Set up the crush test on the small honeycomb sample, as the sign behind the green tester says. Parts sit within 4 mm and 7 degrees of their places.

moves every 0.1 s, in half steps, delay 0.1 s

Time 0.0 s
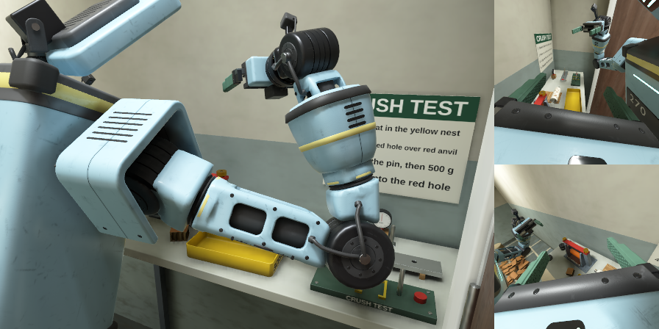C518 R502509431461530587591502541110e540566360 L420532470592507462461515409110e326590479

hold
B500502500
B499508500
B499515500
B498522500
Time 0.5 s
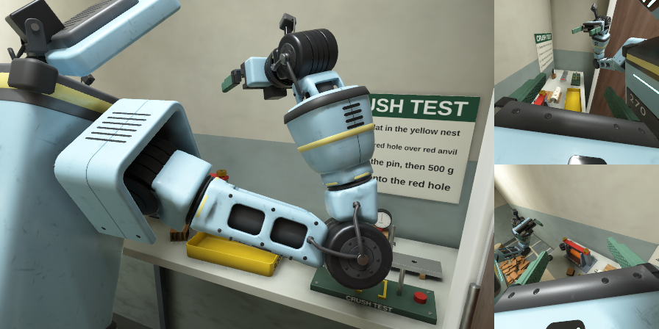C518 R500510431461529587591502541110e538566360 L419532470592508462461515409110e325590480

B498528500
B497532500
B497533500
B497533500
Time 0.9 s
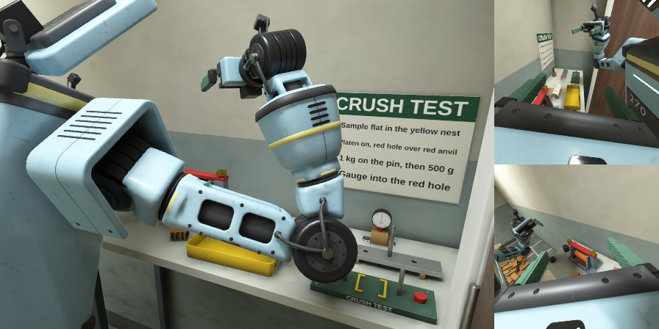C518 R488509435461530587591502541110e528566364 L406532474592507462461515409110e314590483

B498530500
B498525500
B498519500
B499512500
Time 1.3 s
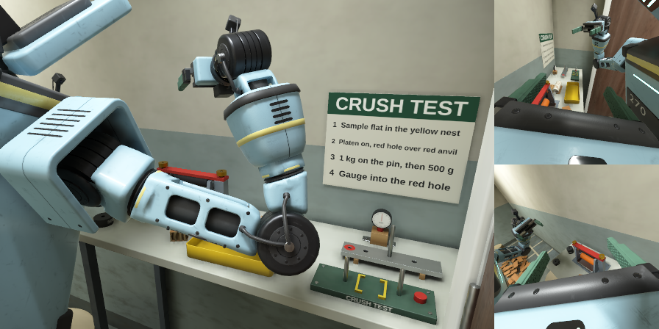C518 R477509438461530587591502541110e515566367 L395532478592507462461515409110e301590487

hold
hold
hold
hold
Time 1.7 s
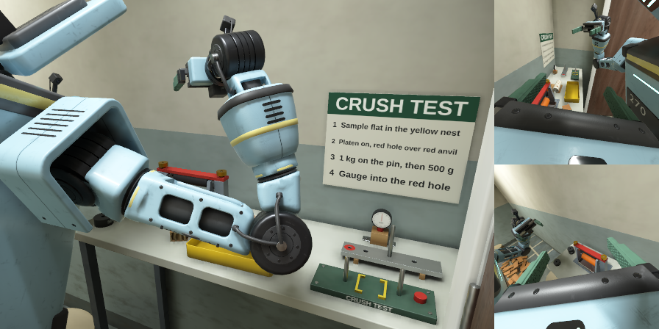C518 R475509439461530587591502540110e512566368 L393532478592507462461515409110e298590488

hold
hold
hold
hold
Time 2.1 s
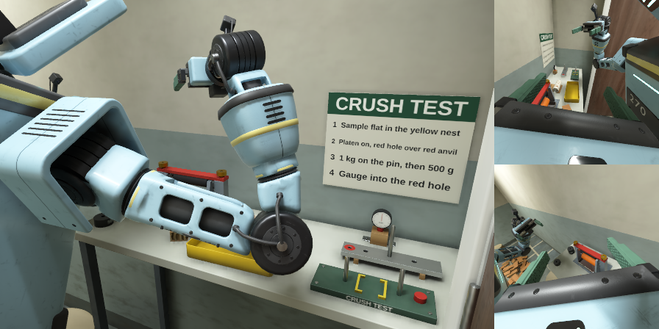C518 R474509439461530587591502541110e512566368 L393532478592507462461515409110e299590488

R493508513493498507460
R484518526485496516460
R470536546473496526462
R461546559464494535500
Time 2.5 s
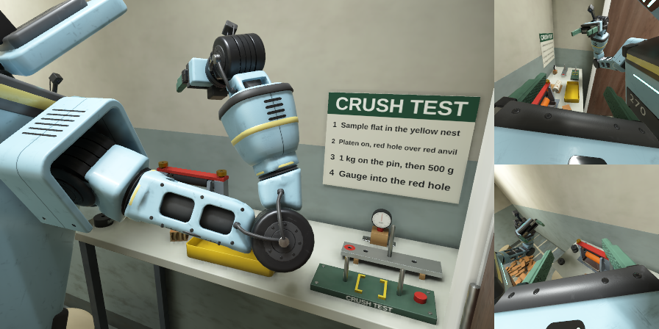C518 R473511442458532585591509541092e513565368 L393532478592507462461515409110e299590488

R462546552464494532500
R469538536470496524500e509448476
R473532529475496518500e507438471
R474530528475496518500e507442484
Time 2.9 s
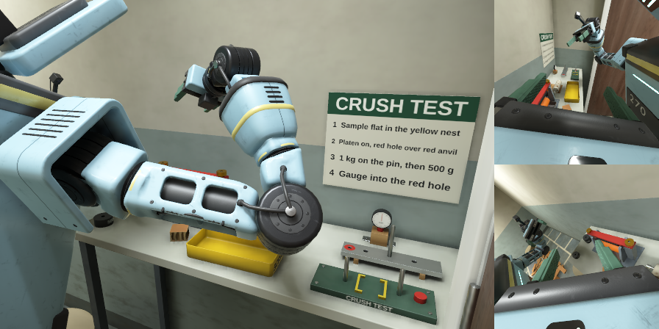C518 R465521453446542573583541537068e514555364 L393532478592507462461515409110e299590488

R473532526474498516500e507466510
R471536525474500514500e507498542
R470538524473500511500e506520561
R471538522472500509500
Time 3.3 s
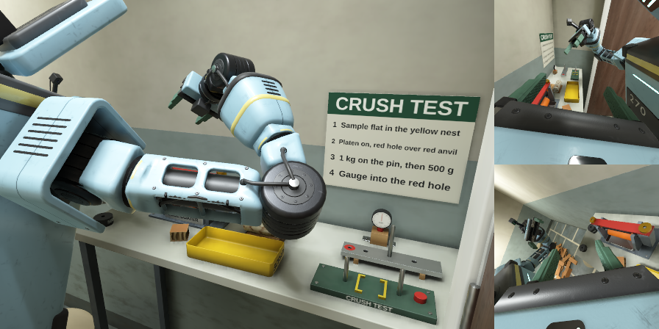C518 R460528458441547565578555530068e516548366 L393532478592507462461515409110e299590488

R465548522466502507500
R454568526455506504500
R447586527449514499500
R448594523451520488500
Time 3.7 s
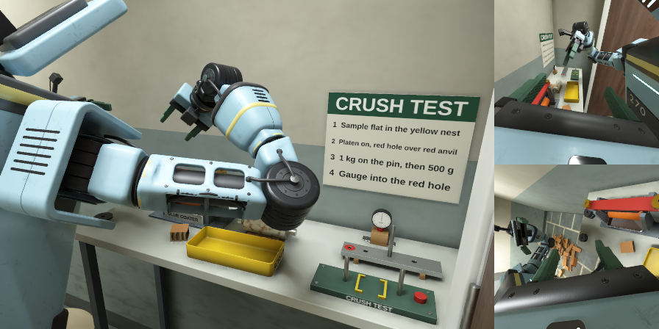C518 R453539463439559552574566512068e516553382 L393532478592507462461515409110e299590488

R457592514457526479500
R466586507464532472500
R476578502472538468500
R483570501478540468500e478486567
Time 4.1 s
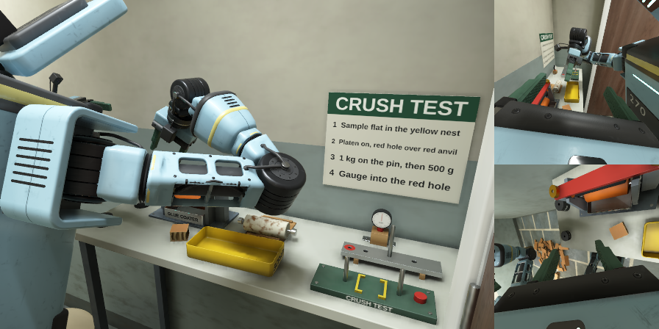C518 R443561467461584538582551473068e513554400 L393532478592507462461515409110e299590488

R489564500482542467500
R493560499485544467500
R496558499489546468500e468478569
R500556497490548469500e470454565
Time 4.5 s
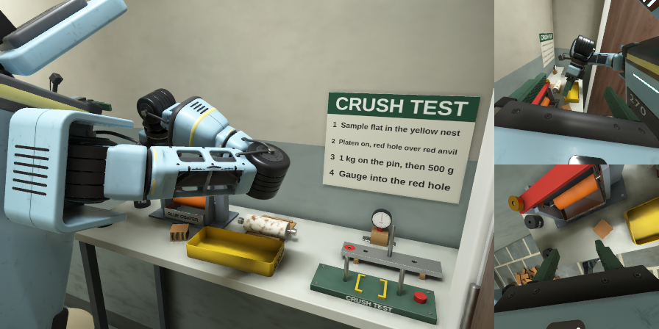C518 R440575467494594533577526442068e507552415 L393532478592507462461515409110e299590488

R503554494493550469500e464444565
R505554494495552470500e460444564
R508550494496554472500e450444563
R510552493498556473500e446450561
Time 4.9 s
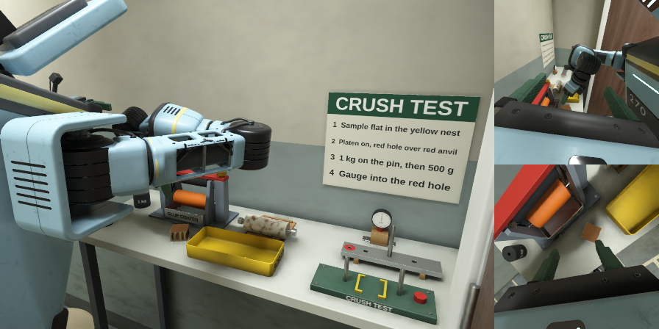C518 R441586467526593525554507416068e500542429 L393532478592507462461515409110e299590488

R510548493499556475500e444456557
R510544493501552479500e448464547
R510532495501542484500e457472534
R507522496501526490500e472480521
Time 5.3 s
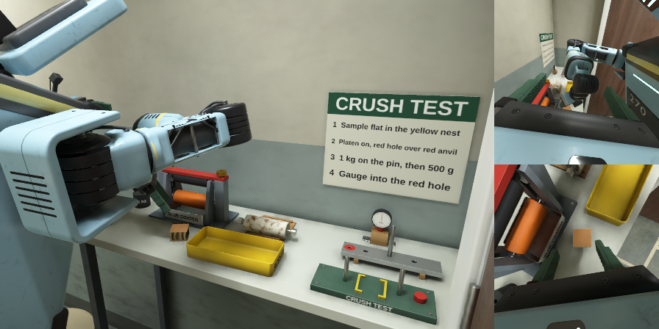C518 R443596465549587509518500402068e488532441 L393532478592507462461515409110e299590488

R504514496501514496500e485486510
R501504499501508499500e490486505
R501502499e496488502
hold
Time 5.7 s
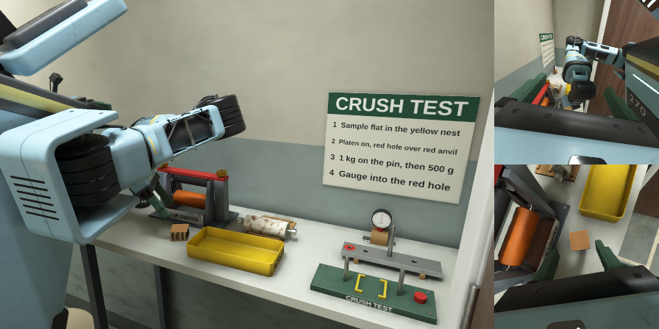C518 R444599465553585504507500400068e484529444 L393532478592507462461515409110e299590488

R500502500
hold
hold
hold
R506514500500502500500
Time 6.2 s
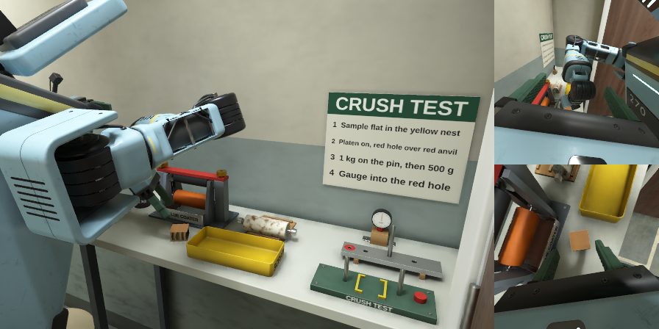C518 R444599465553585504507500400068e484528444 L393532478592507462461515409110e299590488

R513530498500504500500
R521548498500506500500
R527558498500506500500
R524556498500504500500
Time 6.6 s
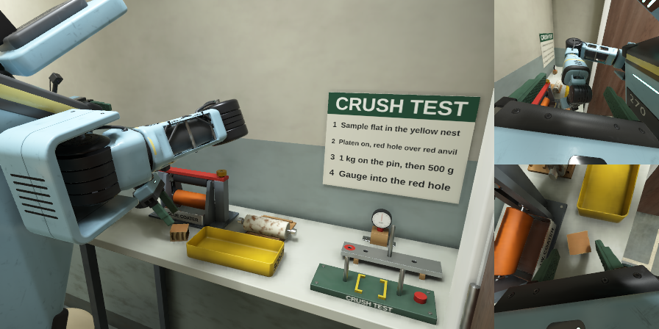C518 R447606464553585502504500400068e485532443 L393532478592507462461515409110e299590488

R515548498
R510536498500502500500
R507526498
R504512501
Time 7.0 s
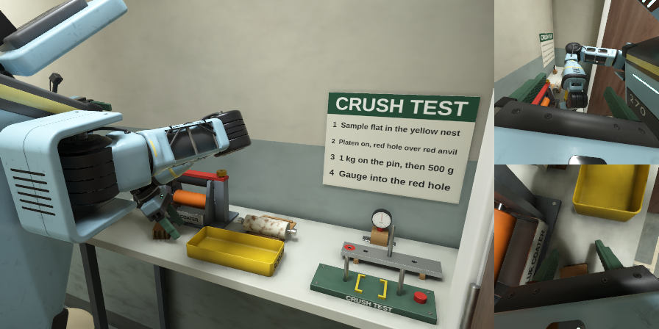C518 R450616464553584501502500400068e487538442 L393532478592507462461515409110e299590488

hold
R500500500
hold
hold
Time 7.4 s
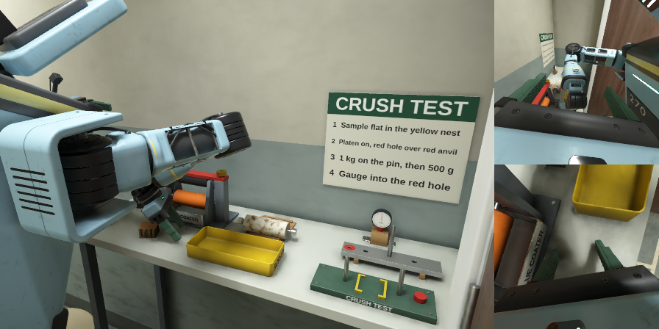C518 R451617464553585501502500400068e487539442 L393532478592507462461515409110e299590488

R492490500500500503500 L490500510500496500500
R480478504e490482507 L477500525500492500500
R462460506500500506500 L459500544500482500500
R444448508499500507500 L447500557500474500500
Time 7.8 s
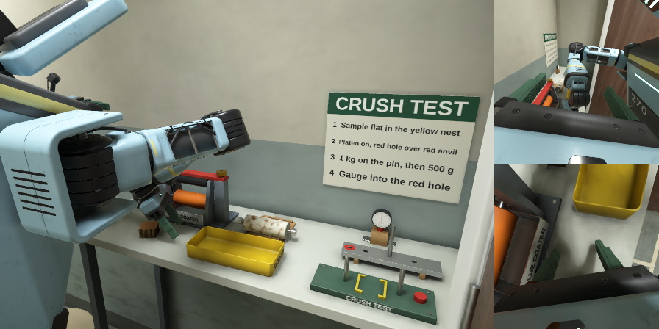C518 R448614464552585501502500400068e487538443 L390532482594507466465515407110e296590487

R430444508500500508500 L444500560500472500500
R423448510500500508500 L450500554500476500500
R428462510499498510500 L463500539500482500500
R438476508499498510500e457474523 L477500525500490500500
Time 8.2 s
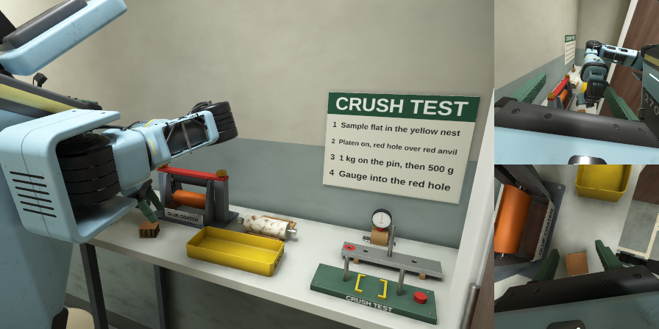C518 R433602467546589501502500400068e479533448 L378532494598508484483515403110e284589482

R458488504e465468517 L491500513
R475494504500500503500e473478511
R487500502e487490505
L501500499
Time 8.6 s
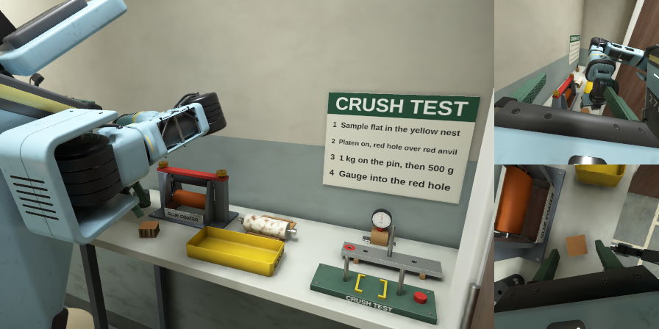C518 R425600468543590501503500400068e472528451 L376532496599508487486515402110e281589481

R499500501
hold
hold
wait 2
R503514500500502500500
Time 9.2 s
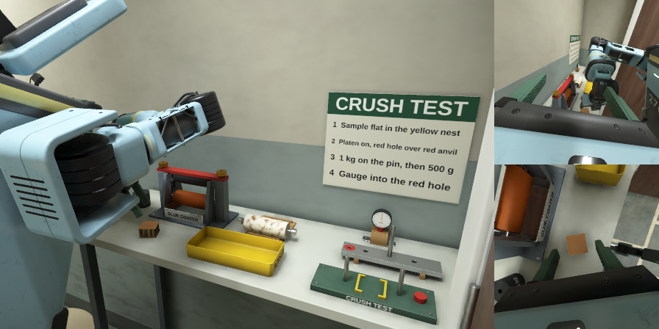C518 R424600468542591501503500400068e471528452 L376532496599508487486515402110e281589481

R503528503
R504544504500504500500e506556503
R504556504500504500500e511576500
R506556503500504503500e508560497
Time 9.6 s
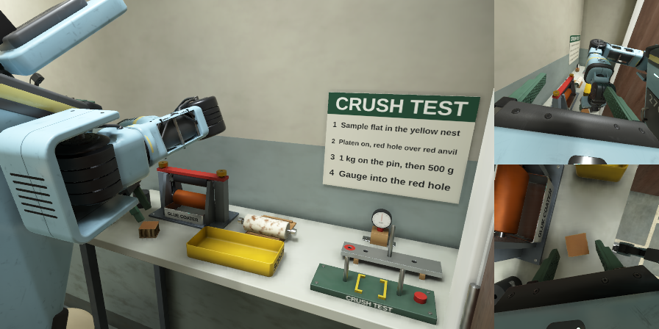C518 R425605468543590501501500400068e472533452 L376532496599508487486515402110e281589481

R507542504e507532496
R507532501500500500500
R506524500
hold
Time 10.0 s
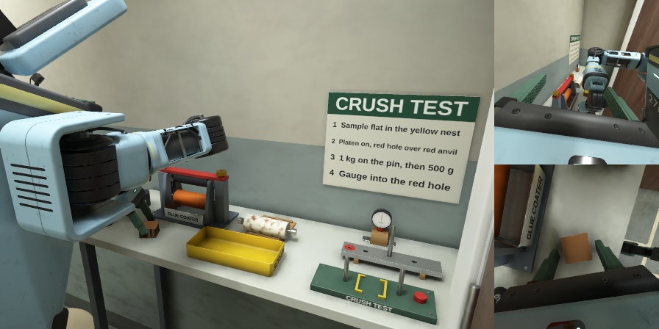C518 R426615469542591500499500400068e473542452 L376532496599508487486515402110e281589481

R500504500
hold
hold
R500500500500500500497
hold
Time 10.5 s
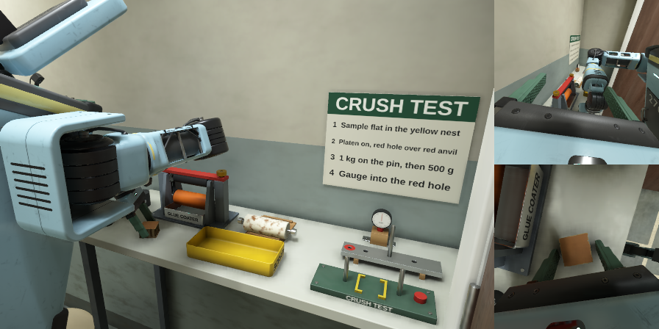C518 R427617469542591500499500400068e473544451 L376532496599508487486515402110e281589481

hold
R500500500500500500497
hold
R500500500500500500497
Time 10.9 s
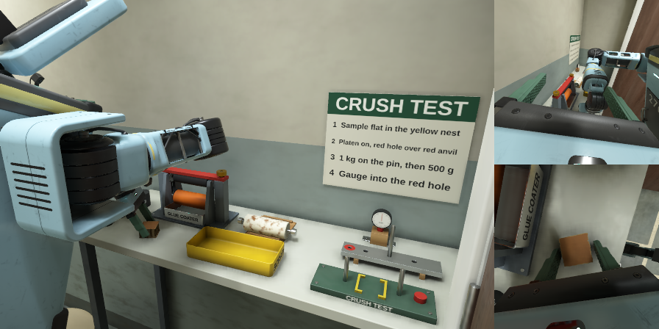C518 R427617469542591499499500400062e473544451 L376532496599508487486515402110e281589481

hold
R500500500500500500497
hold
R500500500500500500497
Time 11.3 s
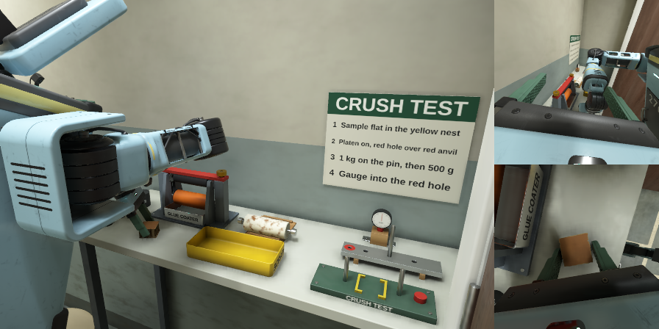C518 R427617469542591499499500400056e473544451 L376532496599508487486515402110e281589481

hold
R500498500500500500497
hold
R500500500500500500497
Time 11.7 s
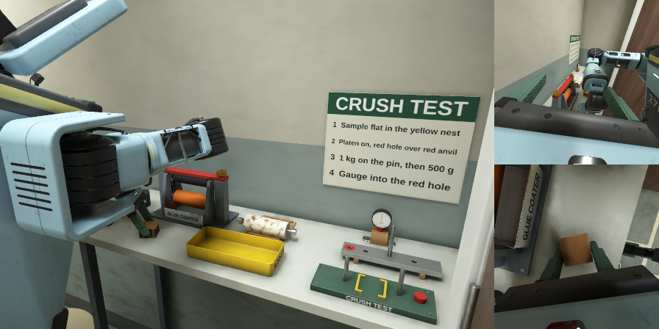C518 R427617469542591499499500400050e473543451 L376532496599508487486515402110e281589481

hold
hold
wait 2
R500486500
R503468500
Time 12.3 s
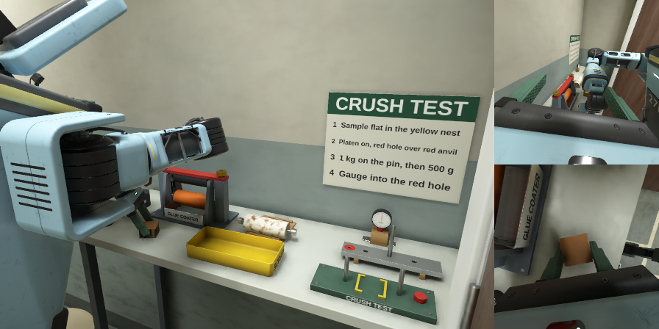C518 R427616469542591499499500400049e473543451 L376532496599508487486515402110e281589481

R517446494501502501500
R536438485501504501500
R564448472501506501500
R588466462500506500500
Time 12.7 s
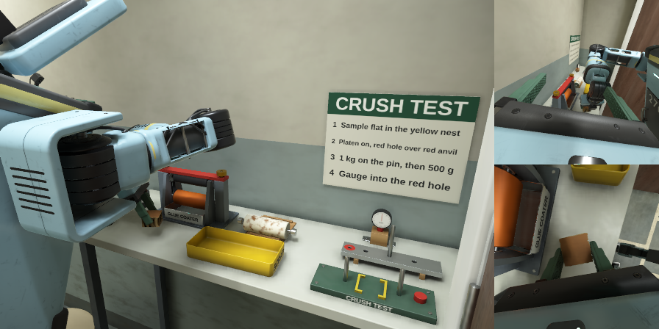C518 R432605467541591500498501400049e478538449 L376532496599508487486515402110e281589481

R596478456500506500500e585474426
R595480457500506500500
R585482462501506501500
R577484468
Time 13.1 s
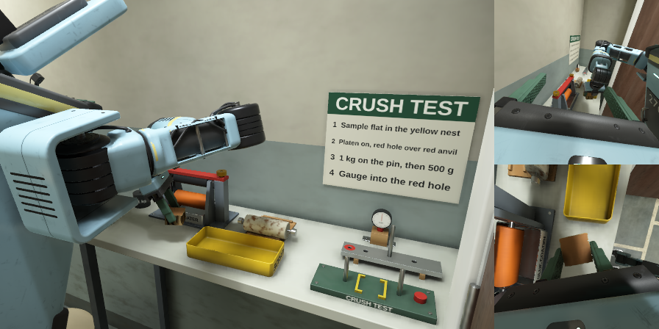C518 R449601458541591499494501400049e496532433 L376532496599508487486515402110e281589481

R579484480500504500500
R585484489500506500500
R592484487503508500500e545492408
R598480480503508500500e542494397
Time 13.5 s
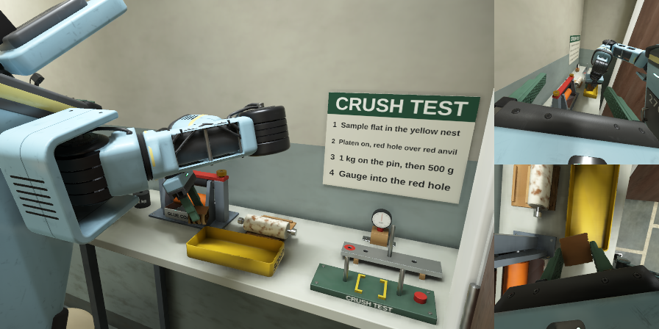C518 R469597453540592498489502401049e508531415 L376532496599508487486515402110e281589481

R601478471501506501500e536498386
R601478463500506500500
R595480454501508499500 L500500500
R590482447503508500500
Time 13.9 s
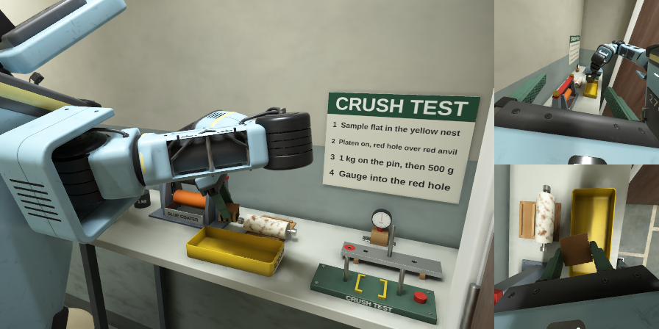C518 R490592446539592497484504401049e516530391 L376532496599508487486515402110e281588480

R583476443503506500500
R577478441501506501500
R565482448501506501500
R557486457500506500500
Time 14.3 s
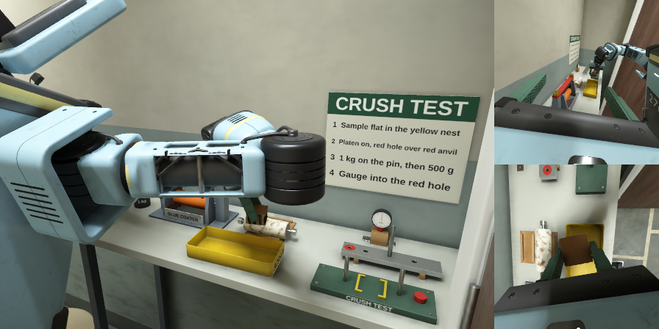C518 R508588433537593497479506402049e517535367 L376532496599508487486515402110e281589480

R565484462501506499500
R582480462501508499500
R593480459501508501500e481522444
R596478458501508501500e481522453
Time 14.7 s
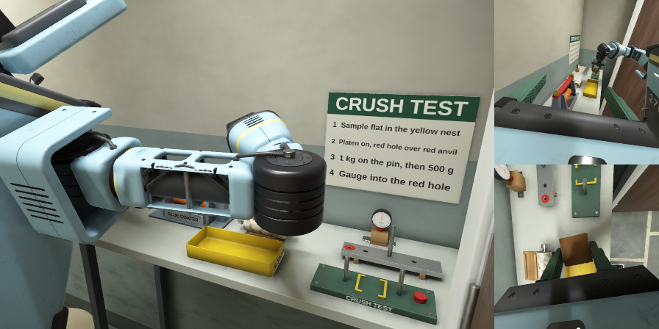C518 R523584424537593497475507403049e513538353 L376532496599508487486515402110e281589480

R596478458503508500500e483520462
R596476458503508500500e488512472
R598486457500508500500e491510481
R598494457500508500500
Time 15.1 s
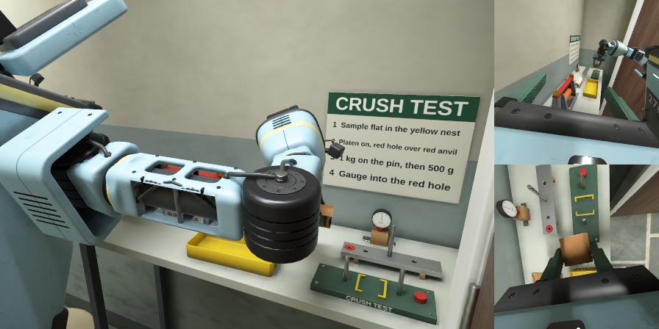C518 R541581416535593497470508405049e510542344 L376532496599508487486515402110e281589481

R592518460503508500500
R582544465503508500500
R560574474503508500500
R538594486503506500500
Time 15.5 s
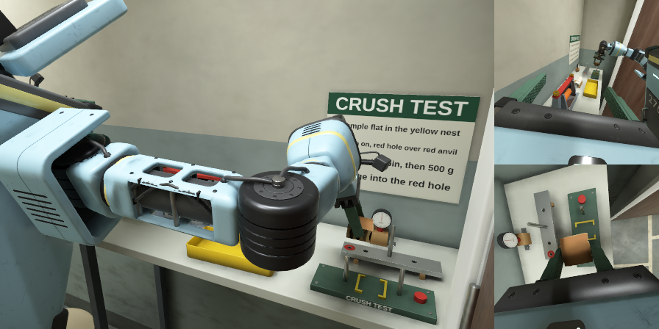C518 R562586406534594496463509407049e509543342 L376532496599508487486515402110e281589481

R517596494503506500500e497508500
R503582500
R499556501
R499532501
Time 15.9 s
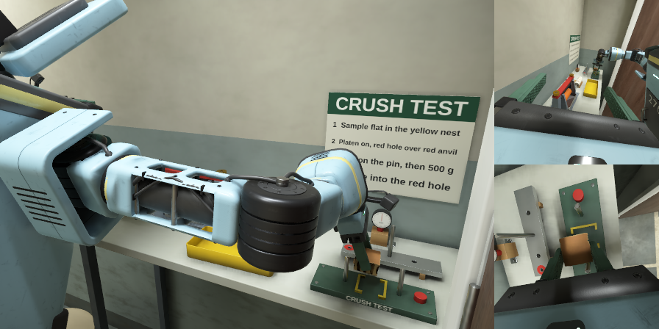C518 R566605405534594496460510409049e509544342 L376532496599508487486515402110e281589481

R499516501
hold
R500504500
hold
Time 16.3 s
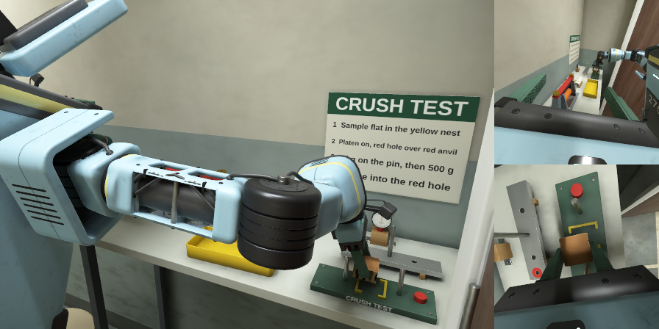C518 R565608405534594496460510409049e509544342 L376532496599508487486515402110e281589481

R500500500
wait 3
R500500497500502500500
R501502493
R504504490501504501500
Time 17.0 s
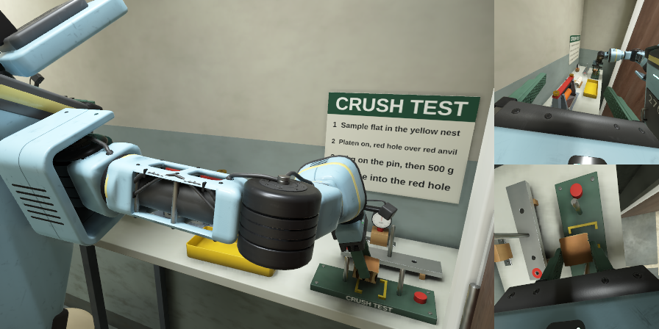C518 R565608404534594496459510409049e509544342 L376532496599508487486515402110e281589481

R505504488
R505502488500504500500
R504502490
R504502490500504500500
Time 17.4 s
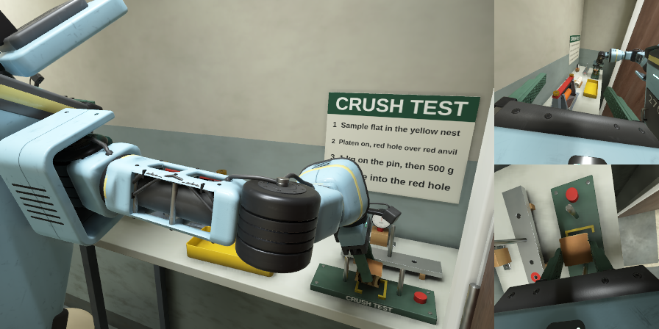C518 R566608402534594495457511410049e509544341 L376532496599508487486515402110e282589481

R505504488500504500500
R504504490
R503506494500502500500
R500510497
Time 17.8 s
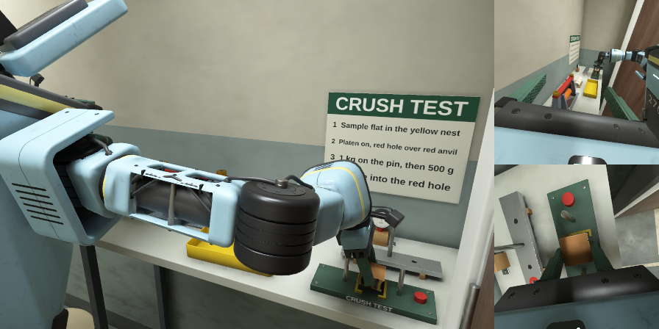C518 R567609400534594494455511411049e508544340 L376532496599508487486515402110e282589481

R500510500
R503506500
R504502498498500496500
R501502501494500489500
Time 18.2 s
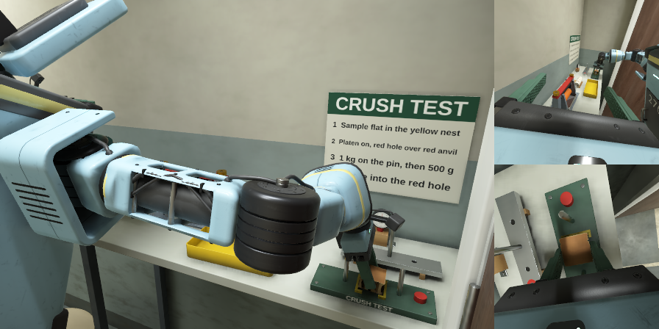C518 R568611399534594494455511411049e508544341 L376532496599508487486515402110e281589481

R497504503494502483500
R496504502495502487500
R496502496496500496500
R498504496490500502500
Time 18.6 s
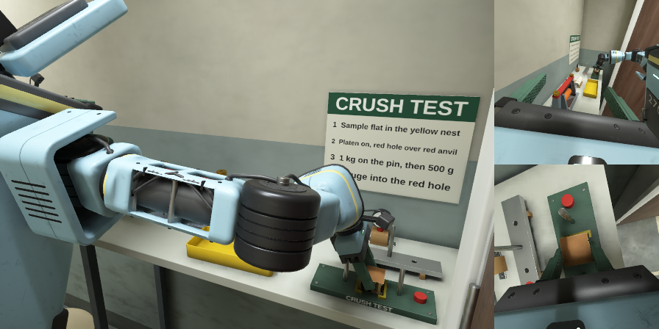C518 R567611400542590490455511411049e508544341 L376532496599508487486515402110e281589481

R500506500485500508500
R502508504485500508500
R500508503
R500506500
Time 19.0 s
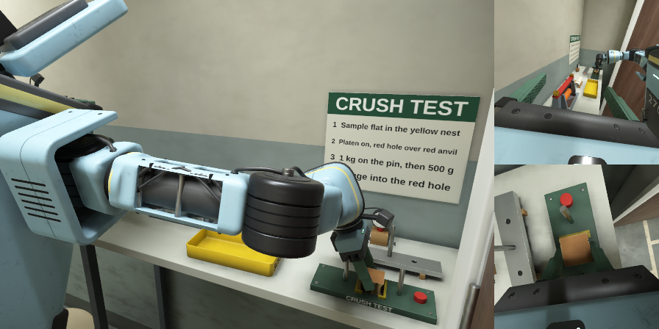C518 R567613400538590481455501411049e511543345 L376532496599508487486515402110e281589481

hold
R500502500499500501500
hold
hold
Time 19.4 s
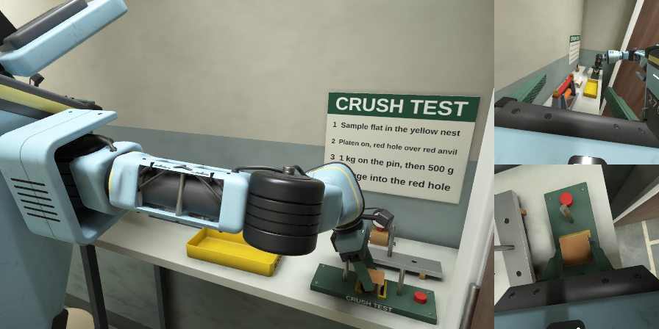C518 R567613400538590481455500411049e511543346 L376532496599508487486515402110e281589481

R500502500500500500513
hold
hold
hold
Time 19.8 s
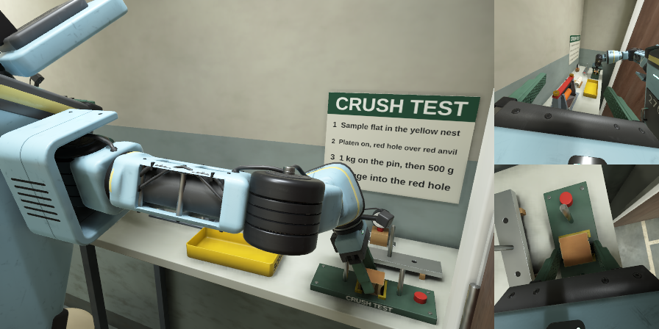C518 R567613400538591481455500411062e511543346 L376532496599508487486515402110e281589481

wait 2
R500482500
R501462501501502499500
R506434505500508497500
R513414515497514494497
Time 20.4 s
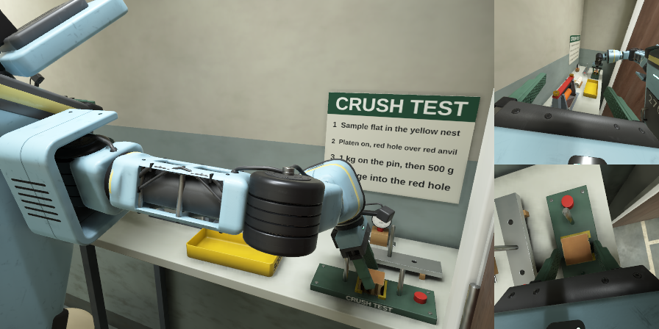C518 R568609400538590481454500411062e511543346 L376532496599508487486515402110e282589481

R530418539494522492500
R546432562493530490497
R555442576491534489500e533458629
R555448576491536489497e519454641
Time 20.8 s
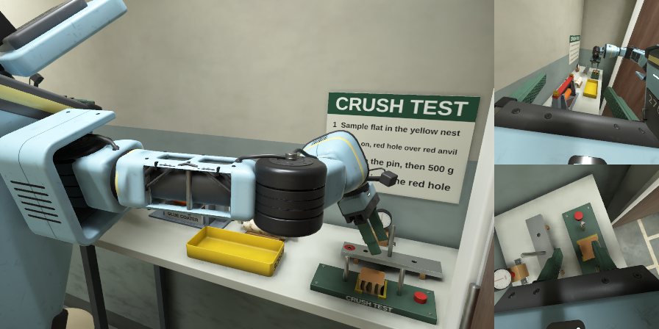C518 R574593407539588472441500419056e515539357 L376532496599508487486515402110e281589481

R550452566492532488500
R542466558491528492497
R536486547493524493500
R524516536493522493497
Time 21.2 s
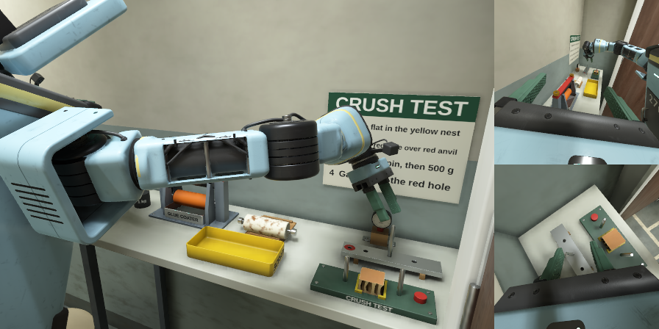C518 R583584420536584459425500433050e517532386 L376532496599508487486515402110e281589481

R515534519494518495500
R506532508497510497497
R503522500499504499500
R501514499499502499497
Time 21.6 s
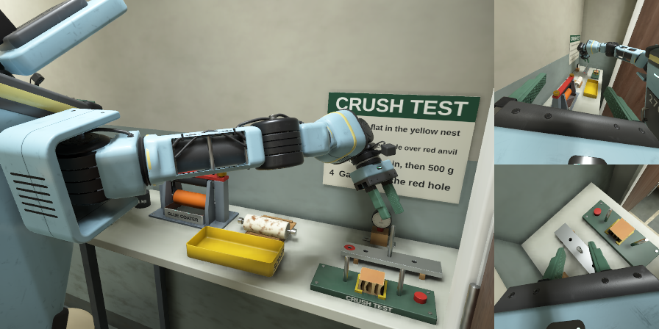C518 R588588427532580450416500446044e513536404 L376532496599508487486515402110e281589481

hold
R499502501500500500497
hold
R500500500500500500497
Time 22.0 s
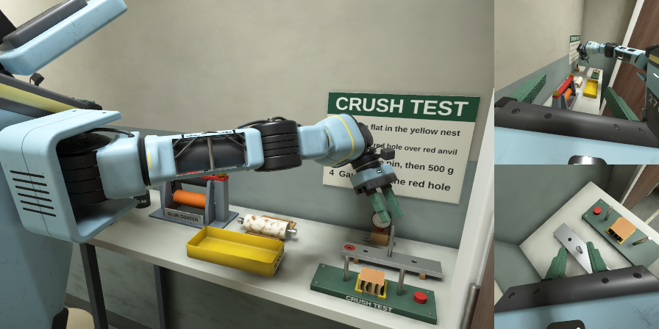C518 R588589427532580449415500447038e513537405 L376532496599508487486515402110e281589481

hold
hold
R501512496
R505526491
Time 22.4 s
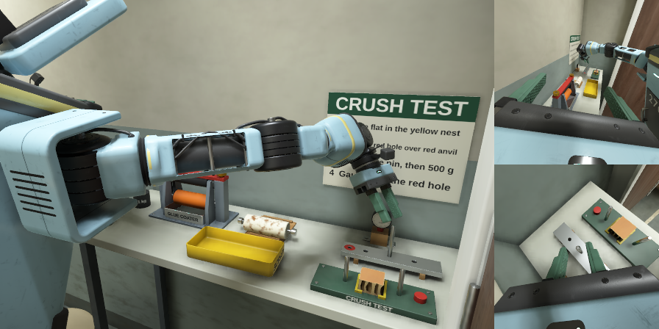C518 R588589427532580449415500447035e513537405 L376532496599508487486515402110e281589481

R508544486
R509554484
R509552484
R507542487
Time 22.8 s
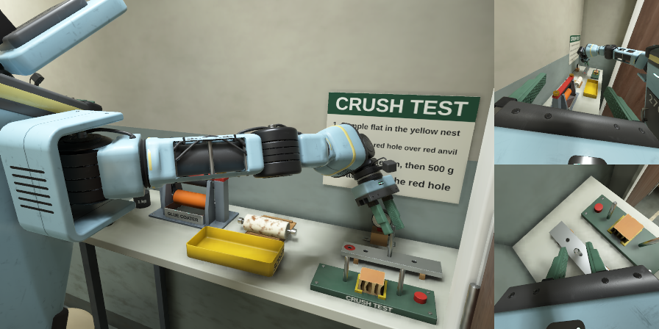C518 R589596425532580449415500447035e513541405 L376532496599508487486515402110e281589481

R504532493
R503524497
R501514499501498501500
hold
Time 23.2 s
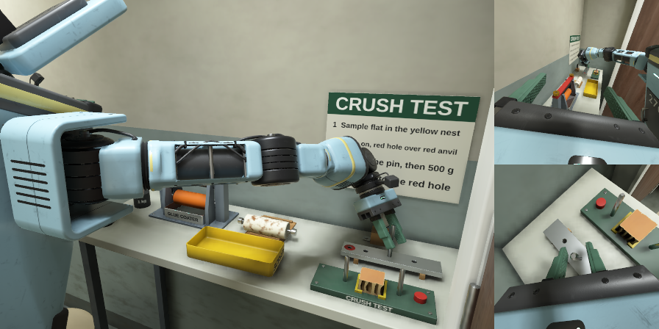C518 R590604422532580449415500447035e512545406 L376532496599508487486515402110e281589481

hold
hold
R500498500500500500465
hold
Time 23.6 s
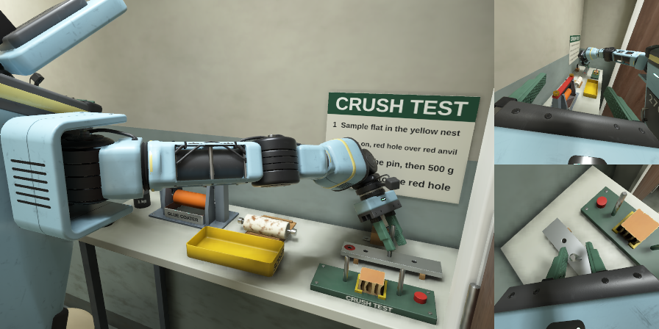C518 R591606422532580450416500446035e512545405 L376532496599508487486515402110e281589481

R500500500
hold
hold
hold
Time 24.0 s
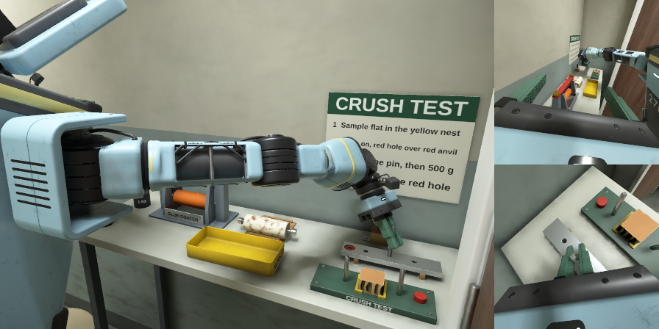C518 R591605422532580450416500446010e512545405 L376532496599508487486515402110e281589481

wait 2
R500486500
R500468500500496500500
R503452500500482500500
R503446500500466500500
R503448500500454500500
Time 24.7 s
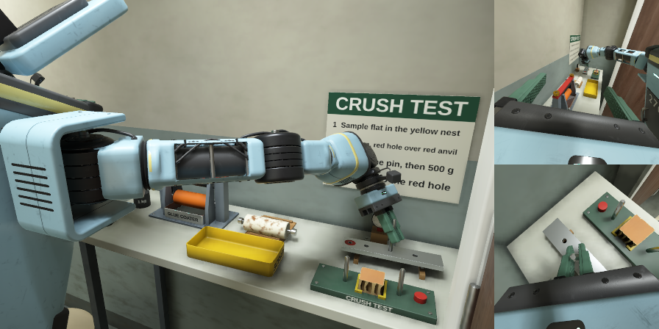C518 R591600422535580451419500441010e514541400 L376532496599508487486515402110e281589481

R500454500500450500500
R497462500500448500500
R496466502500448500500
R494470500500448500500
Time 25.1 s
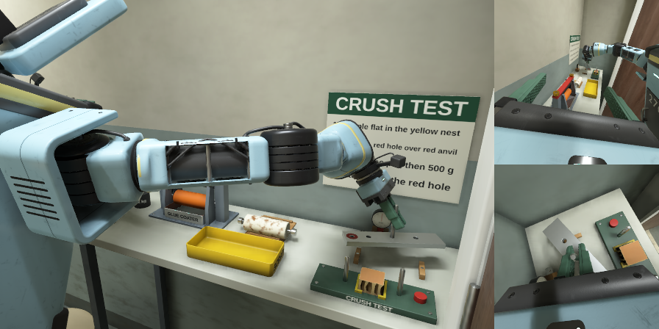C518 R591591422550580467445500416010e517535381 L376532496599508487486515402110e281589481

R494474500500448500500
R493478499500448500500
R491480497500448500500
R490484496499448501500
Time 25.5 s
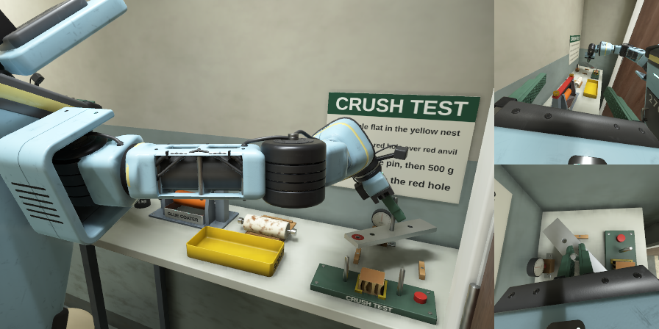C518 R590586422559580486477500403010e516536364 L376532496599508487486515402110e281589481

R487486496499446501500
R486488495500446500500
R486490495499448499500e481520450
R484492493499448499500e479524455
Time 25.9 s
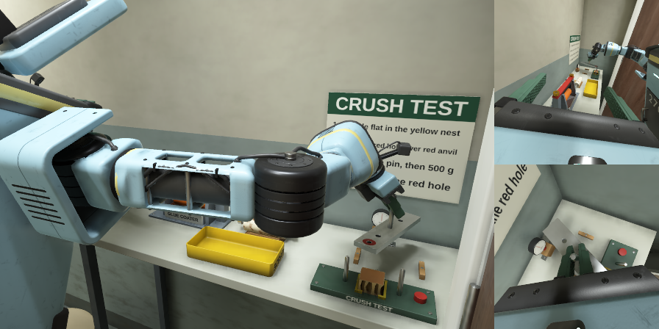C518 R588583421559580513521501402010e513540351 L376532496599508487486515402110e281589481

R483494492499448501500
R480494489499448501500
R478498485497448500500
R475498485500446500500
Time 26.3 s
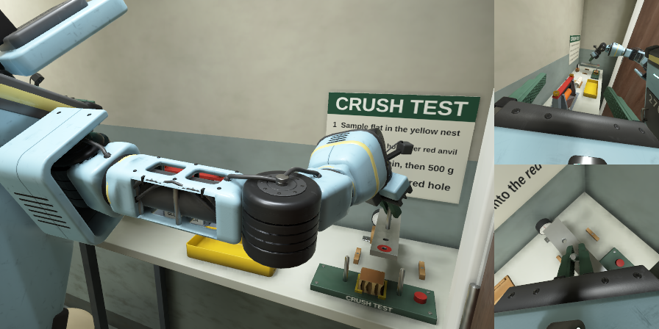C518 R584582420549580534557500418010e509544342 L376532496599508487486515402110e281589481

R473498483500446500500e485520475
R472500480499448499500
R471502478499448499500
R471500478499446501500
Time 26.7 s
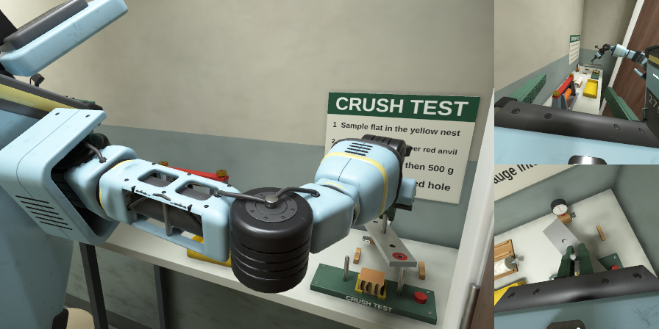C518 R578582416533580551584500446010e506548337 L376532496599508487486515402110e281589481

R471502476499446501500
R471500476499446499500e500510503
R469502474499446499500
R469502474500446500500
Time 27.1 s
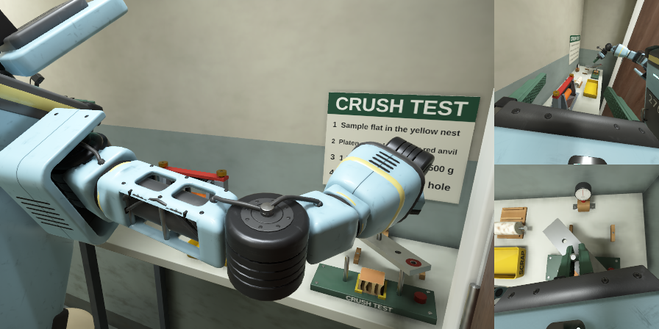C518 R572583411510580559599500483010e505549335 L376532496599508487486515402110e281589481

R469506471499448501500
R469502471499448501500
R468504470497448500500
R468506470499452499500e506502511
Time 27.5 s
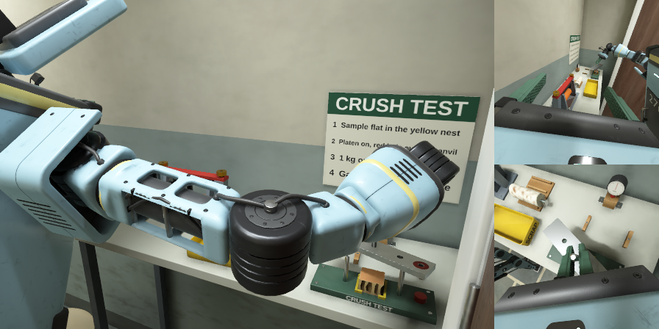C518 R565584406486580559598500522010e506548338 L376532496599508487486515402110e281589481

R471506473500458500500
R481502479500472500500
R490500488500484500500
R493500493500492500500
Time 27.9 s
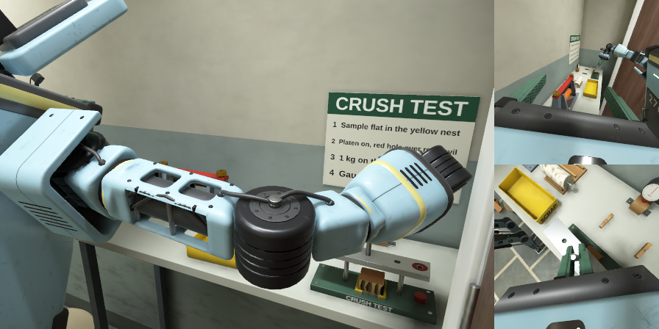C518 R559585400470580552587500550010e507548339 L376532496599508487486515402110e281589481

hold
hold
hold
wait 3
R510500507500498500500
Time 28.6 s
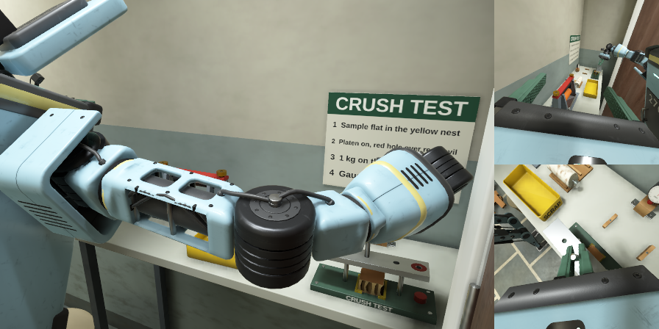C518 R559586400468580551585500553010e507548339 L376532496599508487486515402110e281589481

R522502515
R528506520499498499500
R528508520499498499500
R519514512
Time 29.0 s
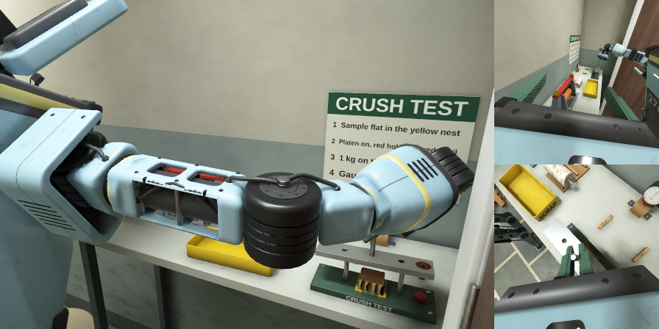C518 R563587403467580551584500554010e510544344 L376532496599508487486515402110e281589481

R507520504
R500528500
R500530500
R500528500
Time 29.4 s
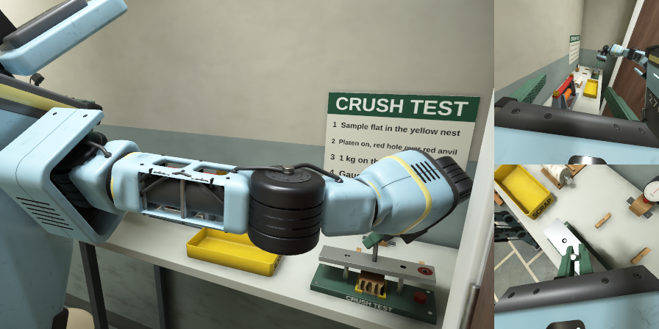C518 R565592404468580550584499555010e512543348 L376532496599508487486515402110e281589481

R499524499
R499516499
R499510499
R500504500
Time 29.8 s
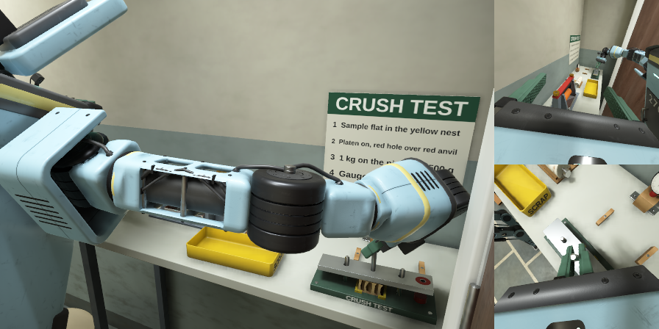C518 R565597404468580550584499554010e512543349 L376532496599508487486515402110e281589481

hold
R500502500499500501500
hold
hold
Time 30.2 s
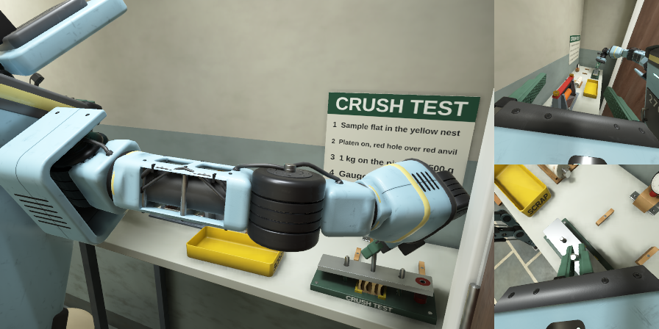C518 R565597404467580551584500554010e512543349 L376532496599508487486515402110e281589481

R500498500500500500500
hold
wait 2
R500500500500500500516
hold
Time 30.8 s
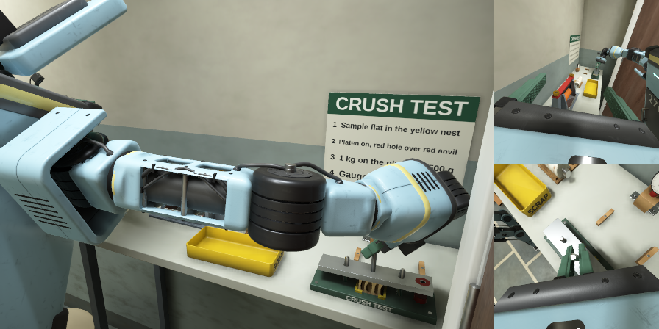C518 R565597404467580551584500554010e512542349 L376532496599508487486515402110e281589481

hold
hold
hold
hold
R500484500 L488500508500496500500
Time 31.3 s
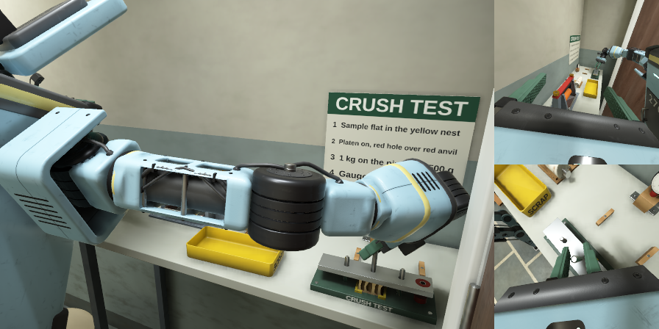C518 R565597404467580551584500554026e512542349 L376532496599508487486515402110e281589481

R500464500 L472500518500490500500
R500438500 L450500530500482500500
R496420502 L435500540499474499500
R485418510499502499500 L431500545499472499500
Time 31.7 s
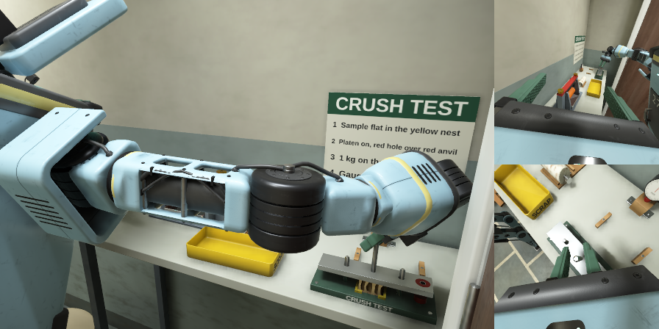C518 R565590404467580551584500554026e512542348 L370532500600508494493515401110e277589478

R468428522499506499540 L436500542500476500500
R443454540500508500540 L453500530501484501500
R421480555500510500540 L471500517500490500500
R409494563500510500528e479530464 L488500508
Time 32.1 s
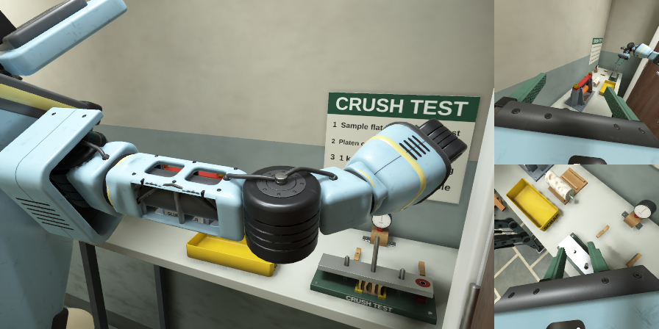C518 R558575409469580551586500552048e510543343 L357532508599507511510515402110e269589470

R406496563501510501500
R406496566501510501500
R406498566501510501500
R406496566501510501500e496506493
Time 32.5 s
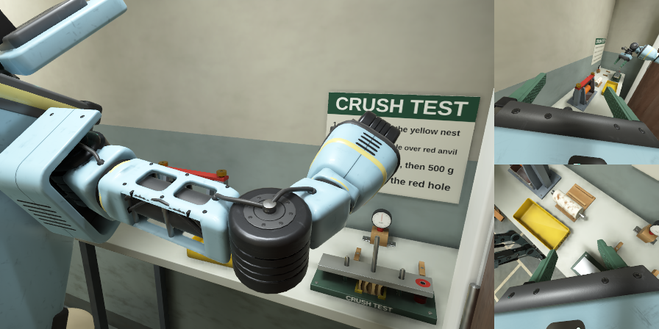C518 R539574422474580553589500545076e506548337 L356532509599507513512514402110e268589469

R406496563501512501500e502504504
R407496564501512501500e506494508 L500500500
R406494566500512500500e512488519
R406496563500512500500
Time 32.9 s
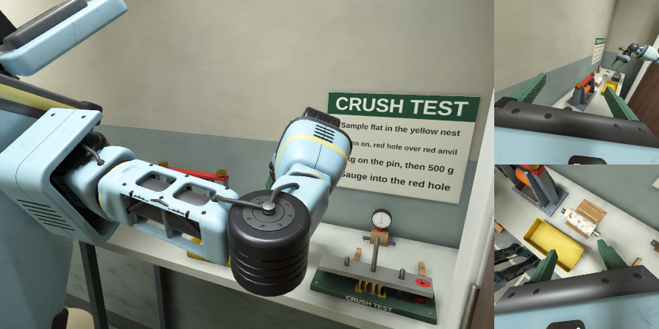C518 R519573436478580556593500537076e506548337 L356532509599507513512514402110e268589470

R407494564503512500500
R409496563501514501500
R410494561501514501500
R417496557501512501500
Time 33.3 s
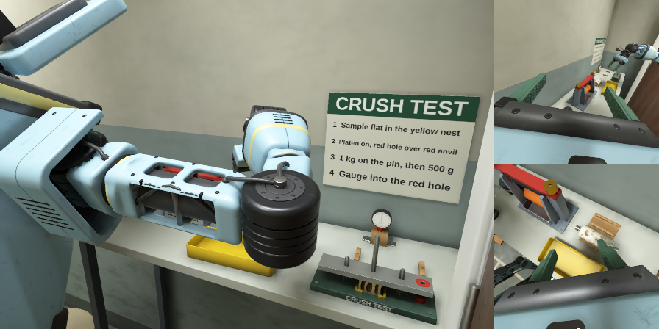C518 R500571451484580557596499528076e510543345 L356532509599507513512514402110e268589469

R425496551500510500500
R434494553500510500500
R438492560501512501500
R433494566501512501500e509452599
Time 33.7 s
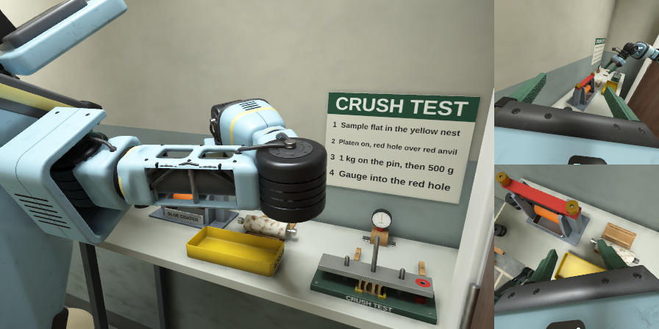C518 R485571461488581558598499521076e515535360 L356532509599507513512514402110e268589469

R423494568500512500500e503442615 Le504502501
R413492564500514500500e492444623
R407498556500514500500e482450622
R411496543501512501500
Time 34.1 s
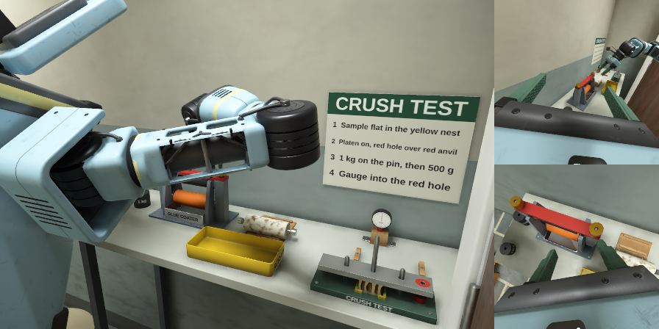C518 R467569477494581559599500510076e516524384 L356532509599507513512514402110e269590469

R420498532501512501500
R425498537500512500500
R425496548500510500500e450468601
R417496557500512500500e437466606
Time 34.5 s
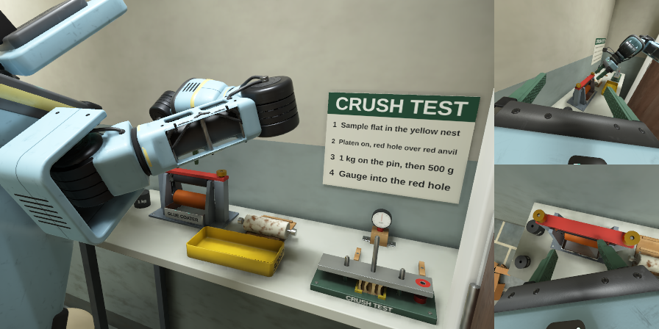C518 R450568486500581559600499501076e509516407 L356532509599507513512514402110e268590470

R412494560500512500500e425474607
R409494563501512501500e417480601
R410498561501512501500e410482591
R409500563500512500500
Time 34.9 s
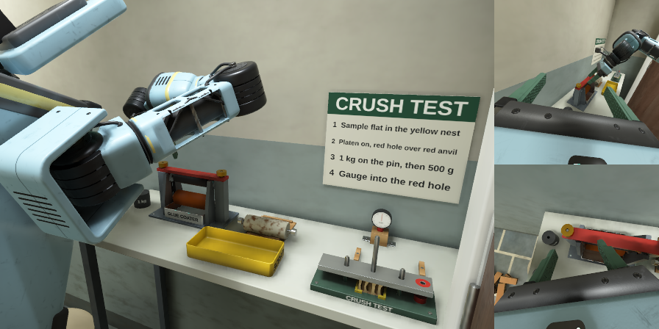C518 R431567499505581559600500492076e493510429 L355532509599507513512514402110e269589469

R410506561500514500500
R414528557501514501500
R425554551501514501500e409526563
R446580537500512500500
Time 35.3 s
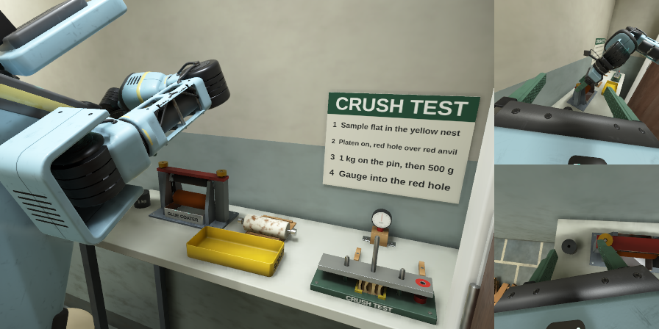C518 R412570512510581558598500482076e473511446 L355532509599507513512514402110e268590470

R467594524501510499500
R485598510501508501500
R496586504501506501500
R500560500
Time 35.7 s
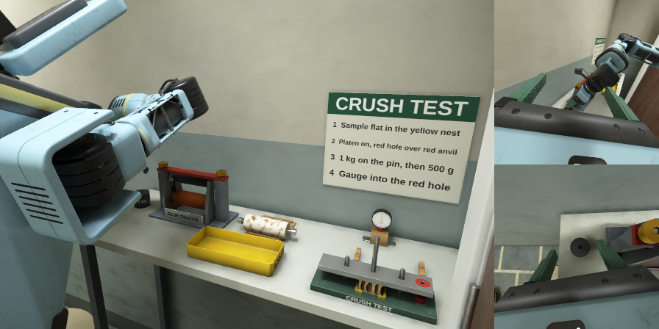C518 R404588518515581556597500474076e460521455 L355532509599507513512514402110e268590470

R500534500500502500500
R500516500
R501510499
hold
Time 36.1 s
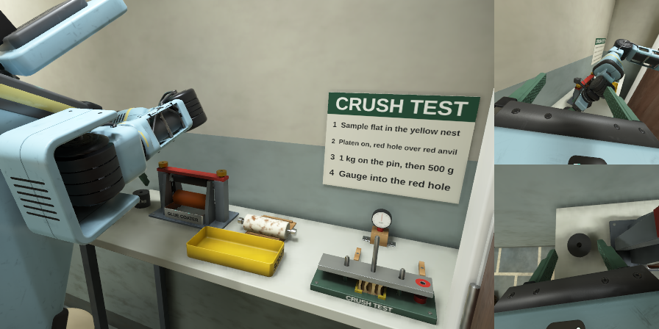C518 R404597518517581556596500472076e459527457 L355532509599507513512514402110e268590470

hold
hold
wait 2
R503510506
R505522510e494508503
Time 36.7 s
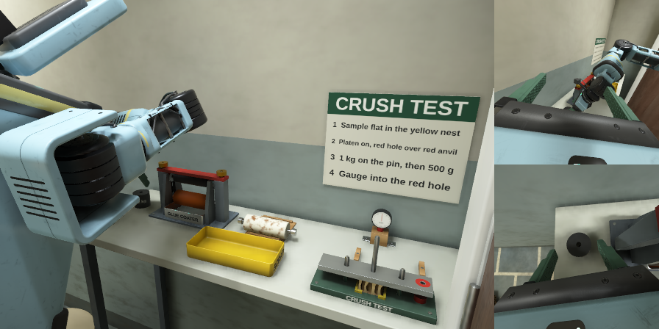C518 R404598518516581556596500472076e459527457 L356532509599507513512514402110e269590470

R506538514
R508546518
R506548517
R505538513
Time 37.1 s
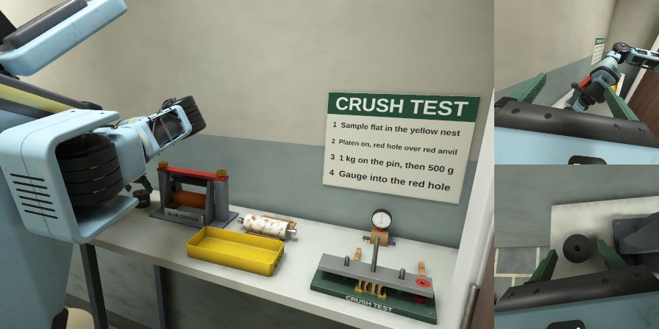C518 R405607522517581556596500472076e458531458 L355532509599507513512514402110e268590470

R502528507
R502520504
R500512503
hold
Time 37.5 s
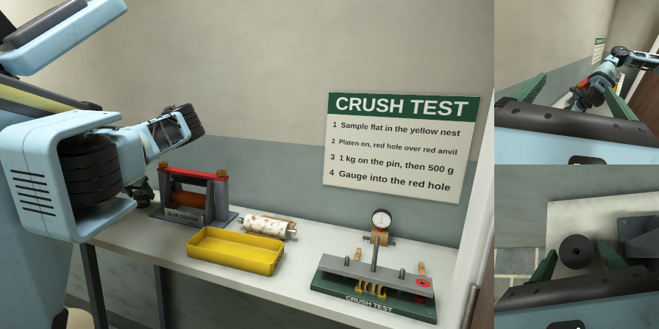C518 R406612523517581556596500472076e457536458 L355532509599507513512514402110e268590470

hold
hold
R500500500500500500464
hold
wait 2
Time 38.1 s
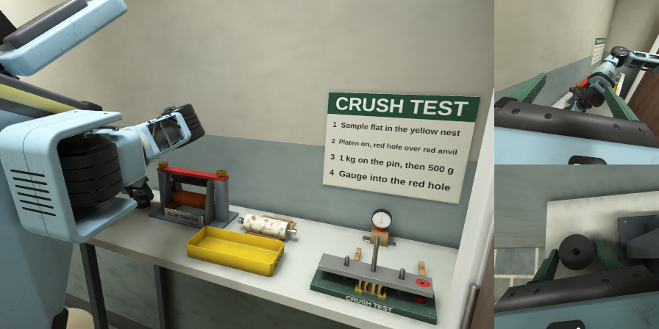C518 R406613523517581556596500472068e457537458 L356532509599507513512514402110e268590470

hold
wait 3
R500484500500502500500
R500462500
R501426501501504499500e505450494
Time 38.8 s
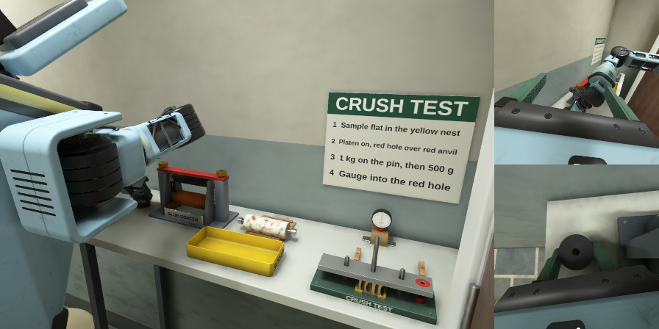C518 R406612523517581556596500471057e457536458 L356532509599507513512514402110e268590470

R500396497503508500500e505434491
R501384493503510500500e504434490
R501384487501512499500e504436487
R503390476501514499500e501432484
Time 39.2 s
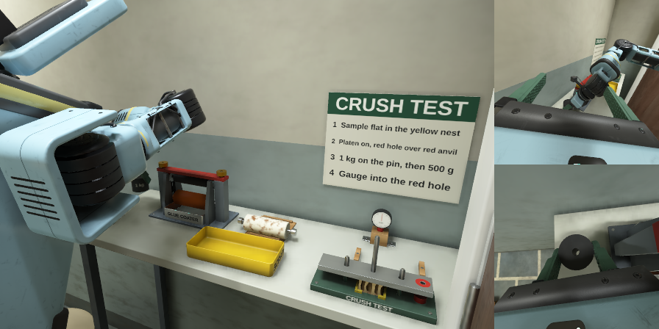C518 R406594522519581555594500467057e458525457 L356532509599507513512514402110e269590470

R503396459503518500500e504434481
R506424435501522501500e508450483
R508452415501524501500e509458481
R521478402501526499500e512470484
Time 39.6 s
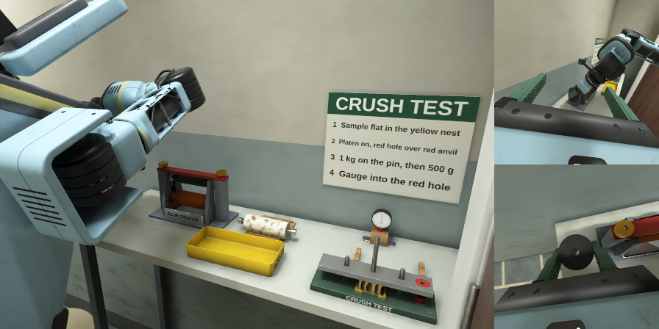C518 R407574514526581552589500455057e459513453 L355532509599507513512514402110e269590470

R536492397501530499500e522476482
R552494401500528500500e535482478
R566492406501528501500e544480470
R578496411500526500500e557488465
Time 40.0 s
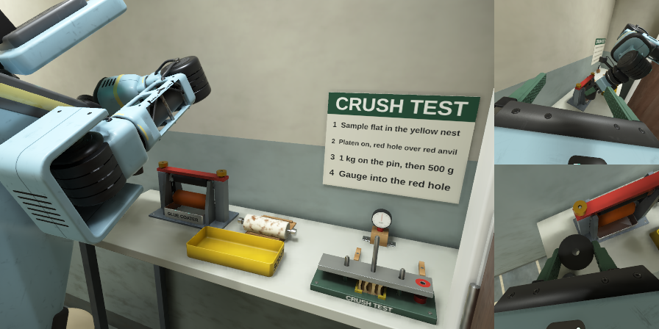C518 R411572495535581547580500441057e464507449 L355532509599507513512514402110e269589470

R582492421501524499500e562488460
R577494432501522499500e559492460
R570494445500520500500e554496460
R565490465500516500500e549496459
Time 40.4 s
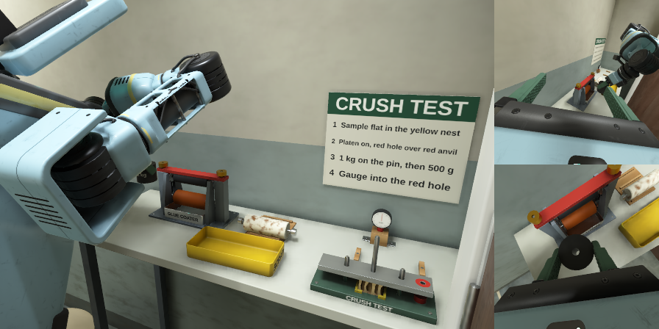C518 R429572476543581539567500426057e477506441 L356532509599507513512514402110e269590470

R566488485501516499500e547496459
R582486494501518499500e553502449
R598482498501518499500e564506434
R607482493501518499500e569508423
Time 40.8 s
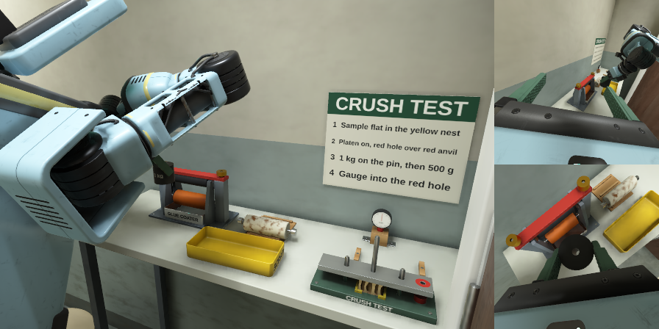C518 R444570471547581534558500418057e488506432 L355532509599507513512514402110e269590470

R609482489501516499500e566514417
R608484483499514499500e561514412
R607486479499514499500e553518410
R605486472501514499500e549524406
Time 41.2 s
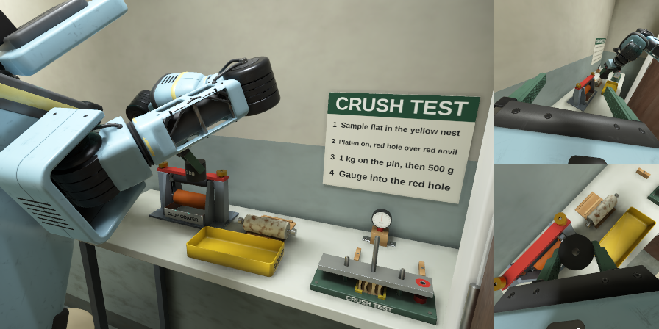C518 R468568469551581528548500412057e503509414 L356532509599507513512514402110e269590470

R603490465501514499500e545528402
R600492457501514499500e536532403
R597492451501514499500e529536401
R593494444500514497500e522538403
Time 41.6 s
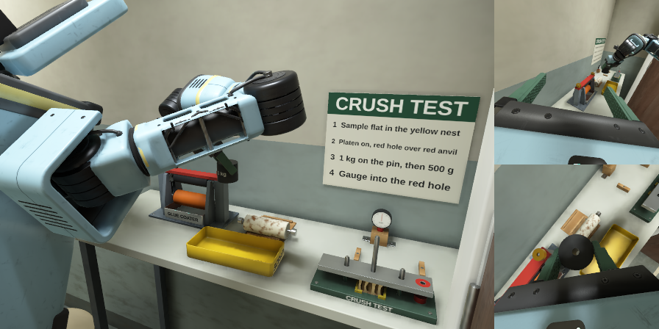C518 R490567461553581523538501408057e513515393 L356532509599507513512514402110e269590470

R588496437500514497500e515546405
R585496432501516499500e509554402
R582498426501516499500e499554404
R578500422500516500500
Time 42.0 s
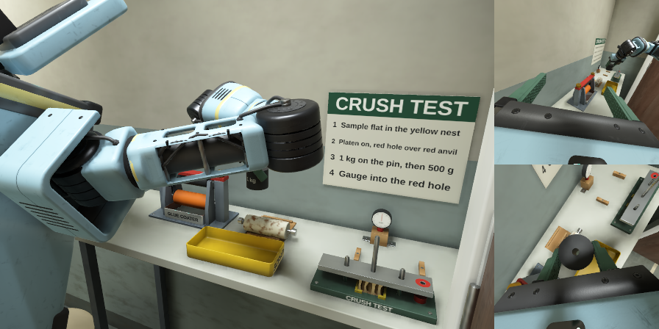C518 R510568448556581517528500404057e516526372 L356532509599507513512514402110e269590470

R569500423501516499500
R560502424500514497500
R548502430499512499500
R549498445500512500500
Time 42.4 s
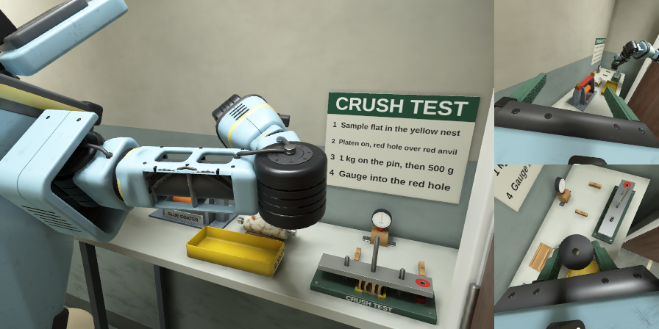C518 R526570431557581510517500401057e514538353 L356532509599507513512514402110e269590470

R557494460501512499500
R574494462500512497500
R588496456500512497500
R593498447501512499500
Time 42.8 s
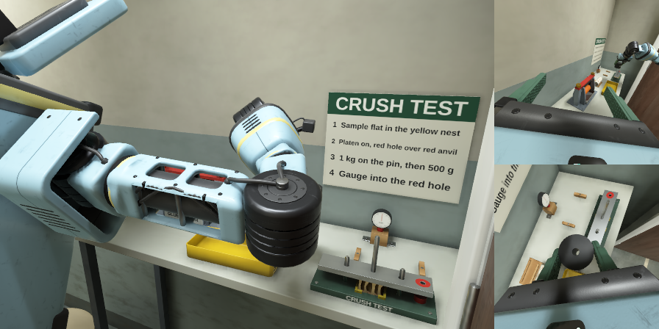C518 R539571420558581505508500400057e510545344 L356532509599507513512514402110e269590470

R592498446501512499500
R582498450499512499500
R568500457499510499500
R544498470e494510492
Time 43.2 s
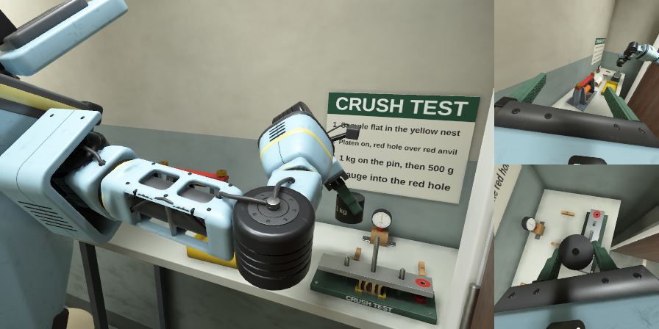C518 R556572410558581500500500400057e507548338 L356532509599507513512514402110e269590470

R523496484501502499500e497510497
R510494495
R503494500
R500492500
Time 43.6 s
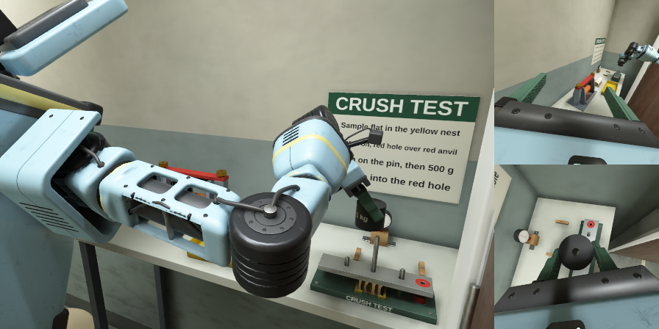C518 R565573404558582498496500400057e506549337 L356532509599507513512514402110e269590470

hold
hold
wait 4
R496492502
hold
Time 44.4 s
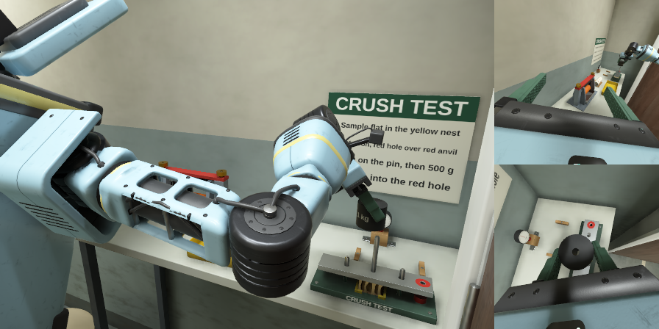C518 R566573404558582498496500400057e506549337 L356532509599507513512514402110e269590470

hold
hold
R504500490
R511508483
R512514481
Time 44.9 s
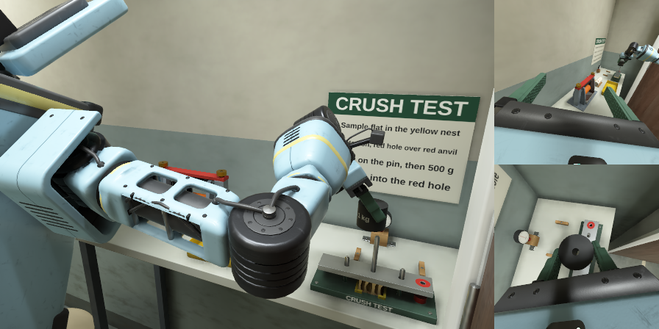C518 R566574402558582498496500400057e506549337 L356532509599507513512514402110e268590470

R509516487
R503520491
R497522497
R496528502
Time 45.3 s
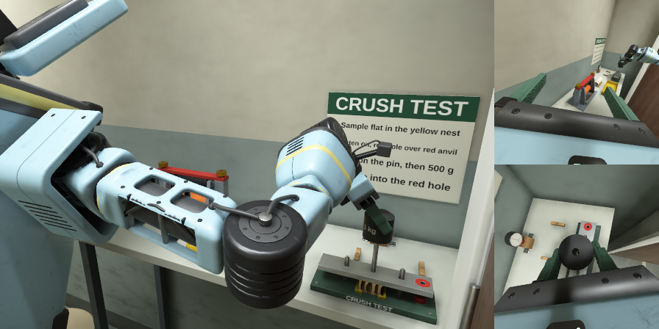C518 R569579400558581498496500400057e504551334 L356532509599507513512514402110e269590470

R496536502e496508496
R496544502e496510496
R496544502e497504497
R496546502e497504497
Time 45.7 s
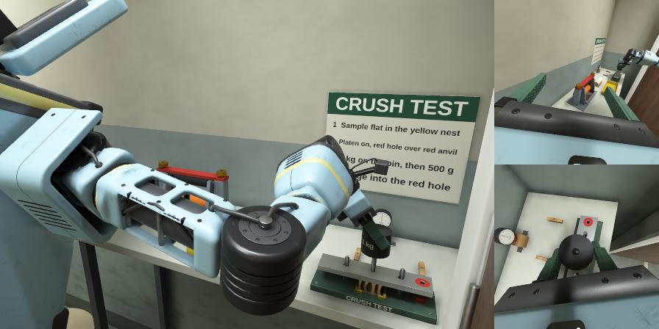C518 R568589400558581498496500400057e503552334 L356532509599507513512514402110e269590470

R497540500e497504497
R496534499e499502499
R496520502e500500500
R496510502e500502500
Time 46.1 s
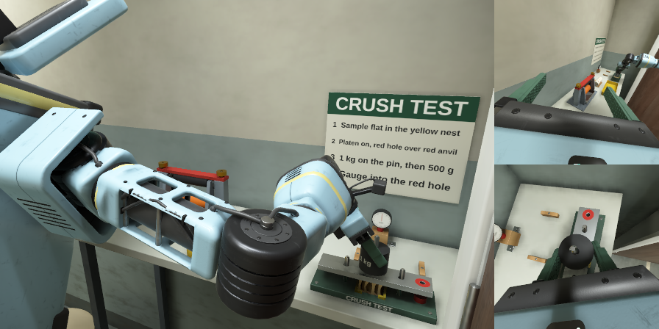C518 R568597400558581498496500400056e503552333 L356532509599507513512514402110e269590469

R496504502
R497502500
hold
hold
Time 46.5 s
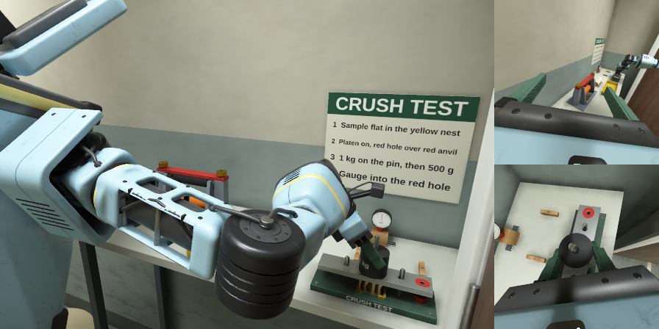C518 R568599400559581498496501400053e503553333 L355532509599507513512514402110e269590470

R499496501500500500500
hold
hold
hold
R497494500
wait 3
R499494501501500499516
R500498500
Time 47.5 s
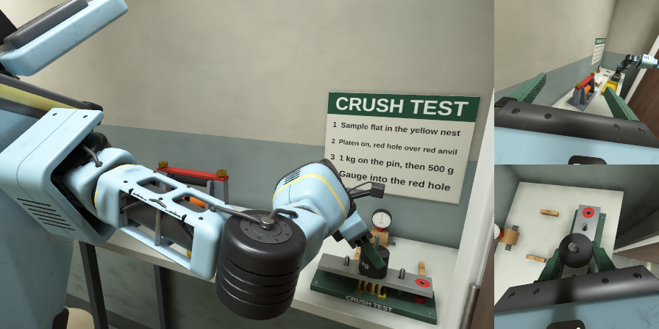C518 R568599400558581498496501400053e503553333 L356532509599507513512514402110e269590470

R500498500500500500500
hold
hold
hold
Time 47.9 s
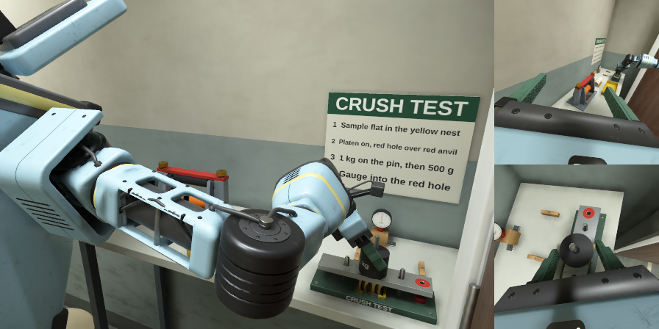C518 R568598400559581498496501400069e503552333 L355532509599507513512514402110e268590470

hold
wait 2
R500502500
hold
R501502499
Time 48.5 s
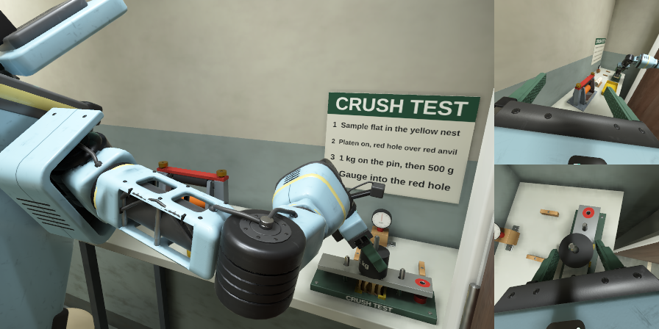C518 R568599400559581498496501400069e503553333 L356532509599507513512514402110e269590470

hold
R500500500499500501500
hold
R500492500
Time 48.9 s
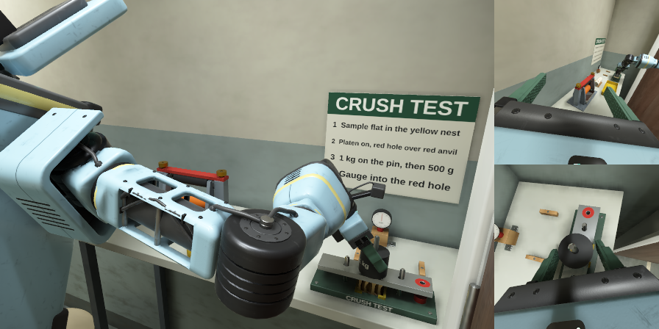C518 R568599400558581498496500400069e503552333 L356532509599507513512514402110e269590470

R501480499
R500454500
R500428500
R496408504500496500500e504500507
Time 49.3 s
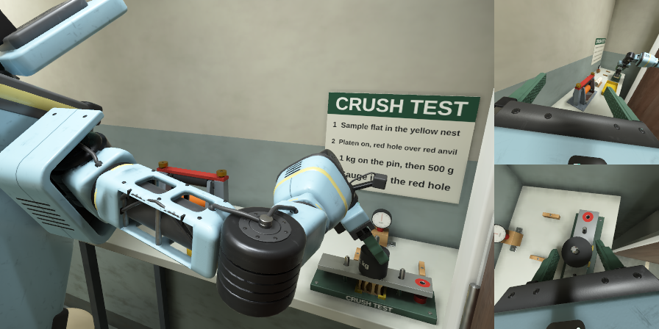C518 R568594400558581498496500400069e503552333 L356532509599507513512514402110e269590470

R488402508499488499507
R465414517500480500500
R436440531500474500500
R412468541500472500500e497504497
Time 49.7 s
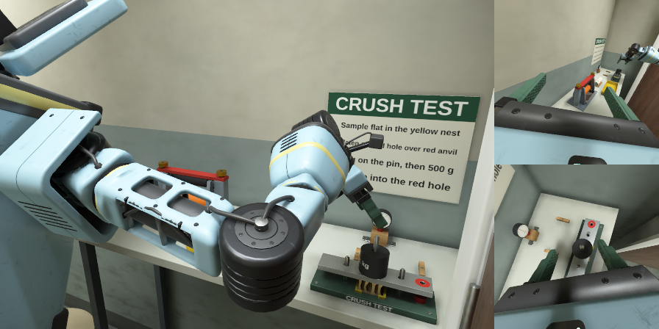C518 R563573403558581505507501400076e504551334 L356532509599507513512514402110e269590470

R401492547499470501500e497508497
R404504547499472501500e500506503
R412508541500474500500
R429506541500476500500
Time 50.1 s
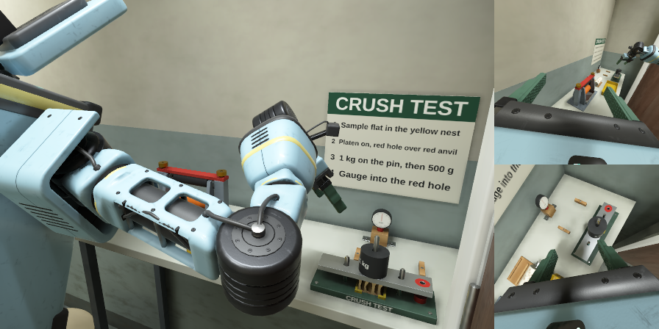C518 R545571412556581515526500403076e503552333 L355532509599507513512514402110e269590470

R449502546500478503500
R457498564500474503500
R452496584499466501500
R443494597499462501500
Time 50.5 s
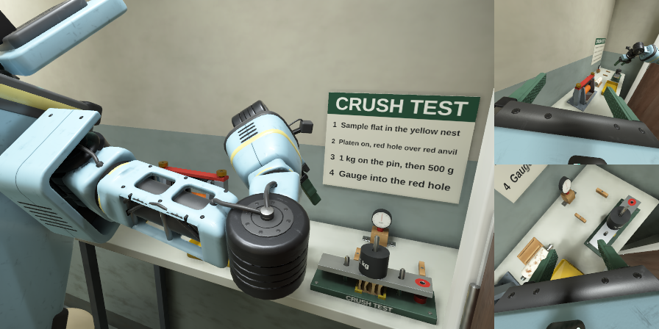C518 R532571425552582526545500411076e506549336 L356532509599507513512514402110e269590470

R434494600499462501500
R428496595500464500500
R424498590501464501500
R421498585500466503500
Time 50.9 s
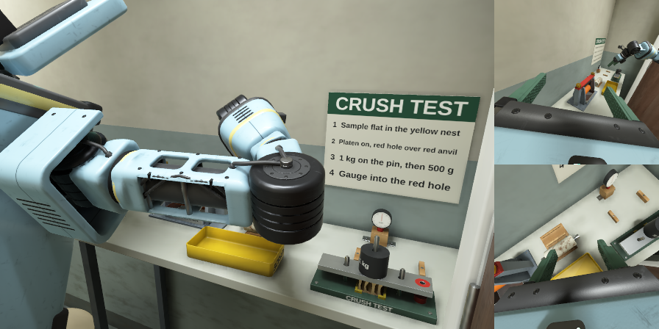C518 R518569446543582539568499427076e513540350 L356532509599507513512514402110e269590470

R417498581499468501500e514456579
R411500575500468500500e510452580 Le499500499
R408502570500470500500e506452579
R405504564500472500500e500458585
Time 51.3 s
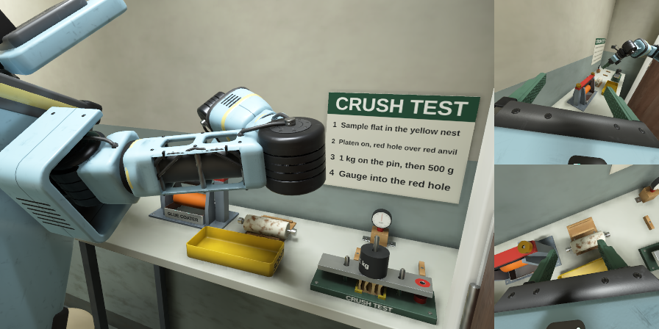C518 R500569463532582547583500445076e516530367 L356532509599507513512514402110e269589469

R400502560501472501500e494460585
R397506555500472503500
R394506549499472501500
R393510542499472501500e479472587
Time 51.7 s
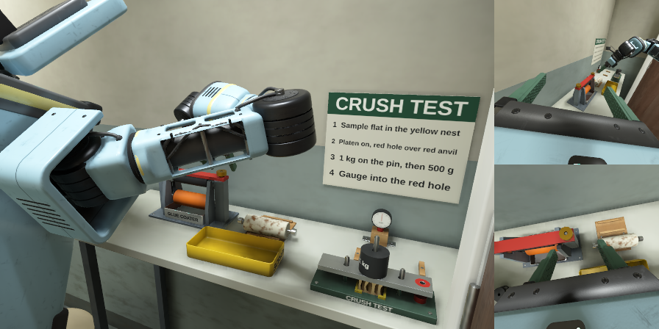C518 R481570474523582552592500461076e515521386 L356532509599507513512515402110e268589470

R391510535500472500500e472472586
R389510528500472500500e469476583
R386510522500472500500e466484583
R386512517500472503500e462488579
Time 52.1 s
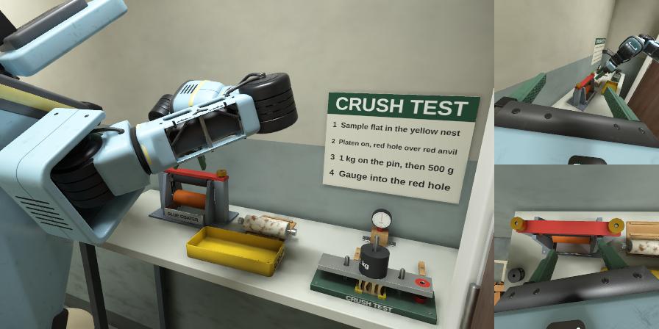C518 R454572483510582556599499483076e509516405 L356532509599507513512514402110e268590470

R386516511499472501500e456490579
R384514504500470500500e455490575
R384514496500468500500e449496573
R385516488499466501500e446498567
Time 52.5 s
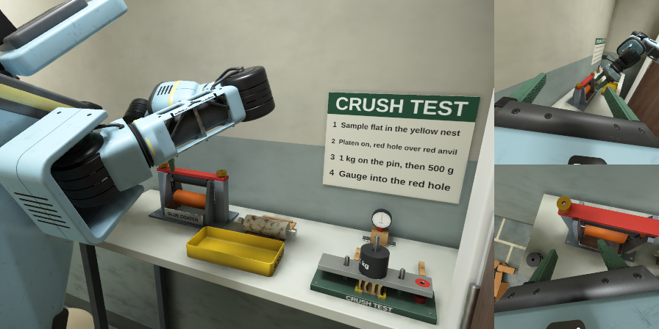C518 R433574486500583556600500501076e500513422 L356532509599507513512514402110e268589470

R385516483499466501500e443498564
R392514478500466500500e445502559
R403516472500468500500e451506550
R420514480499472501500e458506540
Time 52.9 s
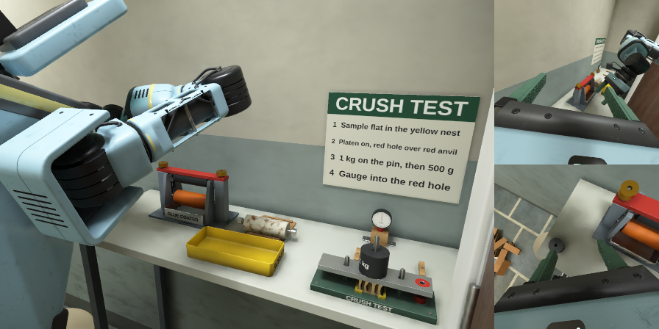C518 R406578482485583554596499529076e488513436 L355532509599507513512514402110e268590470

R439520492499476501500e467512529
R446534508500476500500e469522531
R444562516500472500500e465544538
R452578516499472501500e471558534
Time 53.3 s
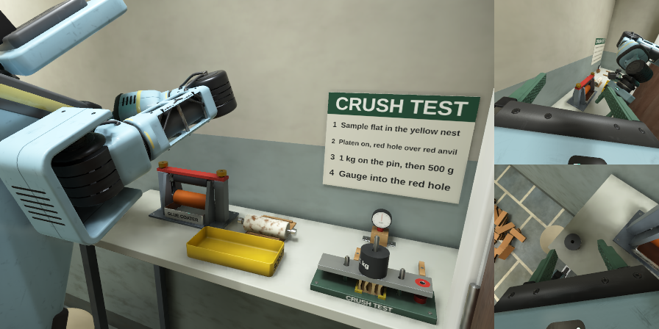C518 R392584482475583550589499546076e479515444 L356532509599507513512515402110e268589470

R473586508499478501500e487564523
R490564502501486501500e495546512
R499544499500492500500
R500522500500496500500
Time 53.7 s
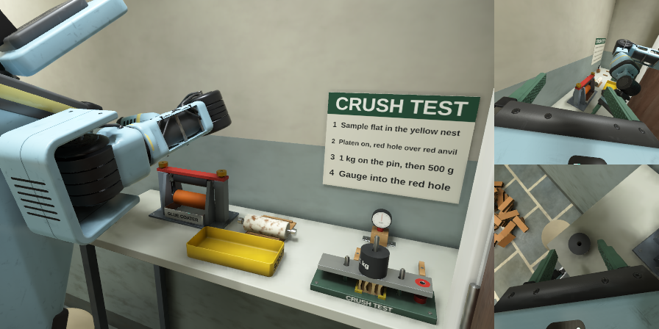C518 R387600483468583545581500558076e475527450 L356532509599507513512514402110e268590470

R500510500
R500504500
hold
hold
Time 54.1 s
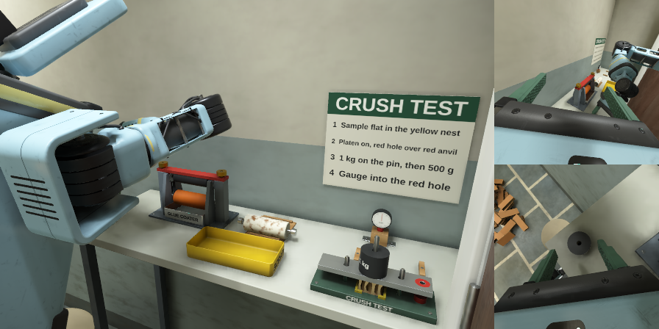C518 R387602483467583545580500559076e475529450 L356532509599507513512514402110e268590470

R500500500500498500500
hold
R501500501
hold
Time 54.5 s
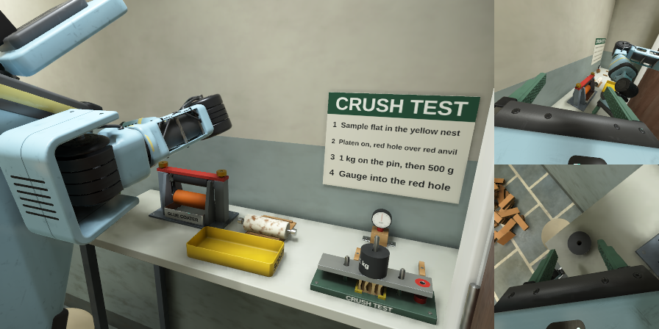C518 R387602483467583544580500560076e475529450 L355532509599507513512514402110e268590470

hold
hold
Re507518498
R499498499e515546495
Re518564492
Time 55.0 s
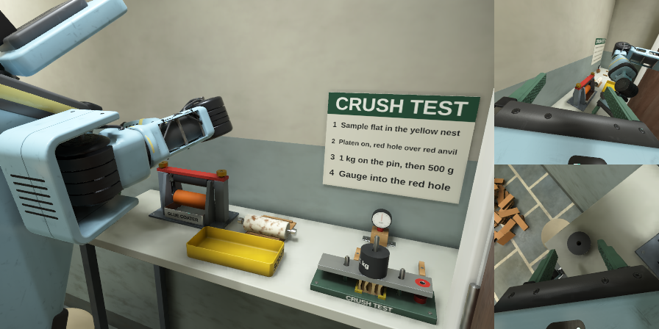C518 R387602483467583544580500560076e476531450 L355532509599507513512514402110e268590470

R499498501501500501500e517570491
Re512570490
R499500501e508572488
R497496500e504570487
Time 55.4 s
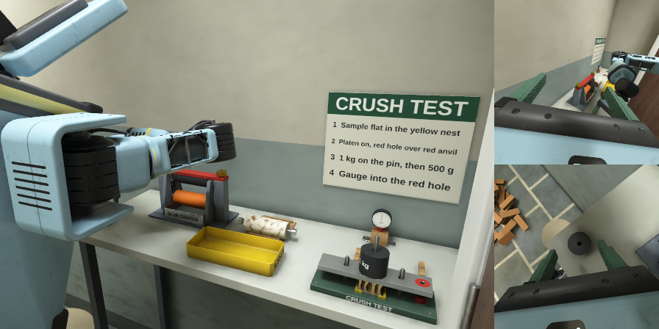C518 R387602483467583544580500560076e479545448 L356532509599507513512514402110e268590470

R499498501e500570486
R499498501501502501500e497558486
Re498532490
hold
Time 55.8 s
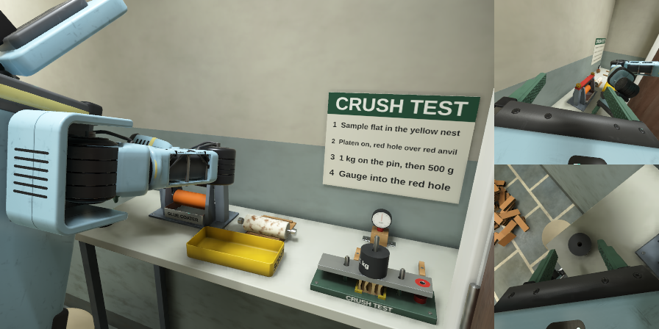C518 R387602483467583545580500560076e479559445 L356532509599507513512514402110e268589470

hold
hold
hold
R499512504
R497526509
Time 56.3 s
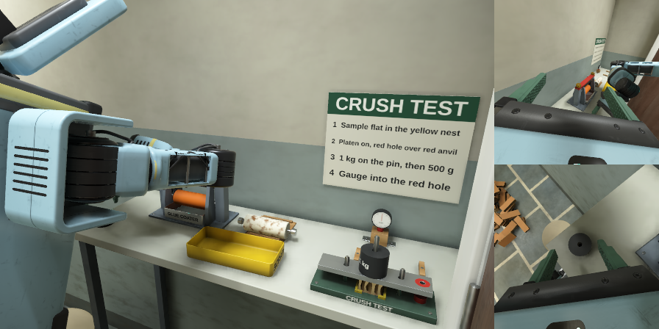C518 R387602484467583545580500560076e479560445 L356532509599507513512514402110e268590470

R495542514
R492550517
R493550513
R495540512
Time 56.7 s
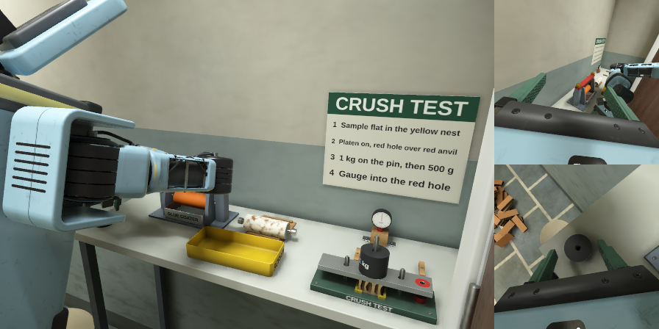C518 R386612487467583545580500559076e478565444 L356532509599507513512514402110e268589470

R496530507
R496522504
R499512501
hold
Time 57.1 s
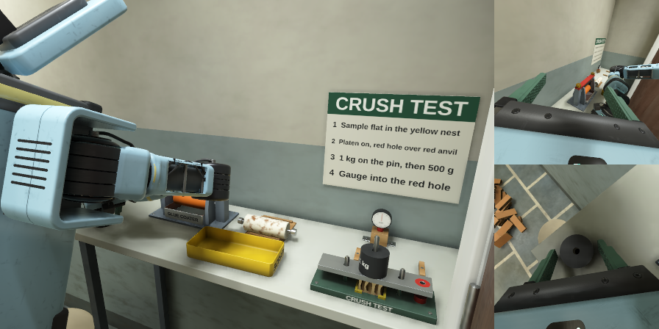C518 R385618488467583545580500560076e476569443 L356532509599507513512514402110e268589470

hold
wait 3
R500498503
hold
hold
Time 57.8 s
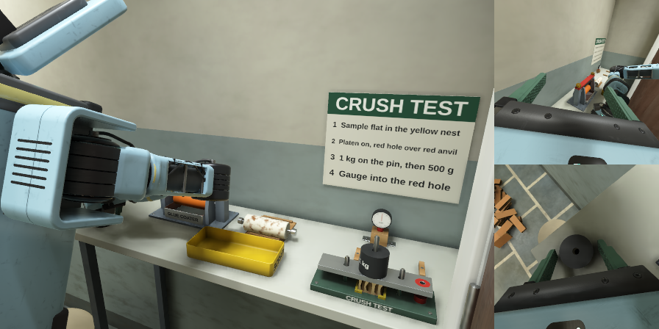C518 R385618488467583545580500559076e476569443 L356532509599507513512514402110e268589470

hold
R500500500499498499466
hold
R500500500500500500500
hold
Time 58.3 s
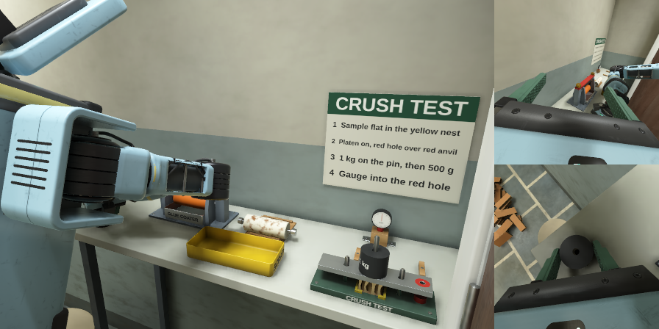C518 R385618488467584544580500560060e476569443 L356532509599507513512514402110e268589470

hold
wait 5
R501486499e503486506
R501464499500502500500
R501428501501508501500
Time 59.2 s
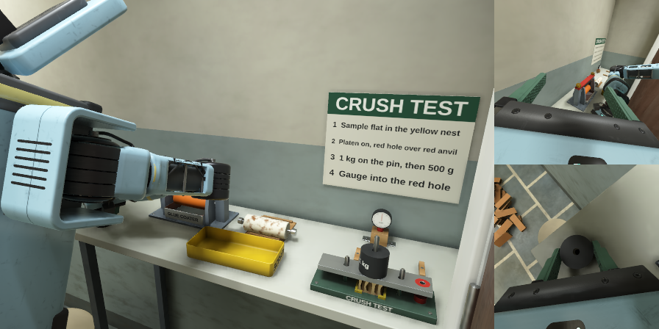C518 R385617488467584544580500560058e476568444 L356532509599507513512514402110e268590470

R506402500501514501500
R515392495500520500500e502442518
R525392491500524500500e505438515
R542400484500528500500e516442504
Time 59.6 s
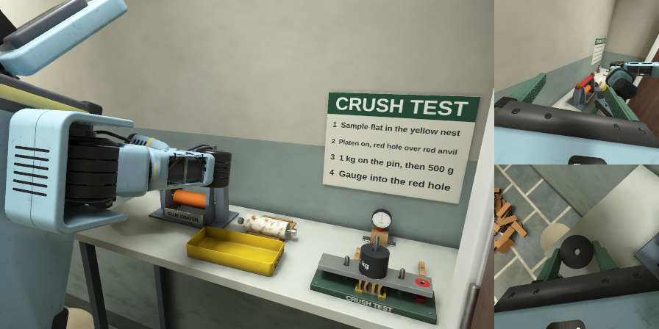C518 R387599488471584547585500552058e476559447 L355532509599507513512514402110e268590470

R559410478500530500500e527448492
R567432475500528500500e536460482
R566452476500526500500e537470477
R562466489500524500500e536478476
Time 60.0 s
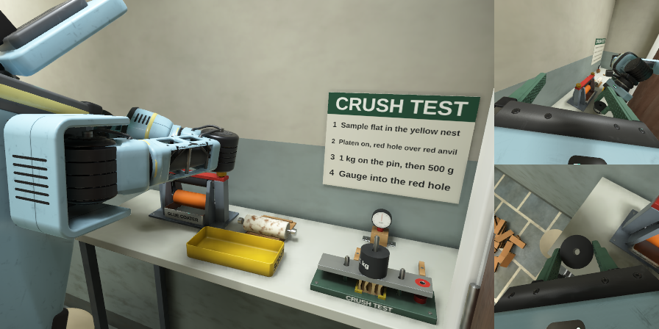C518 R397581483481584552594500534058e482549446 L355532509599507513512514402110e268590470

R564472502500524500500e536482473
R581474513500528500500e545486463
R601474518501530499500e555486450
R612476514500532500500e562486440
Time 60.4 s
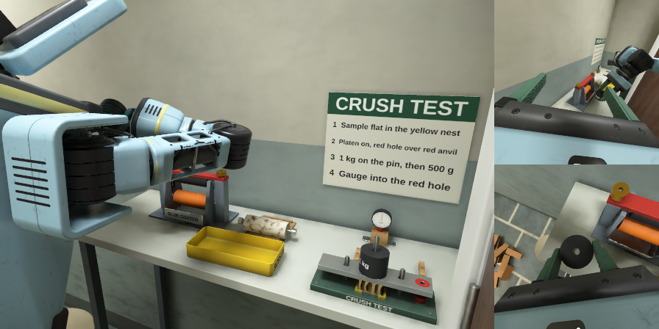C518 R412574482491584554599500516058e490545440 L355532509599507513512514402110e268590470

R613476507501530501500e557486433
R612478500501528499500e554488430
R610478496501528499500e553488426
R611480489500528500500
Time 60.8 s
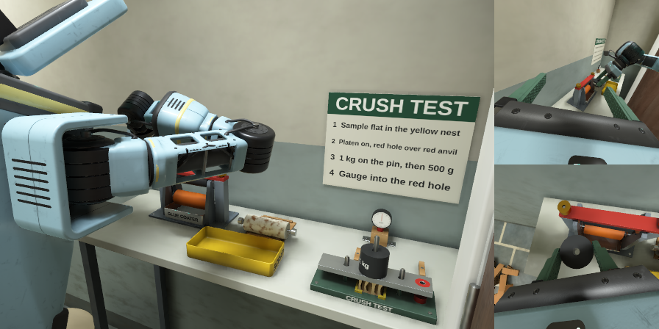C518 R436570484503583555600500494058e502542426 L356532509599507513512514402110e268589470

R611480483500526500500
R610482476500524500500
R608484469500524500500
R606484462501524499500
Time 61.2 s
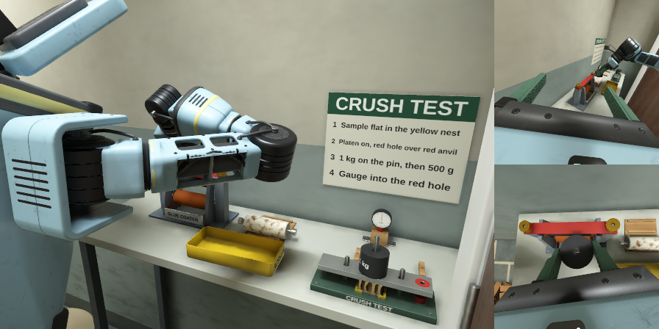C518 R460566480513584553597501475058e512541408 L356532509599507513512514402110e268590470

R603486457501524499500e522488406
R600490451500524500500e516488403
R599490447500524500500e511490401
R596492441499524499500
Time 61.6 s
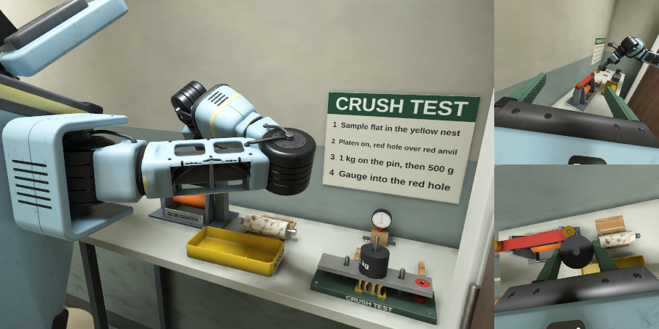C518 R482564471523583550591501458058e517539387 L356532509599507513512514402110e268590470

R593494436499524499500
R588496432500524500500
R585498426500526500500
R581500419500526500500
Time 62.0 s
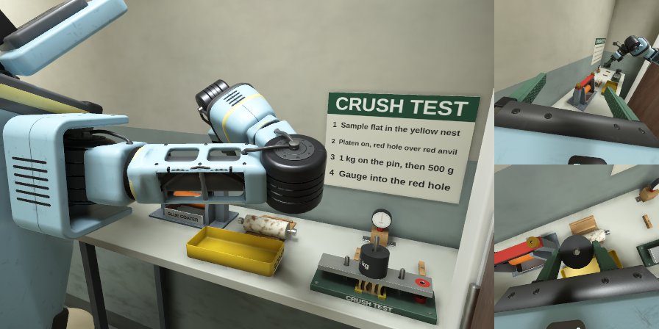C518 R502563457531584545582500443058e517538366 L356532509599507513512514402110e268590470

R576500415501528499500
R572504411500530500500
R566506411500530500500e463492416
R558506414500528500500e462496426
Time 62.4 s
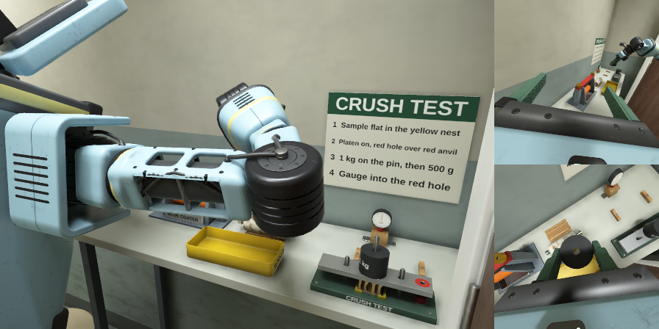C518 R517563441539583539570501429058e511535345 L356532509599507513512514402110e268590470

R550504420499528499500
R542502438499522499500
R541502453500518500500
R559494460500518500500
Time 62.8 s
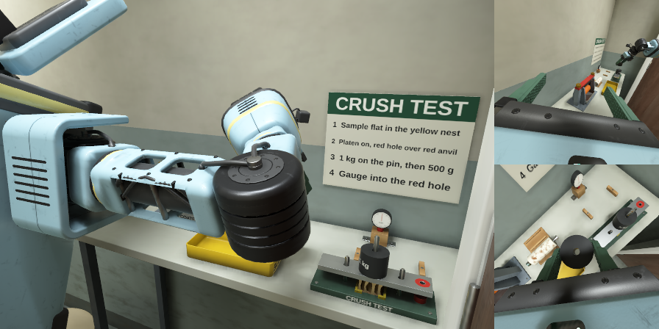C518 R530565422547584529553500415058e503534332 L356532509599507513512514402110e268590470

R582490459500522500500
R595490454500524500500e496502493
R597494451500524497500e499504499
R592506454500524497500
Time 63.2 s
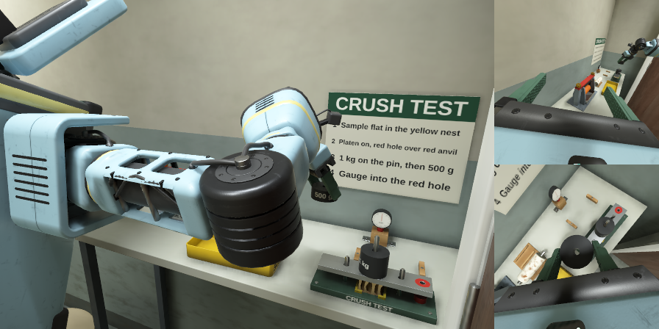C518 R546564413550584522539501408058e501533329 L356532509599507513512514402110e268590470

R581526460500524500500
R553550475500520500500
R526564486501516499500
R507552496501510499500
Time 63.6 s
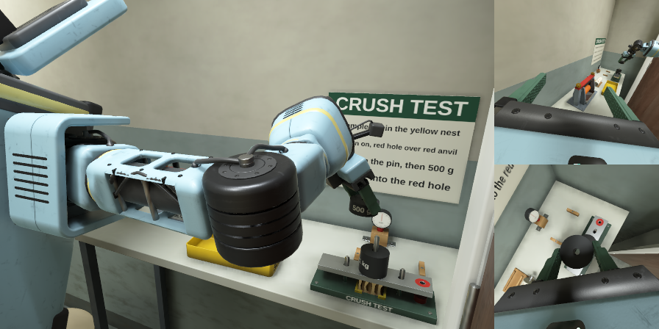C518 R563570404553584513523501403058e501533329 L356532509599507513512514402110e268590470

R499530499500506500500
R496512502
R497506503
hold
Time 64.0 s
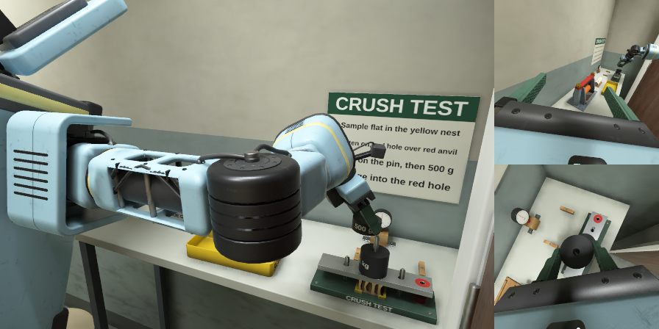C518 R564578403554584510517501402058e502533330 L356532509599507513512514402110e268589470

hold
hold
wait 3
R508496491
R519496485e499506499
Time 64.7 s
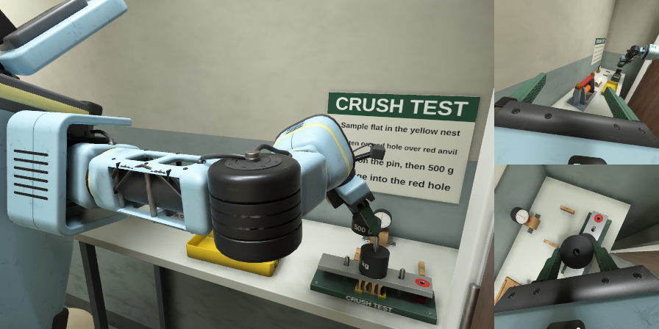C518 R564579404554584510517500402058e502533330 L356532509599507513512514402110e268590470

R522500482
R519506485
R512512490
R503520497
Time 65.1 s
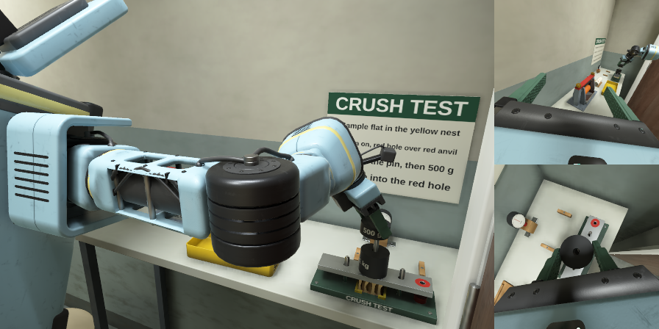C518 R568580400554584510517501402058e501533329 L356532509599507513512514402110e268590470

R497528500
R497532500
R497528500
R497520500
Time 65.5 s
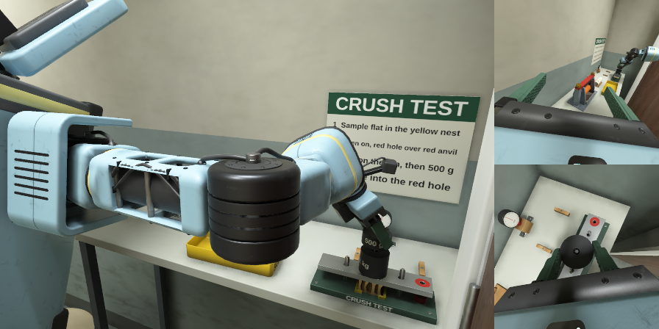C518 R569585400554584510517500402058e501533329 L356532509599507513512514402110e268590470

R497512500
R497508500
hold
hold
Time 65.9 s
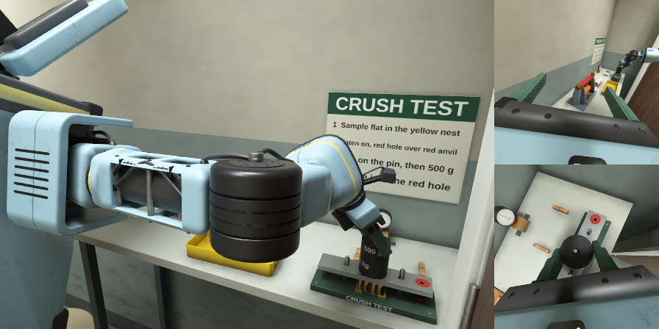C518 R569589400554583510517500401058e502533329 L356532509599507513512514402110e268590470

hold
R500498500500500500500
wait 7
R500500500500500500512
hold
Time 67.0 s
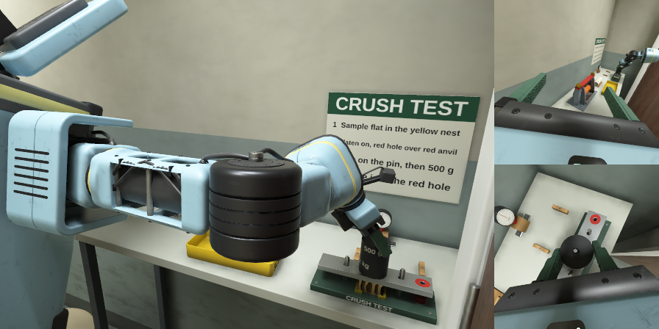C518 R569589400555583510517500402058e502533329 L356532509599507513512514402110e268590470

hold
hold
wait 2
R499486499
R499470501
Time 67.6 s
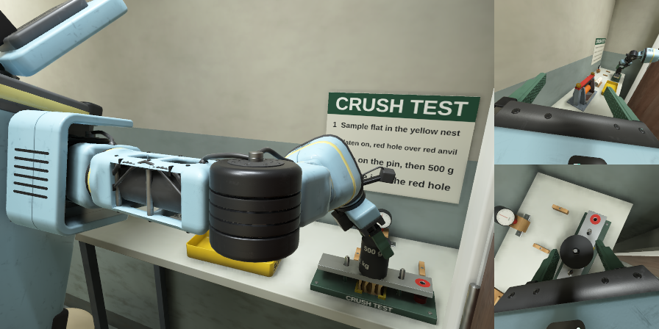C518 R569589400555583510517500402070e502533330 L356532509599507513512514402110e268590470

R502448504499492501500
R506438514499484501500
R518456536497472500500
R530486561494460500500
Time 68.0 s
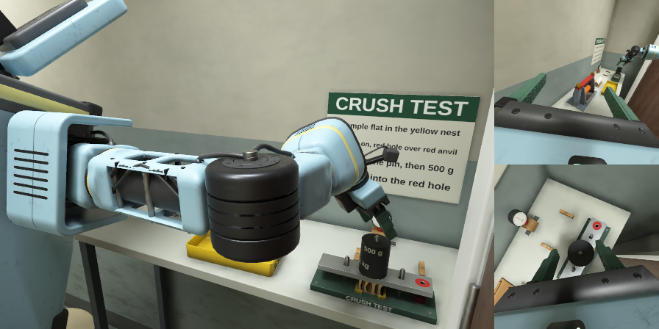C518 R570578402553584514525500403070e501532329 L355532509599507513512514402110e268590470

R541510582494452500500
R544522590494450500500
R543526592494450497500
R543524592494450497500
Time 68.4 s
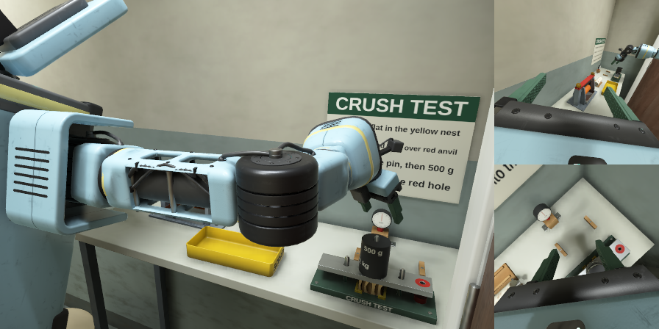C518 R579580419545585528557496418070e508535340 L356532509599507513512514402110e268590470

R541524591494450497500
R541524588496450496500
R538520579497456494500
R534516570496462496500
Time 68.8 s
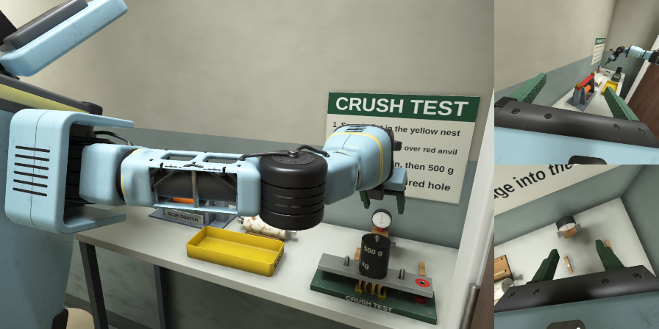C518 R588586438535585539583492444070e515540359 L356532509599507513512514402110e268590470

R523510549497474497500e508506570
R514506529500486497500
R508500512
R503500506500498500500
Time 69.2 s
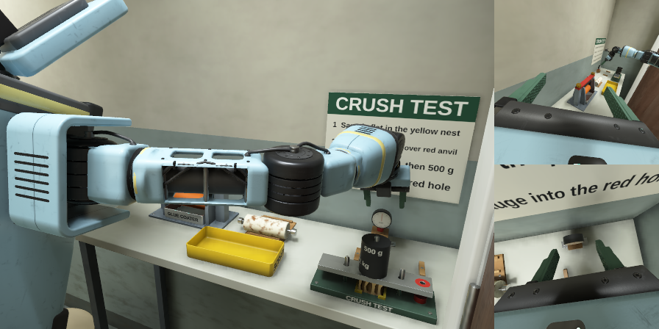C518 R592588447529585543590490458070e517542374 L356532509599507513512514402110e268590470

hold
hold
hold
hold
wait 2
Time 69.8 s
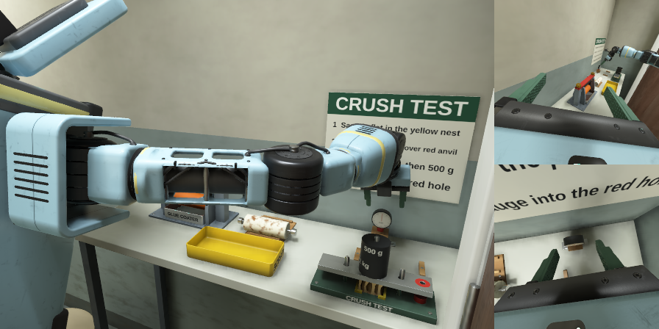C518 R592588448529585544591490459070e517543376 L356532509599507513512514402110e268590470

hold
R500502500e500512503
Re499518501
Re499520501
R500502500
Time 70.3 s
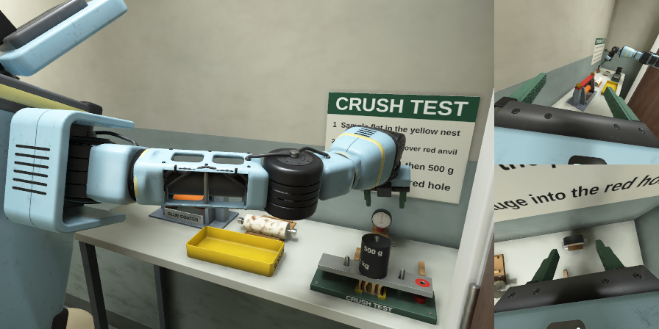C518 R592588448529585544591490459070e517545376 L356532509599507513512514402110e268590470

Re497518503
Re497524506
Re497524506
R501502499e497522506
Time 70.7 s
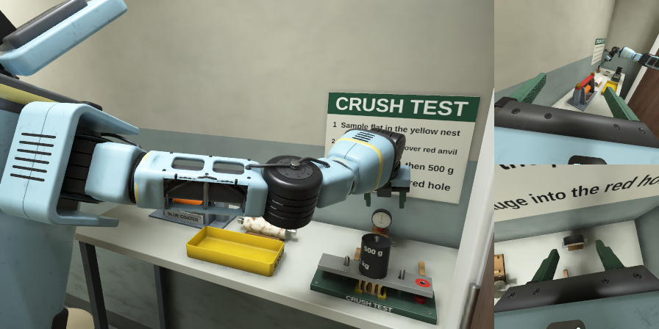C518 R592588448529585544591490459070e517549377 L355532509599507513512514402110e268589470

Re497522509
Re496522507
Re496524510
R500500500e495526512
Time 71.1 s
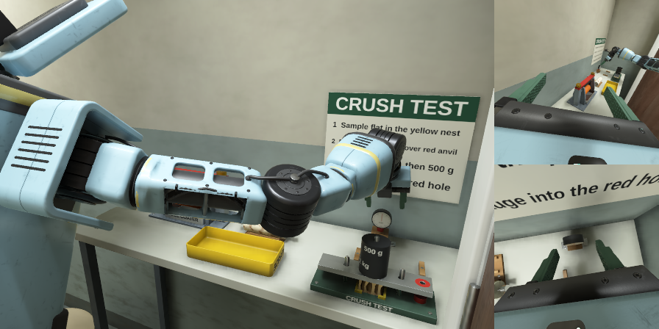C518 R592588448529585544591490459070e516553378 L356532509599507513512514402110e268590470

Re493526516
Re492526517
R501500499500502500500e492524517
Re492526520
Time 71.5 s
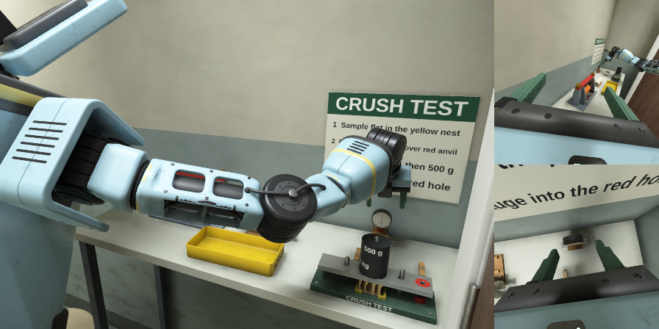C518 R592588448529585544591490460070e515559381 L356532509599507513512515402110e268589470

Re491526524
Re491524527
Re491520527
R500500500e490520529
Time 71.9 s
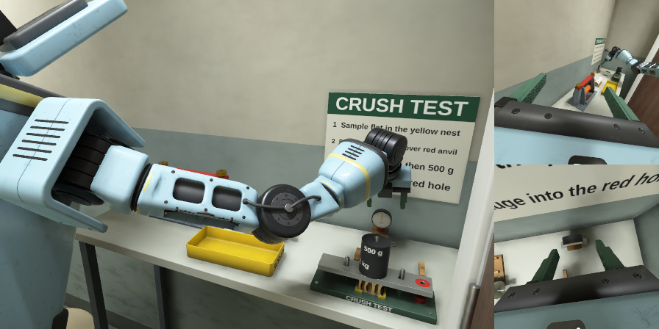C518 R592588448529585544591490459070e513564386 L356532509599507513512514402110e268590470

R500498500e488518533
Re487516534
R501498501e489512536
Re491508527
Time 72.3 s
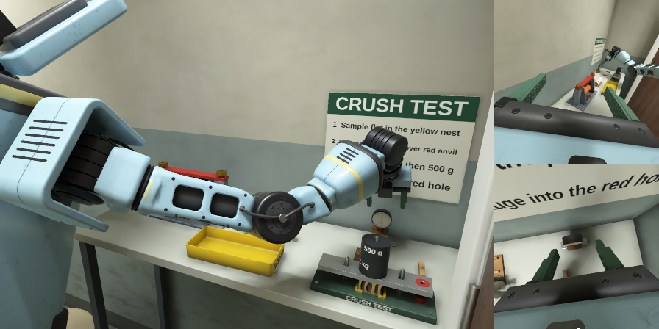C518 R592588448529585544591490459070e511568393 L356532509599507513512514402110e268589470

R500500500
hold
hold
hold
R502510507
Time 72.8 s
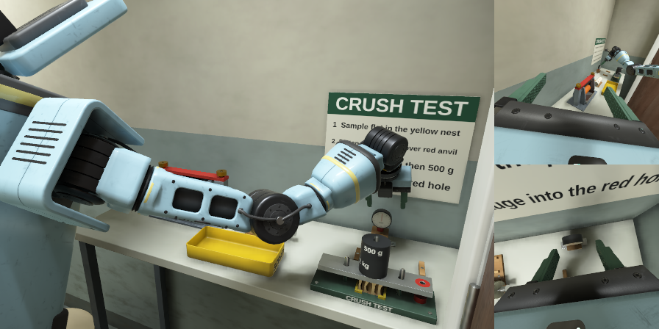C518 R592588448529585544591490459070e510569396 L356532509599507513512514402110e268590470

R502522515500502500500e503498494
R504538525500504500500e503496491
R507546528e503496497
R505546524500502500500e501498501
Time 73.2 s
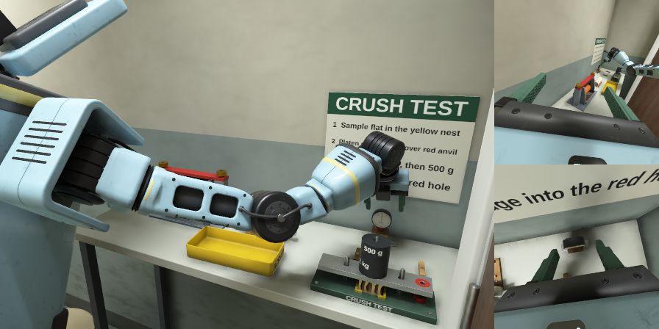C518 R593591450530585543590490459070e510569395 L355532509599507513512514402110e268590470

R503538517e499500504
R505526510
R502522507
R500514503
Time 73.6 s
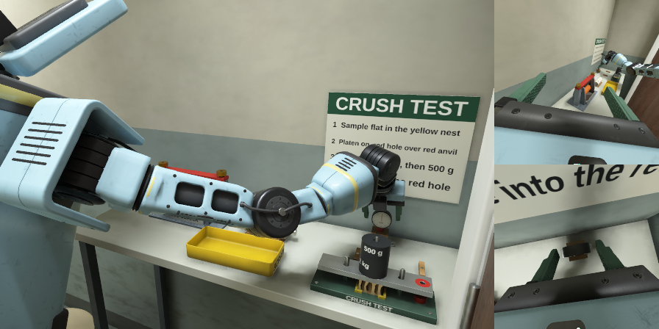C518 R594600454530585543590490457070e510568396 L356532509599507513512514402110e268590470

hold
hold
R500498500
hold
hold
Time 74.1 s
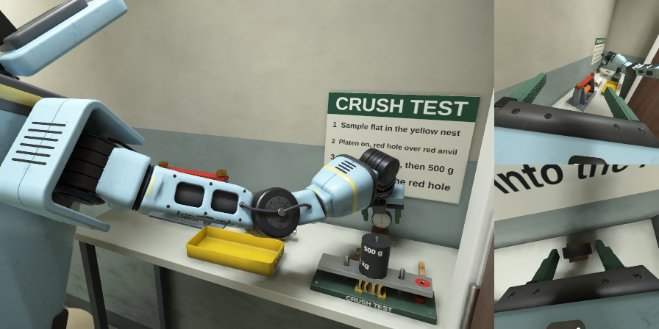C518 R594602455530585543590490457070e510569397 L356532509599507513512514402110e268590470

R500500500500500500468
hold
hold
hold
hold
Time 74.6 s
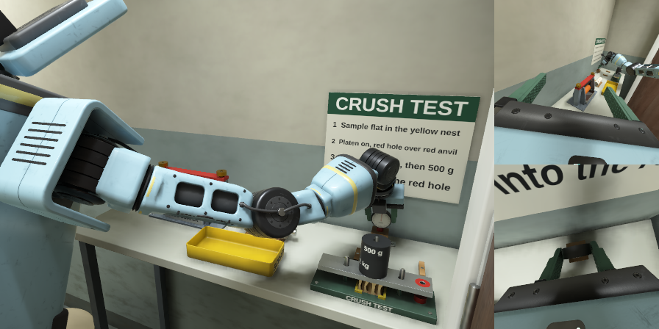C518 R594602455530585543590490457051e510568397 L356532509599507513512514402110e268590470

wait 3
R500484500
R501464499
R503438494
R500424486
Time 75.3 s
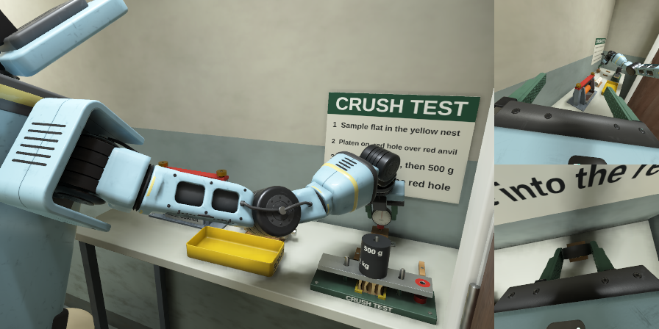C518 R594599455530585543590490457051e510567397 L356532509599507513512514402110e268590470

R497434456
R496462425500502500500e506514440
R497484401e502526422
R496494390e498524414
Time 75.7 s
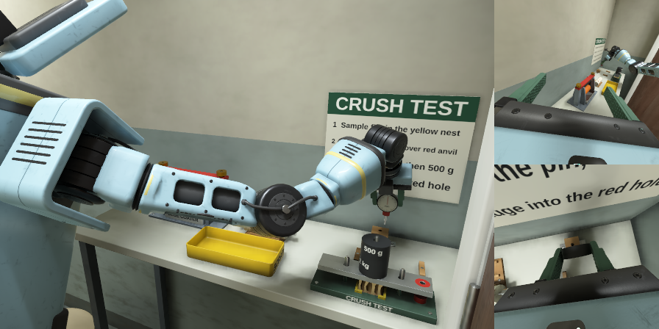C518 R594586446531585542589489457051e512566389 L355532509599507513512514402110e268590470

R495498386e494522412
R495500386500502503500e489520421
R495504386e485520431
R496504387e481520441
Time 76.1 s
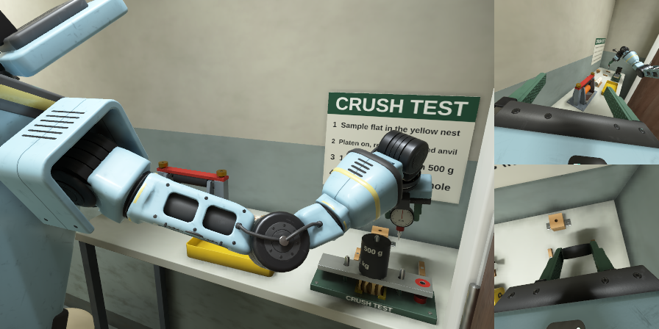C518 R592585423531585543589489456051e511571371 L355532509599507513512514402110e268590470

R494508398500502500500
R494512412
R498510441
R499506466
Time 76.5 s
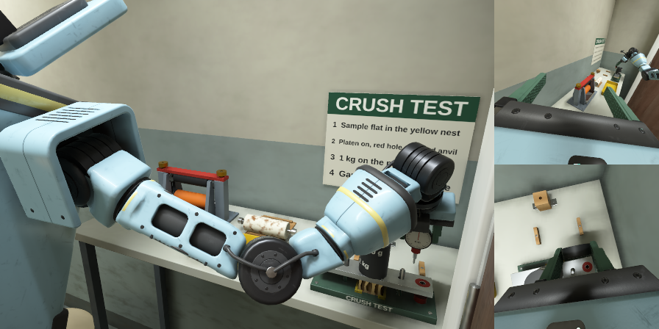C518 R591585404531585543589489456051e507575360 L356532509599507513512514402110e268590470

R499506483
R500504492
hold
hold
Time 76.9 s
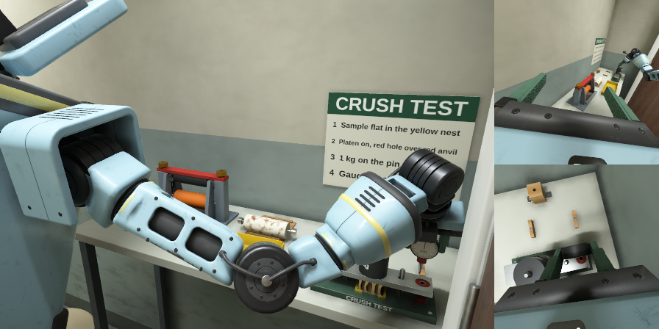C518 R591586398531585543589489456051e506576358 L356532509599507513512514402110e268590470

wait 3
R500500497
R498500493
R497502489
R498502487
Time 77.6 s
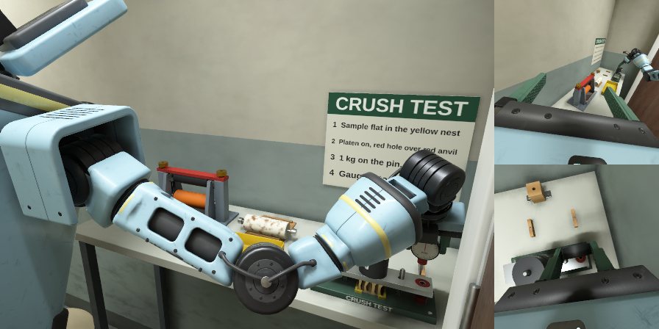C518 R591586397531585543589490456051e506576358 L356532509599507513512514402110e268590470

R498502487
R500502489
R500502489
R500502489
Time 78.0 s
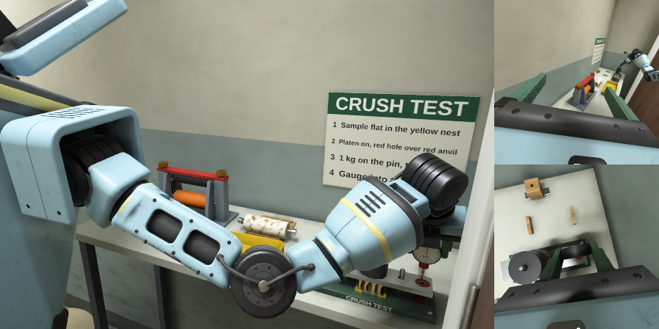C518 R590587394531585543589490456051e505577357 L356532509599507513512514402110e268590470

R497502489e497506503
R498502493
R500504497
R500508500
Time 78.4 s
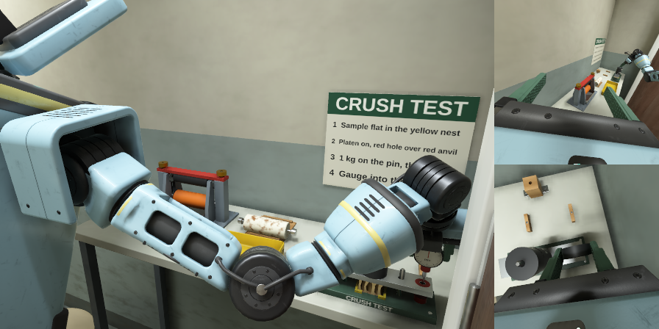C518 R590588392531585543589489456051e505578357 L356532509599507513512514402110e268589470

R500510500
R500512500
R500512500
R500510500
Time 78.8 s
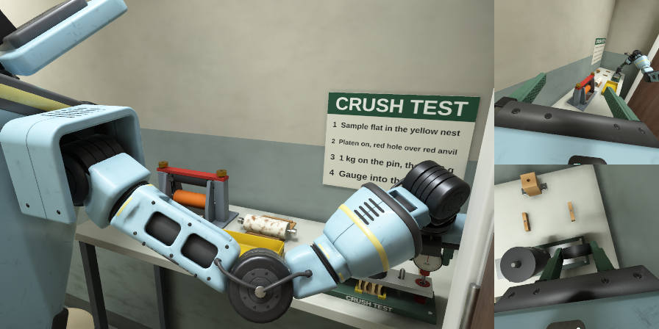C518 R590590392531585543589489456051e504578357 L356532509599507513512514402110e268590470

R500510500
R500510500
R500510500
R500510500
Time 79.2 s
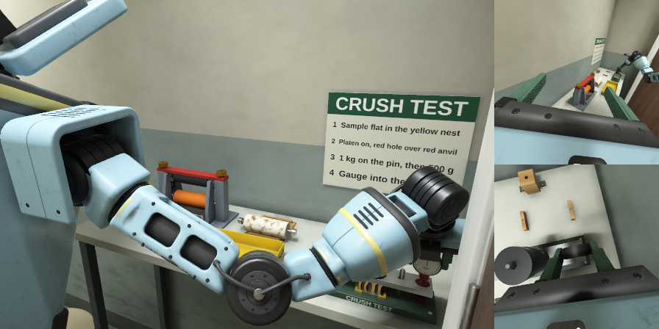C518 R590592392531585543589490456051e504579357 L356532509599507513512514402110e268590470

R499510499
R499510499
R500510500
R500510500
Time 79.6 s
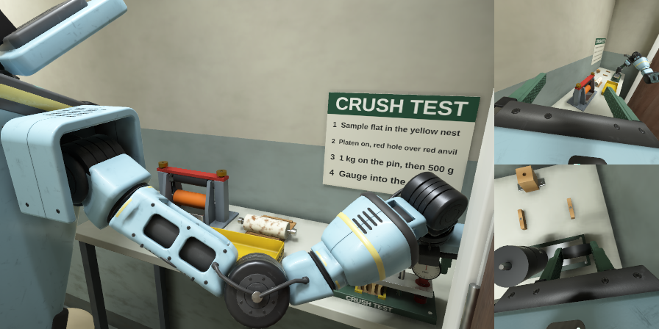C518 R590595392531585543589489456051e503581357 L356532509599507513512514402110e268590470

R499510501
R500500500
hold
hold
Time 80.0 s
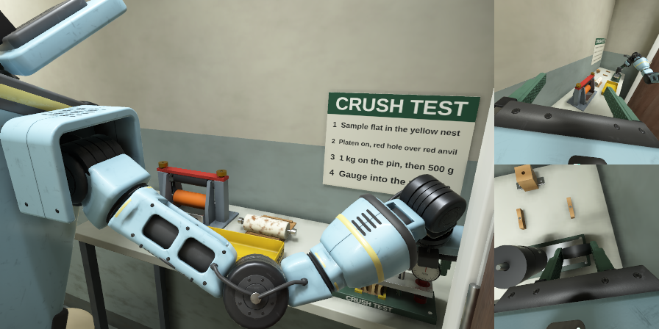C518 R590595392531585543589489456051e503581357 L355532509599507513512514402110e268590470

hold
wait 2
R500500500500500500510
R500500500500500500508
hold
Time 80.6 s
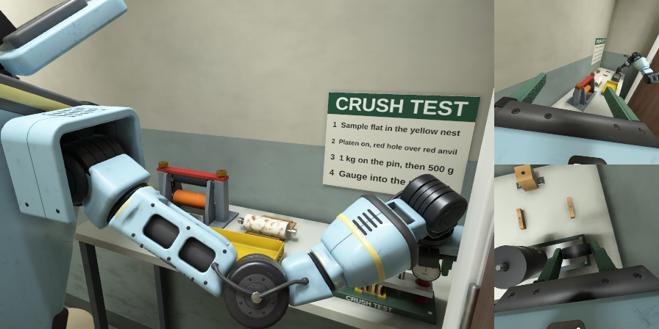C518 R590595392531585543589489456060e503581357 L356532509599507513512514402110e268590470

hold
hold
hold
R500488500
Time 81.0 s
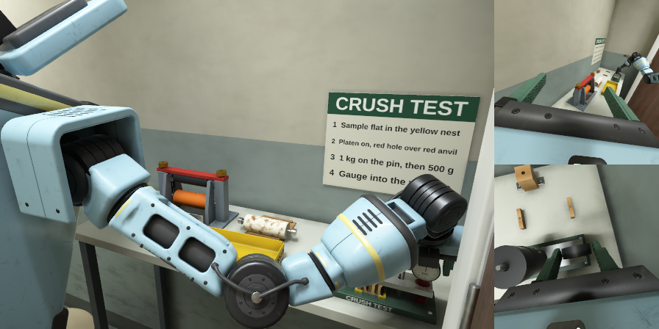C518 R590595392531585543589489456059e503581357 L356532509599507513512514402110e268590470

R500474500
R500456500
R497442500
R490426499
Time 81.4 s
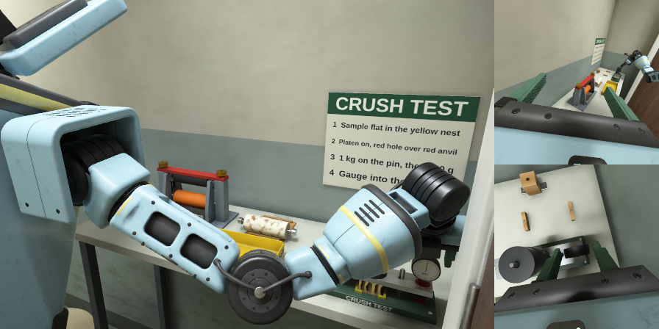C518 R590589392531585543589489456059e504579356 L356532509599507513512514402110e268590470

R477418498
R459422494e502482477
R445432492500502500500e493486461
R442448492e487490455
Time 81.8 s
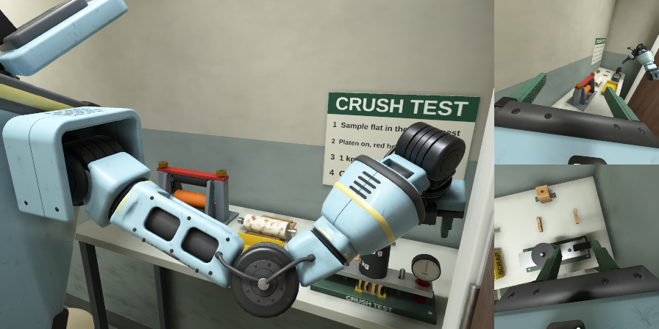C518 R583572392531585543589489456059e506573353 L356532509599507513512514402110e268590470

R449460493e487490461
R463476496e491494472
R477486498e495494482
R490494499
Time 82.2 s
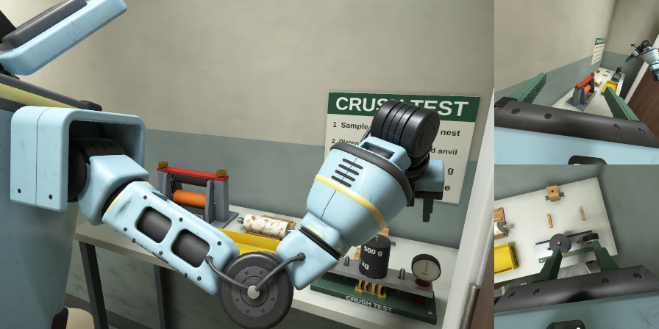C518 R574565391532585542589489456059e503571345 L355532509599507513512514402110e268589469

hold
R500500500
hold
hold
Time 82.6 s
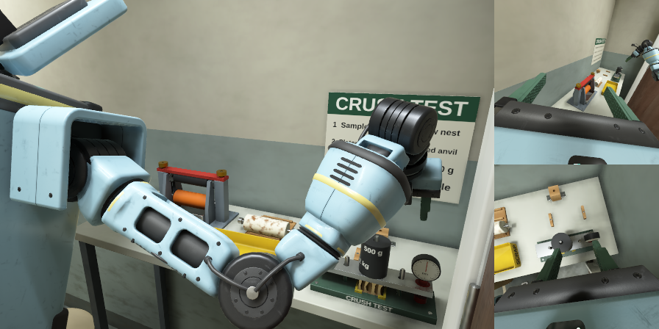C518 R573564391531585542589489456059e503571344 L356532509599507513512514402110e268590470

hold
hold
hold
hold
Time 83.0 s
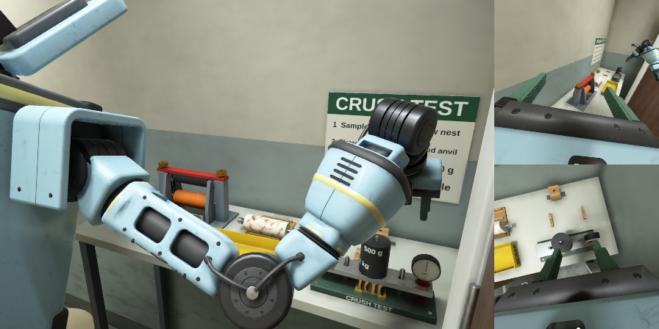C518 R573564391531585543589489456059e503571344 L356532509599507513512514402110e268590470

done
